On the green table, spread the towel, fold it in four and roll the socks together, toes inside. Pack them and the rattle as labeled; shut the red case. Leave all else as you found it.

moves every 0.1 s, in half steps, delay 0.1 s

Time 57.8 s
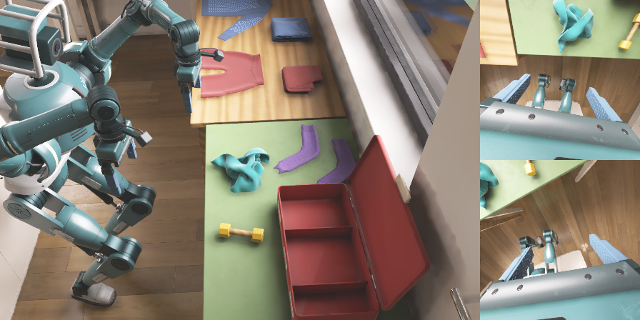C545 R428699437500600500485500401110e358661416 L463707521500600500485500401110e423664584

hold
B503499501
B512497505
B525495510
B537493514
B547491517
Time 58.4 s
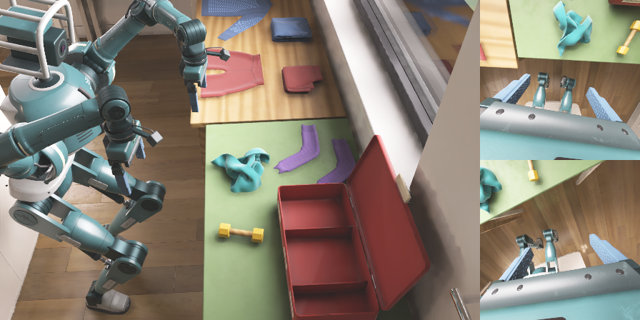C545 R436699436501600500487500401110e364661414 L470707521500600500487500401110e427664583

B553490520
B559489523
B562488524
B562488524
B560488523
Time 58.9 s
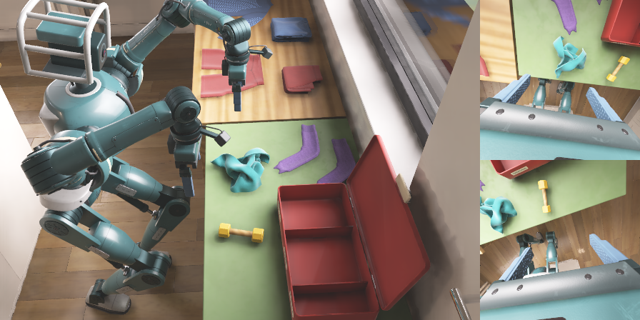C545 R474699434500600500496500400110e402661407 L501707522500600500495500400110e452664580

B554489521
B547491518
B539493515
B528494511
B516496507
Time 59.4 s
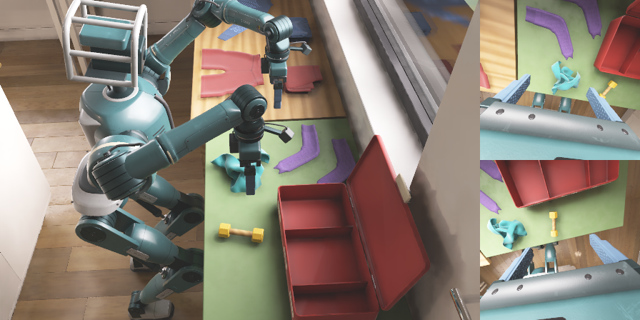C545 R506699435500600500503500400110e439661403 L527707524499600500502500400110e475664579

hold
hold
hold
hold
hold
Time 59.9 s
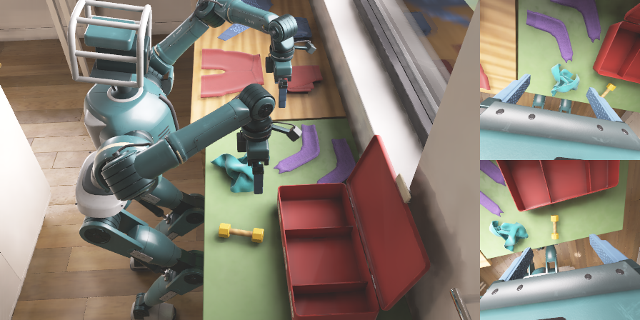C545 R509699436500600500503500400110e444661402 L528707525499600500503500400110e478664579

hold
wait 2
R499500496500502498500
R496498489500506498500
R495498483503508496500
R494498477505510495500e478508486
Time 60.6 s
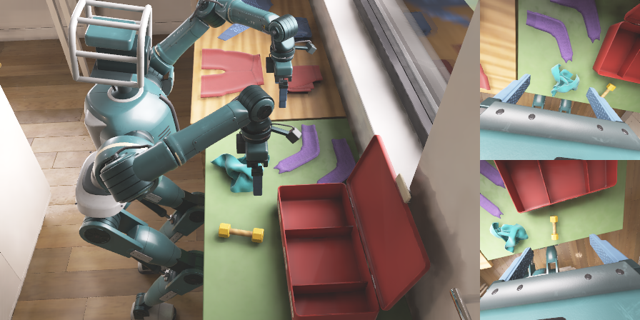C545 R508699434501600500501500400110e443662401 L529707525499600500503500400110e478664579

R491500472505514495500e473508483
R489500470505516493500e469512478
R490502466508516491500e466518475
R487504461508518491500e462526473
R485506461510522492500e463530471
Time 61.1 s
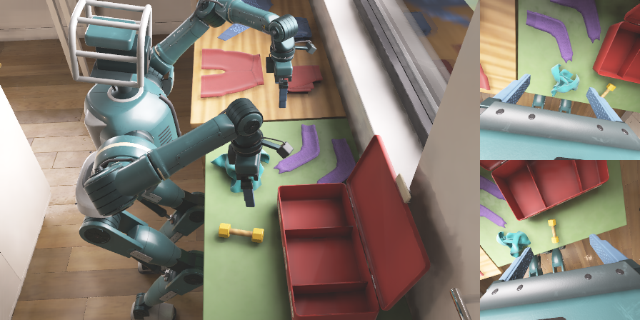C545 R506699426509599506487507401110e435665396 L529707525499600500503500400110e478664579

R486510463512522490500e461536469
R486516465514522488500e461542467
R487520469516520491500e463548467
R490522476520518491500e469554468
R493526484520518491500e473558471
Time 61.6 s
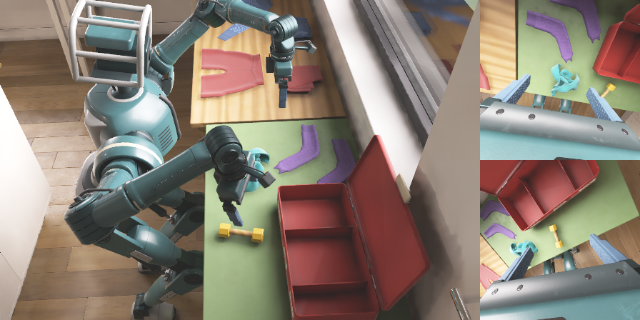C545 R502703417520597516469522407110e425676387 L529707525499600500503500400110e478664579

R497530493522518492500e481564472
R501530504522514492500e491568474
R506530513524510492500e498570477
R510532524525508494500e509570481
R514532533525506498500e521574484
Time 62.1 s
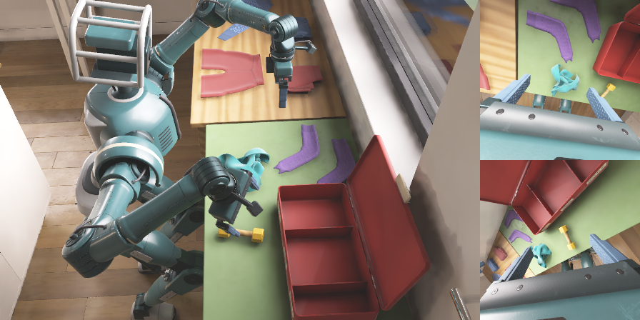C545 R502711418531589533460544419110e421694380 L529707525499600500503500400110e478664579

R517530540522504500500e533570488
R520530544522502504500e542564493
R521528551521498510500e553556499
R523528555518496513500e560548505 Le498498500
R522524559514494515500e566538508
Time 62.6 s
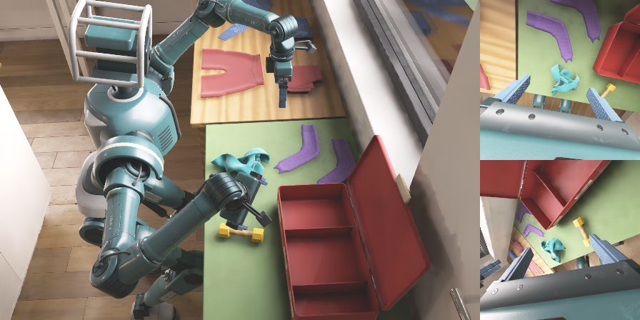C545 R508720430528582551457558431110e431712377 L529707525499600500503500400110e478664579

R521520563509494516500e570524515
R520520567505492519500e574514520
R516518568499490518500e573500523
R514514566493490515500e569490525
R511510563489492514500e568482529
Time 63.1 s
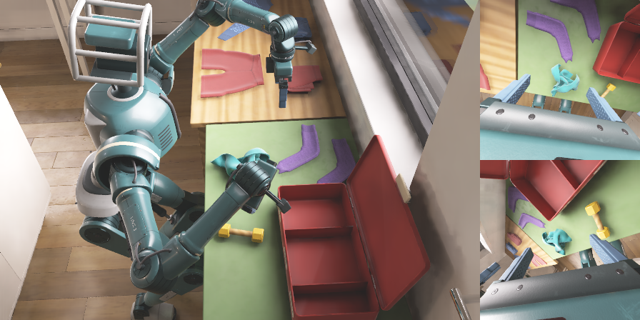C545 R513725448511583555453553430110e450718382 L529707525499600500503500400110e478663579

R509508561485494514500e565472532 Le500504498
R507506552482494511500e557462535
R506504546478496508500e552458536
R505504540477498506500e543452534
R504502533475500506500e538450535
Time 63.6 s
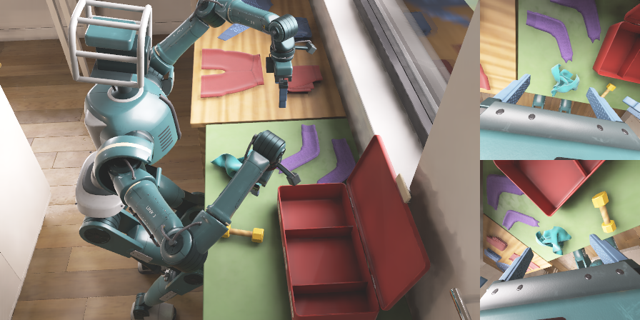C545 R516727463499591540452535420110e467710390 L529707525499600500503500400110e478664579

R504500525473500503500e532452534
R503500517475502502500e524452533
R504498511478504500500e517454530
R505496507478504498500e513458527
R505496505478506498500e510462524
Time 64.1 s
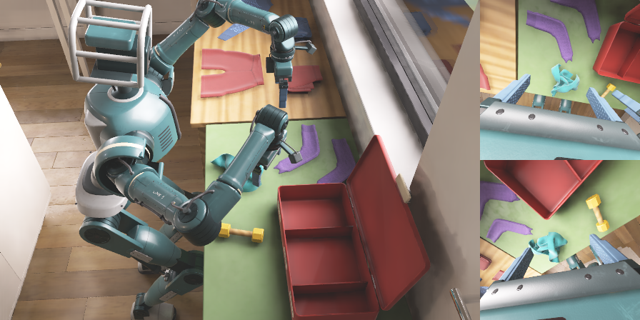C545 R517727468497598518450514415110e475697399 L529707525499600500503500400110e478664579

R504496501482506499500e506466521
R504496499484504497500e503468519
R504496499488504498500
R502496498490504498500
R502498498494502499500e499484508
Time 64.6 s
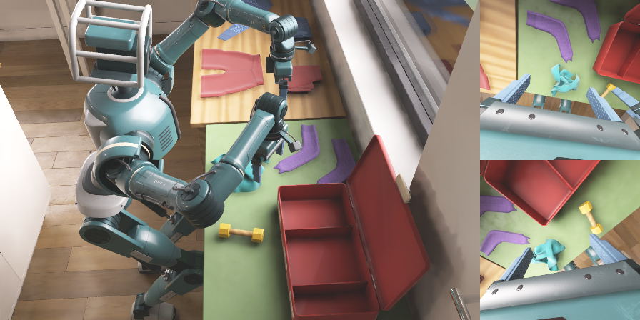C545 R518726468499600502446502416110e477688405 L529707525499600500503500400110e478664579

R500498500496500499500e497488504
R500498500
hold
hold
hold
R502506511500504498460 L506510509500500500460
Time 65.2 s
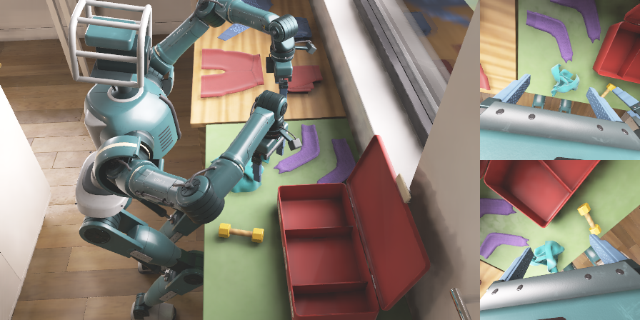C545 R518725468500600500445500416110e477686406 L529707525499600500503500400110e478664579

R504516521502506498460 L515524519498502500460
R509528538502510498460 L526542535496502499460
R513538553502514498460 L536556549496504499460
R515544564502518498460 L540568558496504501460
R516546566503518496464 L544572561496504499462
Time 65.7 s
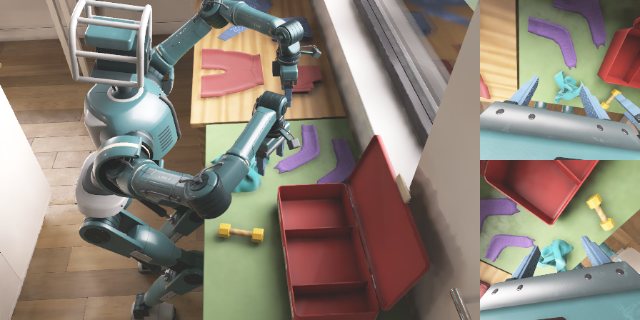C545 R520732477501600501438502422076e481687410 L535718533500600498500498400076e480669585

R517546564503518496500 L544572559496504499500
R516548566505518497500e528506546 L544572561496504499500e513540531
R516548568505518497500 L544572561496504499500e511538526
R514544566503518496500 L542570560496504499500
R514546566503518496500 L544572561496504499500
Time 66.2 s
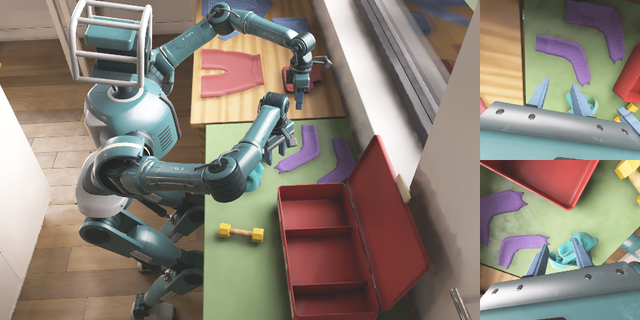C545 R525745495505600503425506434045e490689423 L547737549499600494497494400042e485680594

R517548564505518497500 L544574561494504499500
R517544562505518497500 L540570558496504499500
R514538555503516496500 L537560552496504499500
R508530544503512496500 L529546540
R505520527 L518530524
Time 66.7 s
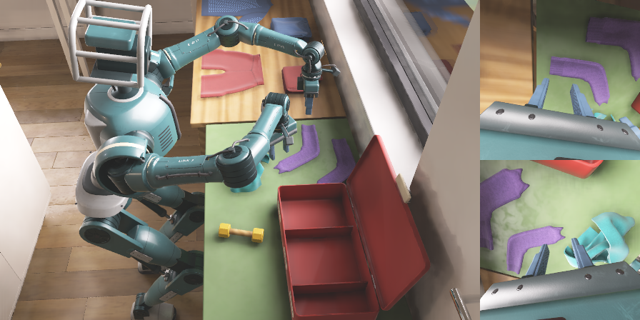C545 R529757512508600505416510447045e496694438 L558756565499599489493489401042e489694598

R504510511500504498500 L508512510
hold
R500498500 L500500500
hold
hold
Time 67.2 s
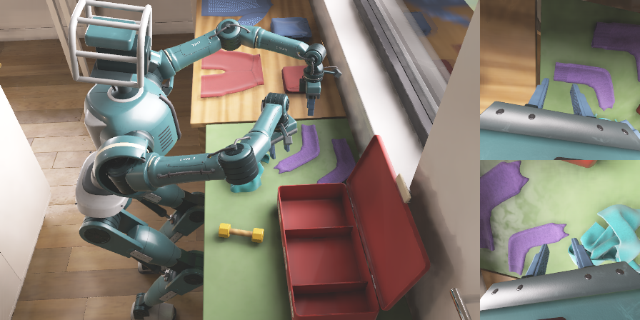C545 R530759514510599505415511449045e497695442 L560759567499599489493489401042e490697598

hold
R502514498502498500500 L500512500
R505532497502496500500 L500530498498496500500
R507552497500494502500 L500550498498494500500
R506560499500492502500 L500560498500492500500
R504558499500494500500 L500558500500494500500e504520499
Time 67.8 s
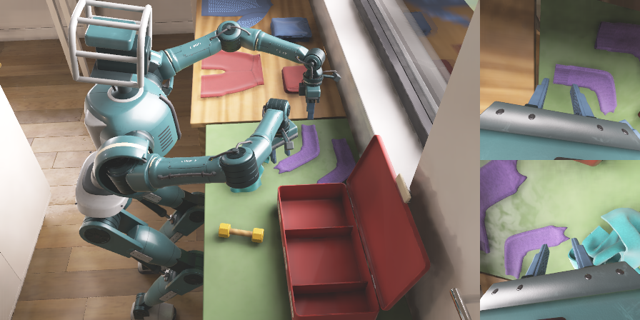C545 R531765514509599506416511447045e498698441 L560765567500599489495489401042e490700599

R505548497500496500500 L500548500500496500500
R502532498 L500530500
R500520500 L500520500
L500510500
hold
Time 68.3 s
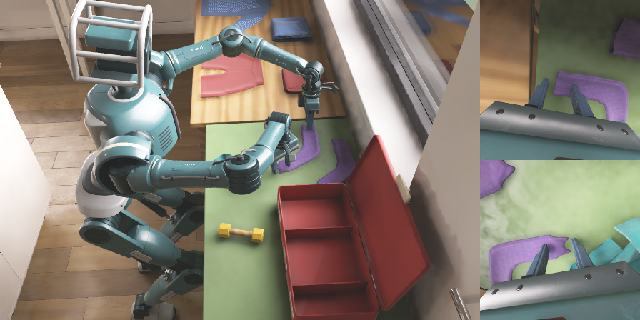C545 R532776514508599506418510444045e499704442 L560776567500599489498489401042e491704598

hold
hold
R500502500
R500506500
R500510500
R500500500500500500497
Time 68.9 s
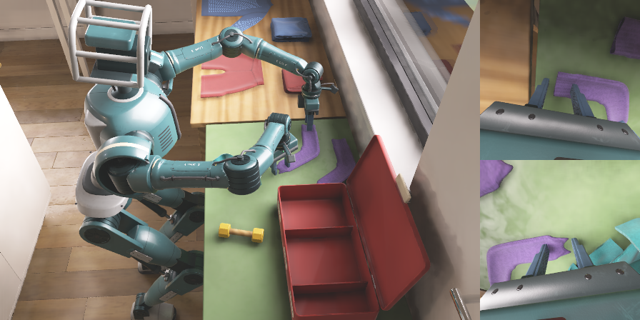C545 R531777514508599506418510444045e500705442 L560776567500599489498489401042e491704598

R500500500500500500509
hold
hold
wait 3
L500504500
L500510500
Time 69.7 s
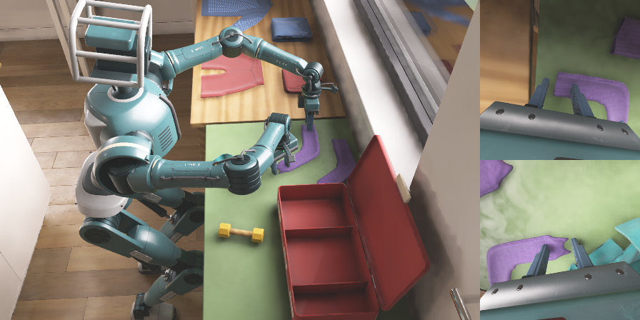C545 R531777514508599506418510444044e500705442 L560776567500599489498489401042e491704598

L500512500
L500512500
L500500500
hold
hold
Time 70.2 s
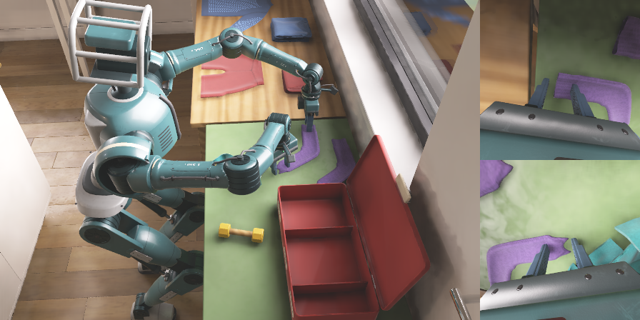C545 R531777514508599506418510444044e500705442 L560778567500599489498489401042e491705598

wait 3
R504502503 L501502496
R507504505500500498490 L502504490500500500489
R511504508 L502504488
R511504508500500500490 L500504488500500500480
R511502508500500500490 L500502488
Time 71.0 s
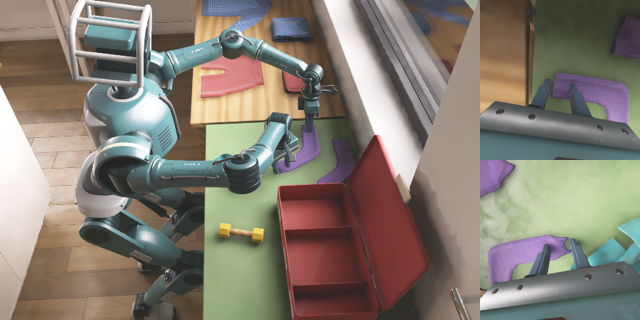C545 R532777514509599506418511444034e500705443 L560778565500599489498489401032e492705597

R511502508500500500490 L500500488500500500490
R511500506500500500490 L500500488500500500490
R509500506500500500490 L501500492500500500497
R506500503500500500496 L501498494
R502500502
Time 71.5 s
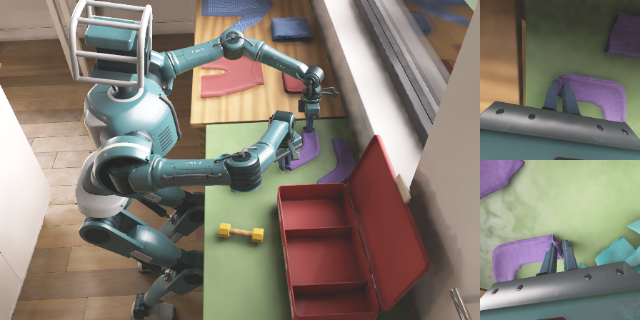C545 R535777516508599506418510444013e500706446 L560778562500599489498489401010e492705596

L500500500
R500500500500500500495 L500500500500500500495
R500500500500500500495 L500500500500500500495
hold
hold
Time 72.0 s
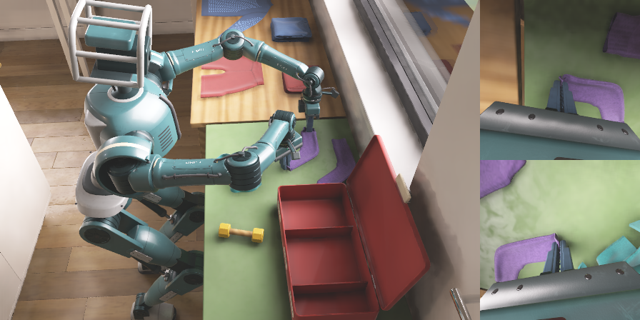C545 R535777517508599506418510444004e500706446 L560778562500599489498489401003e492705596

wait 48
R500484500 L500484502
R500464498 L500464502
R500438498500500498500 L500436500
R502422498 L500418498500498500500
R515424497498494500500 L502420498502492500500
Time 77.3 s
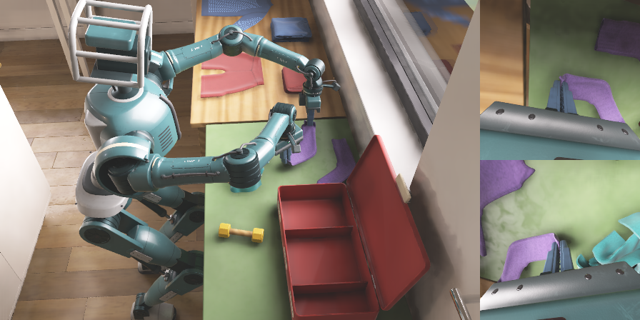C545 R536767516509599506418511444004e500702445 L560768562500599489499489401003e491701596

R532440492496484499500 L504438501502484502500
R551460487492476499500 L509460497504476503500
R568476482491470496500 L513476498506468503500
R575486481491466496500 L513486498508466501500
R577488479489464496500 L513486498508464501500
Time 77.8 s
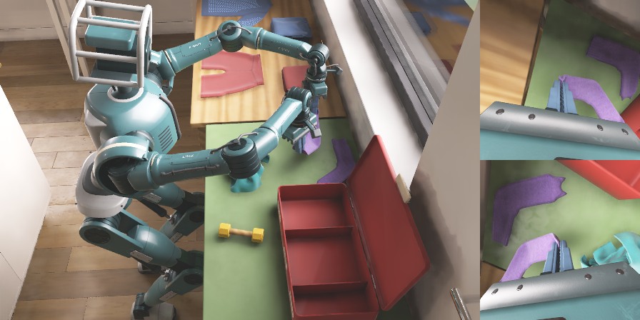C545 R548754513510600502431508428004e499697449 L562755562500600493520493402003e491695593

R575488481489464496500 L513486496508464501500
R575490481489466496500 L513490498506466503500
R560504482491472496500 L511506498506474503500
R539520489492480497500 L504522499504482501500
R511534494 L492532499502490498500e498498512
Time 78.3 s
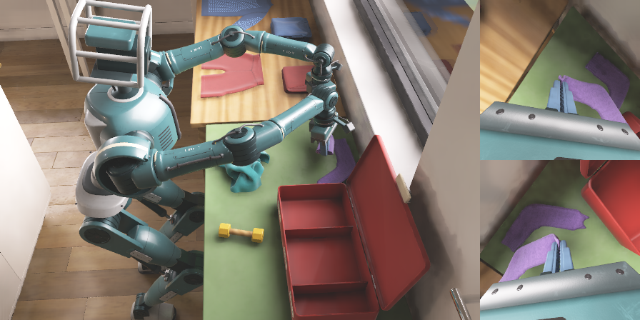C545 R566753508512599495455501411004e500701463 L565754561500600499547500412003e494695585

R484538497 L478536500e493488527
R464536497 L464536497500498500500e485486540
R454534498 L454534496
R454538498 L458536498
R460546497 L462546499
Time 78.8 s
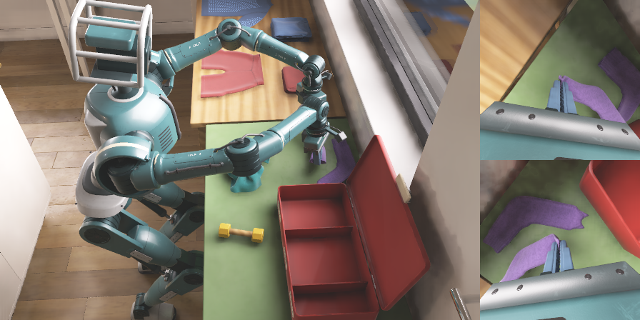C545 R559763507513599494457501410004e500703456 L557763561500600500550500414003e491693592

R472552497 L472552499
R482550499 L482552499
R488540500 L490540498
R492526499500498500540e500502498 L494526501500500500540
R495510495e499494494 L493510505500500500540
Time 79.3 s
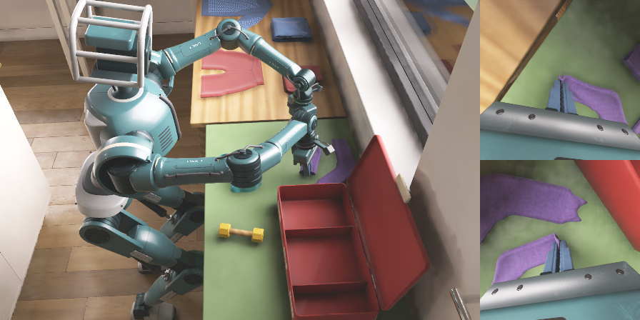C545 R553775506513599494457501410004e501708450 L551776560500600500550500414003e490696598

R494500491500500500500e500496490 L492500509500500500538
R494494487 L494494513
R493494484 L493496515
R494496489 L494496511
R495498493 L495496507
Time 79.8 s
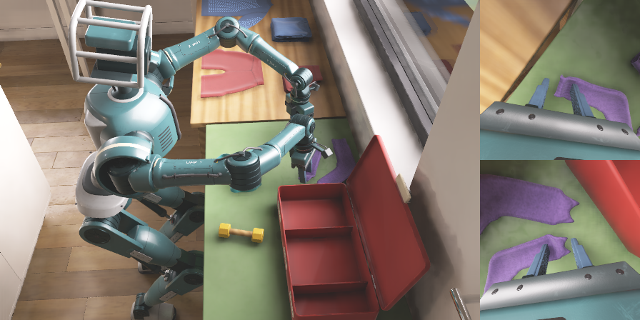C545 R551775503513599495457501410044e500706447 L549776563500600500550500414044e488696600

L497498504
hold
R500500500
hold
R500498500 L500498500
R500488500 L500488500
R500474500 L500472500
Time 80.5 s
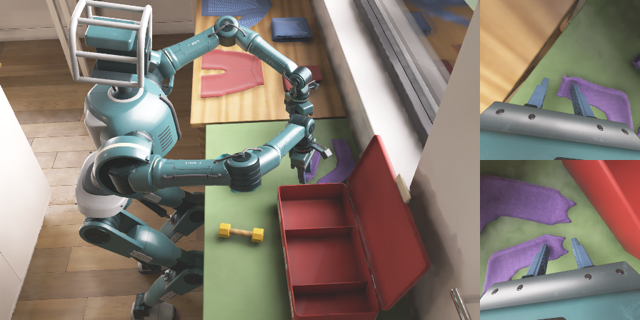C545 R551775503513599495457501410044e500706445 L548775564500600500550500414044e488695601

R498454500500500502500 L494454497500502500500
R498442502501500504488 L489440494500504500500
R491450506506502511500 L470446484500506500500e482462507
R484462511511502518500 L450462473500510500500e477460512
R479482514514502525500 L432480461500516500500
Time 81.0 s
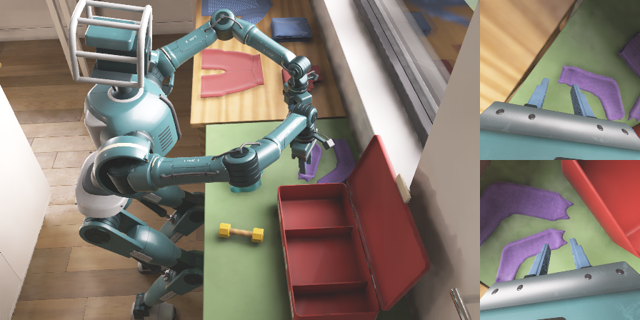C545 R550763503509600497457501410034e499701445 L545763562500600500548500412044e485689603

R474494518515504529500 L419492453500520500500
R472500519517506531500 L414498450500520500500
R472498519517506531500 L410498447500520502500e483474505
R472498517517504531500 L414498448500520502500
R472498517517504531500 L412498449502520502500
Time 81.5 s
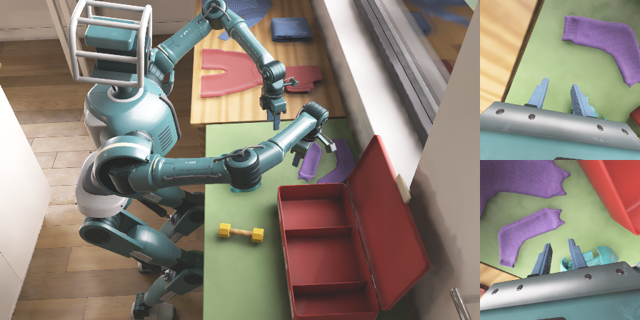C545 R543761508482598512452502412032e500705447 L523760550501600500532500405044e479681607

R472498519517504531500 L410498447500522500500
R474496520517506531500 L412498447500520500500e495474481
R474494518517506531500 L412498449500520502500
R475496516517504530500 L412498449500520502500
R474500518515504529500 L412498447500518502500
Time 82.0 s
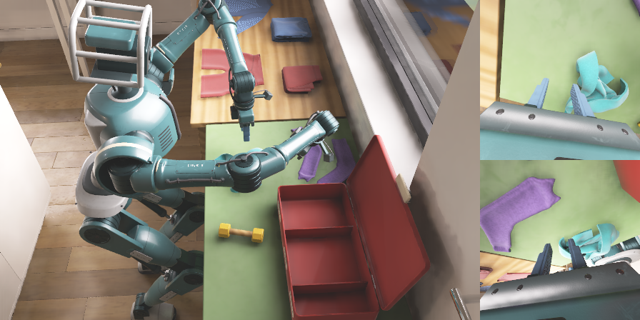C545 R536760513456585528448501415032e501713450 L498760537500600500513500401044e477675602

R474502518514504525500 L412498447500516500500e507474452
R477512516511502518500 L414498450500512500500e503472448
R481520513506502511500 L423500455500508502500e503476448
R486520510 L441500465
R491514506 L462500477
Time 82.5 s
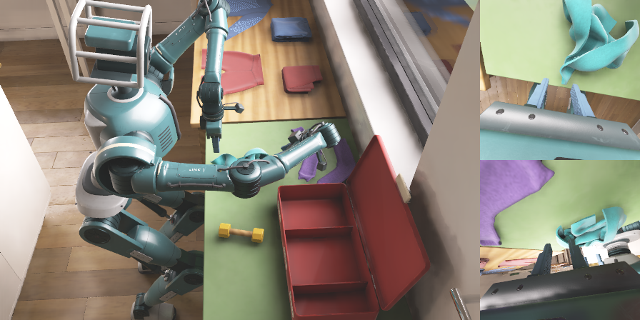C545 R529762518441571539445500416032e501720452 L475759524500600501500501400044e478668589

R497508504 L481500491
hold
hold
hold
R491510504 L504518499
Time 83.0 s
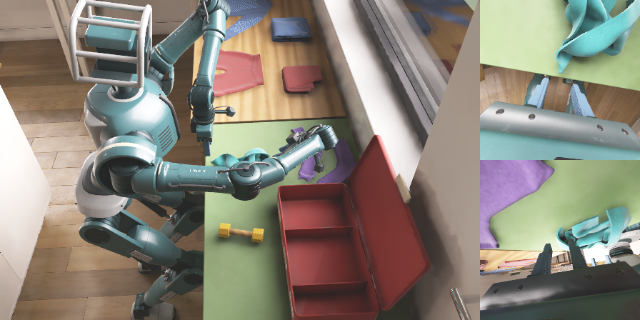C545 R528764519441571539445500416032e501721451 L469759521500600501499501400044e479667585

R484524509 L506538499
R479536514 L509556497498500500500
R474538518 L509562497
R474534518 L504556499e518518471
R479526514 L502542500
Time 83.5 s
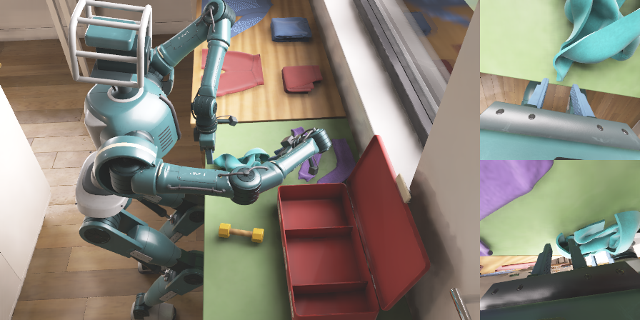C545 R523771522441571539445500416032e500725450 L471770521500600500499500400044e483672581

R484518509 L502530500
R489514506 L500520500
L500512500
hold
hold
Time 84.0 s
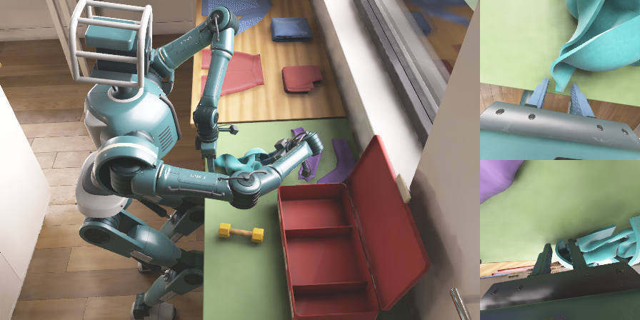C545 R519776524441571539445500416032e500728449 L471778521500600500499500400044e486674577

hold
R500500500500500500468 L500498500500500500460
L500498500500500500460
L500500500500500500460
hold
hold
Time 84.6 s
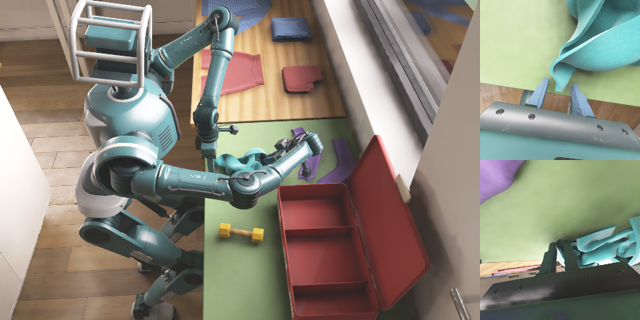C545 R520775524441571539445500416010e500727449 L471778521500600500499500400044e486674577

L500500500500500500462
hold
hold
hold
hold
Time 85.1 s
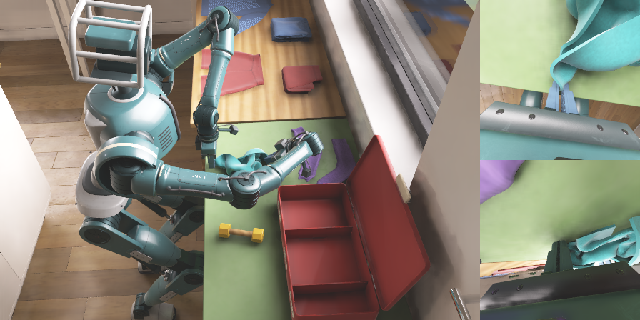C545 R520775524441571539445500416003e500727449 L471778521500600500499500400003e486674577

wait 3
L498500502
hold
hold
R502500500
hold
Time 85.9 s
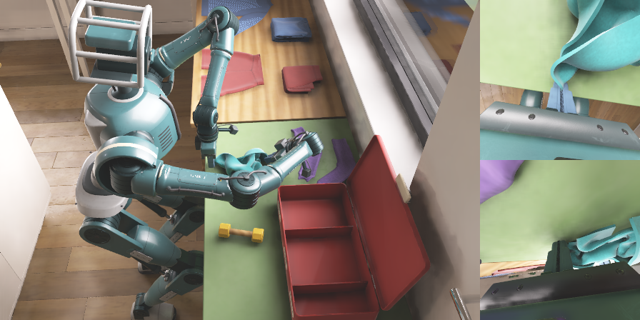C545 R520775524441571539445500416003e500727449 L471778521500600500499500400003e486674577

hold
hold
R500490500497500495500
R500476500494500491500
R502458498489500482500
R505444497484500475500e504434487 L500498502
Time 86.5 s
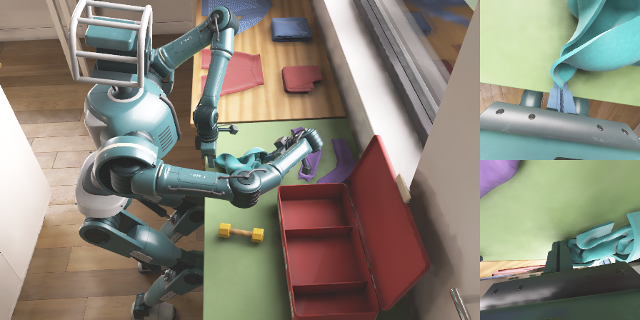C545 R520773524443574537445500416003e500725448 L471778521500600500499500400003e486674577

R507438493481500472500 L503492505
R506438487482500474500 L508482510
R509442475482498474500 L518462522
R510448465484498475500 L528444536
R511452459484500477500 L536428545e459476580
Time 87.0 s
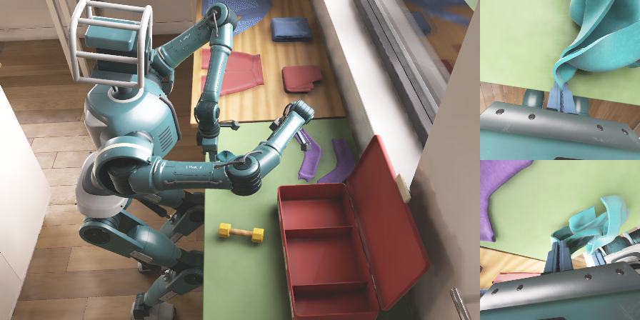C545 R522757521464590523446500416003e500707445 L473773523500600499499499400003e484673583

R515456454486500477500 L540420548
R515456452486500477500 L542416550
R515456450484500479500 L541416552
R515454452484500479500 L544416551
R515456454486502479500 L544420547e458494543
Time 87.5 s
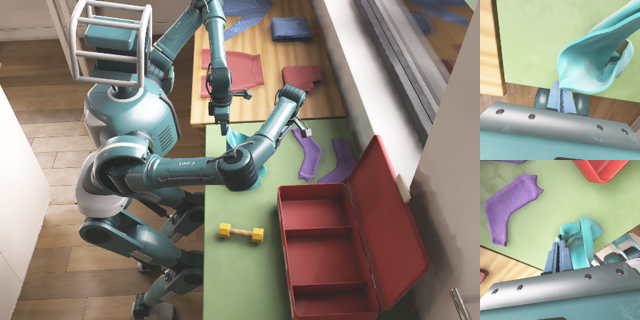C545 R526744508485598510446500416003e497695437 L484752536500600499499499400003e471669606

R518456459489508482500 L551424544502502500500
R522454469490514486500 L560430537502504498500
R530454481493522493500 L572440529502508498500
R532452490496530497500 L584448521502510500500e513500486
R536452494498536500500 L589452516500512500500e521498475
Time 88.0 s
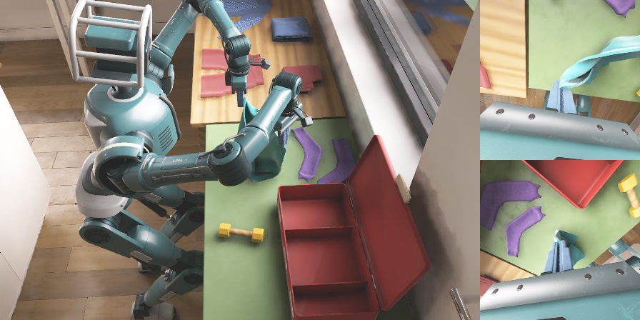C545 R531732499500600500437500422003e493686434 L500732547500600500496500400003e465669613

R535454496500536500500 L587454516500512498500e525500472
R535452496500538500500 L590452518500514498500e530502467
R536454494500538500500 L591452516502514500500e534502459
R535454496500536500500 L589454514502512498500e535502453
R535452496500536500500 L589454514500512498500e536504446
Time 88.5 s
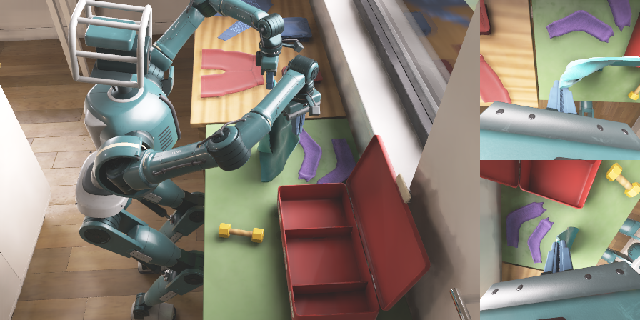C545 R541719497499600500414499448003e492681442 L524718551499600500484500401003e472670605

R535454496500536500500 L585456515500512498500e535506439
R531460496500532500500 L577460514500512498500
R523470496498524500500 L557470510500510498500
R516480499498516498500 L539480507
L520492504502502498500
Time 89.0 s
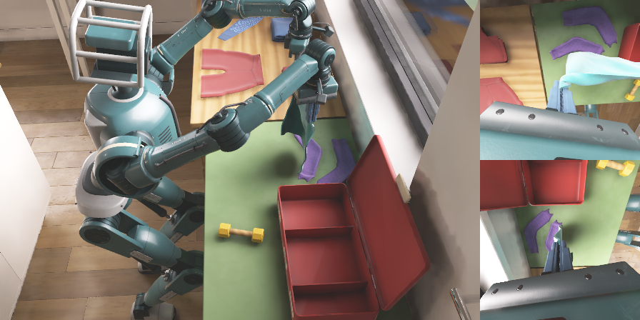C545 R549707496499600500403499476003e492678455 L546707554500600499473499404002e481672589

R502498498500502500500
hold
hold
hold
hold
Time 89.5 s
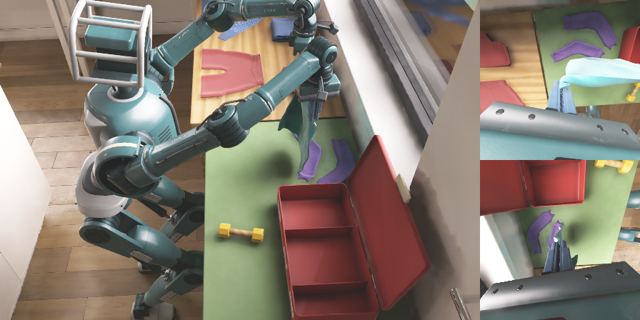C545 R550706496500600500402500479003e492677457 L548706555501600500473501404002e483672586

L500498502
R501500496 L501498506
R499500492 L501500508
R500500490 L501502508
R500498490 L500500510
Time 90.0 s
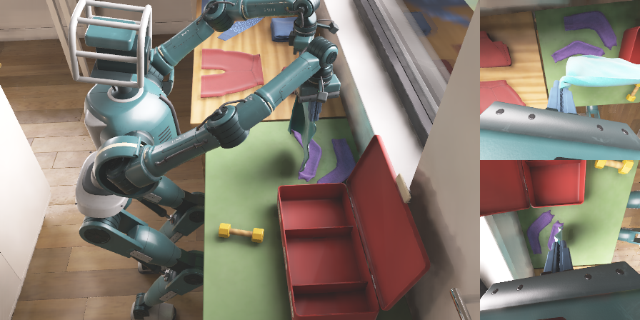C545 R550706495500600500402500479003e492677456 L548706555501600500473500404003e483672586

R500500488 L502500513
R500500502 L500500498500500500500
hold
hold
hold
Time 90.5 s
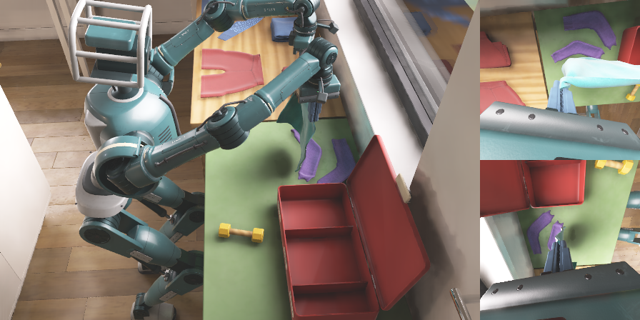C545 R550706495500600500402500479003e492677455 L548706555501600500472500404003e483672587

hold
hold
hold
hold
hold
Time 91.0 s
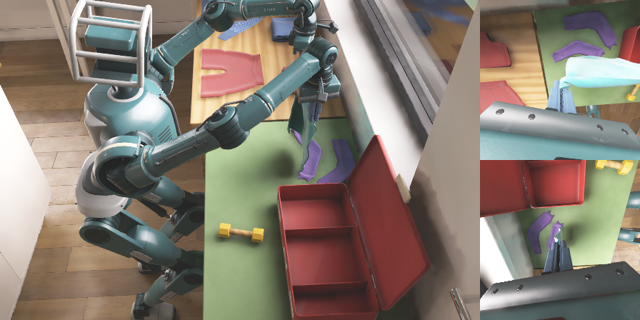C545 R550706495500600500402500479003e492677455 L548706556501600500472500404003e483672587

hold
hold
hold
hold
hold
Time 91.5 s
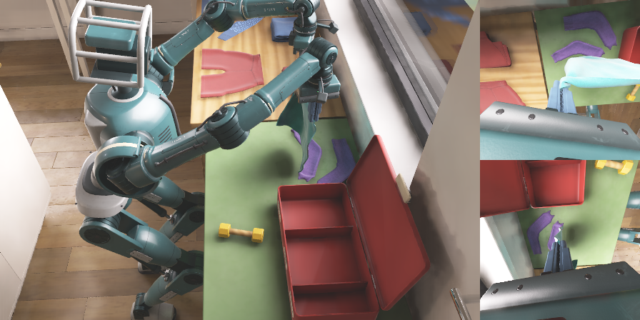C545 R550706495500600500402500479003e492677455 L548706556501600500472500404003e483672587

hold
hold
hold
hold
hold
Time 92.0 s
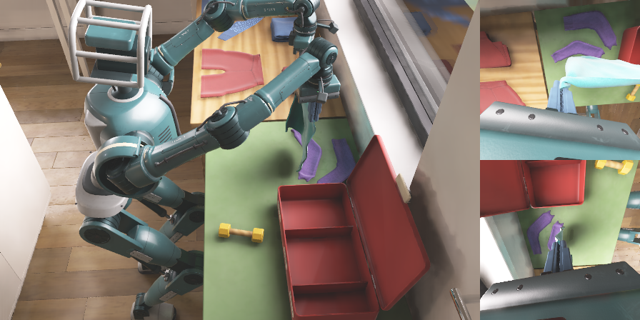C545 R550706495500600500402500479003e492677455 L548706556501600500472500404003e483672587

hold
hold
hold
hold
hold
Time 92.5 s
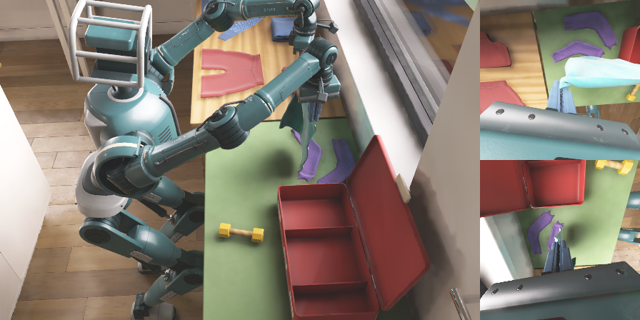C545 R550706495500600500402500479003e492677455 L548706556501600500472500404003e483672587

hold
hold
hold
hold
hold
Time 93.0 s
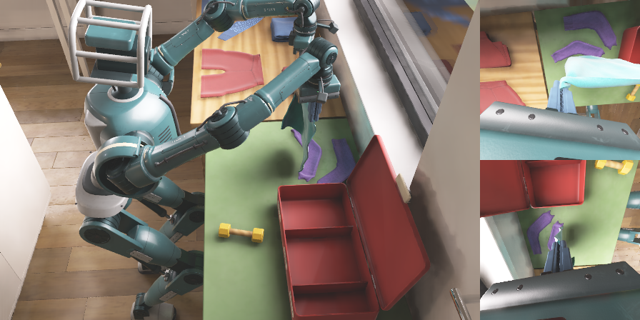C545 R550706495500600500402500479003e492677455 L548706556501600500472500404003e483672587

hold
hold
hold
hold
hold
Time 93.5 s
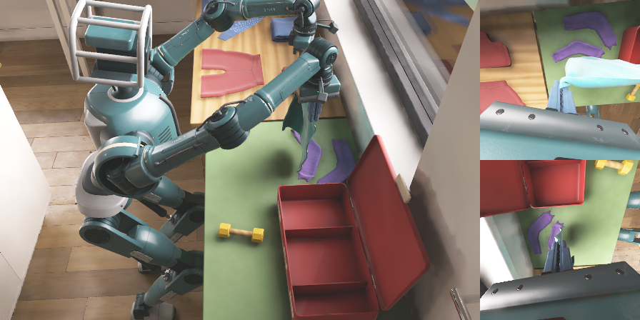C545 R550706495500600500402500479003e492677455 L548706556501600500472500404003e483672587

hold
hold
hold
hold
hold
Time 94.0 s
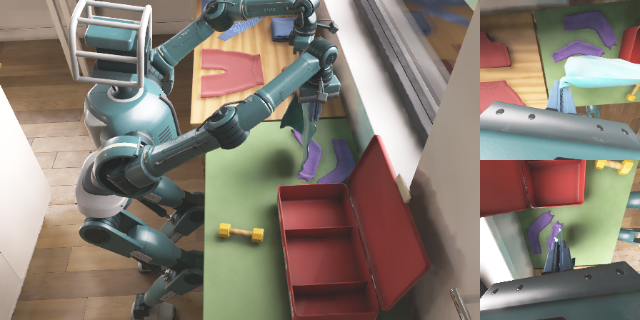C545 R550706495500600500402500479003e492677455 L548706556501600500472500404003e483672587

R486498497 L486500501502502498500
R468498496 L467500500503504496500
R442498496 L441498499501508494500
R418498495500502500500 L421498500501514492500
R404498493 L407498499502516490500
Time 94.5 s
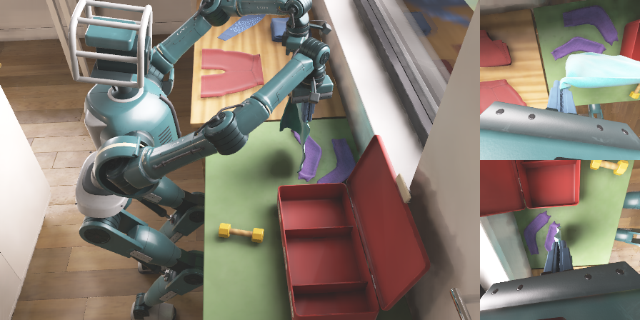C545 R543706495500600500402500479003e490676447 L541706555503600501469502405002e478670595

R398498494 L399500498502516488500e436482572
R396498493 L397500497504516489500e436486562
R396498493 L397500497504518491500e439492554
R400500492 L401500498504520491500e447498547
R408500493500500500500 L409502498505522493500e454500538
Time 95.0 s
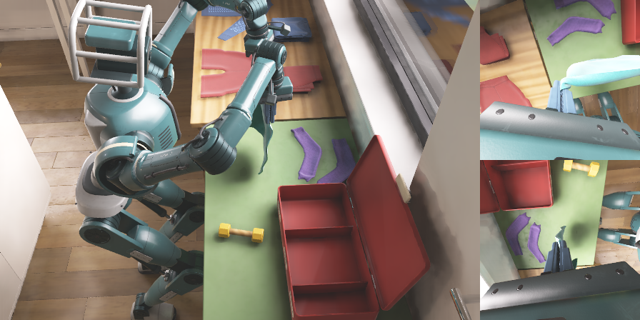C545 R516706494501600500402501480003e483672429 L515706555514599501455508411002e462666613

R416500495 L415504497507528493500e460502531
R420502496498502498500 L419502497509532494500e465502526
R421502496 L423502498511534494500e467502523
R423502496500500498500 L425502499511534494500e470502519
R426502495501500496500 L425502497509534494500e470502517
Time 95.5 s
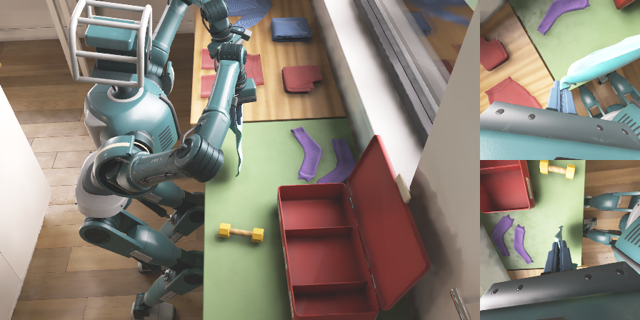C545 R494707493503600500402503480003e476669421 L492707554523597503434517427002e451667621

R425502497501500496500 L425504497509534494500
R425502497499500496500e472480489 L425504497511536494500e487508514
R427502497e471478491 L427504497511536494500e492510511
R430502495500500498500e475482493 L430504495509534494500e492506509
R438502497500500498500e479484494 L438502497509530494500e497506506
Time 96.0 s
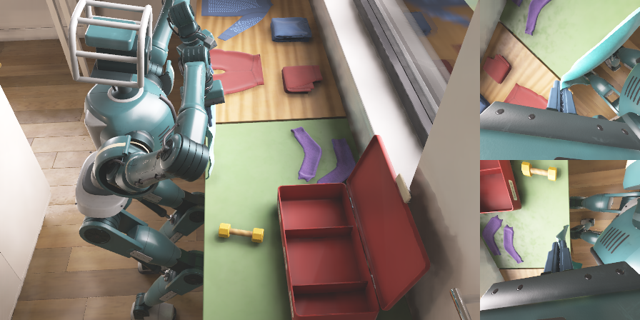C545 R474707492507600500402507480003e469664417 L472707554530595503416528454002e446668626

R454502498500500498500 L452502497507522497500e500504502
R470500499 L470502499504514499500
R486500499 L484500499
hold
L500500500
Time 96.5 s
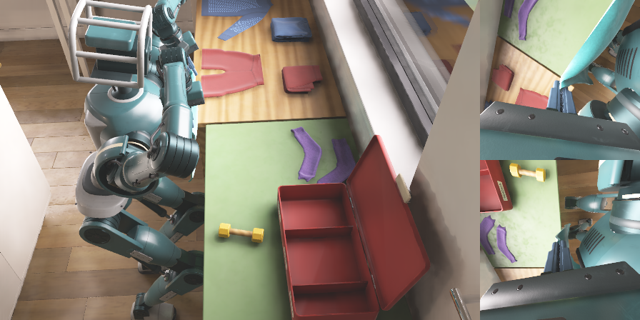C545 R463707492509600500402509480003e465662417 L461708553535594502410533471002e445669627

hold
hold
L500500500500502500500
hold
hold
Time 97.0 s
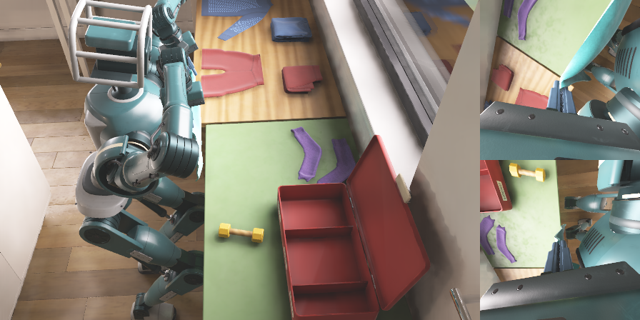C545 R463708492509600500402508480003e465662417 L461708553534594502410533471002e445669627

hold
hold
hold
hold
hold
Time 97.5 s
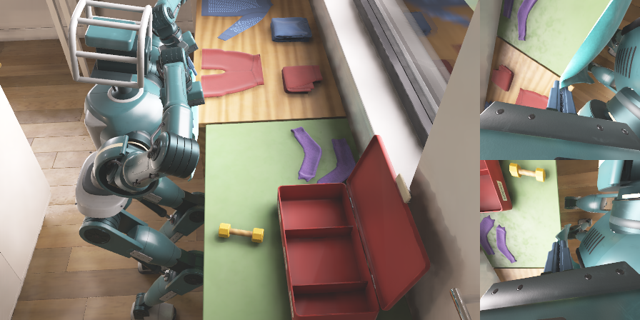C545 R463708492509600500402508480003e465662417 L461708553534594501410533471002e445669627

hold
hold
hold
hold
hold
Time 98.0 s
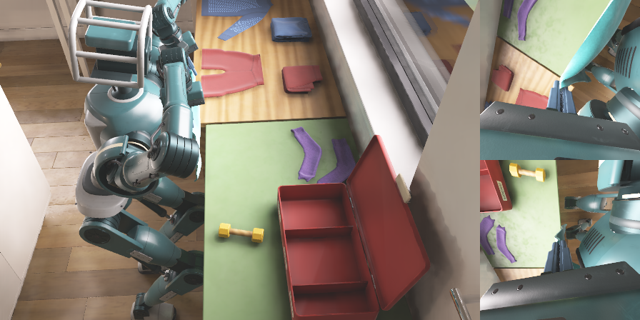C545 R463708492509600500402508480003e465662417 L461708553534594501410533471002e445669627

hold
hold
hold
hold
hold
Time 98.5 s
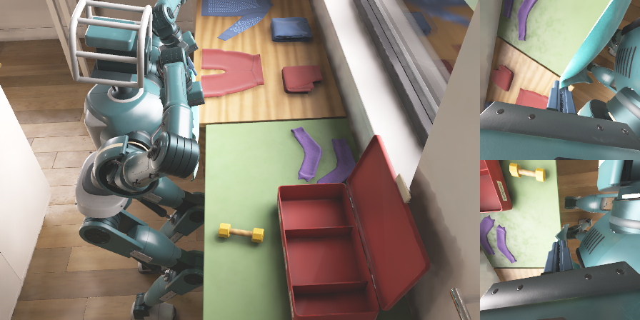C545 R463708492509600500402508480003e465662417 L461708553534594501410533471002e445669627

hold
hold
hold
hold
hold
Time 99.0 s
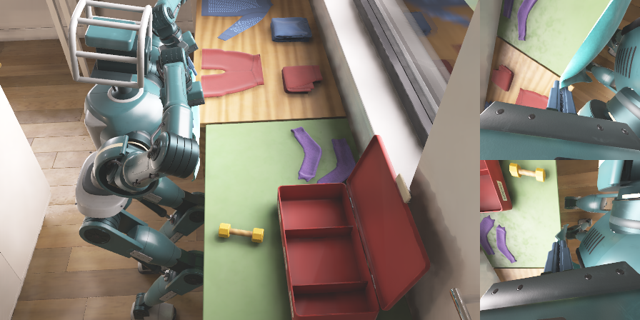C545 R463708492509600500402508480003e465662417 L461708553534594501410533471002e445669627

hold
hold
hold
hold
hold
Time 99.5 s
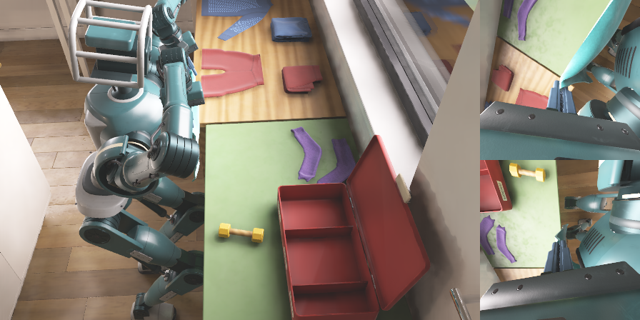C545 R463708492509600500402508480003e465662417 L461708553534594501410533471002e445669627

hold
hold
R504506501 L504506501
R510514500 L510516500
R520526500500500498500 L522526502498498500500
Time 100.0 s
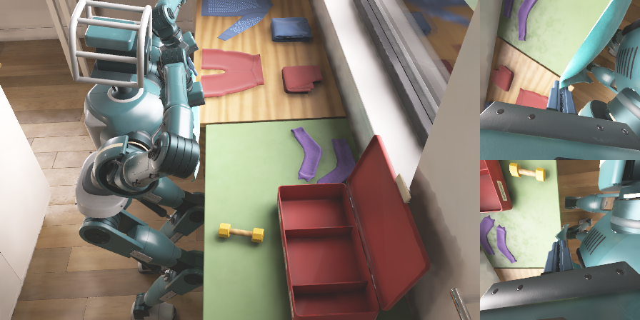C545 R463709492509600500402508480003e466662417 L462709554534594502410533471002e445669627

R533534500 L534534502498496500500
R548536503 L548536503496492499500
R558536503 L558536503494486499500e519518506
R564536504 L564534504492482499500e518518503
R566536504 L566534504492480499500e522520502
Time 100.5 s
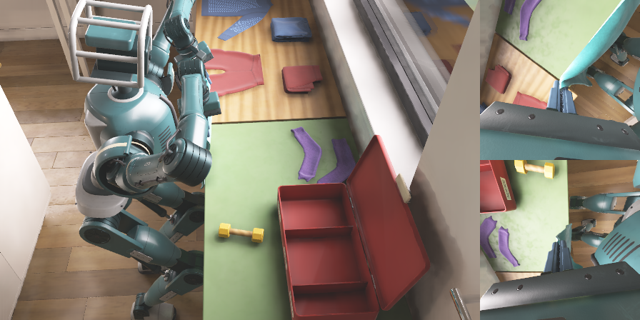C545 R475718492509600500402509480003e471667416 L473718554534594501413532463002e450674628

R571542503 L570540505492480499500e526524501
R573548503 L573548503492480497500e529524499
R575554503 L575554503492478497500e529524497
R574556505 L577556504492478497500
R575558503e526530511 L577558504491476494500
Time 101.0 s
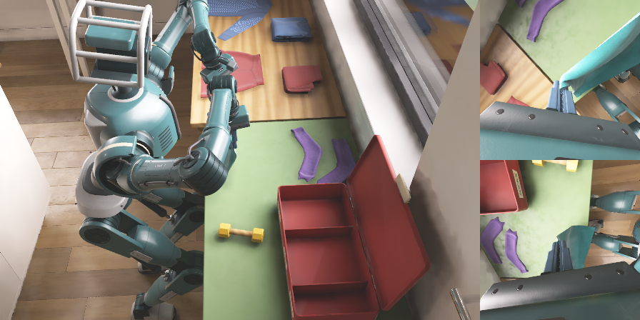C545 R495731493509600500403509479003e479675417 L493731555535594501422530445002e457680628

R575560503e524528513 L577560504491476494500
R570560505 L573558503491478496500
R568560504500502500500 L569560502492480497500
R560560503502502502500 L562560503492482497500
R555560502502500502500 L556560504492482499500
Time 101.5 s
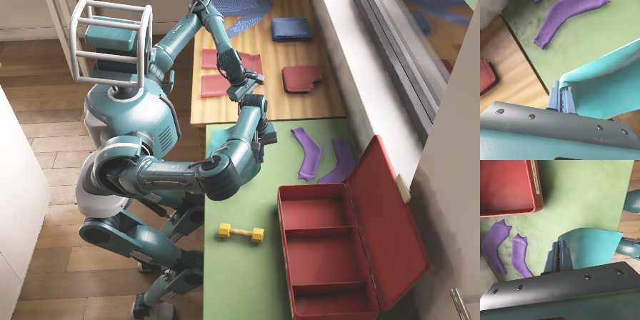C545 R514747493508600500402508480003e487684421 L512748555537593501435527429002e466688625

R550560505500500502500 L550560503492482499500
R546560504499500504500 L548558503494484499500e525522486
R546560502501500504500 L548560503494484499500e525522484
R549560501501500504500 L550560503494484499500e525524484
R546558502499502504500 L548558503494484499500
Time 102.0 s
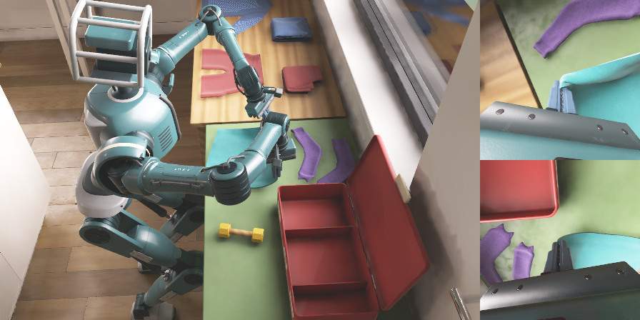C545 R527764494504600500402503479003e493695426 L525764555537593501447522418002e474696622

R542554504499502504500 L542552502494484499500
R530540501 L532538502494488497500
R520524502502500502533 L520524502496492497533
R510510502 L510510502
R504502501500500500500
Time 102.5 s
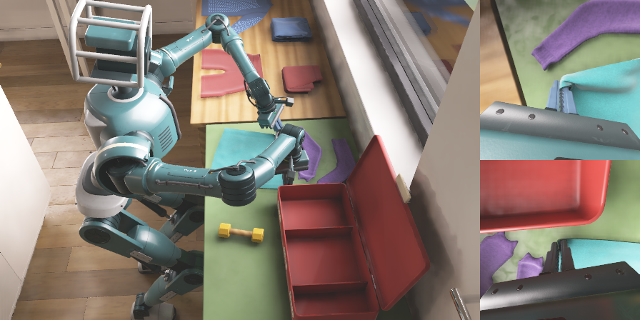C545 R536775494500600500402500480011e497703431 L534775555538593501456519412008e479702618

hold
hold
hold
hold
hold
R500486500 L500486500
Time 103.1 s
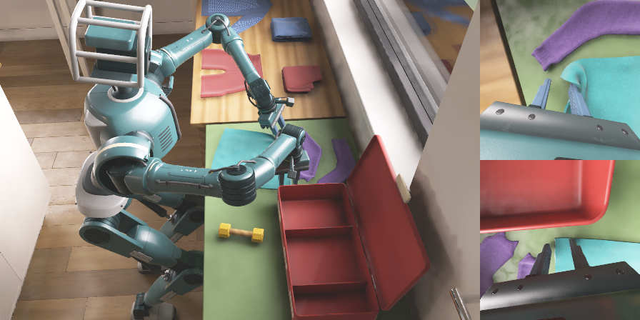C545 R536775494500600500402500480036e497703432 L534775555538593501456519412035e479702618

R500470500 L500470500
R500454500e494472499 L500454500498496502500
R498450500500502500500 L500450500498490502500
R500458502500504500500 L504458501497480504500
R500472502500504502500 L504472501495472505500
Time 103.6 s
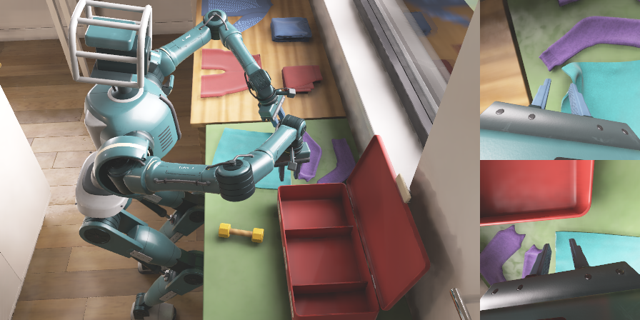C545 R536765494501600500402501481036e496698431 L534765556537593502461518410035e477698619

R502484500500506502500 L506484501493466505500
R502488502500506500500 L506490501493464505500
R500492502500506500500 L504492499493464505500
R500492502500506502500 L504494501493464505500
R502492500500506502500 L504492501493462505500
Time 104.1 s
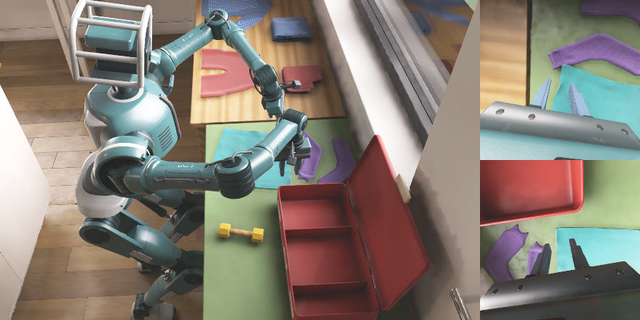C545 R536761495500600500401500486036e495696432 L536761556531595508491511401035e480696615

R502492500500506502500 L504492501493462505500
R500492502500506500500 L504492501493464507500e509490483
R500490502500506500500 L506492499493464507500
R500490500500508502500 L504490499495464505500
R502492500500508502500 L504492499495464505500
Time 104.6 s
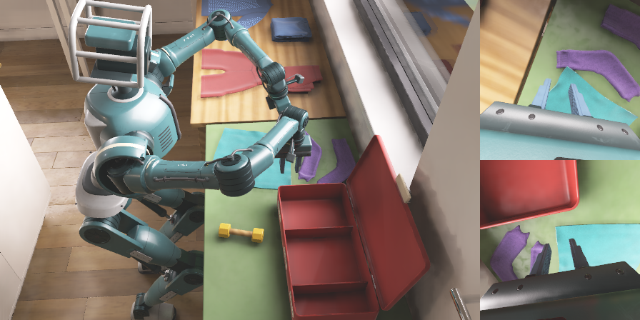C545 R536759495499600500400499492036e495695432 L537759556522597511526505404035e482695611

R502492502500506500500 L504492499493462505500
R500490502500506500500 L504492501493462505500
R500490502500506502500 L504490501493464505500
R502492502500506502500 L504490499493464505500
R502492502500506500500 L504492499493464505500
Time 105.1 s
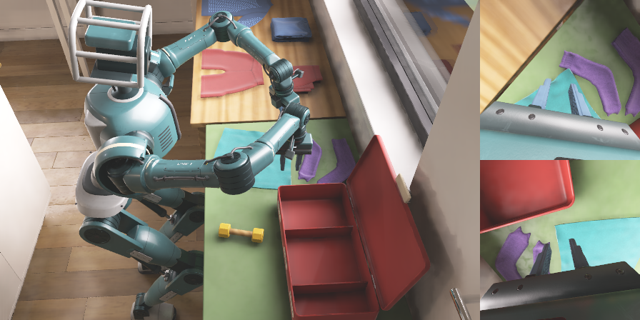C545 R536756495497600500400497498036e495694433 L538756556513598512558502418035e484694608

R500490500500506500500 L504492499493464505500
R500490500502506502500 L505492497493462505500
R500492500502506502500 L505492497493462505500
R500492502500506502500 L504492499493464505500
R502492502500506500500 L504490499493464505500
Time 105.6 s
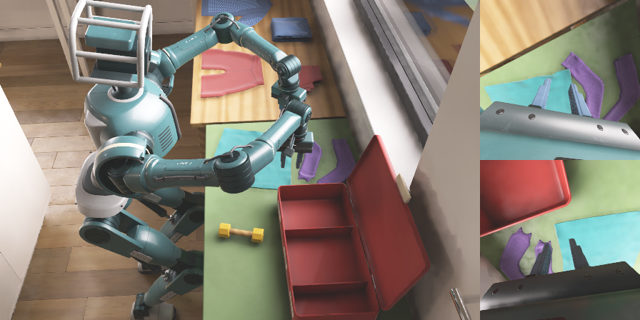C545 R536754495496600501400496504036e495693433 L539754555505600508583501444035e485695605

R502492502500506500500 L504490499493464507500
R502490500500508500500 L507492497493464507500e504494491
R500490502500506502500 L505492497493466505500
R500492502500504502500 L505492497495468503500
R500496500500504500500 L504494499495476503500
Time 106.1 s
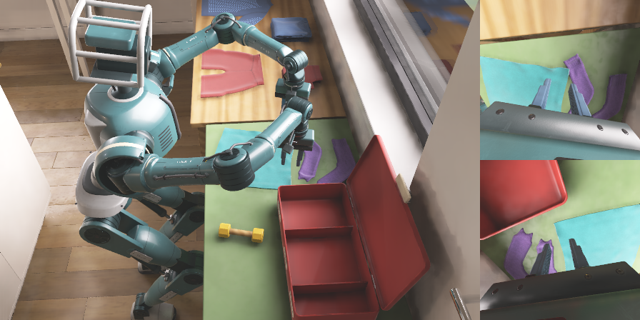C545 R537752496496600501401496510036e495692434 L541752554497600503597503474035e486694603

R500496500500504500500 L502496498498484502500
hold
L500500500500498500500
hold
hold
R502518498 L502516498497502493497
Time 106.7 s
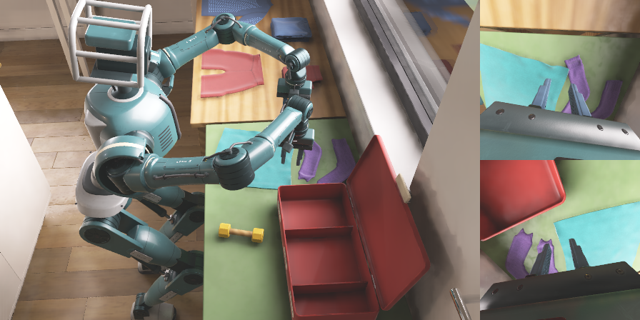C545 R537751496496600501401495512036e495691434 L541751554496600501599504485035e487694603

R505538495 L507534497497502483500
R505560493 L513554496497502473500
R506572491500502500500 L516564493496504467500
R506576491 L514568492494504468500
R505570493 L511564494495504473500
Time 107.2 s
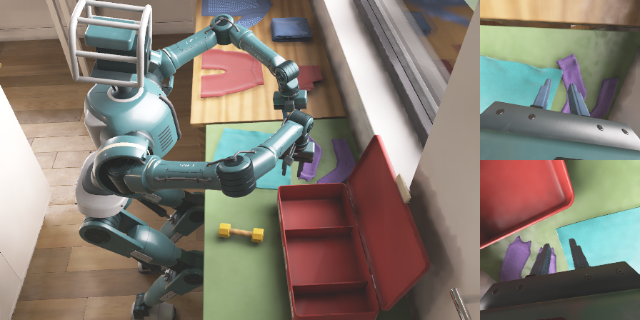C545 R538765494495600501401495513036e496697434 L544764553517599497597483482032e485698609

R503558494 L507554497497502483500
R500544498 L502544498499502494500
R500530500e503510505 L500532500
R500520500e501502504 L500522500
R500510500 L500510500
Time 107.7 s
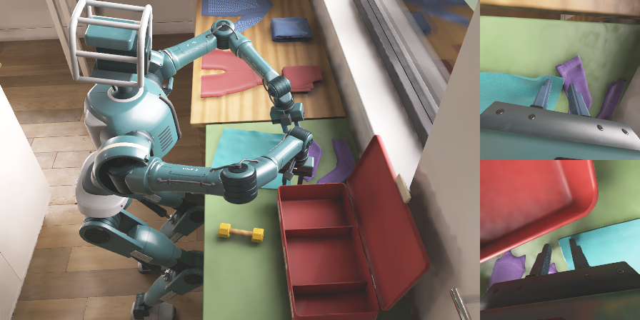C545 R538777494495600501401495513036e498704434 L545776552527596494594472481032e484704612

hold
hold
L489508502e498492502
R500508500 L479508504e492492509
L472510507501500508500
L470512507503500517500
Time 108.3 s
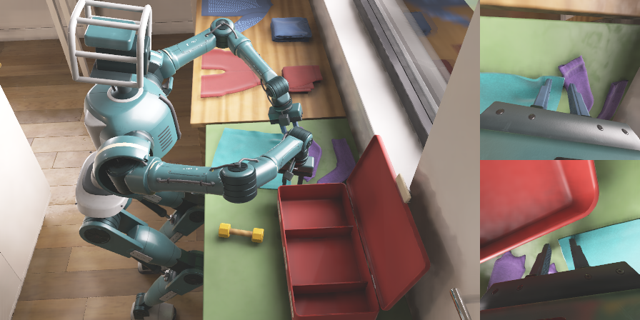C545 R538777494495600501401495513036e498704434 L543776552527596494594472481032e483703613

L470514507505500527500
L473516505506500534500
L481516503506500536500
L489514502506500534500
R496508501 L492510501504500521500
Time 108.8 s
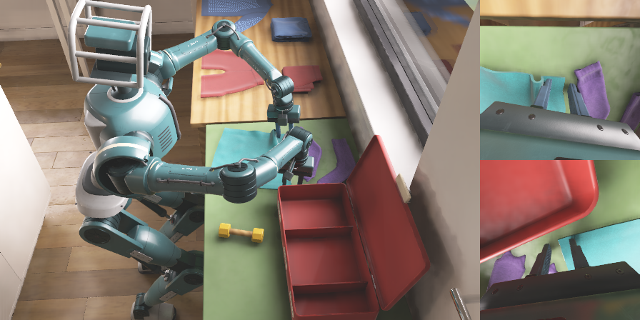C545 R538777494495600501401495513036e498704434 L536777554504600498598495480032e486704609

R490506500500502500488 L489508502503500509489
R486506501 L485508503
R486506501500500500481 L485506503500500502479
R487506502 L489506504
R490508500 L491508503
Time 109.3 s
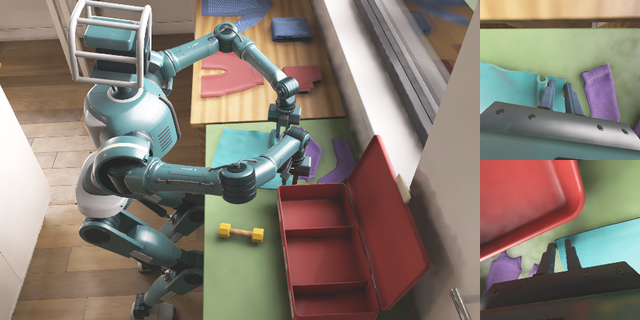C545 R536777494495600501401495513016e497703433 L534778554495600500598505480014e487705607

R492508501
R494508499498500500493 L495506503502500500495
R496508499498500500493 L496508501502500500495
L498508502
L498508502500500502500
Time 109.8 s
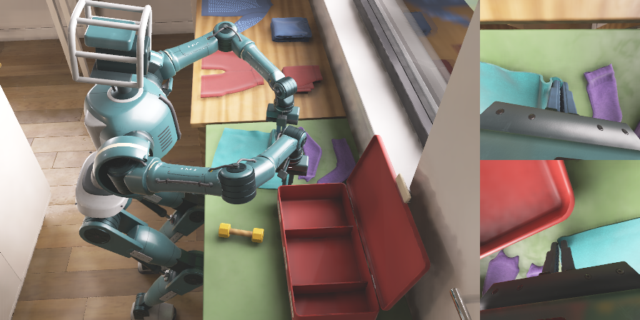C545 R535777494497600501401497513007e497702432 L533778554496600501598504480004e486704608

hold
hold
hold
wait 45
R494496499 L496494501500500500500
R490480500498500498500 L491476503500500498500
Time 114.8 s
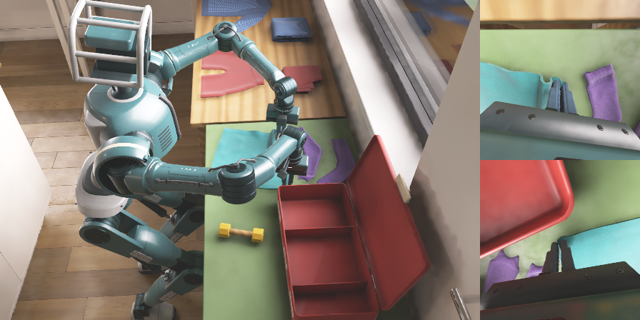C545 R535776494497600501401497513006e497702432 L533778554496600500598504480003e486705608

R480458500 L485454503499500496500
R469440504498500498495 L475440502499500496500
R454438506500500502500 L462438505498500500500
R440446507499500506500 L452444508499500506500e476468522
R429454509499500508500 L442454508500500510500
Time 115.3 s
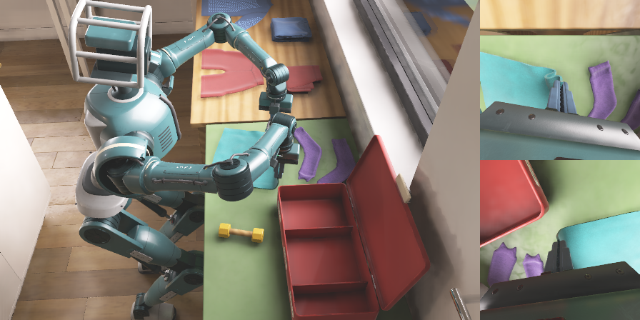C545 R526764495497600500401497513003e494695429 L526764556497600499598502481003e481699614

R421462512500500510500 L435462509500500510500
R416474513500500510500 L433474510501500508500
R412482513498500510500e491478496 L429482509501500508500
R410494512499500508500e492482499 L427494511499500508500
R412504513501500508500e496490501 L429504511499500508500
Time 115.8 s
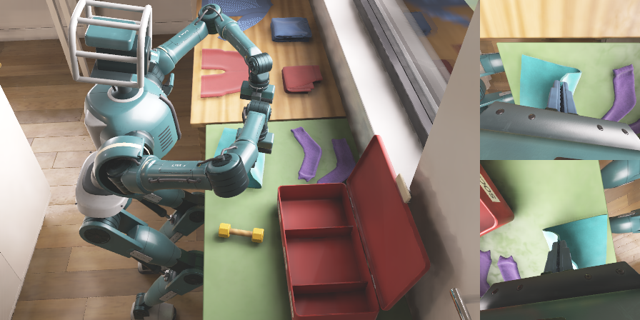C545 R504756499490600499401490514003e491689427 L507756558490599499598510480003e474694621

R414516513501500506500 L431516510
R417526511499500504500 L435526509501500504500
R425536509 L439538509e478510520
R435546509 L448546509
R448554507 L458554507
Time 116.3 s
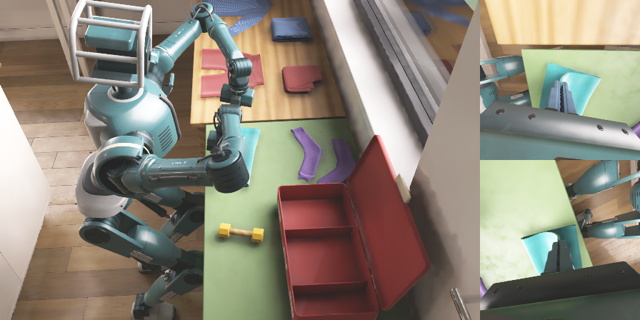C545 R482762502487599499402487514003e491687429 L489763561486599499597513481003e466697629

R462558505 L471558505
R477550504 L483548503
R487536502500500502530 L489536502500500500529
R494518501 L496518499
hold
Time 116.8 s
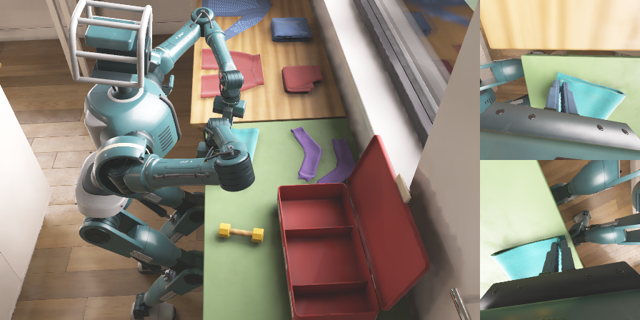C545 R474775503486599499402486513011e495693434 L483775562486599499597513481010e465702631

L500500500
hold
hold
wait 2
R500488500 L500488500
R500472498 L500472500500500500508
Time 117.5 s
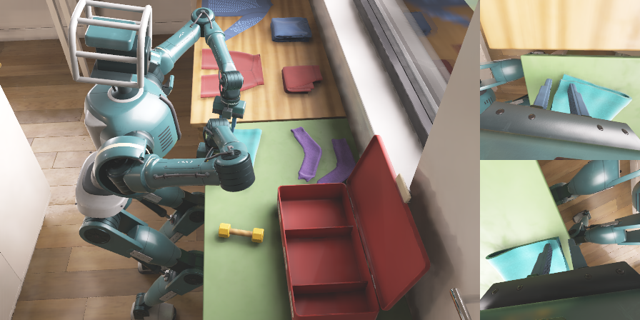C545 R474775503486599499402486513032e495693435 L483775562486599499597513481032e465703631

R503456494502496500500 L500456500500504500500
R506446489502490498500e482470476 L502450500498510500500
R508452477502480498500 L506458501498516500500
R512464466502472498500 L508472501498524498500
R518474457502468498500 L510484500497528495500e498492498
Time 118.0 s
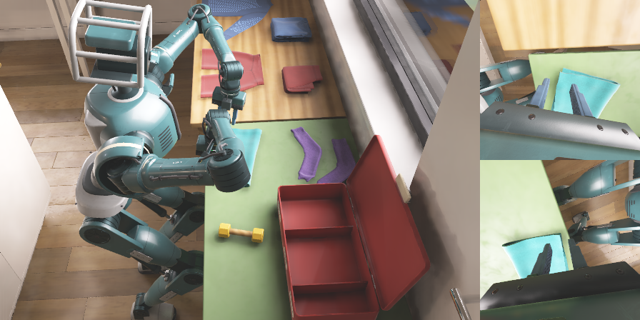C545 R475763500487599499401487505033e492688429 L484764563487599499596513474040e463699632

R520480455502464498500 L510490500497532495500e498492500
R520482455502462498500 L510492502496532497500e498496502
R521482453502464498500 L510492502496532497500
R519482453503464496500 L510492502497532495500
R519482453503464496500 L510492502497532495500
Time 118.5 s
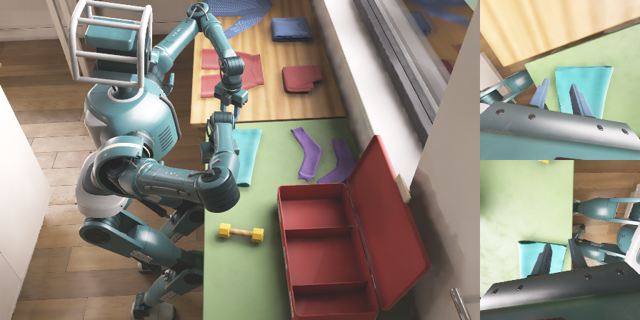C545 R480757488489599498405489472033e485689415 L487761563490599499584508447040e462698632

R520482455502462498500 L512492502494532497500
R520482455502462498500 L512494500494532497500
R520482455501464496500e468504462 L510494500497532495500
R521482453503464496500e466504465 L510492500497532495500
R519482453502464498500 L510492502497532495500
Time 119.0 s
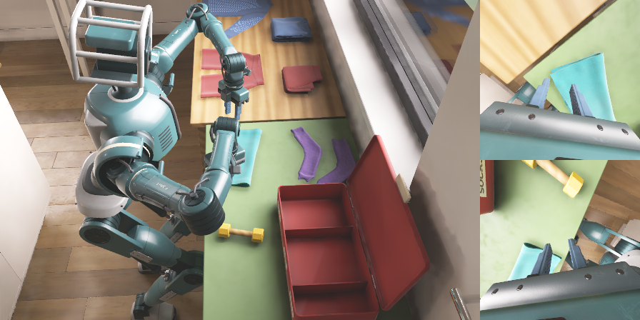C545 R485752475492600497420492441033e476692403 L490759563493600497564502423040e462699633

R519482453502462498500 L510492502497532495500
R520480455503462496500 L510492502497532495500
R520480455503462496500 L510492500496532497500
R521482453502462498500 L510492500496532497500e498496502
R521482453502464498500 L510492500495532495500e496498501
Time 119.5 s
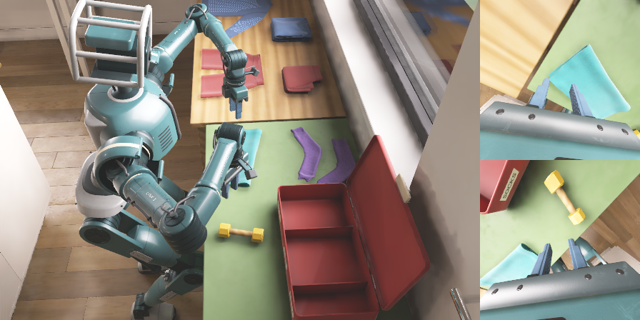C545 R490747462495600498445495417033e467696393 L492757563496600495538497407040e461699633

R520482455503464496500 L510492502495532495500e493498503
R520482455503462496500 L510492502496532497500e498502502
R520482455500462498500 L510492500497530495500e498500502
R520482455500464498500 L510492500497530495500e500502500
R518482457503466496500 L510492502497530495500
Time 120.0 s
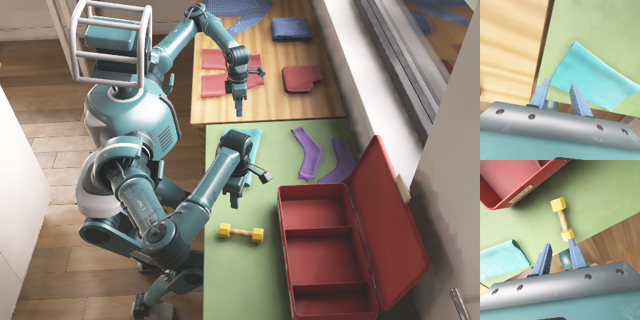C545 R496742450498600499477498403033e458700387 L495755563498600492508492401040e460699634

R515484460503468496500 L508494501496528497500
R514486470502474498500 L506496499496522497500
R509492481500484500500 L504496501498514498500
R504498491500492500500 L502498500500506500500
hold
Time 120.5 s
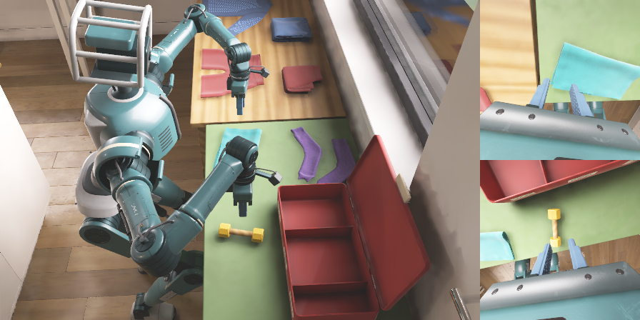C545 R500738440499600500503500400033e453702384 L497753563499599489485489402040e460700634

R500500500
hold
L500504500
L502516498
L503534496500502500500
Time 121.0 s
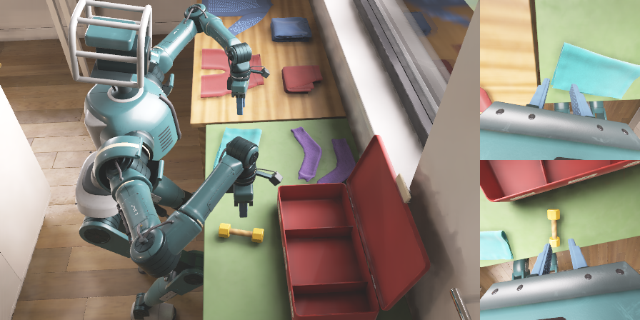C545 R500738440499600500504500400033e453702384 L497754563498599489485489402040e460700634

L505556493500504500500
L508572491500504500500
L507572493e513518496
L507562497498502498500
L504546499
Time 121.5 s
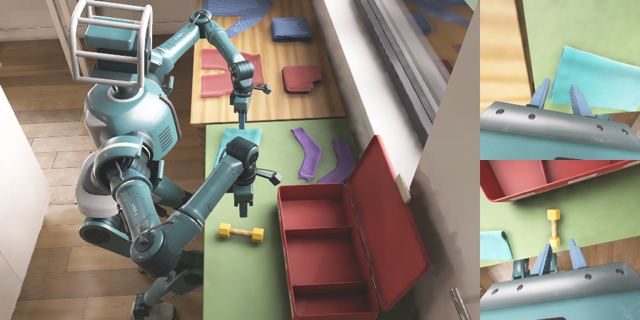C545 R500738440499600500504500400033e453702384 L499770562498599489482489402040e463705633

L500538500
L500526500
L500518500
L500510500
hold
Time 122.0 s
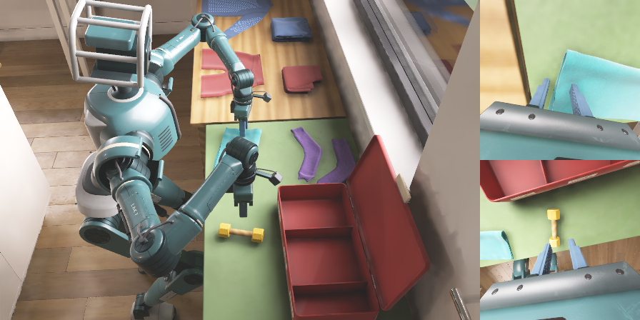C545 R500738440499600500504500400033e453702384 L499777561499599488482488402040e464708633

hold
L499506494
L498504489500500502487
L497504485
L497504485500500500474
L498502487
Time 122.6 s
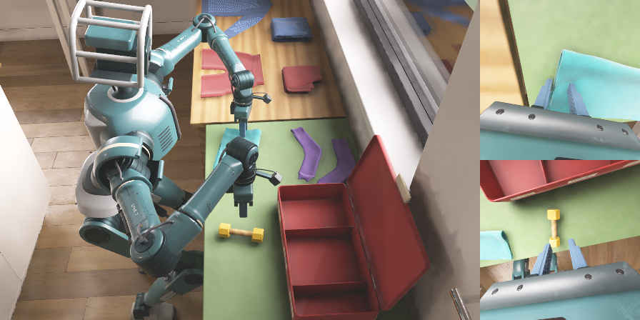C545 R500738440499600500504500400033e453702384 L499777559498599488482488402026e466708632

L498502489
L499504494502500500497
L498504498502500500493
hold
hold
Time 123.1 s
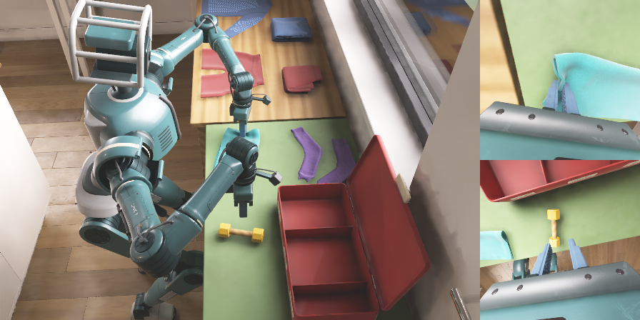C545 R500738440499600500504500400033e453702384 L498777557498599489482489402009e468708630

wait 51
L497488491506500499500
L496470479513500498500
L493448460514500499500
L491434448513500498500
L489434439509500497500e540448446
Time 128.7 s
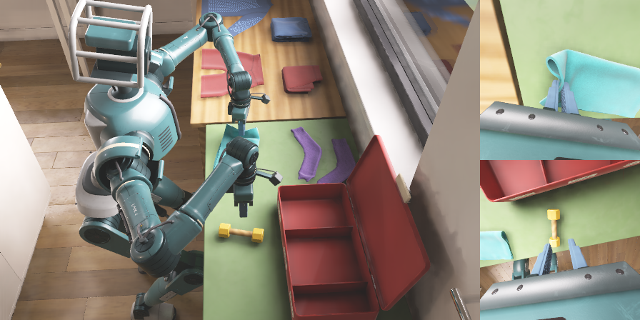C545 R500738440499600500504500400033e453702384 L497769551499600497482497402008e473704625

L487442435
L486452430
L487466426
L486480420
L487492416
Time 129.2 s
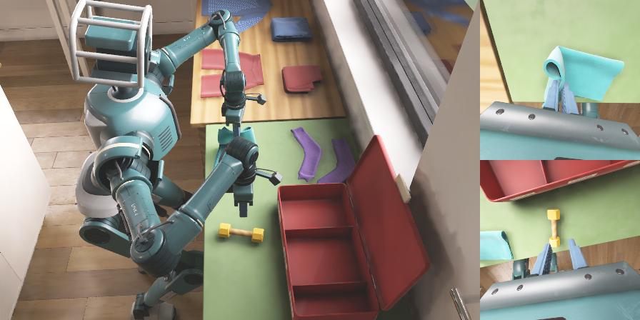C545 R500738440499600500504500400033e453702384 L494756532501600500482500402008e483693609

L486508412e536490415
L486520410e532494412
L485532416
L487544426
L490558443
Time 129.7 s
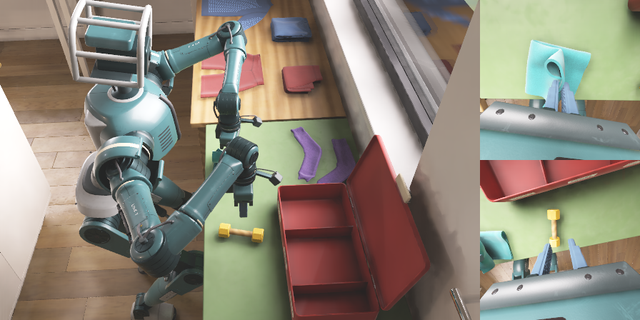C545 R500738440499600500504500400033e453702384 L489760509500600500482501402008e492692585

L493562458
L497554473
L499538486498500500532
L499522494
L500506500500500500500
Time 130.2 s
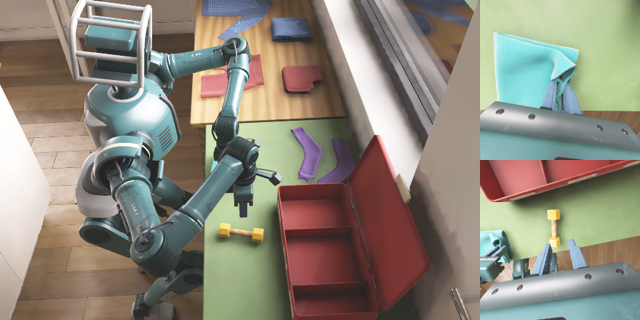C545 R500738440499600500504500400033e453702384 L487774501500600500482500402019e496699573

hold
L500500500
hold
hold
hold
L500488502
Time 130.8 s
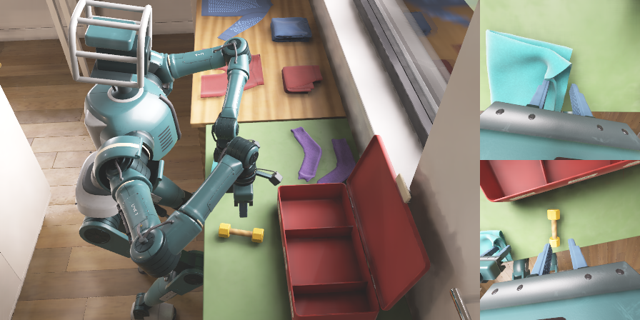C545 R500738440499600500504500400033e453702384 L487774501500600500482500402040e496700573

L500472502
L500450500
R502500500500500500512 L502432500500500500503
R507502505498504498500 L511428504
R516504513499508496500 L524438513498498498500
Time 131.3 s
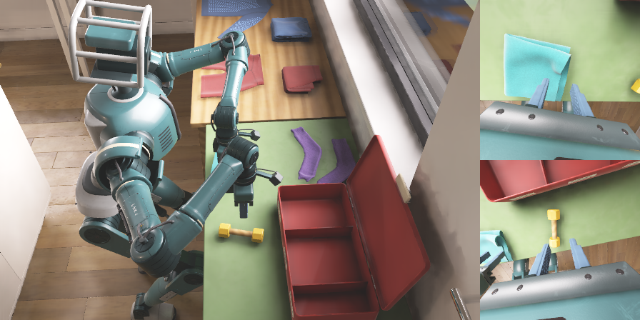C545 R500738440500600500504500400042e453702384 L488762501501600500482500402043e495695575

R530508526499514492500 L548458525497498493500e488476532
R544514538498520489500 L571478533496496489500
R555516545497526485500e545476531 L588490542496494487500
R558516547497528483500 L595498546497494485500
R560516550497528483500 L597498548497496485500
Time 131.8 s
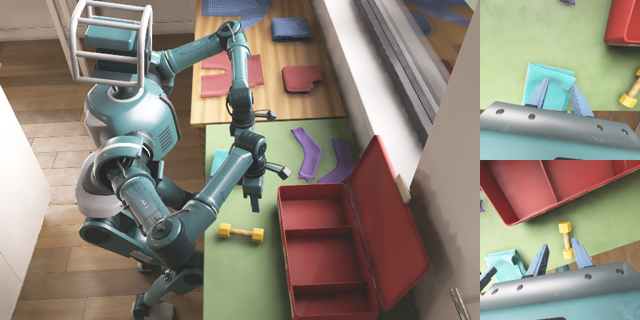C545 R511741449509600497486498401045e461699389 L506753509509600497486498401043e492690584

R560518550499528486500 L597500548497496485500
R560516550499528484500 L599500549495494485500
R558516549497528483500 L597498546495494485500
R560516550497528483500 L597498548495494483500
R560516550497528483500 L597500548495494483500e497508516
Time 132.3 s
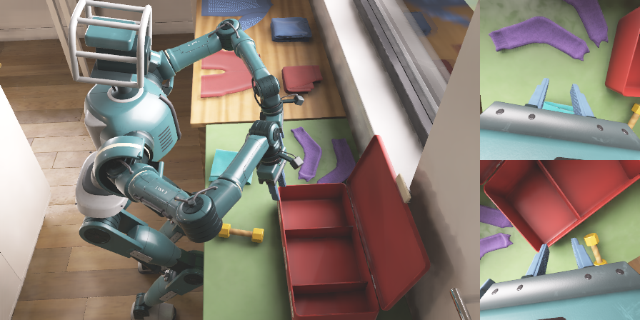C545 R528746463522597490460500408045e476695401 L533753521523597493490495401043e491694594

R558516547497528483500 L597500548497494485500
R560516548497528483500 L597496546497494485500
R558518547497528483500 L597498546495494485500
R558516549497526483500 L597498548495494485500
R558516549499522486500 L595502548497496485500
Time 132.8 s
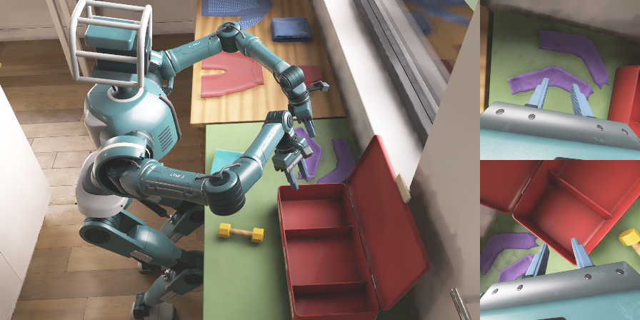C545 R544750476533592479437505422045e489695418 L560753534536593490494492401043e491698596

R557518547498520489500 L593506545498496487500
R553522544499512494500 L590512543497498493500
R549520542501506496500 L581516537
R537516533 L560516527498500498500
R523510520500500498500 L538510515
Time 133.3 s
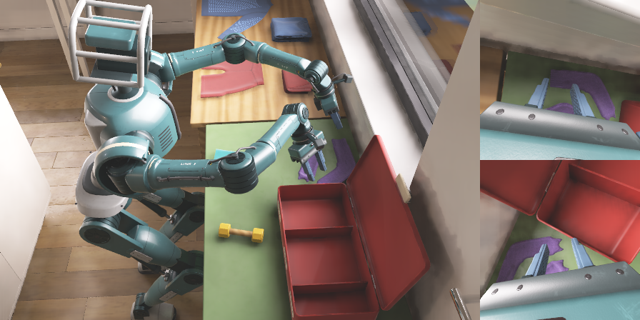C545 R558755488536590474428509431045e497698437 L584756546542590489496490401043e494705590

R510504510 L517504507
hold
hold
hold
R504518501 L498518498500496500500
R506540503 L497540495502492500500
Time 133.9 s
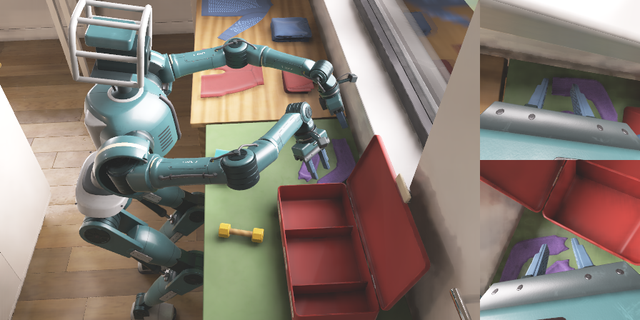C545 R560756490537589474428509431045e499699441 L587757547543589489496490401043e495707586

R507562505500502500500 L495562495502492500500
R509570506 L493568495500492498500
R505562505 L494562497500494498500
R502544502 L498546498
R500532500 L500532498
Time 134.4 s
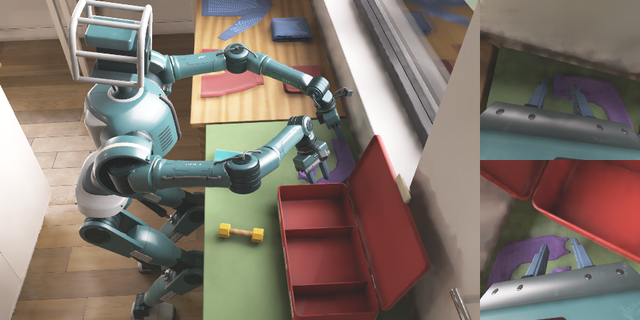C545 R562771491536589474428509432045e500707444 L586772546545589493503491400043e496713586

R500522500 L500520500
L500510502
R500506500
hold
hold
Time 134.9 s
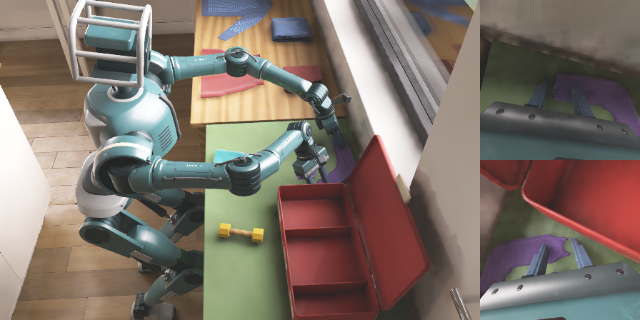C545 R562775491537589473428509431044e500710445 L586777546545589493502491400043e496716586

L500502500
L500506500
L502510500500498502500
R500500500500500500500 L500502500500500500500
hold
hold
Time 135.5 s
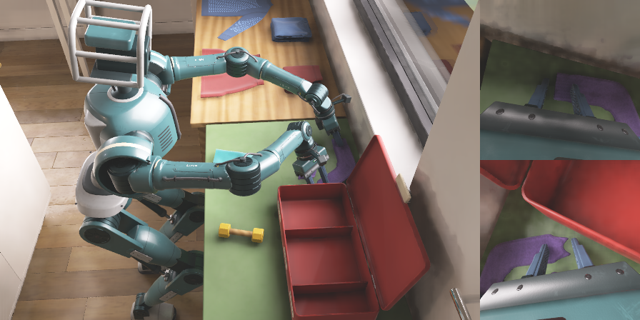C545 R562775491537589473428509431045e500710445 L586777546545589493503491400043e496716585

hold
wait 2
R503504505 L501504496498498502500
R507506507502502500489 L501506492497498504489
R510506512 L502506488
R510506512502500500478 L501504484498502500480
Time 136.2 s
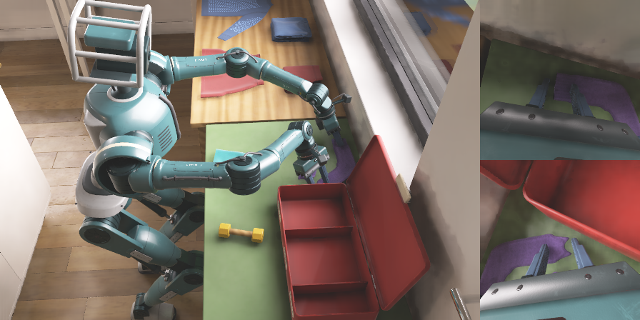C545 R563775492536589473427509432040e501710446 L586777546544590493504490401036e496716585

R510504510 L501504482
R510504510500500500490 L503502486500500500490
R511502508500500500490 L503502486500500502490
R509502508502498498492 L502502490500500500497
R505502505
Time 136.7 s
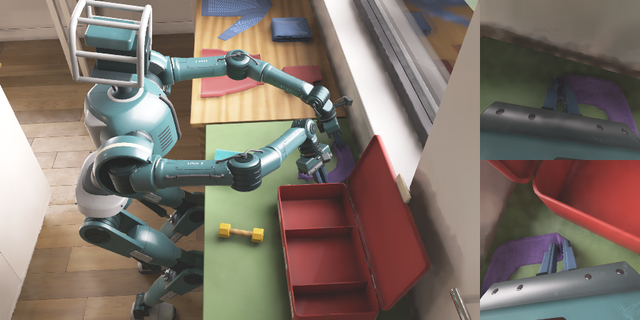C545 R565776494536590474427509432009e501711450 L586777542543590492503490401010e496717582

R502502502500500500503 L500500498
hold
R500502500500500500495 L500502500500500500495
R500502498500500500495 L500502500500500500495
hold
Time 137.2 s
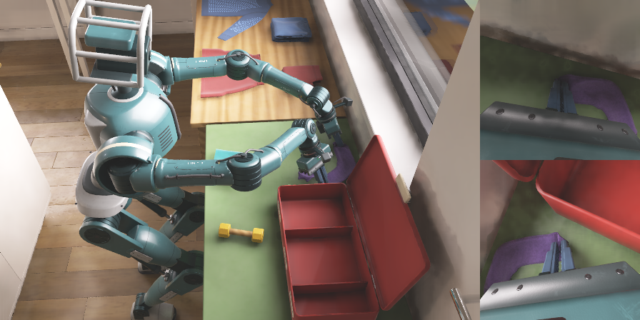C545 R566776495537589474427510432003e501711450 L586777542544589492503490401003e496717582

hold
L500502500
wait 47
R500486500 L500486500
R500466500 L500466500
R502440500498500500495 L502438500
R502422500 L500420502
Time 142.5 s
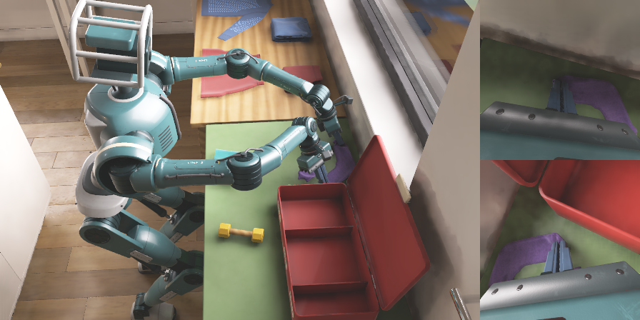C545 R566772494536590474427510432003e501709450 L586774542544590492503490401003e496715582

R499422504501496504500 L493420507499498504500
R499434508504492509500 L483434513500494510500
R499456514507486516500 L474456522499488516500
R498474520509478520500 L464474530498484522500
R496486524508476522500 L457486537499482526500
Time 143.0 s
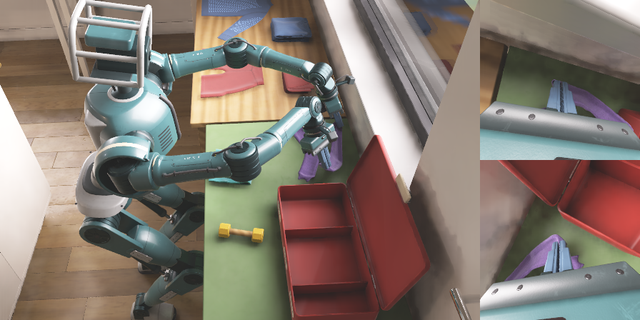C545 R566754496532592478431507428002e500701450 L582755545538592494509490401003e496705584

R496488524510476522500 L454488538499482526500
R496488522510476524500 L454488538499482526500
R498486522510476524500 L455488536499480528500
R498488522510476522500 L457488537499480526500
R496488522511476520500 L457488535500482524500
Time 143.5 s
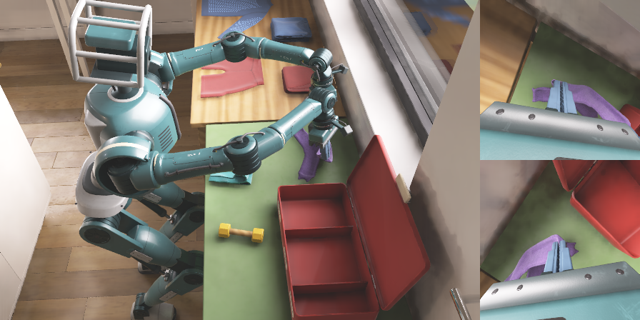C545 R565751502513599492448500415002e500702458 L571752555515599499528494404003e494702588

R497490516507482516500 L467490526500486520500
R498494510504488511500 L479494516501492514500
R499498506501494506500 L488498508501496508500
R500500502500498502500
L500500500
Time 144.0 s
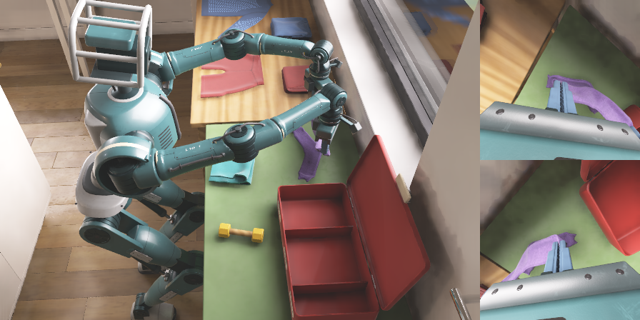C545 R564748506500600500461500408002e499703469 L563749561499600500539500408003e494701589

hold
hold
hold
hold
hold
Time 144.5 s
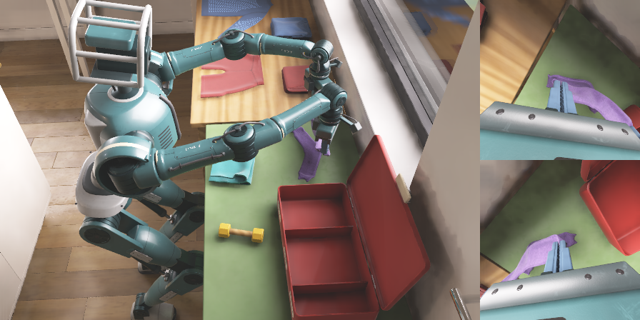C545 R564748506500600499461499408002e499703469 L563749561499600500539500408003e494701589

hold
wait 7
R500510500 L500510500500498498500
R498524502 L498524498
R494536501502498500500 L491538496500496500500
R486542499 L482544497500496500500
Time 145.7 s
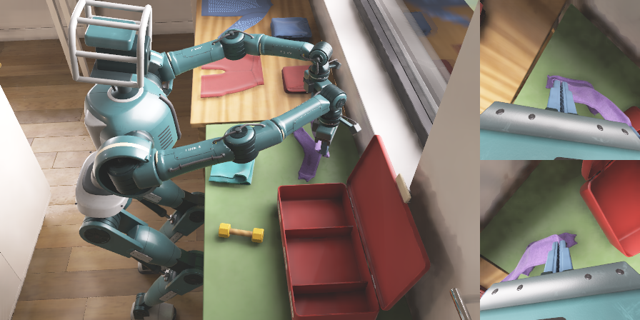C545 R564751506500600499461499408002e499704468 L563752561500600500540500408003e494702590

R472542499 L470542497
R460538499 L460538499500498500500
R458540498 L460538499
R464546497 L464546497500500500500
R472554499 L474554499
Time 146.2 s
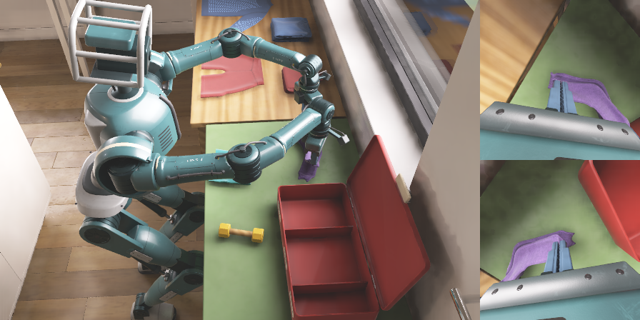C545 R556762506501600500462500408002e501709454 L554763560500600500542500409003e490706600

R482552501500500502500 L484552499
R490542500 L488544500
R492528499500500500540 L491530503500500500540
R495512493500500500540 L495512505500500500540
R496502489500500500538 L497500508500500500538
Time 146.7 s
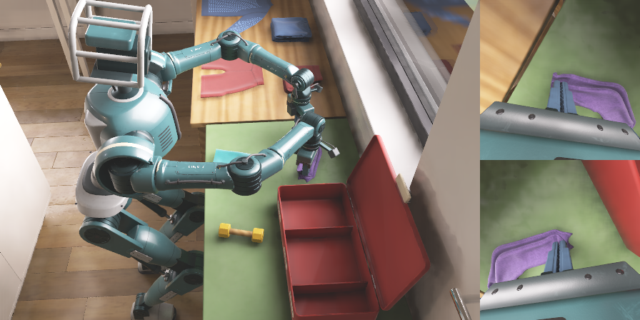C545 R551774506500600500462500408006e501714449 L549775561500600500542500409006e489711605

R494496487 L496494513
R495494485 L493494515
R494494489 L494496513
R497496491 L495498507e495490507
R499498496 L497498504
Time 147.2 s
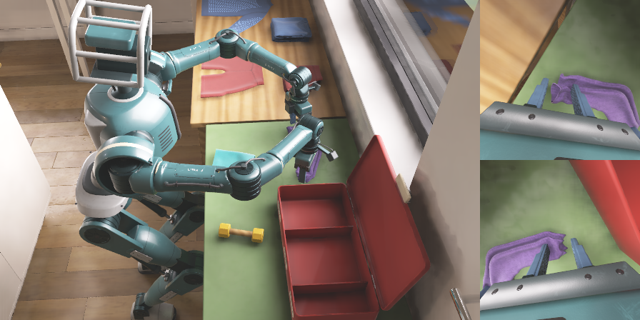C545 R550774503500600500462500408044e501714445 L548775564500600500542500409044e487711608

hold
hold
hold
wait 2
R500488500 L500488500
R498472500 L500474500500500500508
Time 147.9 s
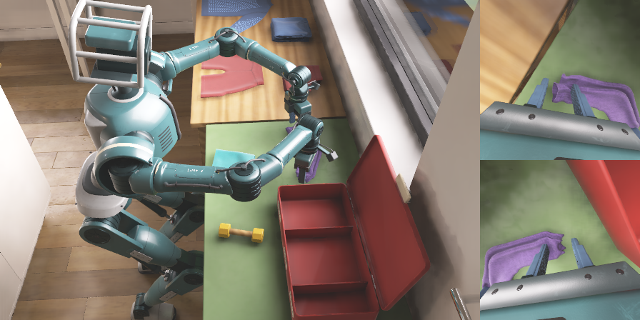C545 R549773502500600500462500408044e501714444 L548774564500600500542500409044e487710608

R493454493500498500500 L499458492500502500500
R485446481500496500500 L501450482500506498500
R471446460500492500500 L503456464502514498500
R457454445500490500500 L502474445503520496500
R447462431500488502500 L502486431505526497500
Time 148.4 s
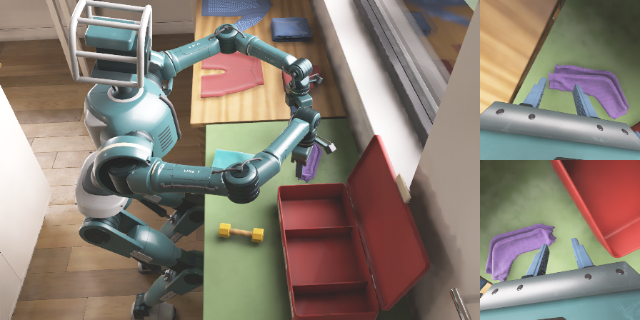C545 R545760496501600500466500406044e499708438 L548764558501600501535500406052e488705606

R439468424500484502500 L503492425505528495500
R437470419500484500500 L504496421505528495500
R437472421500484502500e453482414 L504496423503526494500
R437470419500484502500e448488417 L506496424503528494500
R437470419500484502500e443492423 L506496424505528495500
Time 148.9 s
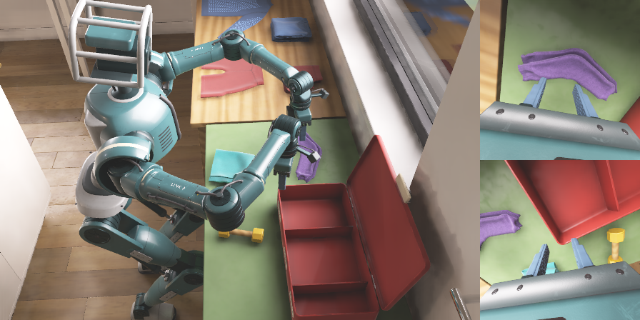C545 R528752476500600500479500402044e489704414 L549762538507600504510503401052e493703592

R437470419500484502500 L504496423505528497500
R437470421500484502500 L503494425503528496500
R437470421500484500500 L504494423503528494500
R437470421500484500500 L504496421505528495500
R443472424500486502500 L503496427503526494500
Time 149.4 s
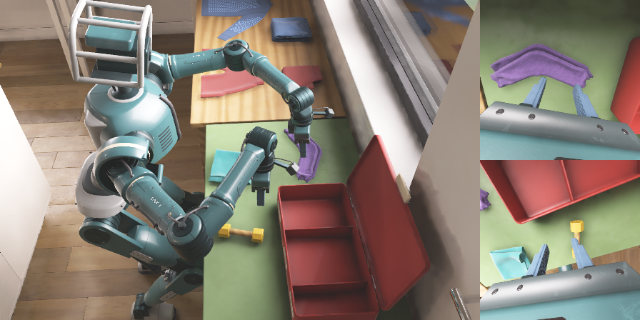C545 R511743454501600501494501400044e471703394 L549760517512599505484507402052e496703575

R445474431498486502500 L504496434503524494500
R459480448498488502500 L503498452503518496500
R474488467500492502500 L502498468502512498500
R489494484 L503500486500506498500
L501500496
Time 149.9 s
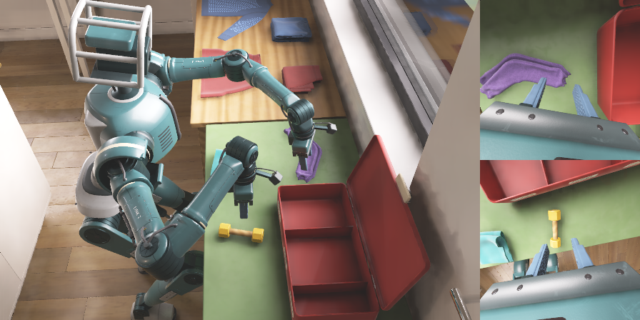C545 R500738440500600500504500400044e455706384 L550759503516599505467510406052e496703561

hold
hold
L498518500500498500500
L498538502500494500500
L498556502500492500500
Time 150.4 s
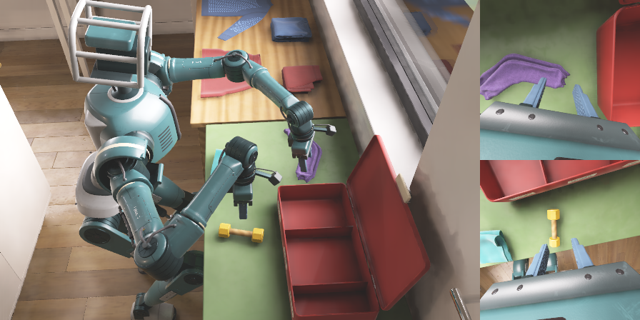C545 R500738440500600500504500400044e454706384 L550762503516598505468511406052e496704561

L496562501498492500500
L498556502
L500544502
L500530500
L500520498
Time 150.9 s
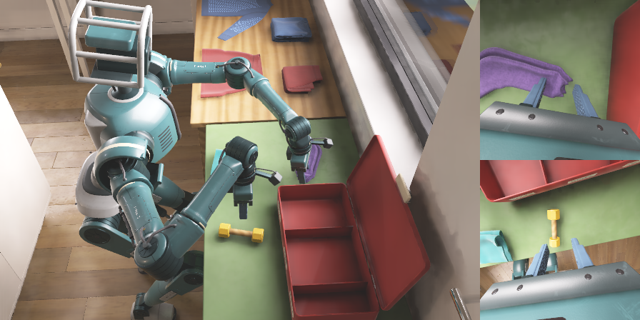C545 R500738440500600500504500400044e454706384 L549776504516599505472510404052e497711562

L500510500
hold
hold
L501506504502500500500
L502506511502500500487
L503508515
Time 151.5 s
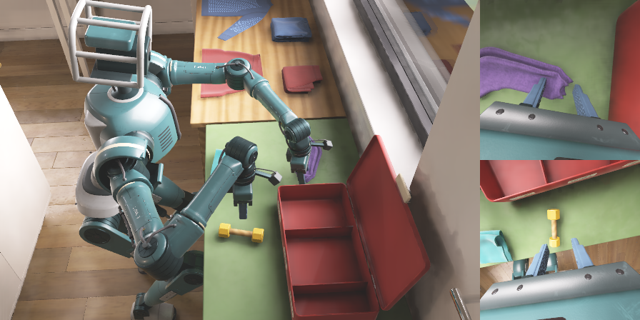C545 R500738440500600500504500400044e454706384 L549777504516599505472509404053e497712562

L505508519502500500473
L506506521
L507506520502498500490
L503506515502500500490
L501506514502500500490
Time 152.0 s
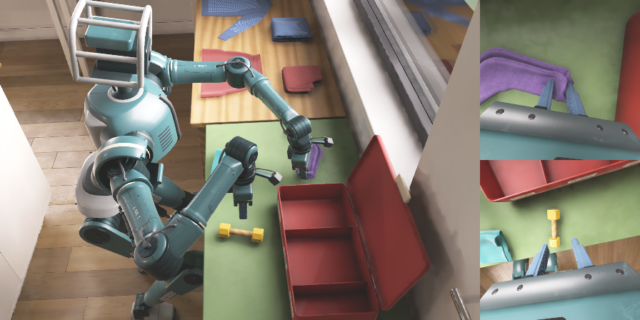C545 R500738440500600500504500400044e454706384 L550778507516599505472509404020e497712564

L501506508502500500496
hold
hold
L500506502500500502494
L500506502500500502494
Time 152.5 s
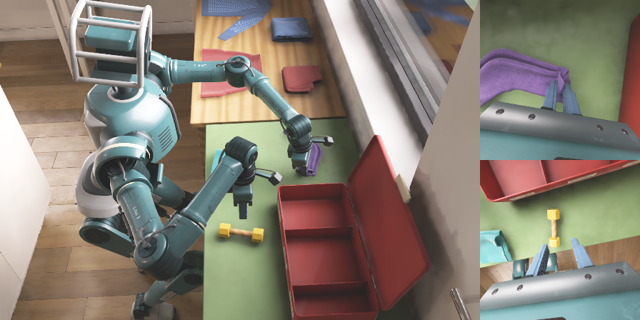C545 R500738440500600500504500400044e454706384 L551777509517598506472510405009e497712565

hold
L498506500500500500500
hold
hold
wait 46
L500486502493502503500
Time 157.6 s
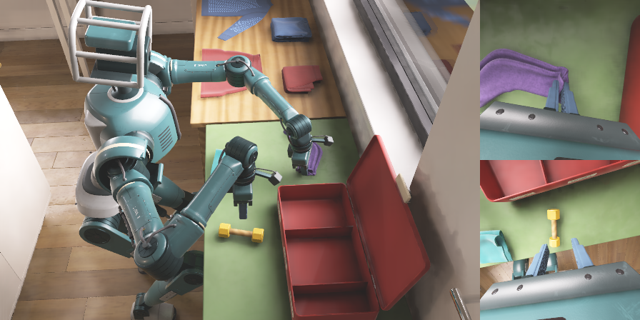C545 R500738440500600500504500400044e454706384 L551777509517598506472511405006e497712566

L501466506487502504500
L504456511487502504500
L502460511487502504500
L503468515483502505500
L507478520479502506500
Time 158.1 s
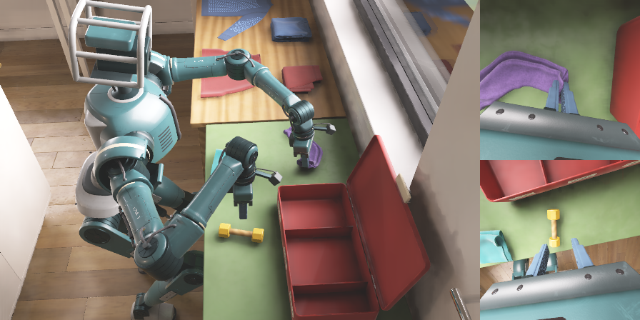C545 R500738440500600500504500400044e454706384 L551769511513599495470499405006e497709572

L506500521479504506500
L505520519479504506500
L504530513483502505500
L503532509489502504500
L504522509498500502500
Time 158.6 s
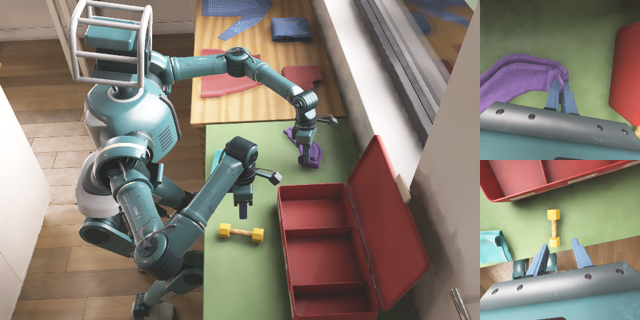C545 R500738440500600500504500400044e454706384 L553771516507597477469480407006e496714582

L506508513506498499513
L505500515509498496500
L505500515509498496522
L505500517509498497500
L503500515508500499517
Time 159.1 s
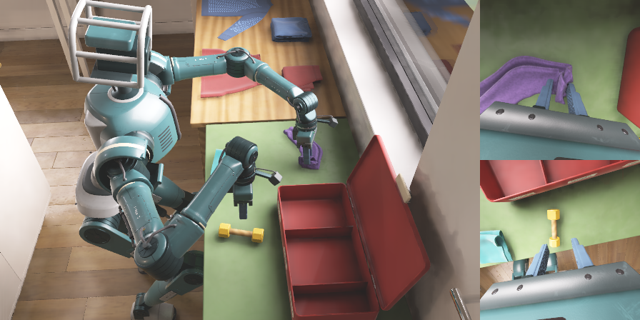C545 R500738440500600500504500400044e454706384 L554773519509598482469486406031e496715583

L502500511506500499500
hold
hold
L500500500502500500500
L503496509511498496500
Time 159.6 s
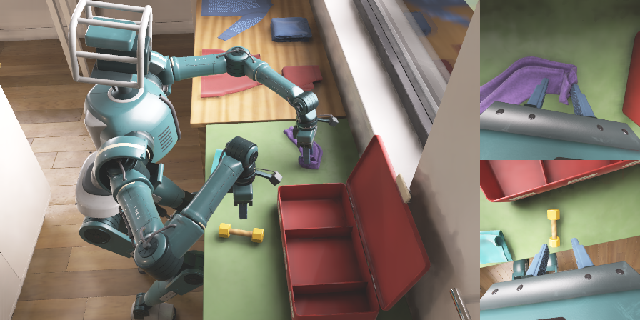C545 R500738440500600500504500400044e454706384 L554773521510598486469489405044e496714583

L503488515520496493500
L502466511519496495500
L500448500517498497500
L495456485520500504500
L490476468523498510500
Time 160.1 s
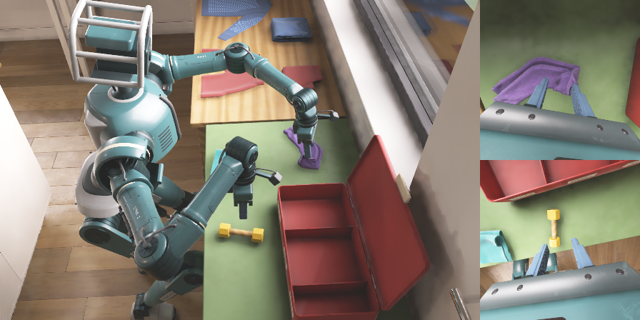C545 R500738440500600500504500400044e454706384 L555765523514599502471506404044e497708579

L489486461525498511500
L488486463523500510500
L492490478513500506500
L497496491506500503500
hold
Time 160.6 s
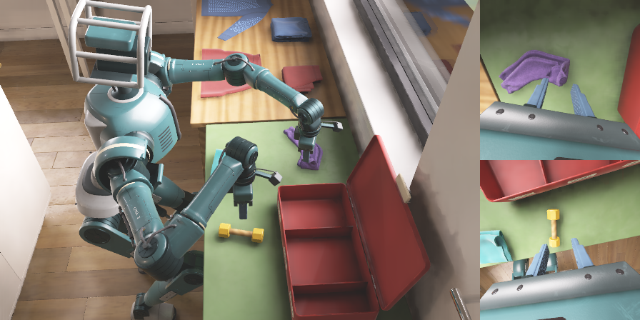C545 R500738440500600500504500400044e454706384 L552761515506598519471520406044e496705558

L500502500
hold
hold
L505538497500488498500
L509572496502478498500
L507570495502484500500
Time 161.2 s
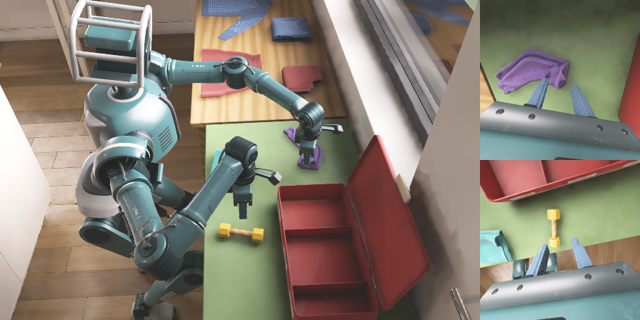C545 R500738440500600500504500400044e454706384 L553767514505598520477521405044e496707556

L504548499
L502528500
L500518500
L499510504
L501506508500500500489
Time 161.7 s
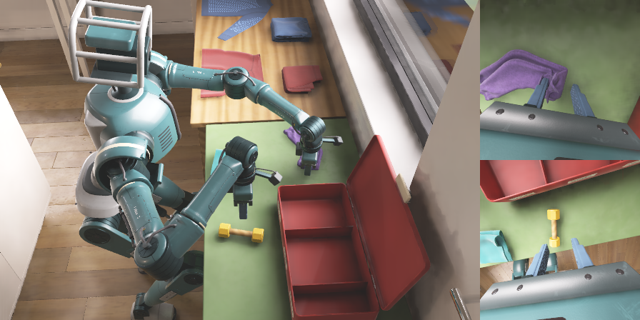C545 R500738440500600500504500400044e454706384 L554777514504598521481521404044e496714552

L502508513
L503506517502500500481
L505506519
L503506515502500500490
L503506515502500498490
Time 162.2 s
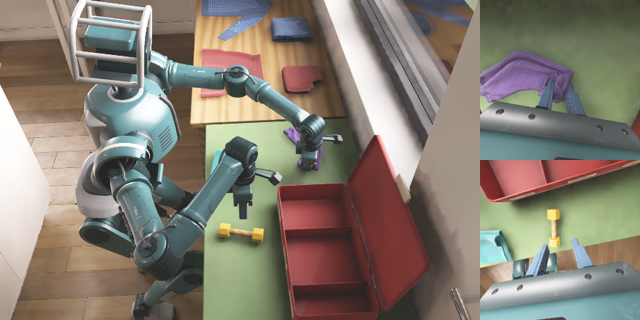C545 R500738440500600500504500400044e454706384 L554777517504598520481521404018e496714555

L502504513500500500495
hold
L500506502500500500500
L500506500500500500495
L500504502500500500495
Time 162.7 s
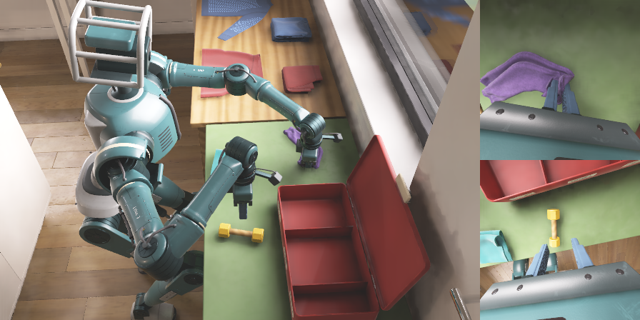C545 R500738440500600500504500400044e454706384 L555777518505598521481522404007e497714557

hold
L500506500
hold
L500506498500500502490
hold
hold
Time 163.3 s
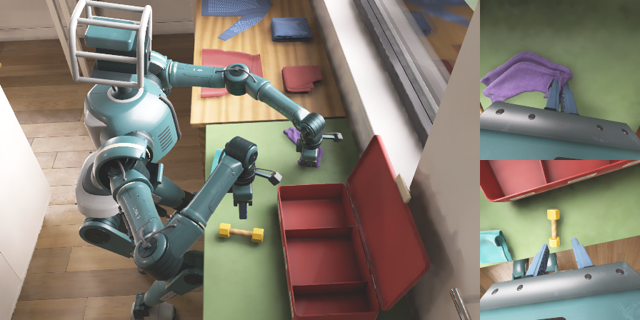C545 R500738440500600500504500400044e454706384 L555777519504598521482522404005e496714556

hold
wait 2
L500486502487500502500
L499466504475500504500
L501468504471500505500
L500482502475498504500
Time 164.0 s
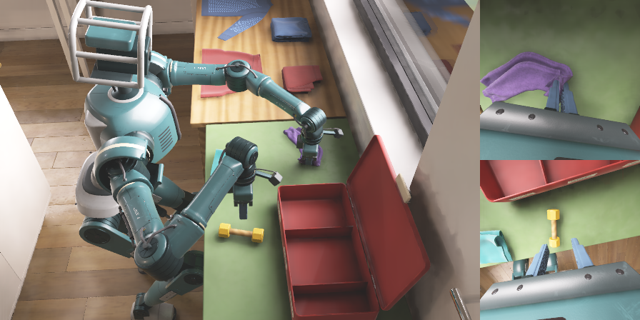C545 R500738440500600500504500400044e454706384 L555774519503599513481513403005e497712562

L500490502477498504500
L501490504477498504500
L501490506475496504500
L501492508473494505500
L502492511473496505500e494506544
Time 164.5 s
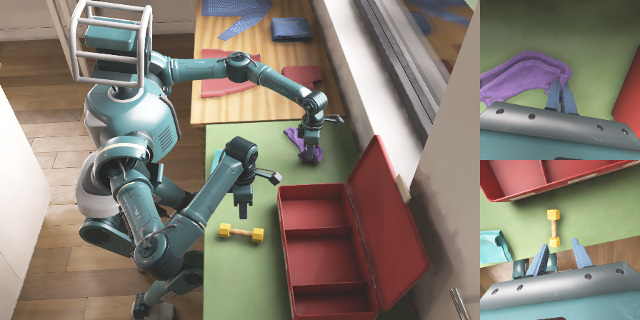C545 R500738440500600500504500400044e454706384 L555770520499599490484490402005e497713574

L502490511471496503500
L500490510473496503500
L502494511473494503500
L502500513473494503500
L501504514473494503500
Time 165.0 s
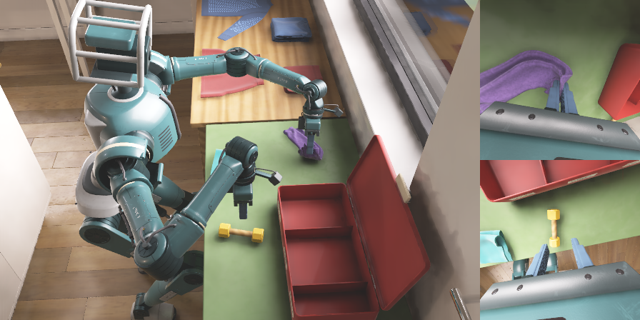C545 R500738440500600500504500400044e454705384 L555768523496594465489465407005e496716585

L501508514473494501500
L501510514479494502500
L502514513498496502500
L503516509518498499500
L501516508529498497500
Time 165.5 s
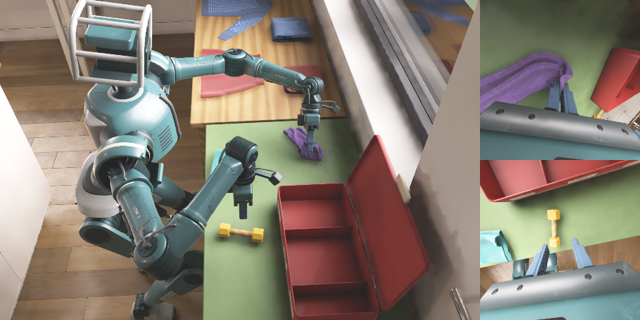C545 R500738440500600500504500400044e454705384 L556770527496586449495449414005e493722594

L500516510531498498500
L502512513525498498500
L501504514518498499513
L501502518516500501500
L501500516516500501524
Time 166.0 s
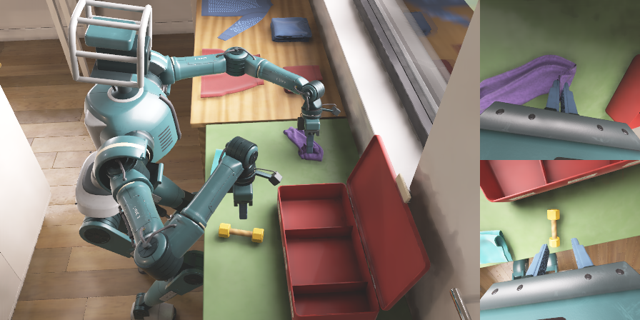C545 R500738440500600500504500400044e454705384 L556774530499595470495470405007e495718589

L501502516516500499500
L501502516514500499519
L500500510508500499500
hold
hold
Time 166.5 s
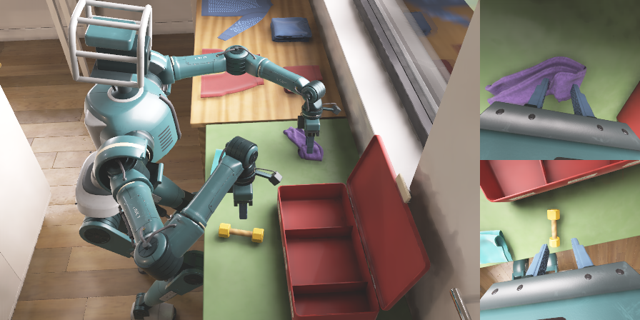C545 R500738440500600500504500400044e454705384 L556774534499598482495482402044e495715587

L500500500502500500500
L499498504510500500500
L501496508518500499500
L501494508520500500500
L500488510522500500500
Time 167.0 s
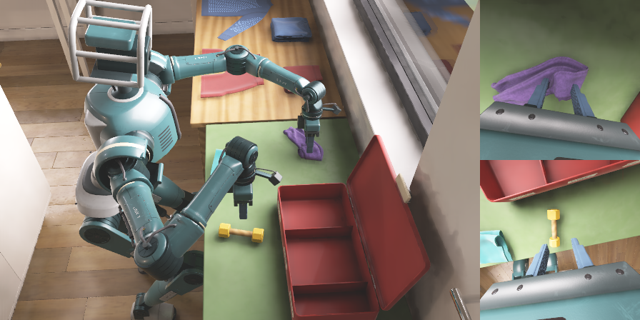C545 R500738440500600500504500400044e454705384 L556773535500599490495490401044e496714585

L499468506520500500500
L498448498516500499503
L498454477521500498500
L497472459527500499500
L498484447531500499500
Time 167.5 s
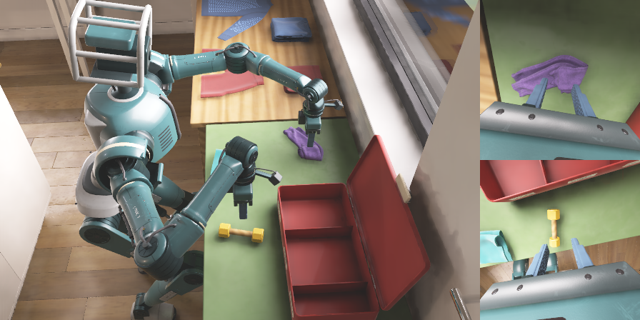C545 R500738440500600500504500400044e454705384 L556764534501600509495509401047e497707576

L499484451529500499500
L498490469516500499500
hold
hold
hold
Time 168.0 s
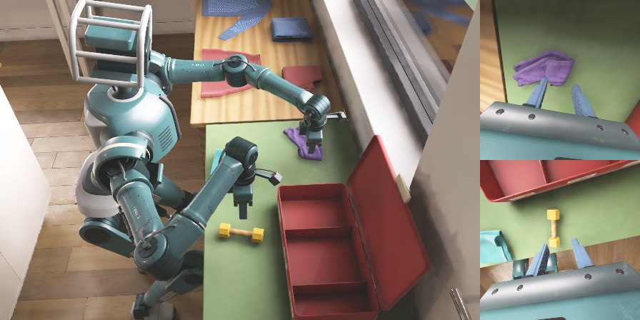C545 R500738440500600500504500400044e454705384 L556761525502596527495528404047e496706557

L504536499500510502500
L508570501500518502500
L506570501500514502500
L502546500500506500500
L500528498
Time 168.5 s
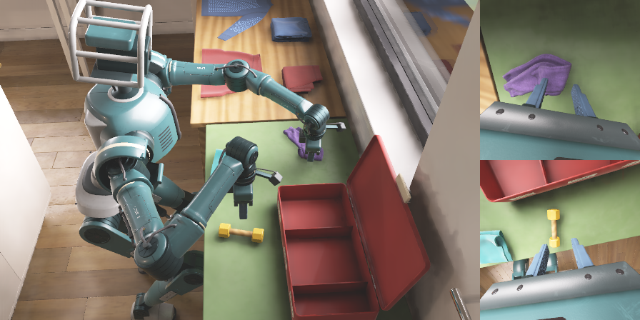C545 R500738440500600500504500400044e454705384 L557772525503596527487527405047e497711557

L502518500
L501510506
L500506510500500500489
L501508514
L503508519502500500478
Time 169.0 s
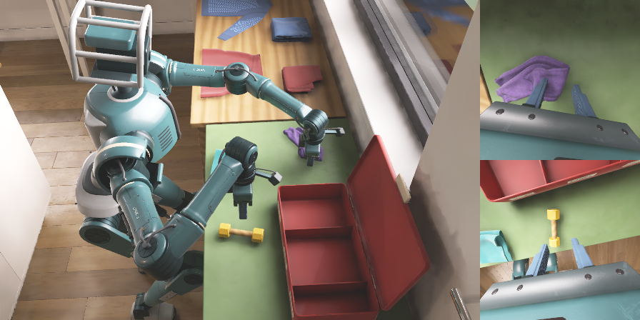C545 R500738440500600500504500400044e454705384 L557776525504596526486527405046e497713558

L503506519
L502506513500500500490
L502506511500500500490
L502508511500500500492
L501508508500500500493
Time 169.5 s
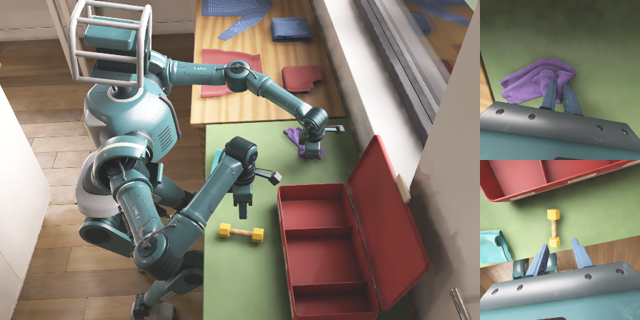C545 R500738440500600500504500400044e454705384 L557777529504596527486527405014e497713560

L501508504500500500494
hold
L500510500
hold
L500510500498500502500
hold
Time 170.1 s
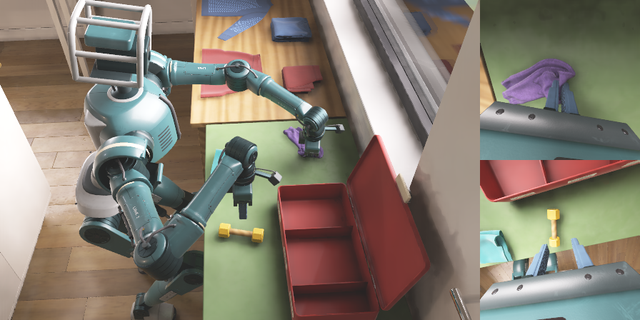C545 R499738440500600500504500400044e454705384 L558777530504596528486528405007e497713561

hold
L500500502490500500500
L499490504481500503500
L501482504477500504500
L500476502477500502500
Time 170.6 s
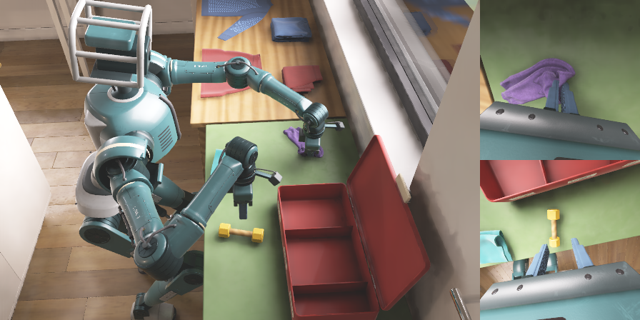C545 R500738440500600500504500400044e454705384 L557776530503598521486521403006e497713565

L500476502477494502500
L499478504477490502500
L499478504475488502500
L499480504475486502500
L499486508476482500500
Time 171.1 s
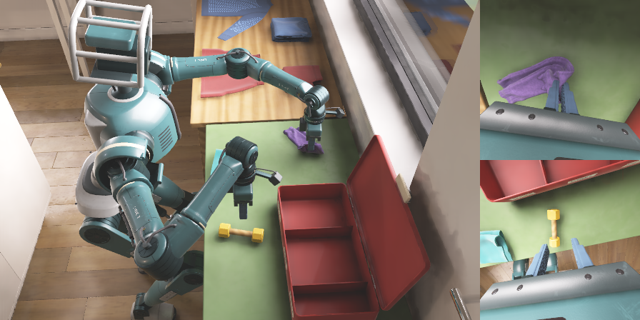C545 R500738440500600500504500400044e454705384 L557769531500600499491499400006e497711577

L498490512474480499500
L497492514472478497500
L497492514472478497500
L497490514472478497500
L499490514472478497500e477506557
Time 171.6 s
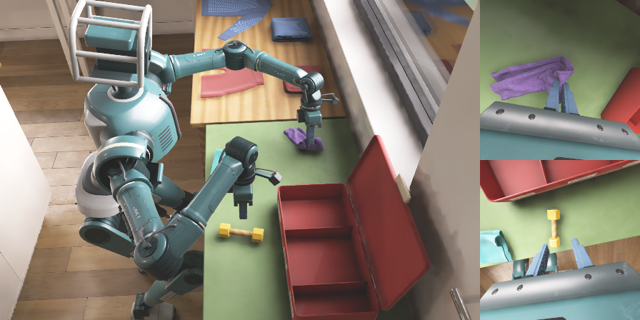C545 R500738440500600500504500400044e454705384 L557766534504597475510475404006e494713592

L497498516476480496500e480508553
L497504514483480495500
L497508514485480495500
L497508514483480495500
L497508516483480495500
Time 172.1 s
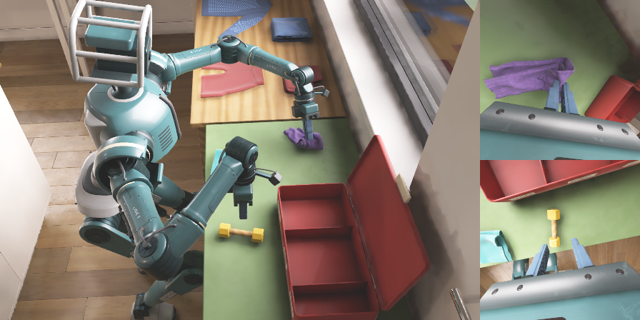C545 R500738440500600500504500400044e454705384 L556766538514590458527456415006e488716606

L497508516487482496500
L497512514502486502500
L498518512519490509500
L498520510526492515500
L498518512526492515500
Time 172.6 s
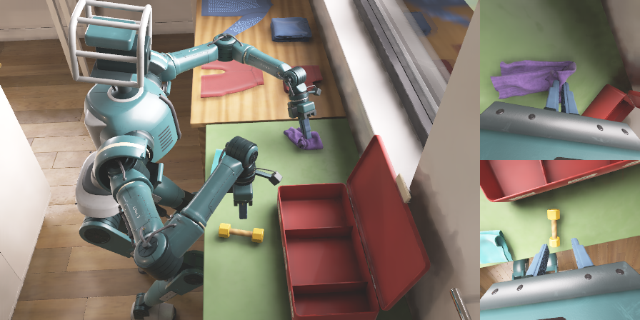C545 R500738440500600500504500400044e454705384 L555769542520589458539454421006e485717611

L496512513520494512500
L493504515517498507513
L491502515515500507500
L491502515515500509522
L493500515513500508500
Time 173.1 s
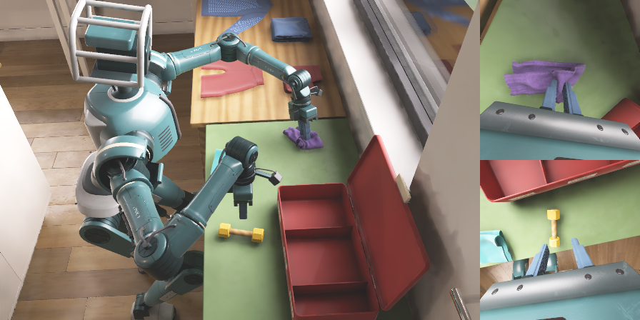C545 R500738440500600500504500400044e454705384 L554772545513596477546473415019e488714605

L494500513511500506516
L495502507508500503500
hold
hold
L500500502502500502500
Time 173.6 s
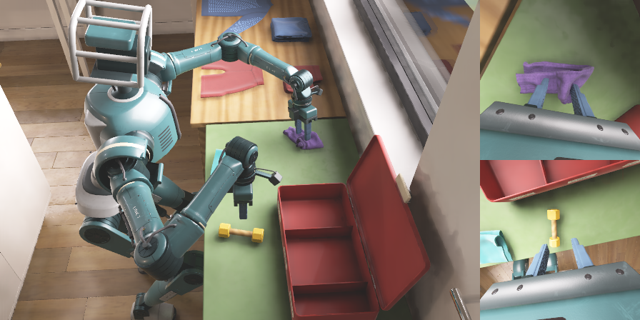C545 R500738440500600500504500400044e454705384 L553772548508598485547483413044e489712604

L497498504509500506500
L495494507517500509500
L495492507518500511500
L494490509518500511500
L495470505517500509500
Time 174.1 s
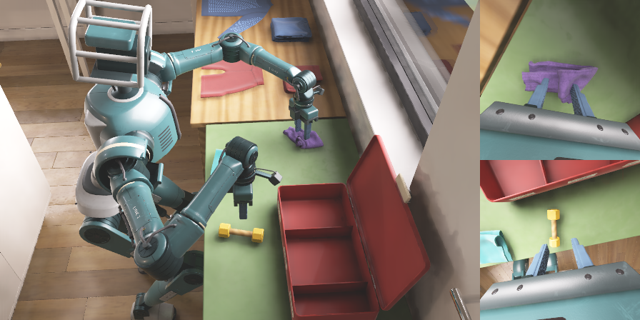C545 R500738440500600500504500400044e454705384 L552771550502600495548494412044e491710599

L500448498515500507503
L509458485519498506500
L515480472526498505500
L518492467530498503500
L520490467530498501500
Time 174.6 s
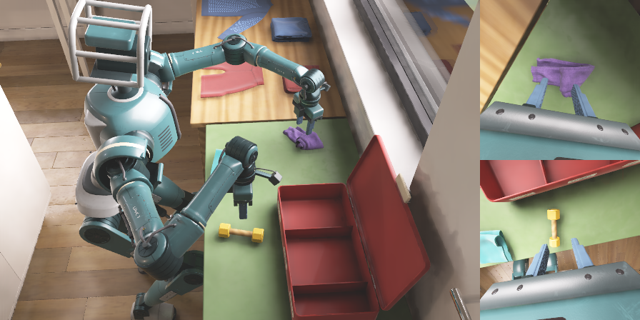C545 R500738440500600500504500400044e454705384 L553763547496599513548514413047e495705585

L520490467530498501500
L518492469526498503500
L510496479516500501500
hold
L502500502
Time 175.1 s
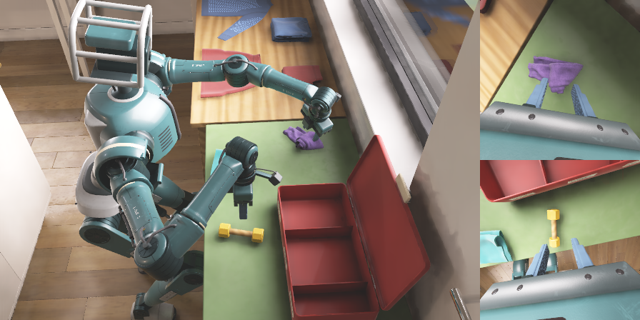C545 R500738440500600500504500400044e454705384 L558760539494593536549535420047e496707557

hold
hold
L502518498498516500503
L506536499498530500500
L508544499498536498500
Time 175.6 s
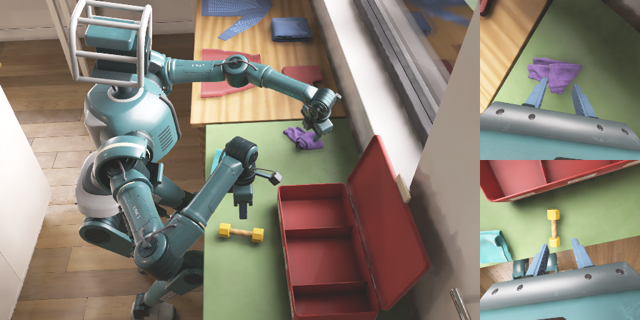C545 R500738440500600500504500400044e454705384 L558762539496593537545534418050e496707559

L509542497498534498500
L504540499498520500500
L502540500498508500500
L500530500
L500518500
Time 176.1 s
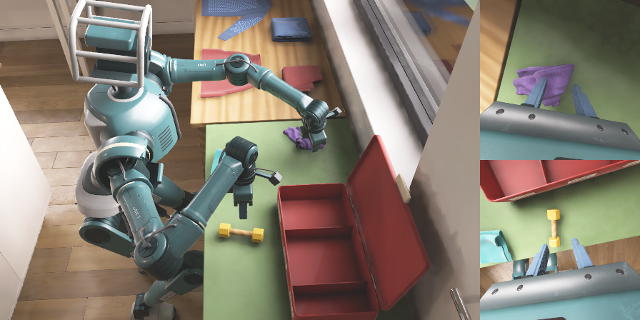C545 R500738440500600500504500400044e454705384 L559773539505594535525533409050e497710565

L499510504
L496506509500500500488
L496506513
L497506516502498500481
L497506514
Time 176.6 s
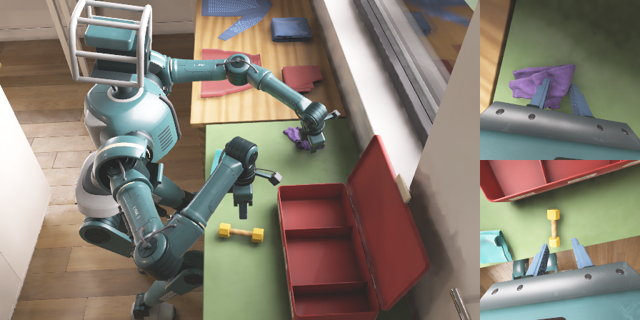C545 R500738440500600500504500400044e454705384 L559776540506594534525532409038e497711567

L496504511500500500490
L498504512500500500490
L498508512500500500490
L499508508500500500495
hold
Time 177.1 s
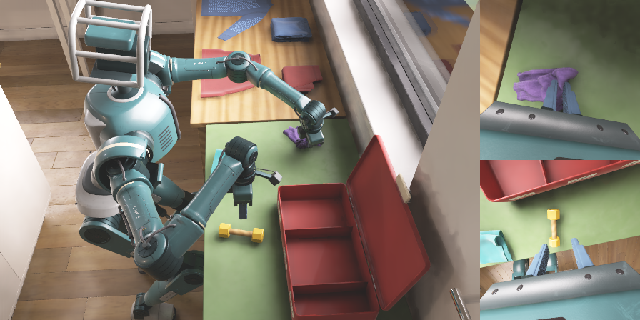C545 R500738440500600500504500400044e454705384 L558776543506593535526533409011e497711570

L500508502498500502494
L500508502498500502494
L498508502500500500495
hold
hold
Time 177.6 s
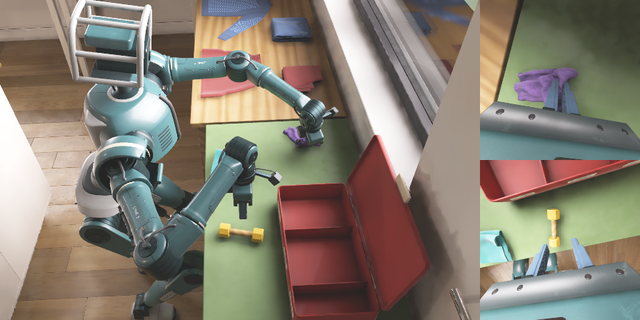C545 R500738440500600500504500400044e454705384 L558776544506593535526533409008e497711571

L500508502
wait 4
L500500502486502497500
L499490504474504495500
L499484504470504495500
L499478504471504493500
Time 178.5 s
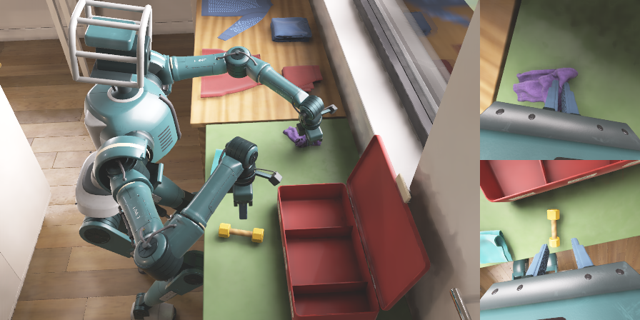C545 R500738440500600500504500400044e454705384 L558775544508596527525524406008e497709577

L497472504473498493500
L497470504477494494500
L497470504477492494500
L497472504477490492500
L496480509477488492500
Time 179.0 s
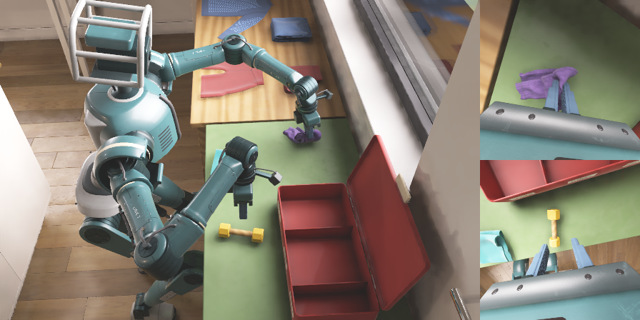C545 R500738440500600500504500400044e454705384 L557768545514599503528499404008e493707593

L494488513475486489500
L491492515474484487500e470502562
L491492515474484487500
L491490515475484489500
L493492515475482489500
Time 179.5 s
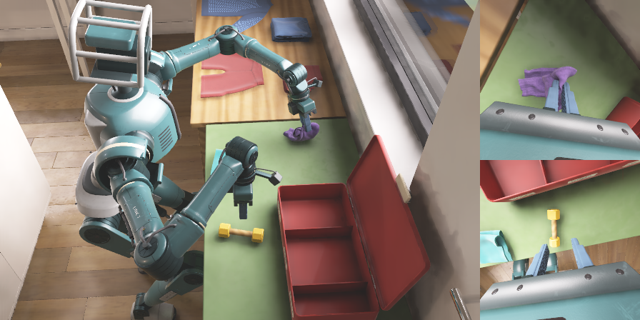C545 R500738440500600500504500400044e454705384 L555764548525595483539474412008e487707608

L492500519478480488500
L490508521481478484500
L488512522481476484500
L488512522482478487500
L489514518496482499500
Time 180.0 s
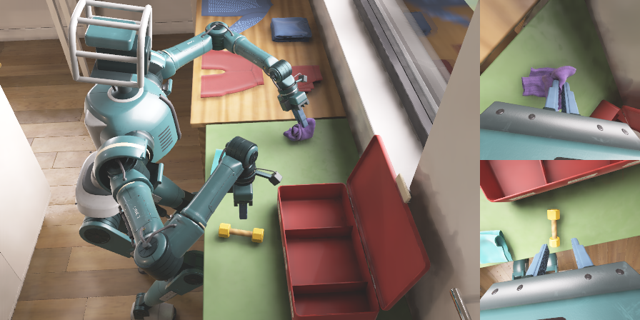C545 R500738440500600500504500400044e454705384 L553764553541587471550452428008e477711622

L492518513512486514500
L492520509519488520500
L492520513520488522500
L490512512517492517500
L488504512514496513513
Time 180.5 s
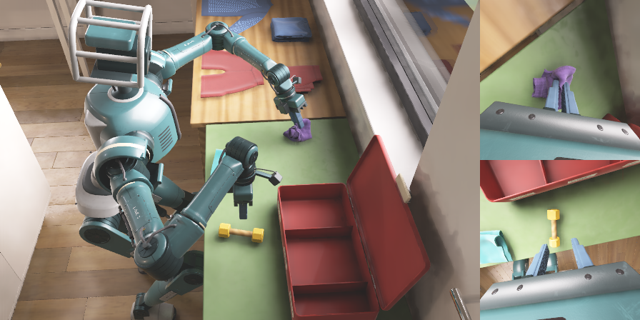C545 R500738440500600500504500400044e454705384 L550769557535592484564464432008e479710620

L488502512510498512500
L488502512510498512522
L488502510510498512500
L490500508510498510516
L495500507
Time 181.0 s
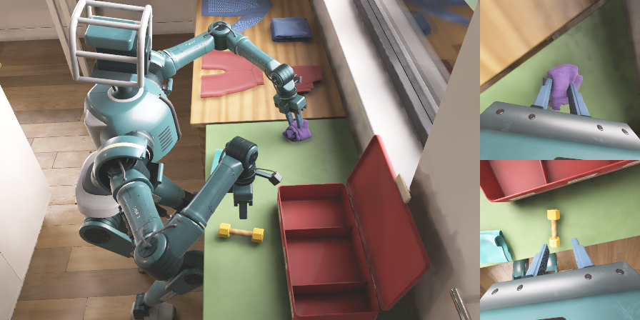C545 R500738440500600500504500400044e454705384 L547770561525597495569479431032e481708617

L497500504502500502500
hold
L500500500502498502500
L496498501507498507500
L493496505512498512500
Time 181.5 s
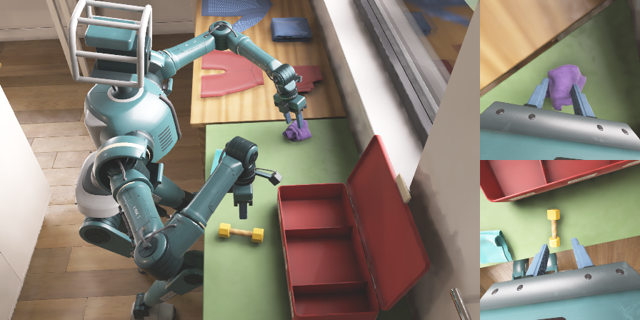C545 R500738440500600500504500400044e454705384 L546770562521598499570484431044e482708615

L491494506513496517500
L493490507515496517500
L495468503514498515500
L498448500510498510500
L498460498
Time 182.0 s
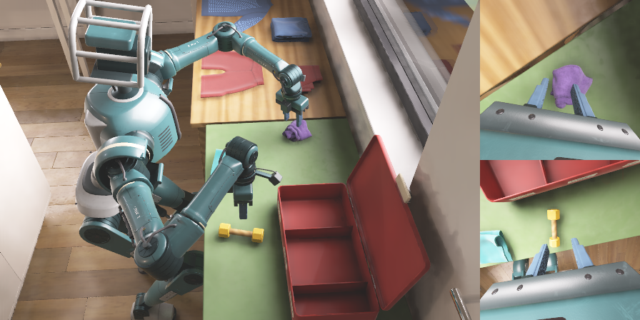C545 R500738440500600500504500400044e454705384 L544766563508599512573502432044e486704609

L498486500502500502500
hold
hold
hold
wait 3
R497504516498502500512 L502500498500500500540
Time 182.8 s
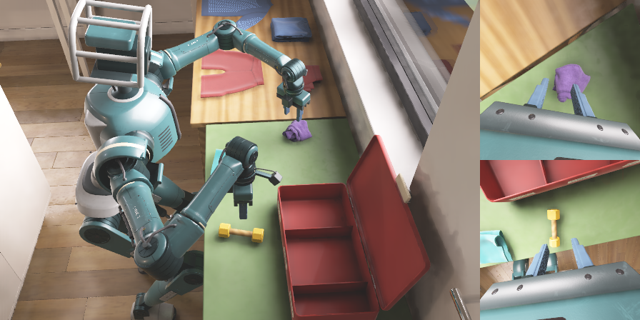C545 R500738440500600500504500400044e454705384 L544761563506599514573505432044e487702607

R496508534 L502500498498500502540
R495514562496504501500 L503498496496502501540
R493518582494506501500e564478540 L503496494496502501540
R491520596494508501500e574472554 L505496495496502501537
R490520602494508501500 L505496493496502501500
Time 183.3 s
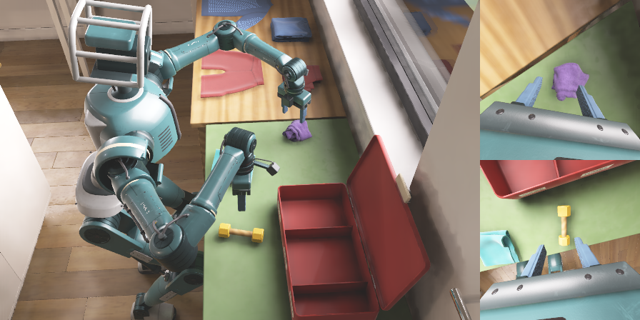C545 R499741452499600497501497400056e464703389 L545761562505599512573504431072e487702607

R489522606494508501500 L503496492495502503500
R489524604494508501500 L503496492495502503500
R489522604494508501500 L505496493496502501500
R491522604494508499500e563484603 L505496495496502501500
R491522604494508499500e553484609 L503496494494502501500
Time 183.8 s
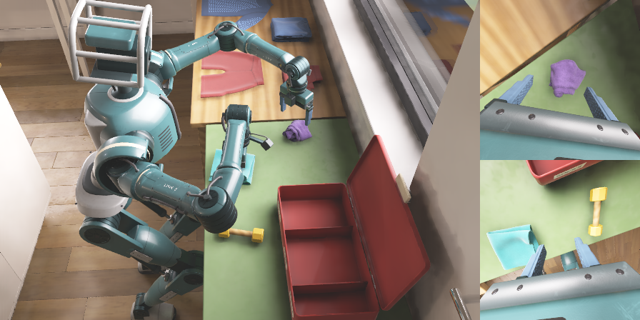C545 R496747481498599490493490401056e486698412 L546760560503600508571503430100e488702605

R490522602496508501500e543492609 L503496492494502501500
R490522602496508501500 L505496493495502503500
R492522602494506499500 L505496493495502503500
R492520600494506499500 L503496492496502501500
R492518590496506501500 L503496494496502501500
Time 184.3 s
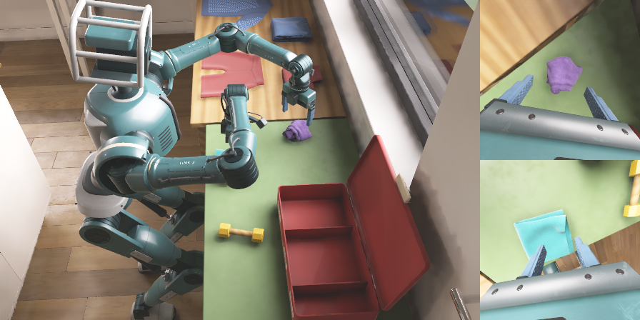C545 R494753509497599484486483402056e498696443 L547759558501600503570501429100e488703604

R493514570498506502500 L503496494
R496510544498504500500
R498504520
hold
R502500500
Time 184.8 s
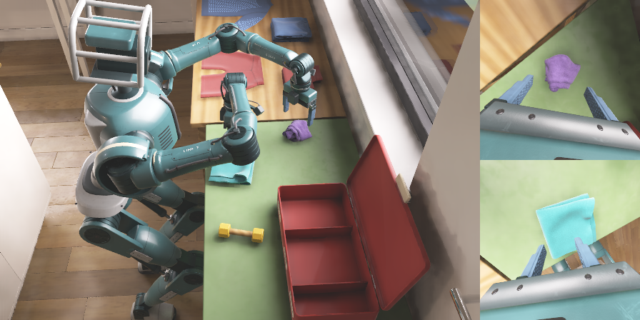C545 R492756526496598480482480404056e499697461 L548758557500600501569500428100e489703603

hold
R502504500 L500502500498500500493
R502518502 L500520498498502500500
R501538506 L501540496e505512497
R503560509 L501562496500504500500e507520495
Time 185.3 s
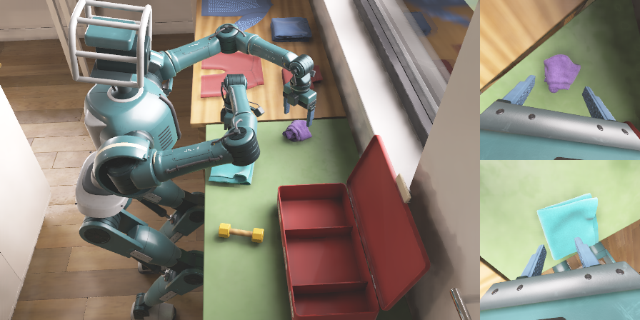C545 R492759526496598481482480404056e499698461 L548761557500600500569500427093e489704604

R504568509 L501568496500504500500
R501560506502498500500 L500562498
R500548502 L500548498
R500532500 L500532500
R500522500 L500522500
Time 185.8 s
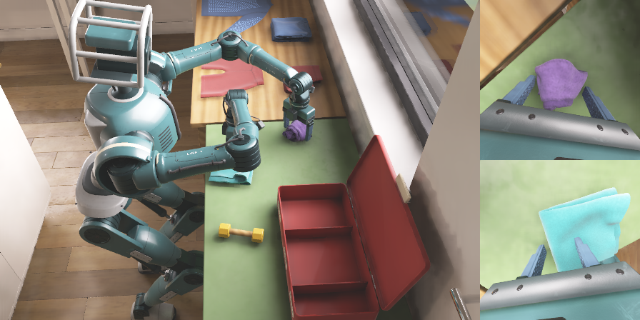C545 R493774528496598481483481403056e500707463 L548776556500600500567500426093e490710603

R500512500 L500512500
hold
hold
R501504496
R499504494500500500492 L500500500500502502491
R499504492
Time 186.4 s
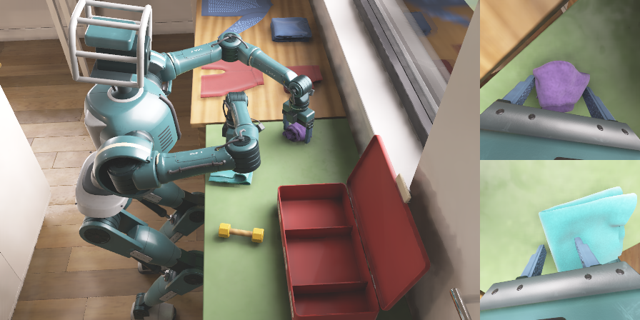C545 R493776528496598482483481403057e500708463 L548778556500600500567500426093e490712603

R499502492500500500487 L500500500500500500485
R499500492
R499502494500500500490 L500500500500500500490
R499502492
R499502494500500500490 L500500500500500500490
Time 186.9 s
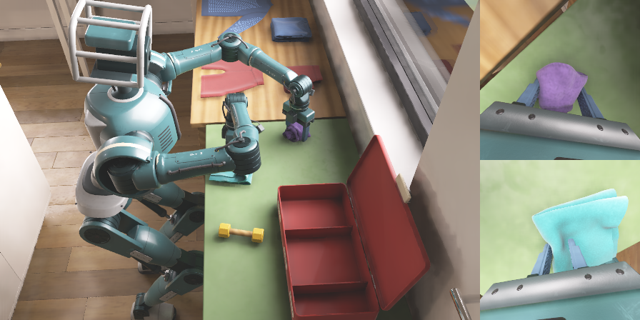C545 R492776525497598481483480403032e501708462 L548778556500600500567500426065e490712603

R497502493500500500490
R497502493502500500490 L502500500500500500490
R499502492502500500490
R499502492500500500492 L500500500500500500490
R497502491
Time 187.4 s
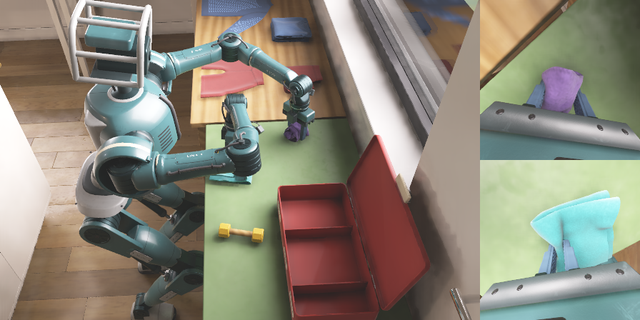C545 R492775524497598481483481403013e501707460 L548778556500600500567500426042e490712603

R497504491
R499504494
hold
L500500500500500500490
hold
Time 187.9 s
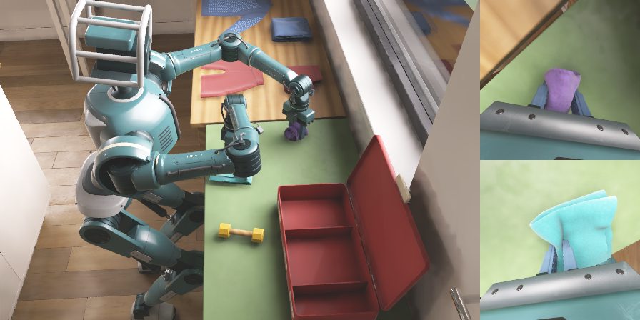C545 R492775523497598481483481403012e501707459 L548778556500600500567500426033e490712603

hold
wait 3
R499490494e499486494 L500490500
R498474487 L500478500
R497450483500500500490 L500458500
R496428479 L498442500
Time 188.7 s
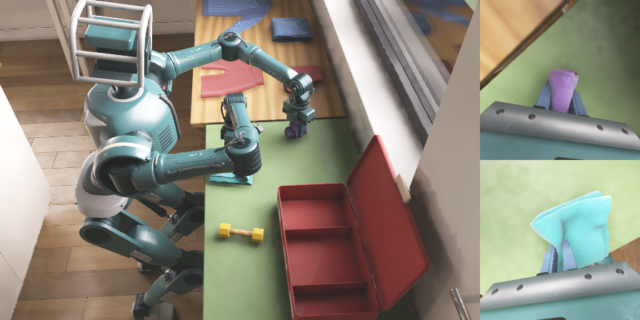C545 R492772521497598481483481403012e501705458 L548776556500600500567500426027e490711603

R496414475502500500495 L492434499
R495410471506500499495 L484436499
R496404467511500498495 L470438499
R494404466514500499500 L458444496
R494404466516500499500 L450448497
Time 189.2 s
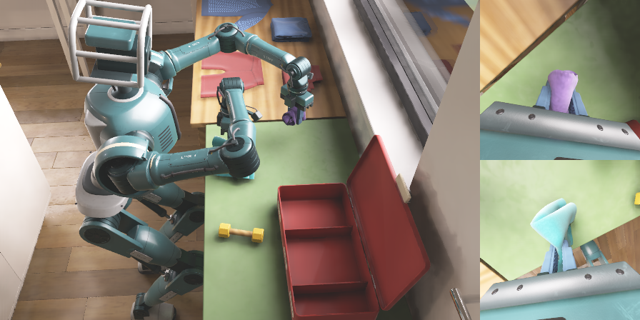C545 R491750514498599486482486403010e498694446 L544759556500600500567500426027e487703606

R494412468517500497500e476466443 L452456497
R496432475513500498500e478472453 L462466499
R497456483508500499500 L474478499
R499480494504500499500 L490490500
L498498500
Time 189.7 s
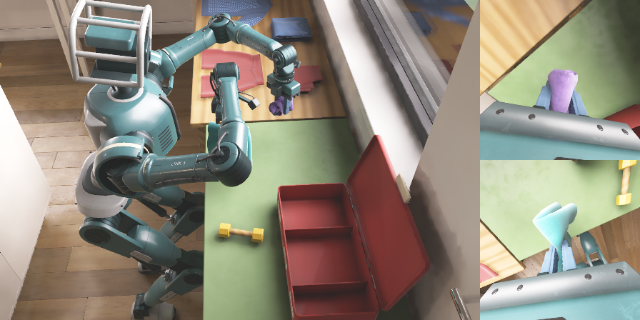C545 R489729507500600499482499402010e492686433 L533748556500600500567500426027e483698612

hold
hold
hold
hold
R500500500502498500500
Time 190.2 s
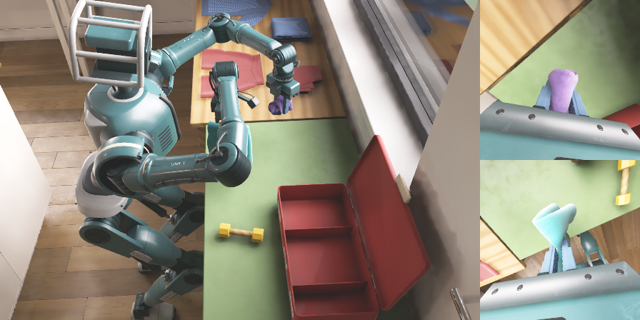C545 R489728507500600500482500402010e492686432 L533748556500600500567500426027e483698612

hold
hold
hold
hold
hold
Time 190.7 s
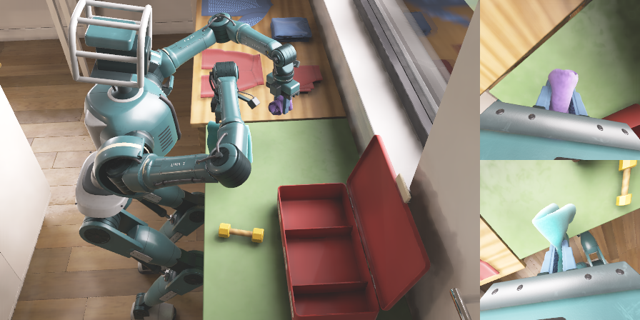C545 R489728507500600501483501401010e492686432 L533748556500600500567500426027e483698612

hold
hold
hold
hold
hold
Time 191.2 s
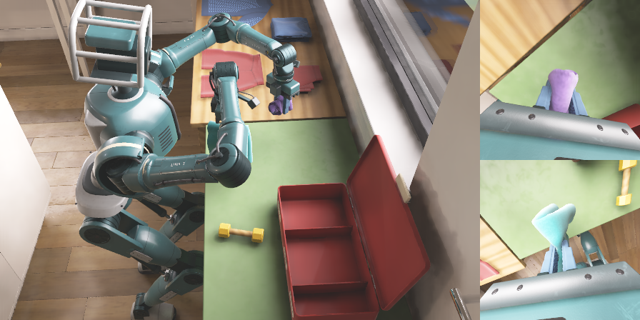C545 R489728507500600500483501401010e492686432 L533748556500600500567500426027e483698612

hold
hold
hold
hold
B500499500
B500498500
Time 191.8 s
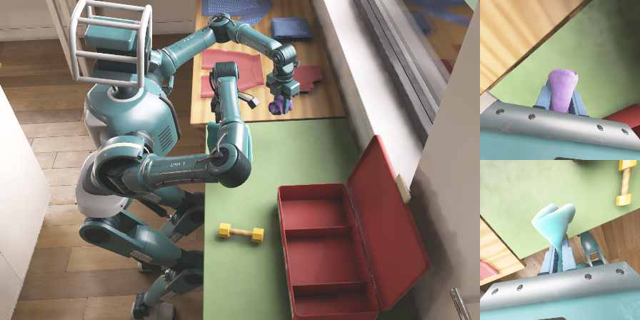C545 R489728507500600501483501401010e492686432 L533748556500600500567500426027e483698612

B500496500
B500495500
B500493500
B500492500
B500492500
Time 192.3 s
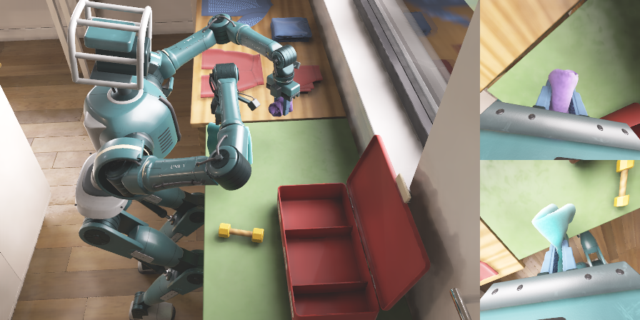C545 R489728504500600500483500401010e492686430 L533748553500600500567500426027e483698609

B500491500
B500490500
B500490500
B500490499
B500490499
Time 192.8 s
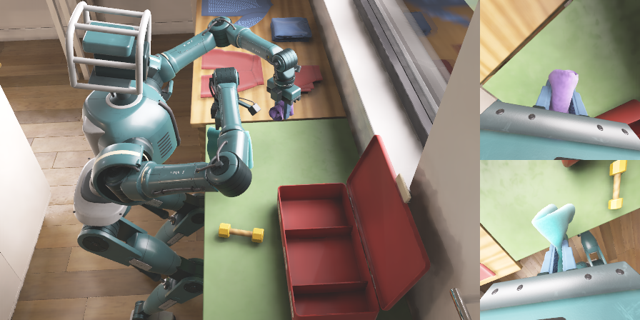C545 R489728499500600501483501401010e492686424 L533748548500600500567500426027e483698604

B500490500
B500491500
B500492500
B500493500
B500493500
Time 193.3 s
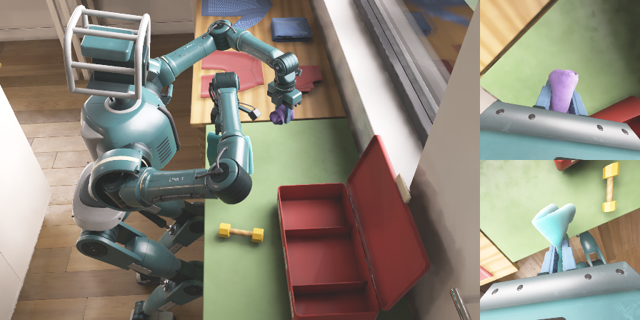C545 R489728494500600501483501402010e492686419 L533748543500600500567500426027e483698599

B500494500
B500496500
hold
L500500502
B500499500
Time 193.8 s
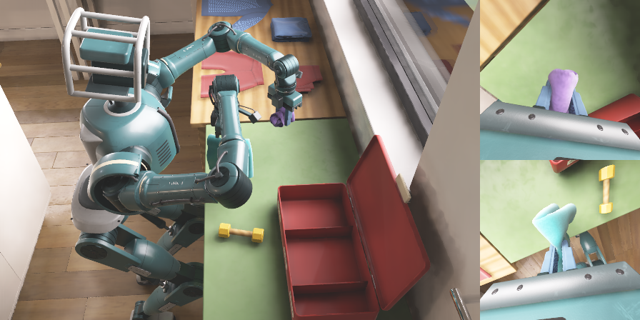C545 R490728491500600501483501402010e492686417 L533748540500600500567500426027e483698596

B500497500
B500496500
B500495500
B500493500
B500492500
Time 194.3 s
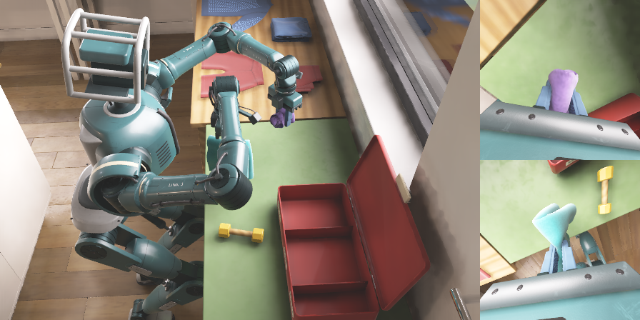C545 R490728490500600500483500402010e492686415 L533748539500600500567500426027e483698595

B500491500
B500491500
B500490500
B500490499
B500490499
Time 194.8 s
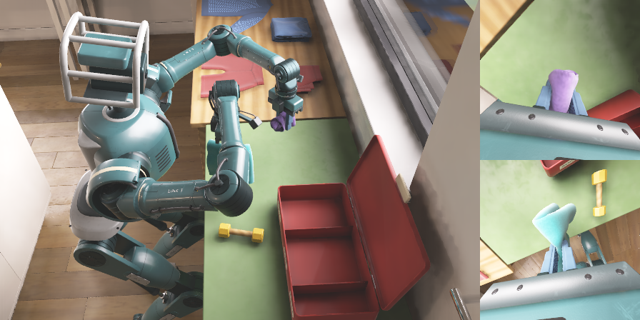C545 R490728485500600500483500402010e493686410 L533748534500600500567500426027e483698590

B500490500
B500491500
B500491500
B500492500
B500493500
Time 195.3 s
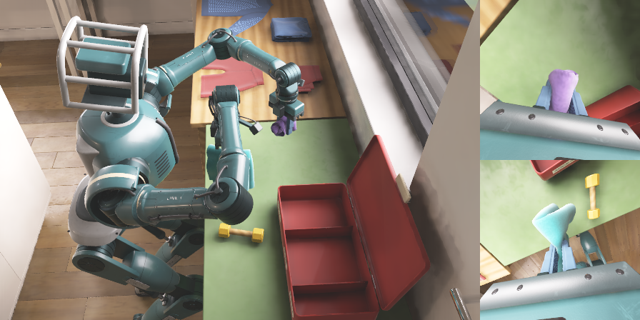C545 R490728480500600500483501402010e493686405 L534748529500600500567500425027e484698585

B500495500
B500496500
hold
hold
B500499500
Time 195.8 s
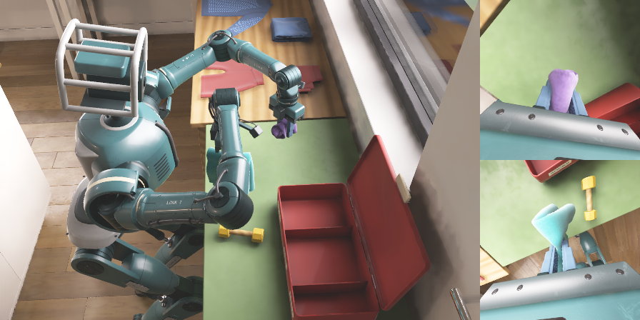C545 R490728477500600501483501402010e493686402 L534748526500600500567500425027e484698582

B500497500
B500496500
B500495500
B500494500
B500492500
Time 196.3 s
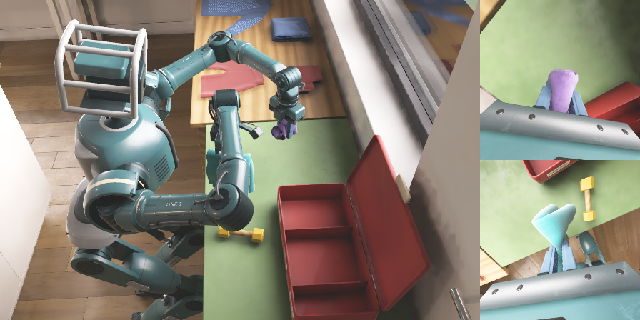C545 R490728476500600500483500402010e493686401 L534748524500600500567500425027e484698581

B500491500
B500491500
B500491500
B500490500
B500489499
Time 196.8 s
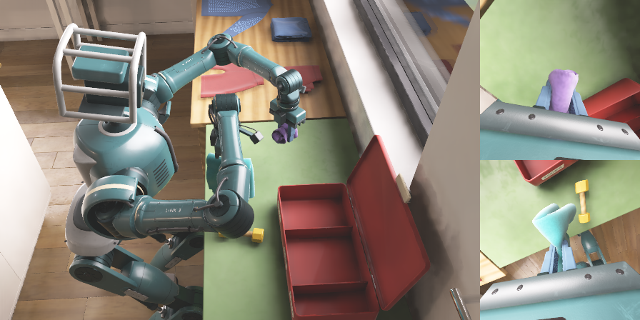C545 R490728471500600500483500402010e493686396 L534748520500600500567500425027e484698576

B500490499
B500491500
B500491500
B500491500
B500492500
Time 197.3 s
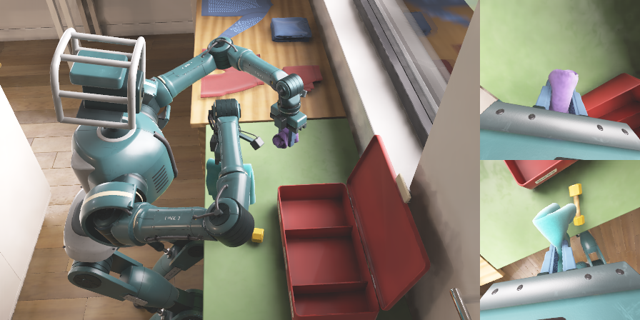C545 R490728465500600500482500402010e493686390 L534748514500600500567500425027e484698570

B500494500
B500495500
B500496500
hold
hold
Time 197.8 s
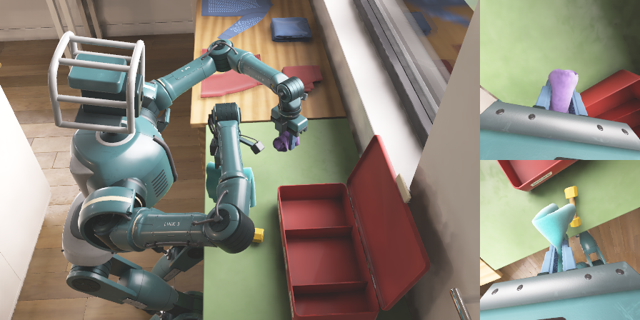C545 R490728462500600501482501402010e493686387 L534748511500600500567500425027e484698567

B500498500
B500495500
hold
hold
hold
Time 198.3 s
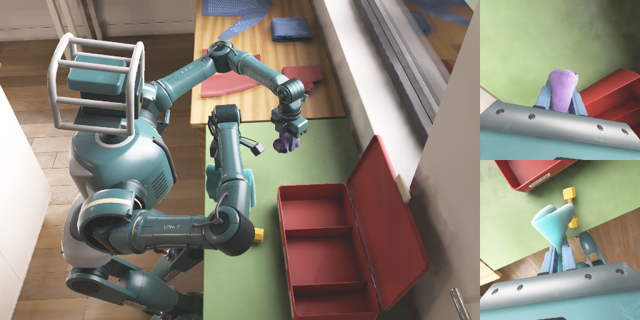C545 R490728460500600501482501402010e493686386 L534748509500600500567500425027e484698566

hold
hold
hold
R507500485 L504500487500504500500
R516500466 L509502471500512500500
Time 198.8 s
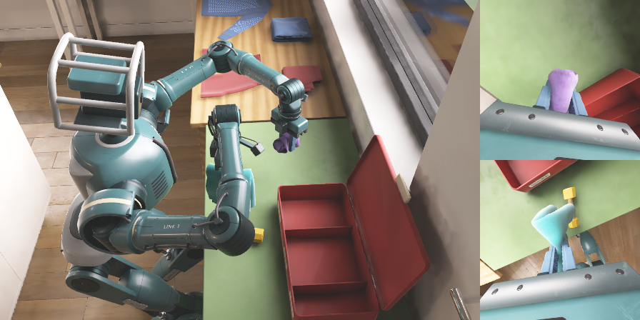C545 R490728461500600500482501402010e493686386 L534748509500600500567500425027e484698566

R527500442 L518504448500520500500
R536500423 L525504431500526500500
R543500408 L529504418500530500500
R544500404e461522422 L530504414500532500500
R544500402e455518425 L530506414500534498500
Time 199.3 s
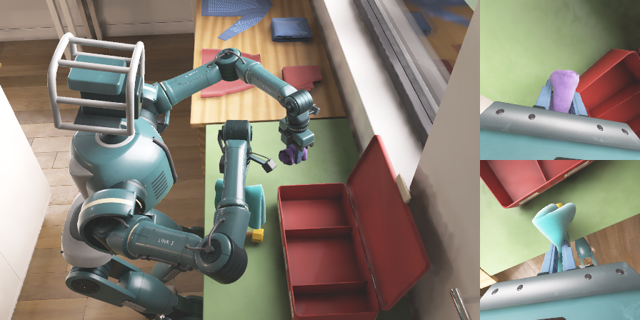C545 R498728444500600501482501402010e488692370 L539749495499600500551500414027e492698552

R546500403e449504434 L530506414500534498500
R546500403e450506440 L532506414500534500500
R546500403500500498500e456516449 L530504414500532500500
R543500408e463520459 L529504418498530498500
R540500416 L528506424498530498500
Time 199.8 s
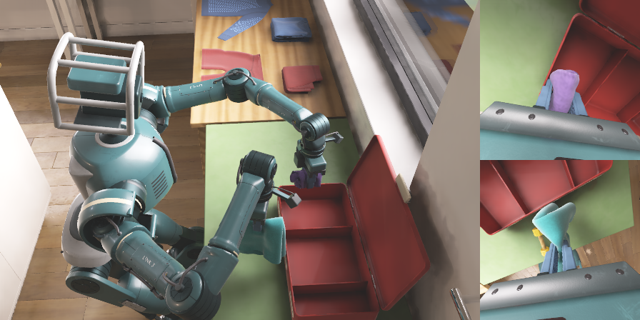C545 R510728416500600501482501402010e475695353 L547750471499600500521501402027e498700526

R530500436 L521504443500522500500
R520500459 L513502464500514500500
R509498481 L507500485
L503500496500502498500
R500500500
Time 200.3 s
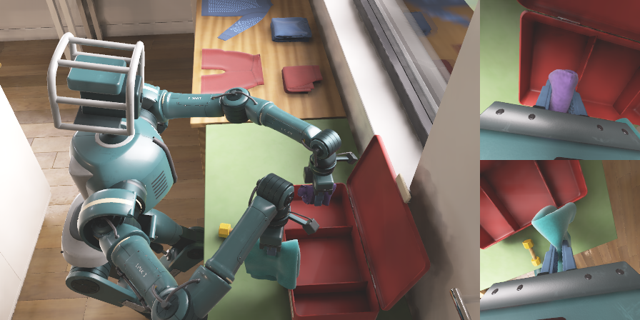C545 R517728401500600501482501402010e470698348 L552751457499600500503500400027e496702507

L500500500
hold
hold
hold
hold
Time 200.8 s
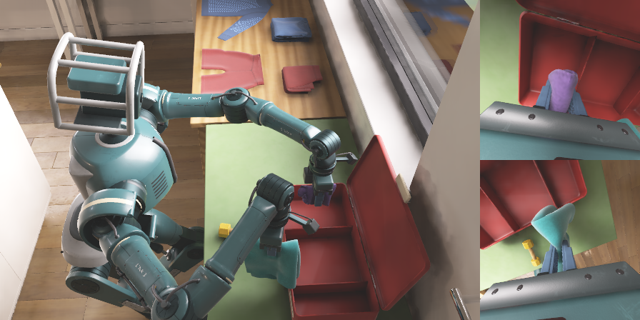C545 R517728401500600500482500402010e470698348 L552751457500600500503500400027e497702508

hold
hold
hold
hold
hold
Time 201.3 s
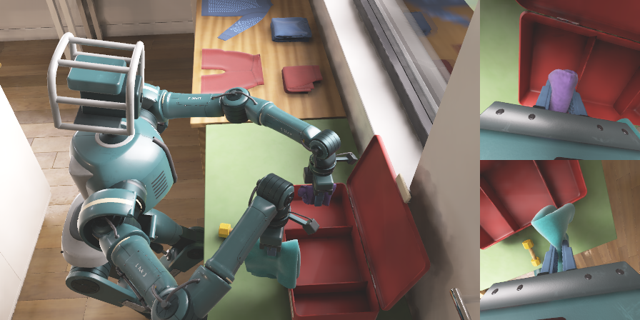C545 R517728401500600500482500402010e470698348 L552751457500600500503500400027e497702508

hold
hold
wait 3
L505540493
L508578487
L504590487
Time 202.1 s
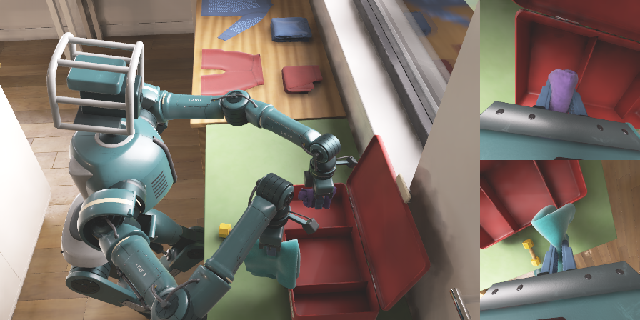C545 R517728401500600500482500402010e470698348 L553757456500600500503500400027e497704507

L502578490
L501562492
L502548490
L499530492
L500518498
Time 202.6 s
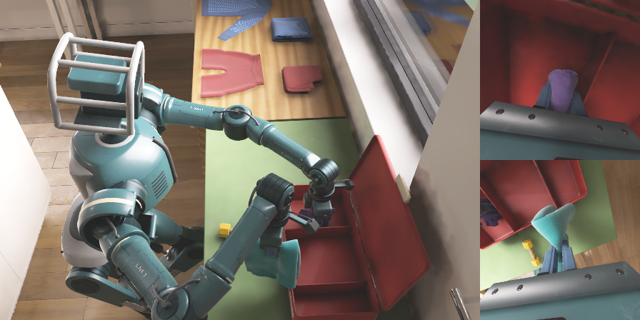C545 R517728401500600500482500402010e470698348 L553775453500600500503500400027e496714503

L501508506
L500502510500500498513
L499500514
L499500514500500500519
L499500514
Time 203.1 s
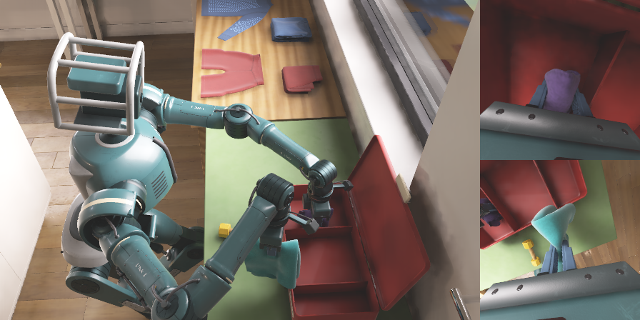C545 R517728401500600500482500402010e470698348 L553776456501600500503500400045e497715506

L498498512498500500515
hold
hold
L500502500
hold
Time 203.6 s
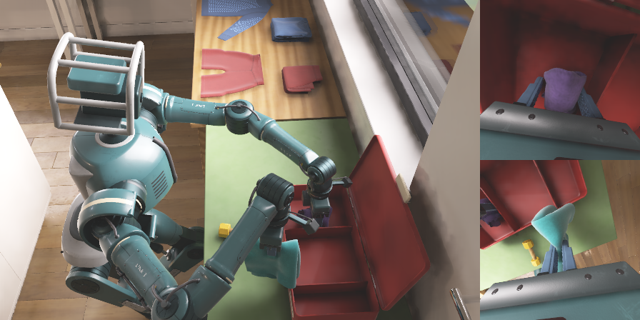C545 R517728401500600500482500402010e470698348 L553776458501600499503499400064e498715510

hold
hold
hold
hold
L500486500
L500470498502500502500
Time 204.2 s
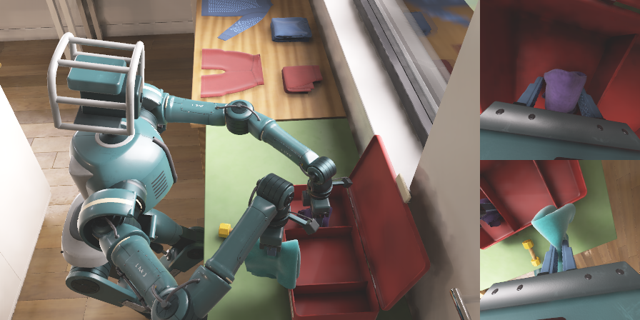C545 R517728401500600500482500402010e470698348 L553776458501600499503499400064e498715510

L500454498
L498442498
L498428500
L498418500
L498424500
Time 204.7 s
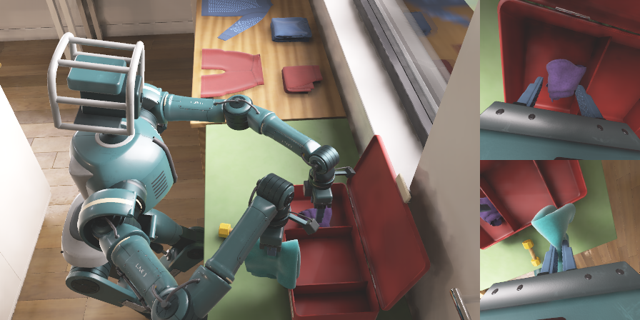C545 R517728401500600500482500402010e470698348 L553763458500600500503500400064e497708508

L500440502
L500468502
hold
hold
hold
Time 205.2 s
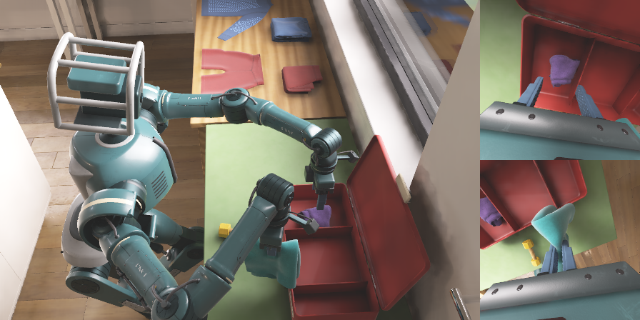C545 R517728401500600500482500402010e470698348 L553750458500600500503500400064e496702507

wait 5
R506500503500498498500 L491498515
R513500504 L480494531
R523500508501496496500 L466490555
R532500512499494494500 L450490572
R536498515499494492500 L442488585
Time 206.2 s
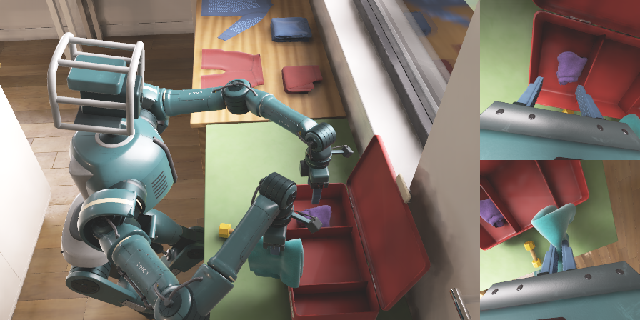C545 R520728402502600501484501401010e471698349 L548749464500600500503500400064e498700519

R540498515499494492500 L439488591
R540500513499494492500 L436488592500502502500e469486612
R538500513499494492500 L437488590
R538500513502492490500 L436488592
R538500513499492492500 L439488591
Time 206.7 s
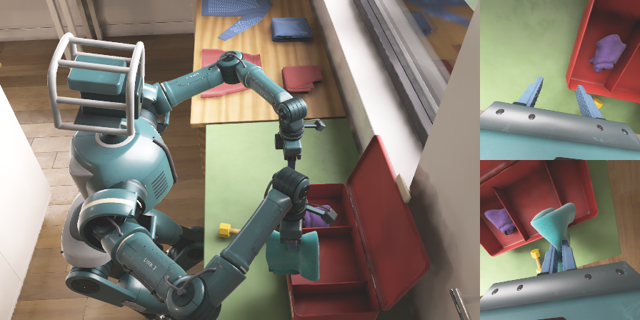C545 R530728406508600500489501401010e477698354 L532746489500600500502500400064e492697552

R538500513499494492500e517494519 L439488591
R540500515499494492500e513494517 L436488592
R538500513499494492500e515494519 L437488590500500500500
R538500513499492492500 L439488591
R538498513499492492500 L436488592
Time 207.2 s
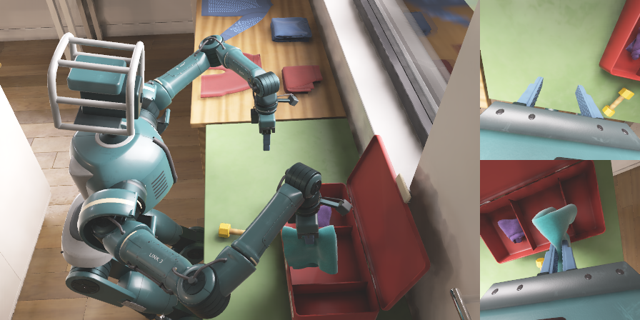C545 R541728409516599500496501400010e481697359 L515743514500600499503499400064e475698577

R538500515499494492500 L437488590e413512563
R536500515499494492500 L441488587e413512553
R534500512499494492500 L445490581e417516544
R527500509501496494500 L458492562
R517500505501496496500 L472494540
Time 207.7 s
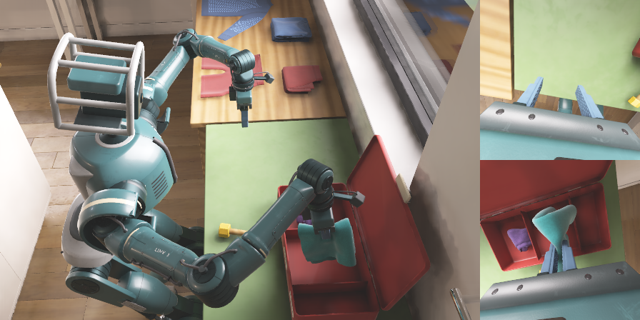C545 R551728413522597501502500400010e485696364 L499740537500600499503499400064e452702594

L486496520
R502500500
hold
hold
hold
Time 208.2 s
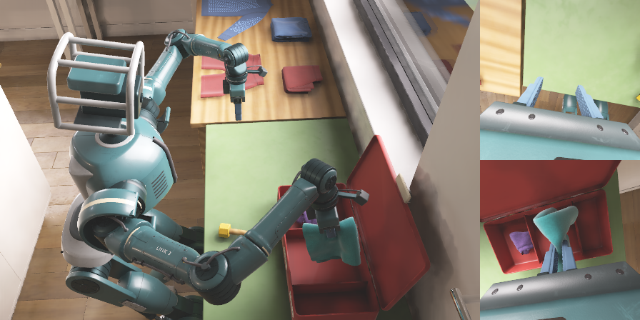C545 R554728414524597501503500400010e486696365 L496739543500600499502499400064e446704596

hold
hold
R500512500500500502500
R500526498499500506500
R501546494498498510500
R499562494498498512500
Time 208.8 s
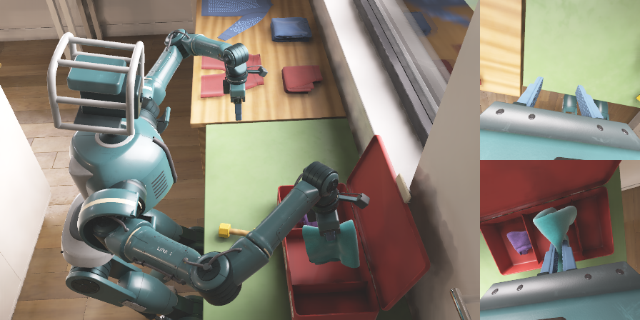C545 R554732413521598501503500400010e486697365 L496739543500600500503500400064e446704596

R499570494499500514500
R501570496499500514500
R499566506499500514500
R499558516498500512500
R497554526498498512500
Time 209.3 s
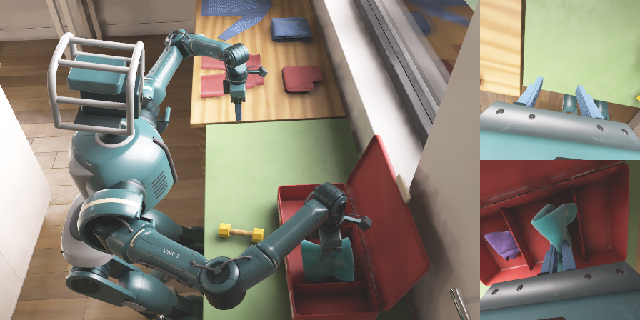C545 R553751413508600500503500400010e489705367 L496739543500600500503500400064e446704596

R498548532500498510500
R499544536501500508500
R499542538
R497538538500500502500
R497534536
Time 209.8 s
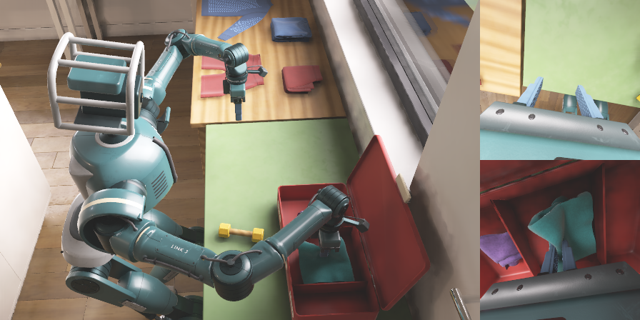C545 R553763423501600500503500400010e494710374 L496739543500600500503500400064e446704596

R499532536
R499532536
R497526526
R499518518500500500538
hold
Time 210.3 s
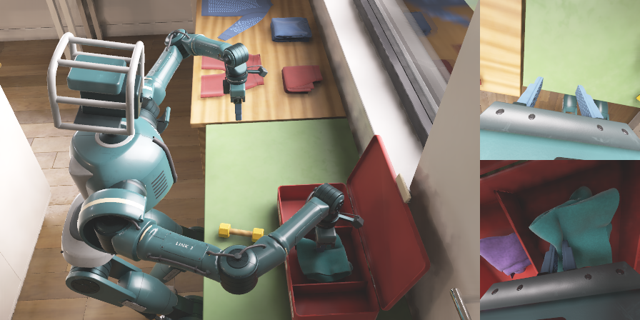C545 R553771431501600499503499400010e497714380 L496739543500600500503500400064e446704596

hold
hold
hold
hold
hold
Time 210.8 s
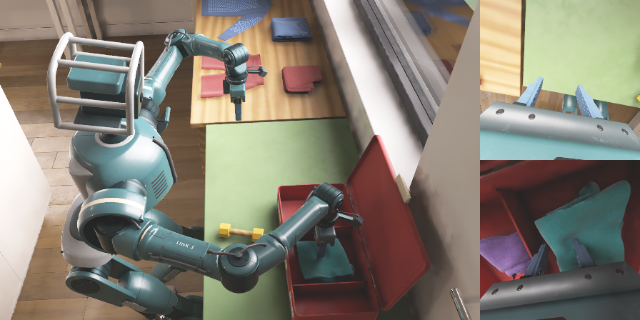C545 R553771432501600499503499400048e497714381 L496739543500600500503500400064e446704596

hold
R500488498
R500470498
R498448502
R491430503500500500508
R472434507500504500500
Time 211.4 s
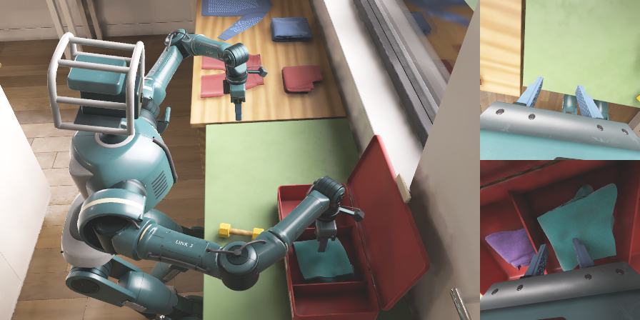C545 R553763432500600499503499400050e497712381 L496739543500600500503500400064e446704596

R451450511500508500500
R425472519500510502500e483478469
R403488521500512502500
R394498523500514502500 L500500500
R392500523500514502500
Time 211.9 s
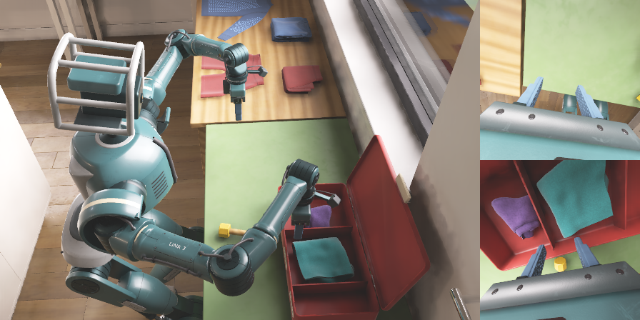C545 R534754437501600499494499400056e494705374 L496739543500600500503500400064e446704596

R392500525500514502500
R390500525500514502500
R394502523502512502500
R403502521502510502500
R426502515e500488502
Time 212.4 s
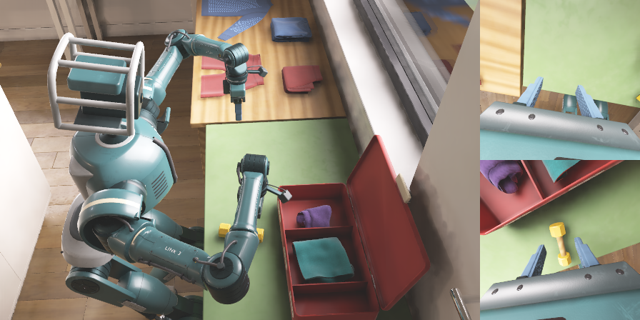C545 R505754444500600500482500402056e491704370 L496739543500600500503500400064e446704596

R451502511e501490504
R476502508
R493500503
hold
hold
R504522501
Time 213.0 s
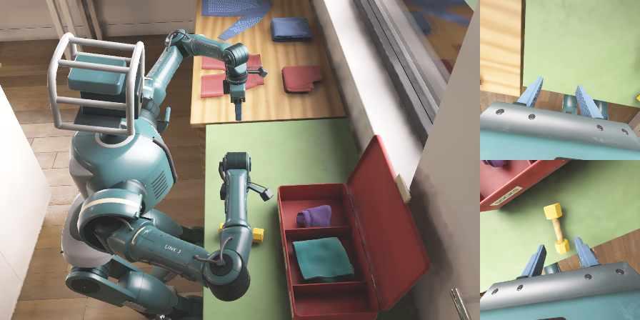C545 R496754446500600500481500402056e491703370 L496739543500600500503500400064e446704596

R506546501
R510568502
R509578504500498500500
R506570501
R504552501
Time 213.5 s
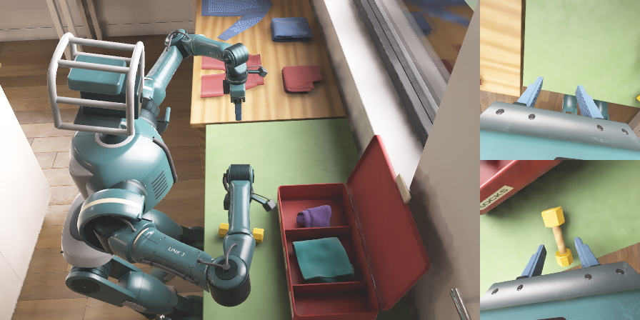C545 R498768446499600500482500402056e492710371 L496739543500600500503500400064e446704596

R502536500500500498500
R500524500
R500512500
hold
hold
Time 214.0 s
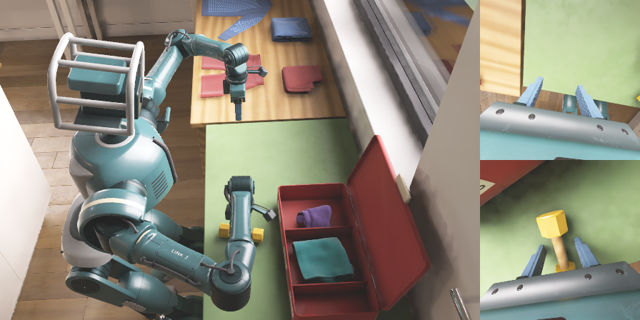C545 R498777446500600500482500402056e493715371 L496739543500600500503500400064e446704596

R500500500
R500500500500500500460
R500500500500500500460
R500500500500500500460
R500500500500500500460
R500500500500500500467
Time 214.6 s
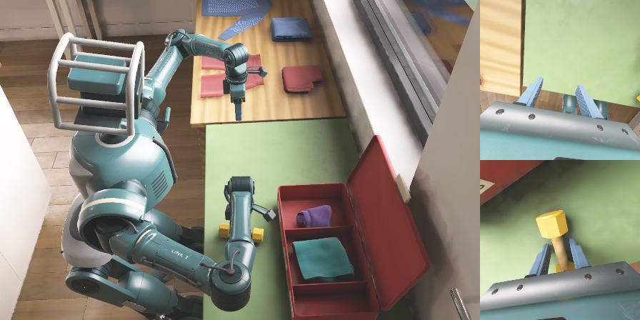C545 R498777446500600500482500402033e493715371 L496739543500600500503500400064e446704596

hold
hold
hold
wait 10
R503482496
R505460493
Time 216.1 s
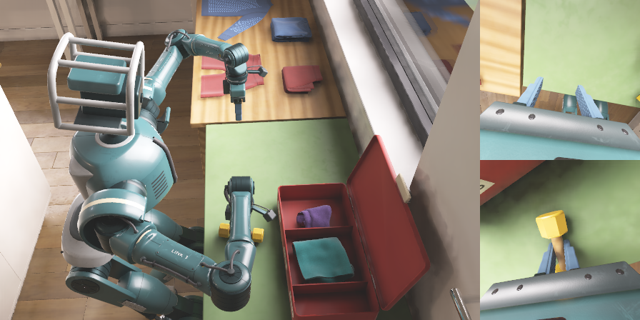C545 R498777446500600500482500402017e493715371 L496739543500600500503500400064e446704596

R510432492
R515414486e490452488
R522414478500498500500e485456481
R533428465500496500500e480470474
R550456448500494502500e476488465
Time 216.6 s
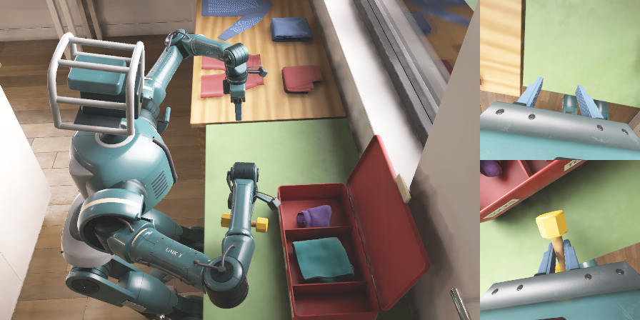C545 R502759443501600500482500402017e490706368 L496739543500600500503500400064e446704596

R565482435500494500500e473500460
R572494426500492500500e474504465
R575496424500492500500
R577496425500492498500
R575498422500492498500
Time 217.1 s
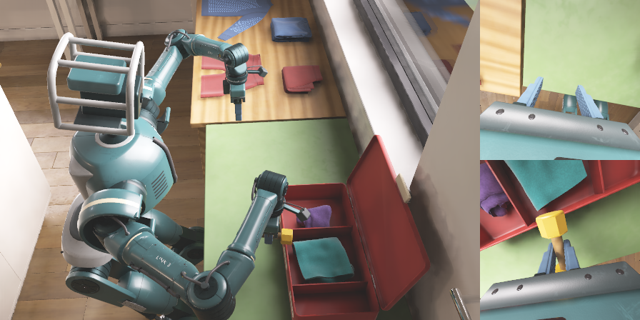C545 R519752425499600500489500401017e483705358 L496739543500600500503500400064e446704596

R575498422498492498500
R575496424498492498500
R575496424500492498500
R575498424500490498500
R574500426498490498500
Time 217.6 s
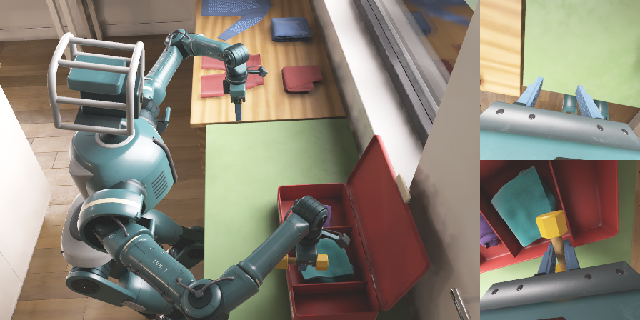C545 R539752403500600501496501400017e481707356 L496739543500600500503500400064e446704596

R569504433498492500500
R552522450
R532544469498498498500
R517560487
R507568497e498520498
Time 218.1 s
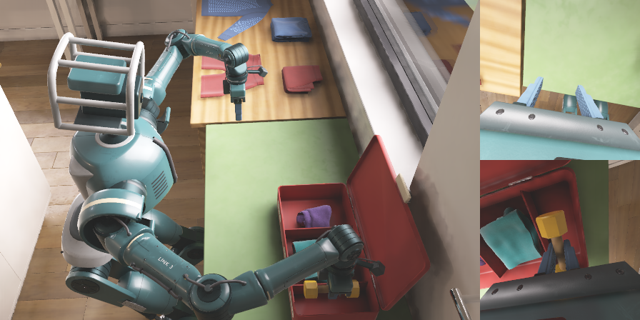C545 R554756387499600500502500400017e484709359 L496739543500600500503500400064e446704596

R502568500
R500558502
R498544502
R500530500
R500520500
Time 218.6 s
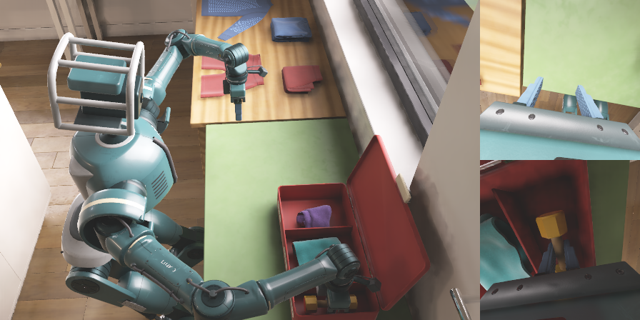C545 R555773387500600500503500400017e484715359 L496739543500600500503500400064e446704596

R500514500500500500525
hold
hold
hold
hold
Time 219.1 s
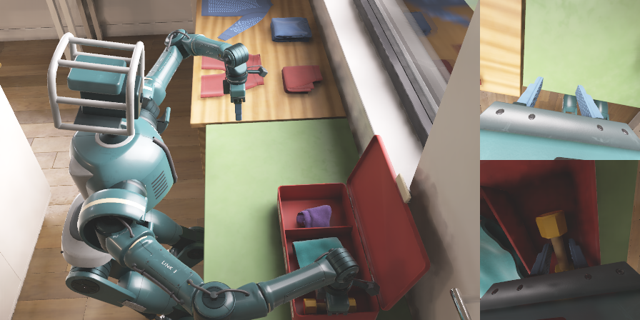C545 R555776387500600500503500400039e484716359 L496739543500600500503500400064e446704596

hold
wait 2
R500486500
R500470500
R500446502
R500428502
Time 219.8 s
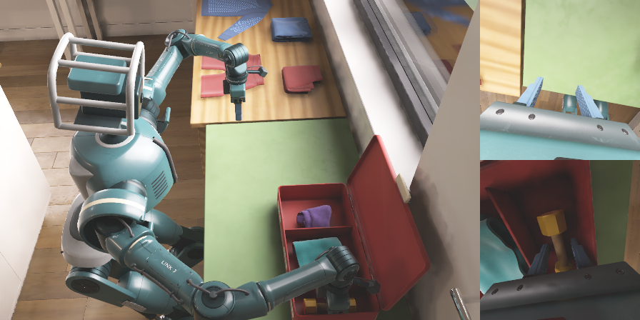C545 R555773387500600500503500400042e484715359 L496739543500600500503500400064e446704596

R503418505500498498500
R506416509501498494540
R517418519501500486540
R526426533500500478540
R535432545501500470540
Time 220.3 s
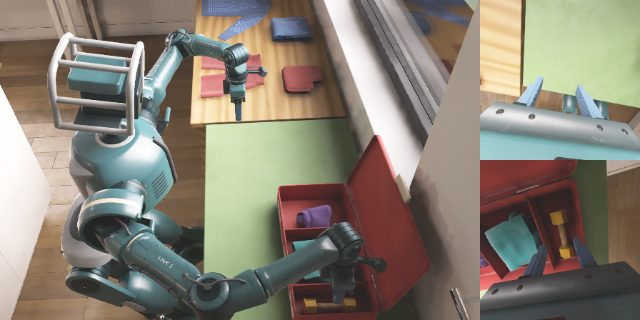C545 R556751389506600500503500400056e484707360 L496739543500600500503500400064e446704596

R542436550502500466540
R543436553503500464534
R543434555501500462500
R541434552501500462500
R543432553503500462500
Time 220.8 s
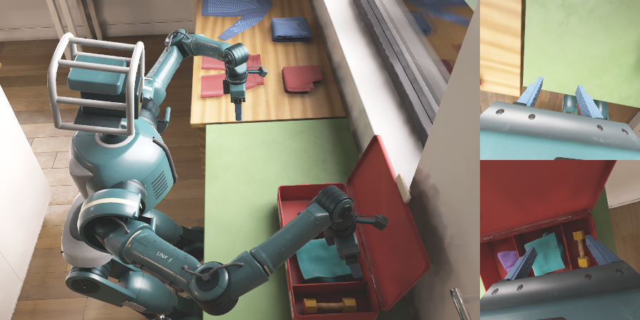C545 R567733402537593501503500400101e485701362 L496739543500600500503500400064e446704596

R543432555503500462500e509476520
R541432552503500462500e507474520
R539432552503500464500e510480524
R541432552501500464500
R539434552501500464500
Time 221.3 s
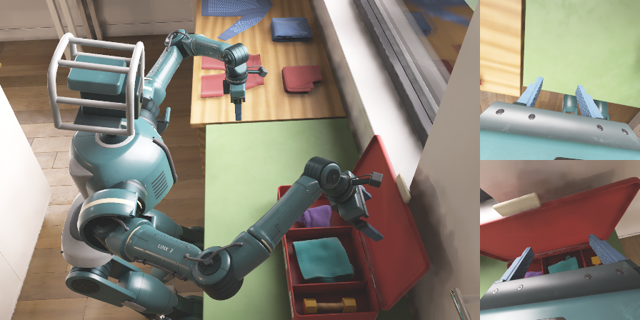C545 R579714417567574502503500400108e488695368 L496739543500600500503500400064e446704596

R534438547502500466500
R526454535503500474500
R518470522501500482500
R508484510
hold
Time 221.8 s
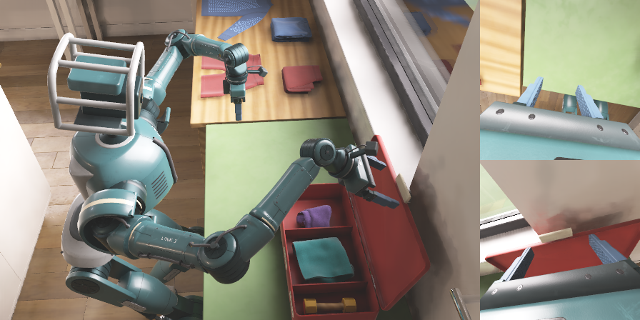C545 R587700428584554503504500400108e490692374 L496739543500600500503500400064e446704596

hold
hold
R500502500
hold
R500502500
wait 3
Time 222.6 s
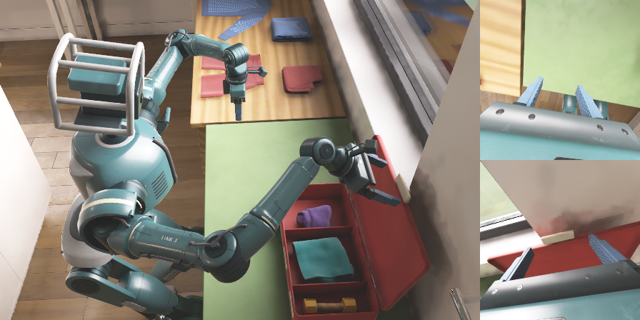C545 R587699428585553503504500400108e491692375 L496739543500600500503500400064e446704596

R494510499499500504460
R488522500500500510460
R477540502498500520460
R466552506499500528460
R460562507498500532462
R458566507497500536500
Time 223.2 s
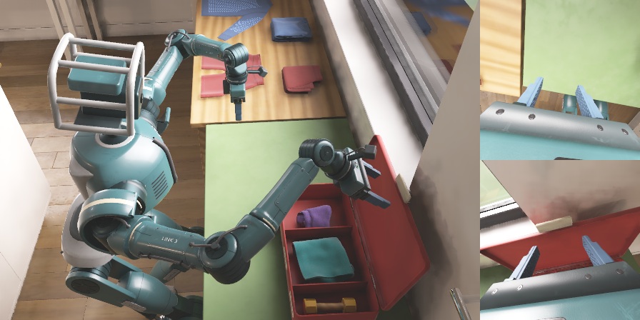C545 R583707429577564503503500400079e491693374 L496739543500600500503500400064e446704596

R458568505497500538500
R457564504499500536500
R456564506499500536500
R456564506497500536500
R456564506497500536500
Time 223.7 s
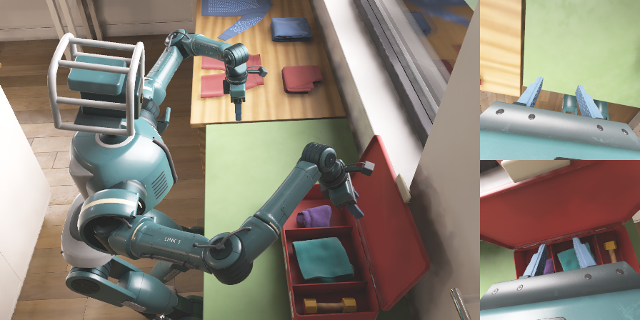C545 R571725430551586502503500400050e493696376 L496739543500600500503500400064e446704596

R455564504497500536500
R455564504499500536500
R457562504500500535500
R458558505498500534500
R460552505498500532500
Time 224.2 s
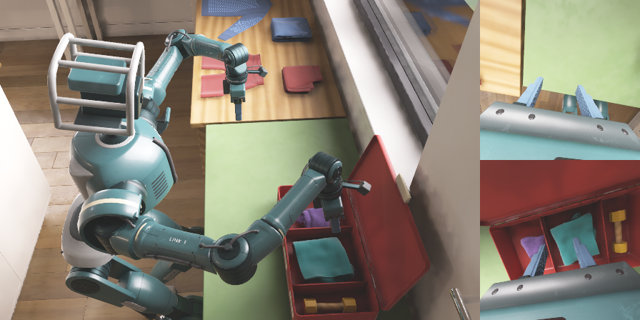C545 R559743432520598501503500400050e495702379 L496739543500600500503500400064e446704596

R471538503498500524500
R482524501499500514500
R492512501
R498504500500500502500
hold
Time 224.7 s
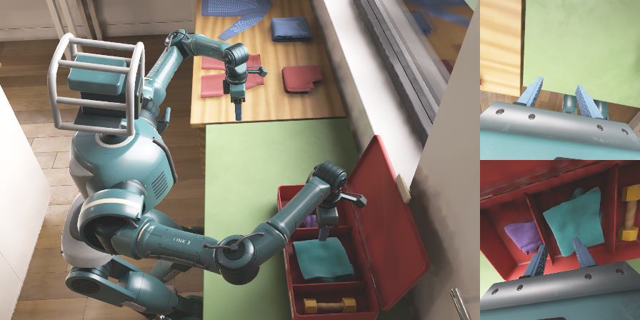C545 R552752432501600500503500400050e497706381 L496739543500600500503500400064e446704596

hold
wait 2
R500498500
hold
R500498500
hold
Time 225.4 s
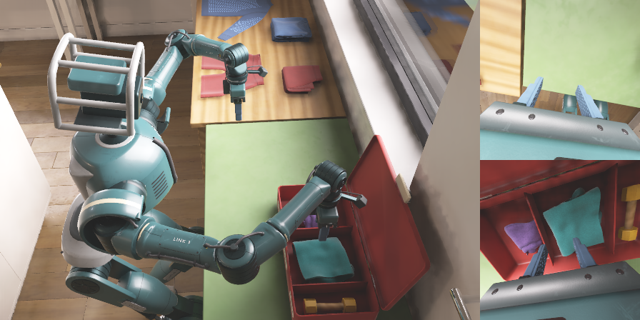C545 R552752432501600499503499400050e497706381 L496739543500600500503500400064e446704596

hold
R500522498494498501497
R499548496488498500500
R499572496484496499500
R498580498482496499500
R498570498486498499500
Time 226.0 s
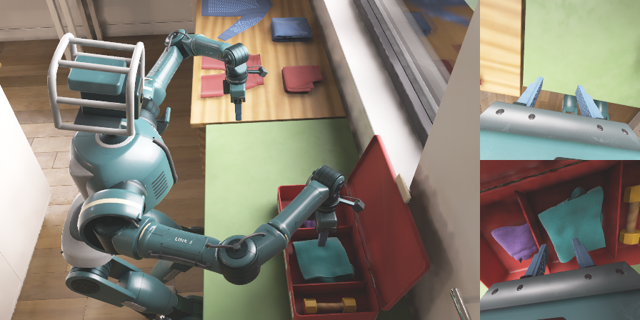C545 R552761432501600492505492400047e498709383 L496739543500600500503500400064e446704596

R498554498
R500538500498498500500
R500526500
R500514500500500500500
hold
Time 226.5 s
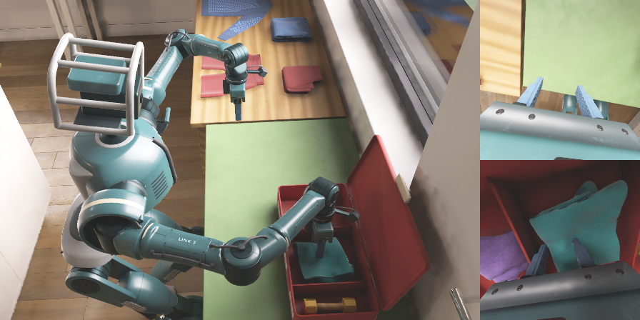C545 R552773431501599485507485401048e499714385 L496739543500600500503500400064e446704596

hold
R501510496
R501508492502500500490
R500506488502500500490
R500508488502500502490
R500508490502500502490
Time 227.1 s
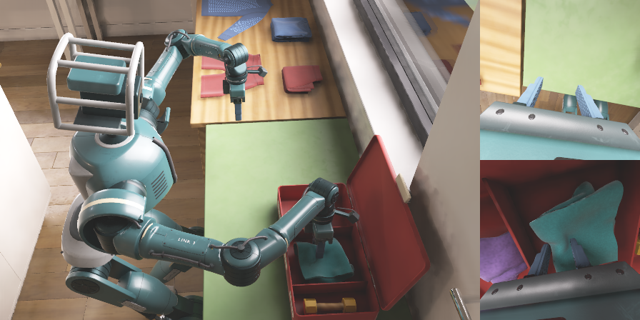C545 R552773430502599484506484401038e498714384 L496739543500600500503500400064e446704596

R500508488502500500490
R502508490502500500490
R502508490502500502490
R499508492502500502490
R499510494500500500490
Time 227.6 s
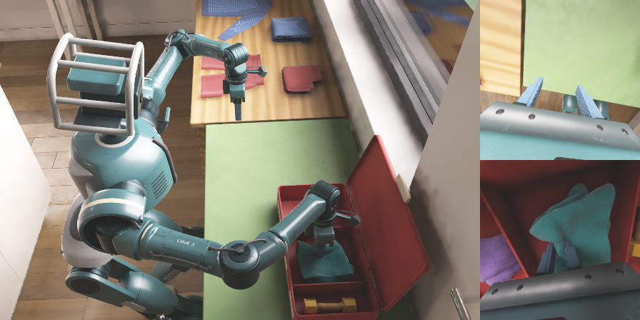C545 R552773428501599485507485401019e498714383 L495739543500600500503500400064e446704596

R501510496500500500492
R500510498500502500493
R500510498500502502493
R501512496500500502494
R500512498500500500494
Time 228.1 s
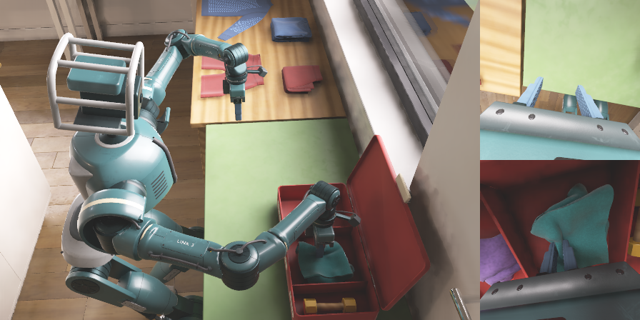C545 R552772427501599485506485401013e498714383 L495739543500600500503500400064e446704596

R500510498500500500494
R501508496
R501498494
R500484490
R501460486
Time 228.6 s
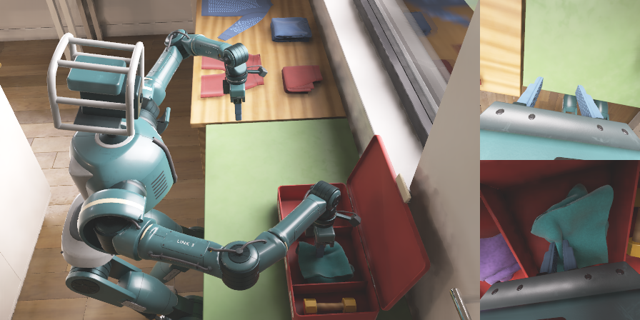C545 R552772427501599485507485401012e498714382 L496739543500600500503500400064e446704596

R501436484
R501420482502500500500
R502416480506502501500
R502414478508502501500
R502412478512502500500
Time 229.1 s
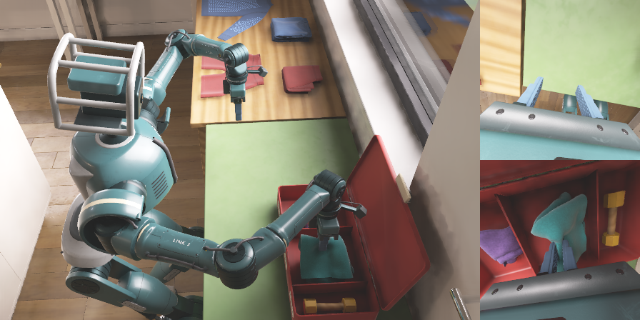C545 R552755423501599487506487401012e496706379 L496739543500600500503500400064e446704596

R502414476514504501500
R503422472514504501500
R503438462510502502500
R503458450506502501500
R506480436504502499500e481490468
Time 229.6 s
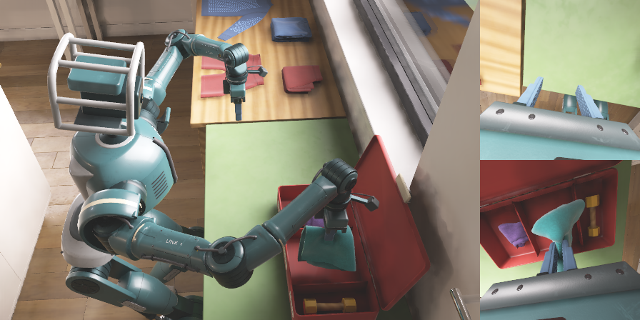C545 R553733415500600498503498400011e492698375 L496739543500600500503500400064e446704596

R505496428e480496464
R503504425
R502504431
R504502446
R502502466
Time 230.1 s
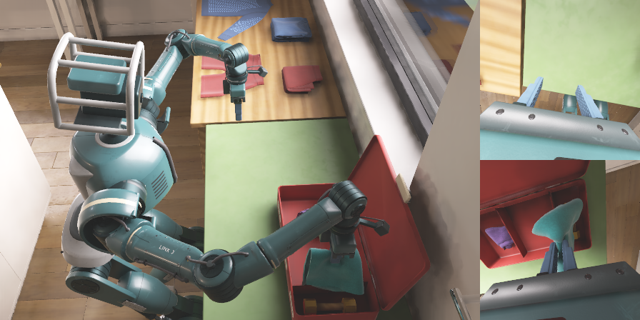C545 R554731396500600500503500400011e487698366 L496739543500600500503500400064e446704596

R501502484
hold
R500500500
hold
hold
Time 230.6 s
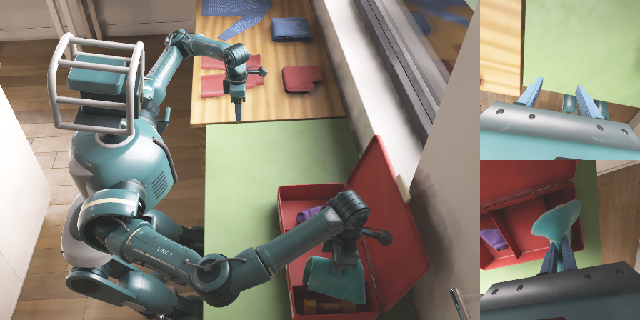C545 R554732391500600500503500400011e486698365 L496739543500600500503500400064e446704596

hold
hold
hold
hold
hold
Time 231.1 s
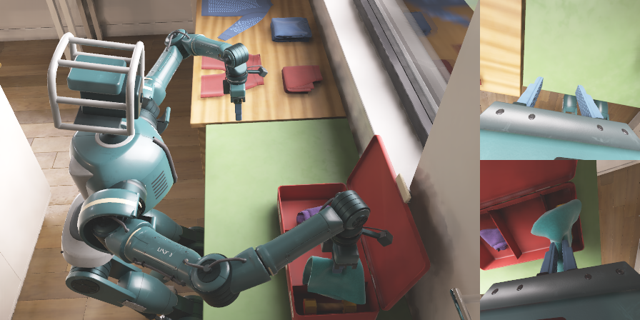C545 R554732391500600500503500400011e486698365 L496739543500600500503500400064e446704596

hold
hold
hold
hold
hold
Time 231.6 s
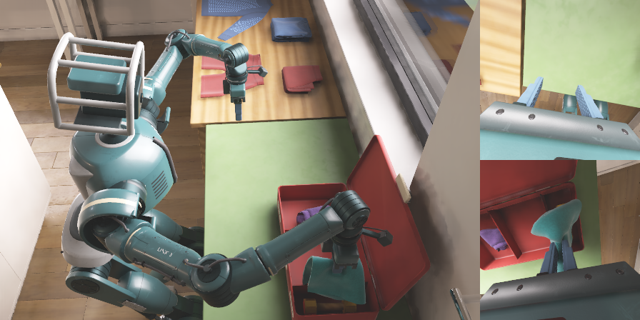C545 R554732391500600500503500400011e486698365 L496739543500600500503500400064e446704596

hold
hold
hold
hold
hold
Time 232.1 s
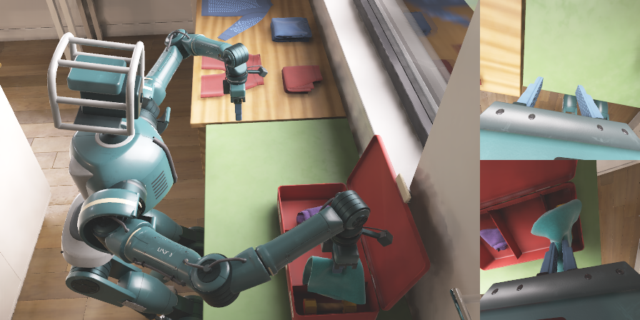C545 R554732391500600500503500400011e486698365 L496739543500600500503500400064e446704596

hold
hold
hold
R499500504496500501500
R501502506490500500500
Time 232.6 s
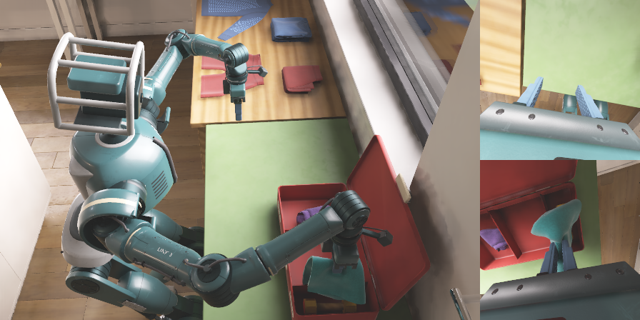C545 R554732391500600500503500400011e486698365 L496739543500600500503500400064e446704596

R500504512480500498500
R499506516472500499500e510480524
R498508520466500498500e512470533
R498506520464500497500e512470537
R498506520462500499500e512470545
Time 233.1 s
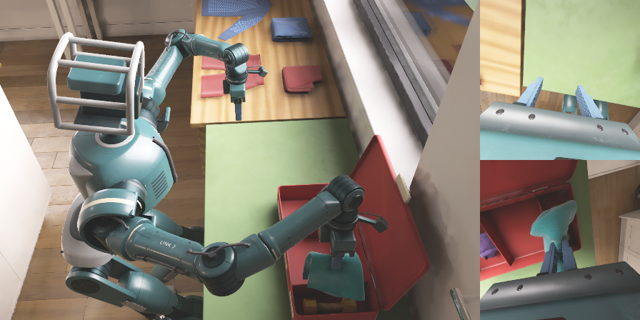C545 R554733395501598479503479402011e489694370 L496739543500600500503500400064e446704596

R498506520462500499500e515470552
R498506520462498499500e513472553
R496504520462498499500e512474557
R498502522462500499500e513480563
R498502522464500499500e513490561
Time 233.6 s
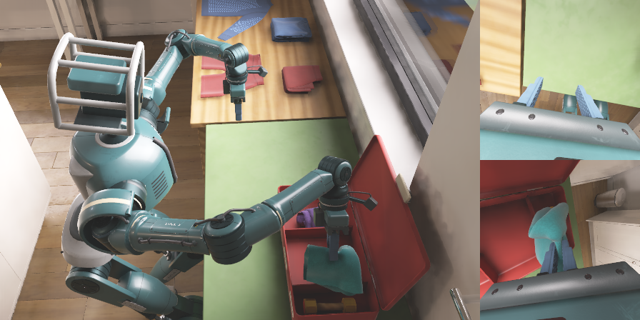C545 R553734400502584446503446416011e492687384 L496739543500600500503500400064e446704596

R498502520466500498500
R499502518468500498500
R499502514474500499500
R500502510484500499500
R499500504492500501500
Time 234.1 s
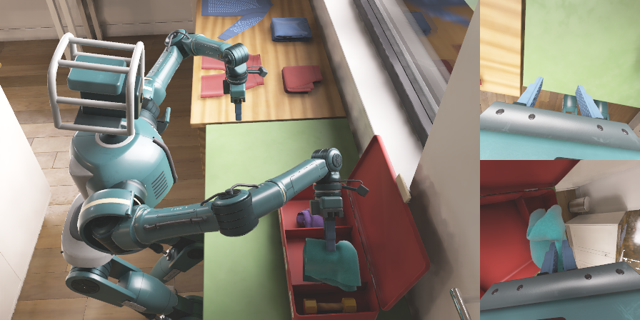C545 R553735406503564423502423436011e496686398 L496739543500600500503500400064e446704596

hold
hold
hold
hold
hold
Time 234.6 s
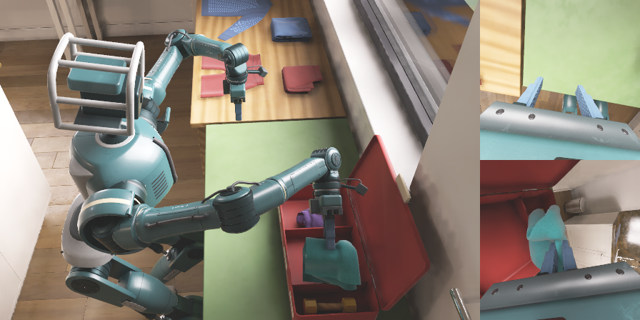C545 R553735406502562421502421438011e497687400 L496739543500600500503500400064e446704596

hold
hold
hold
R498510498500500500500
R499522496502500500500
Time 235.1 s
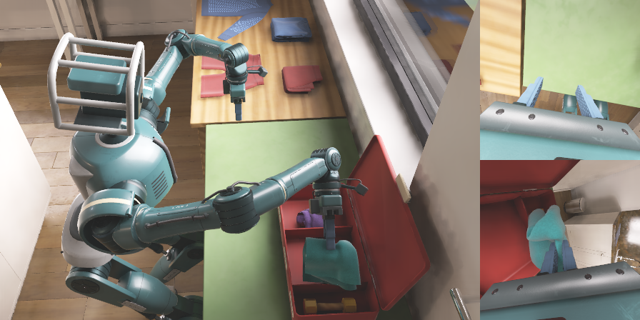C545 R553735406502562422502421438011e497687400 L496739543500600500503500400064e446704596

R499536496502500500500
R500544500504500499500
R499546514506500499500
R499542528506500501500
R497538540508500501500
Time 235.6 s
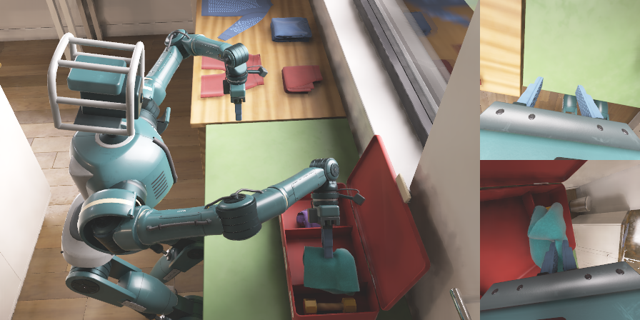C545 R553746407502565424502424435011e498691398 L496739543500600500503500400064e446704596

R498536546510500500500
R497536548516500501500
R497538548520500502500
R498538542526500501500
R499538538531500499500
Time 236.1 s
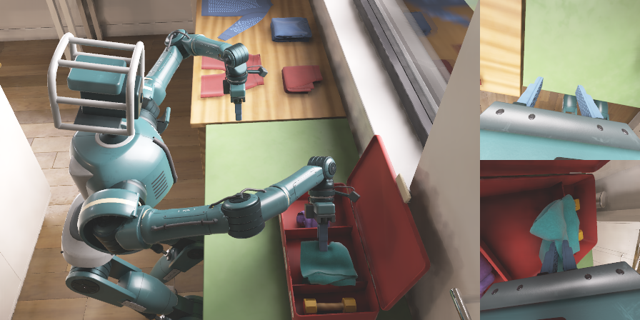C545 R552756420502575434503434425011e500697403 L496739543500600500503500400064e446704596

R498538534535500500500
R499536530538500503500
R500534524538500503500
R500532520538500501500
R501530518538500501500
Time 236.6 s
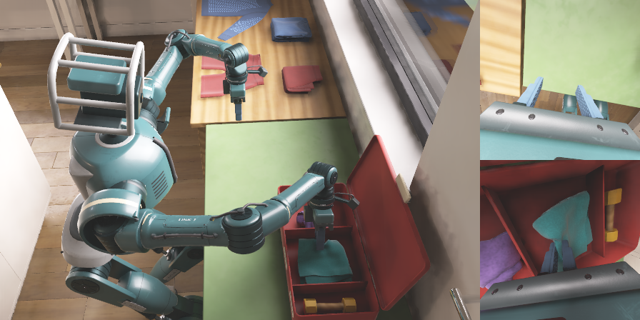C545 R552766428501592462503462408010e500701397 L496739543500600500503500400064e446704596

R499526516534500502500
R500518512526500501500
R498514510520502500534
hold
R500504500504500501500
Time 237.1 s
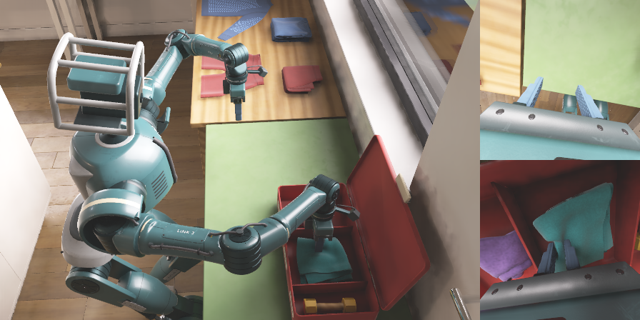C545 R552771432501599486503486401022e499706387 L496739543500600500503500400064e446704596

hold
hold
hold
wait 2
R500488500
R500472500
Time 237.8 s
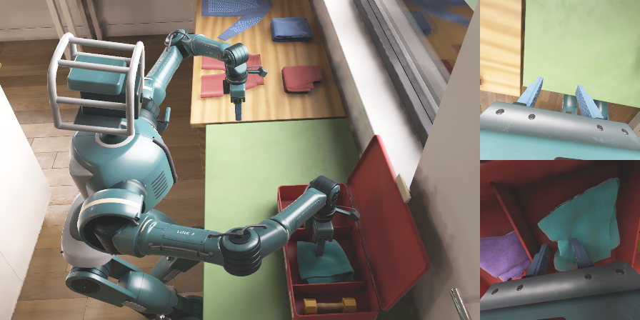C545 R552772432500599487503487401044e498706386 L496739543500600500503500400064e446704596

R500448500
R502432500500500500540
R506422499501500496540
R513422498502498490540
R525426498504498480540e487458492
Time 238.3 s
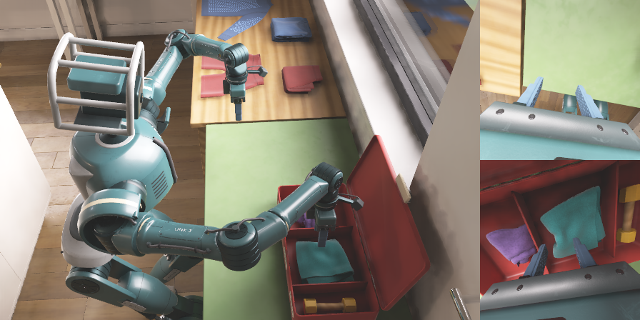C545 R552757432502599487503487401055e497700386 L496739543500600500503500400064e446704596

R535432498505500472540
R542436495504500468535
R543438496504498464500
R545436496507496463500
R545436496506498465500
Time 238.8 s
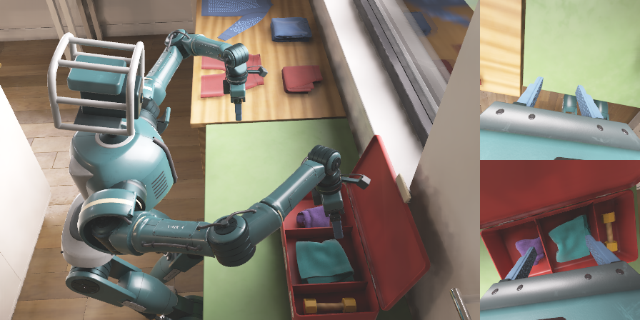C545 R562738431527596490501490401100e494690382 L496739543500600500503500400064e446704596

R545436496506498465500
R543438496506498465500
R543436496506498465500
R543434496505498462500
R543434496504498464500
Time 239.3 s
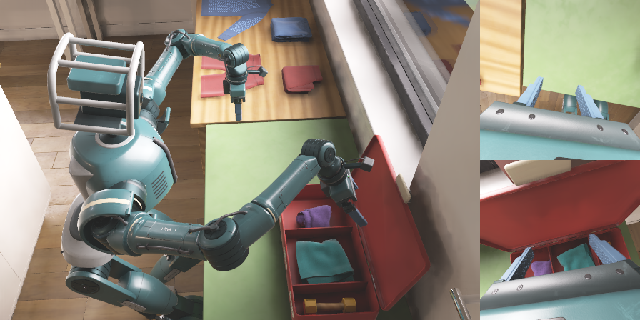C545 R574721429558582497501495400108e490686378 L496739543500600500503500400064e446704596

R543432496506498465500
R542436495506498465500
R537442497506498469500
R527456497504498476500
R517472497503500484500
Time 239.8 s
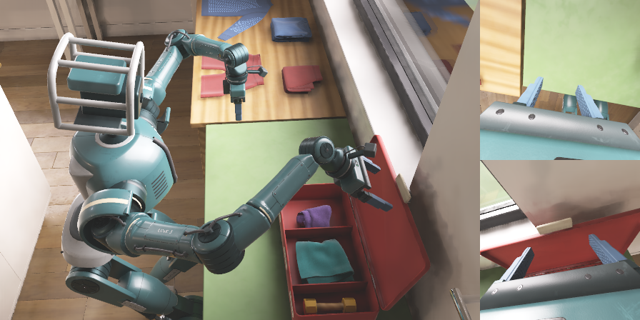C545 R585703428581559502503499400108e488685375 L496739543500600500503500400064e446704596

R508486499501500492500
R502496500
hold
hold
R514508503
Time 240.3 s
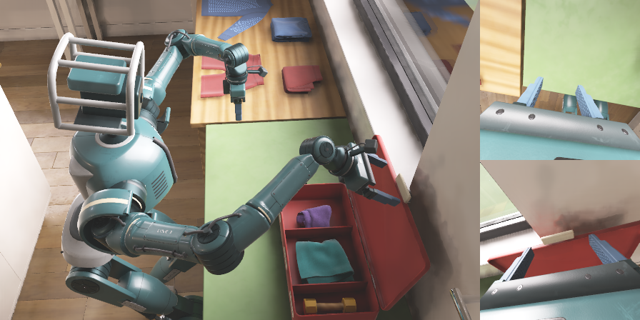C545 R587699428585553503503500400108e488684375 L496739543500600500503500400064e446704596

R528518505
R535524508
R539524507498500498500
R537522507
R531522506
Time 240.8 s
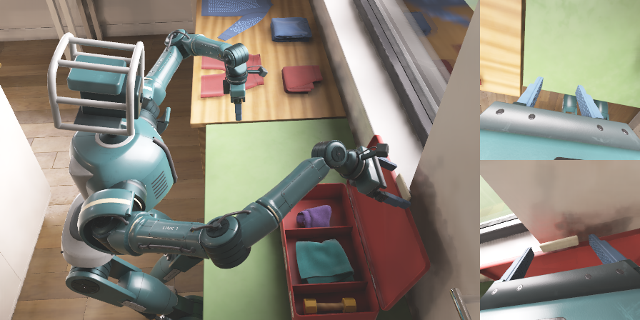C545 R596704430585553502503500400108e491687380 L496739543500600500503500400064e446704596

R518512503
hold
hold
R500500500500500500495
hold
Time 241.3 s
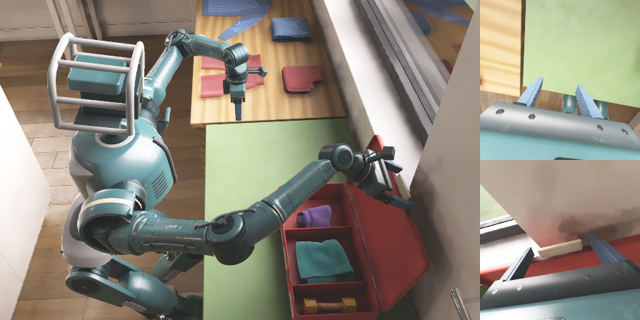C545 R599706430585553502503499400106e493689383 L496739543500600500503500400064e446704596

R502500500500500500495
hold
R500500500500500500495
hold
R500498500500500500495
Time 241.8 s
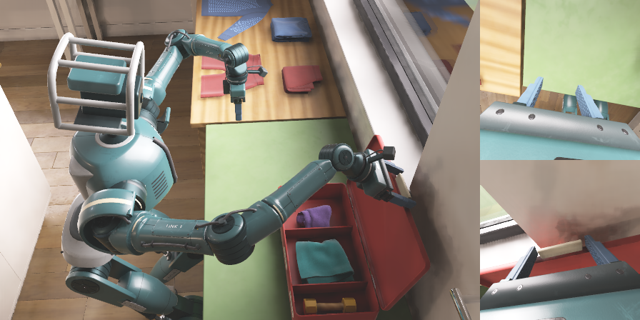C545 R599706430585553502503499400093e493689383 L496739543500600500503500400064e446704596

hold
R500500500500500500495
hold
R500500500500500500495
hold
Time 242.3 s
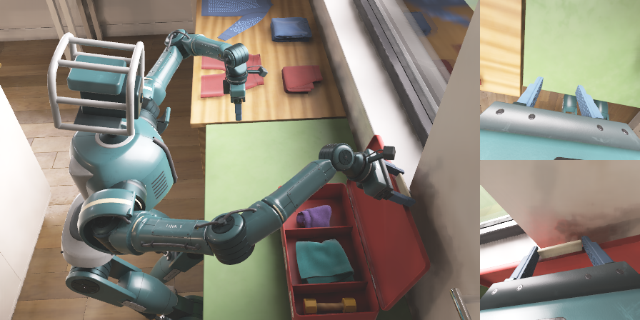C545 R599706430585553502503499400080e493689383 L496739543500600500503500400064e446704596

R500500500500500500495
hold
R500500500500500500495
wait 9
R484496499
R464492499502500502500
R439490499e476478463
R423492498501502504500
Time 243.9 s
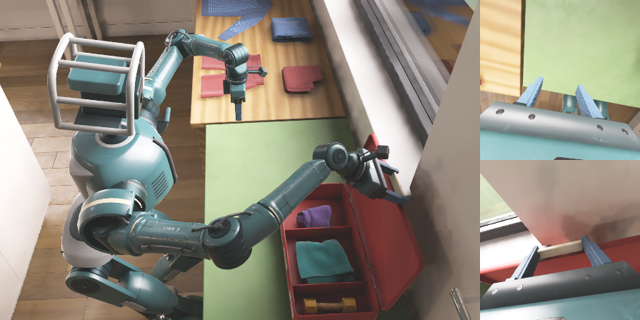C545 R594705430585553504504499400080e492688380 L496739543500600500503500400064e446704596

R413498498501504506500
R409504498503504507500
R407512497503504509500
R411520498
R411528498505502507504
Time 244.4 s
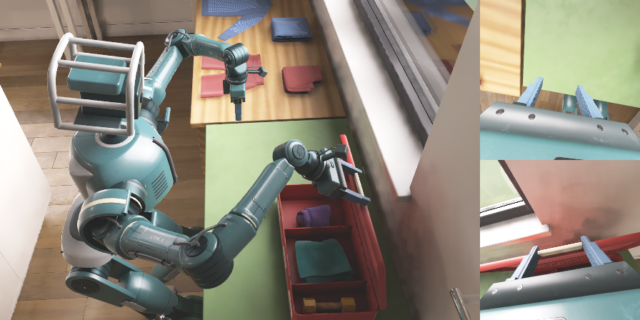C545 R570705429584555502504498400080e482684367 L496739543500600499503499400064e446704596

R415536499
R419544497503502507500e477504471
R423550498e478504474
R427556499503504507500
R433562498503502507500
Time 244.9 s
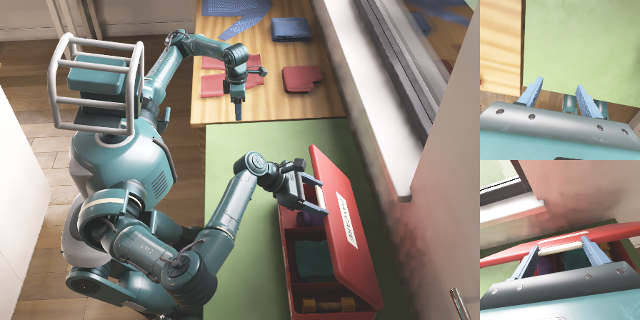C545 R547716429582557502503499400080e475685358 L496739543500600499503499400064e446704596

R439568499501500506500
R445572498501500506500
R451580499
R458582498503502505500
R466582498
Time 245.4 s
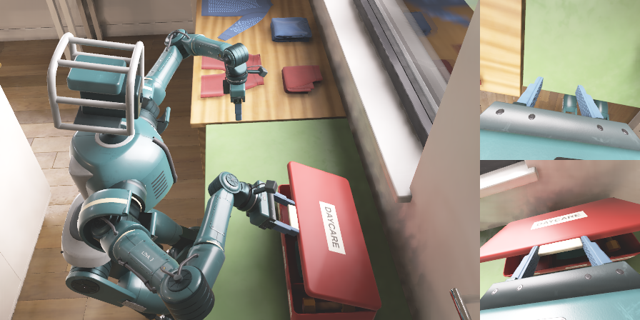C545 R532735428580560502504499400080e474691353 L496739543500600500503500400064e446704596

R472582499503502505500e514530503
R480566498503502505500
R488548498501502504500
R490536498501502504500
R494526499
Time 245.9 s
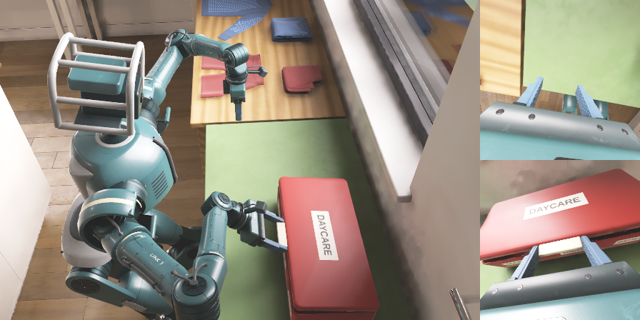C545 R526752428579561503504500400080e477699354 L496739543500600500503500400064e446704596

R494524499501502504500
R496522499
R498516500
R498510498
R498508498
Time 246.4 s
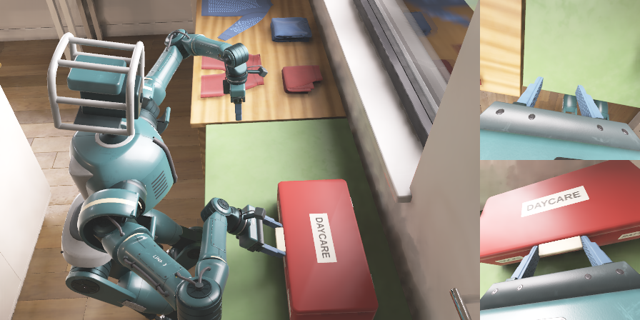C545 R525757428578562503504500400080e478702354 L496739543500600500503500400064e446704596

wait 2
R498506500500502502524
hold
R500500500
R502492500
R502486500
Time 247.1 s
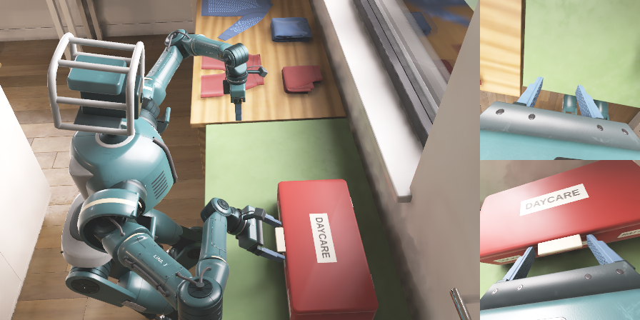C545 R525758428578563503503500400104e479702354 L496739543500600500503500400064e446704596

R502482500502500502500
R500466500501500508500
R498446500499500516500
R496424499497500526500
R494412501498500532500
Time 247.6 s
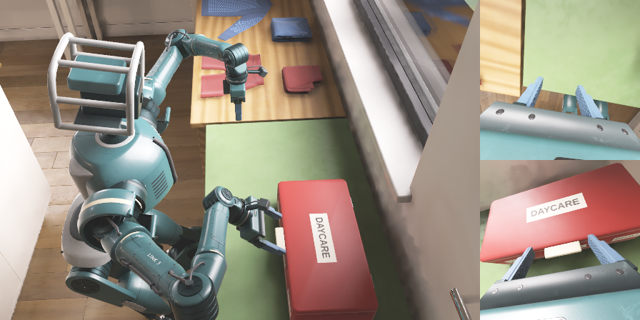C545 R525748428572569502503500400104e476697353 L496739543500600500503500400064e446704596

R493422503501500529500e482450507
R493440503500500522500
R496468499
hold
hold
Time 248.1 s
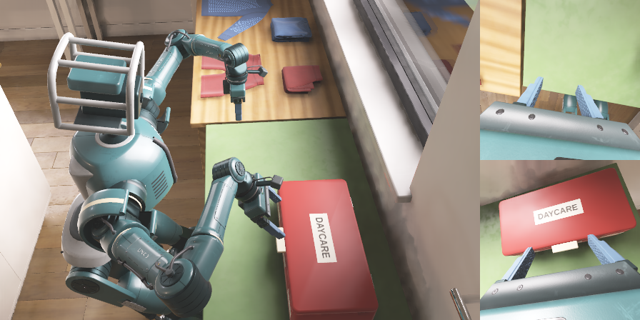C545 R524732428558582502503500400104e472686354 L496739543500600500503500400064e446704596

hold
hold
hold
hold
hold
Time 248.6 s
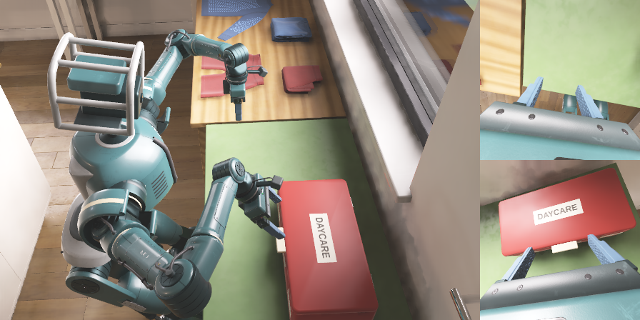C545 R524732428558582502502500400104e472687354 L496739543500600500503500400064e446704596

hold
hold
hold
hold
hold
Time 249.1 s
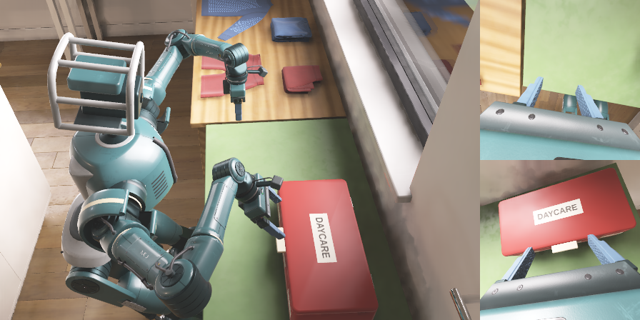C545 R524732428558582502502500400104e472687354 L496739543500600500503500400064e446704596

done
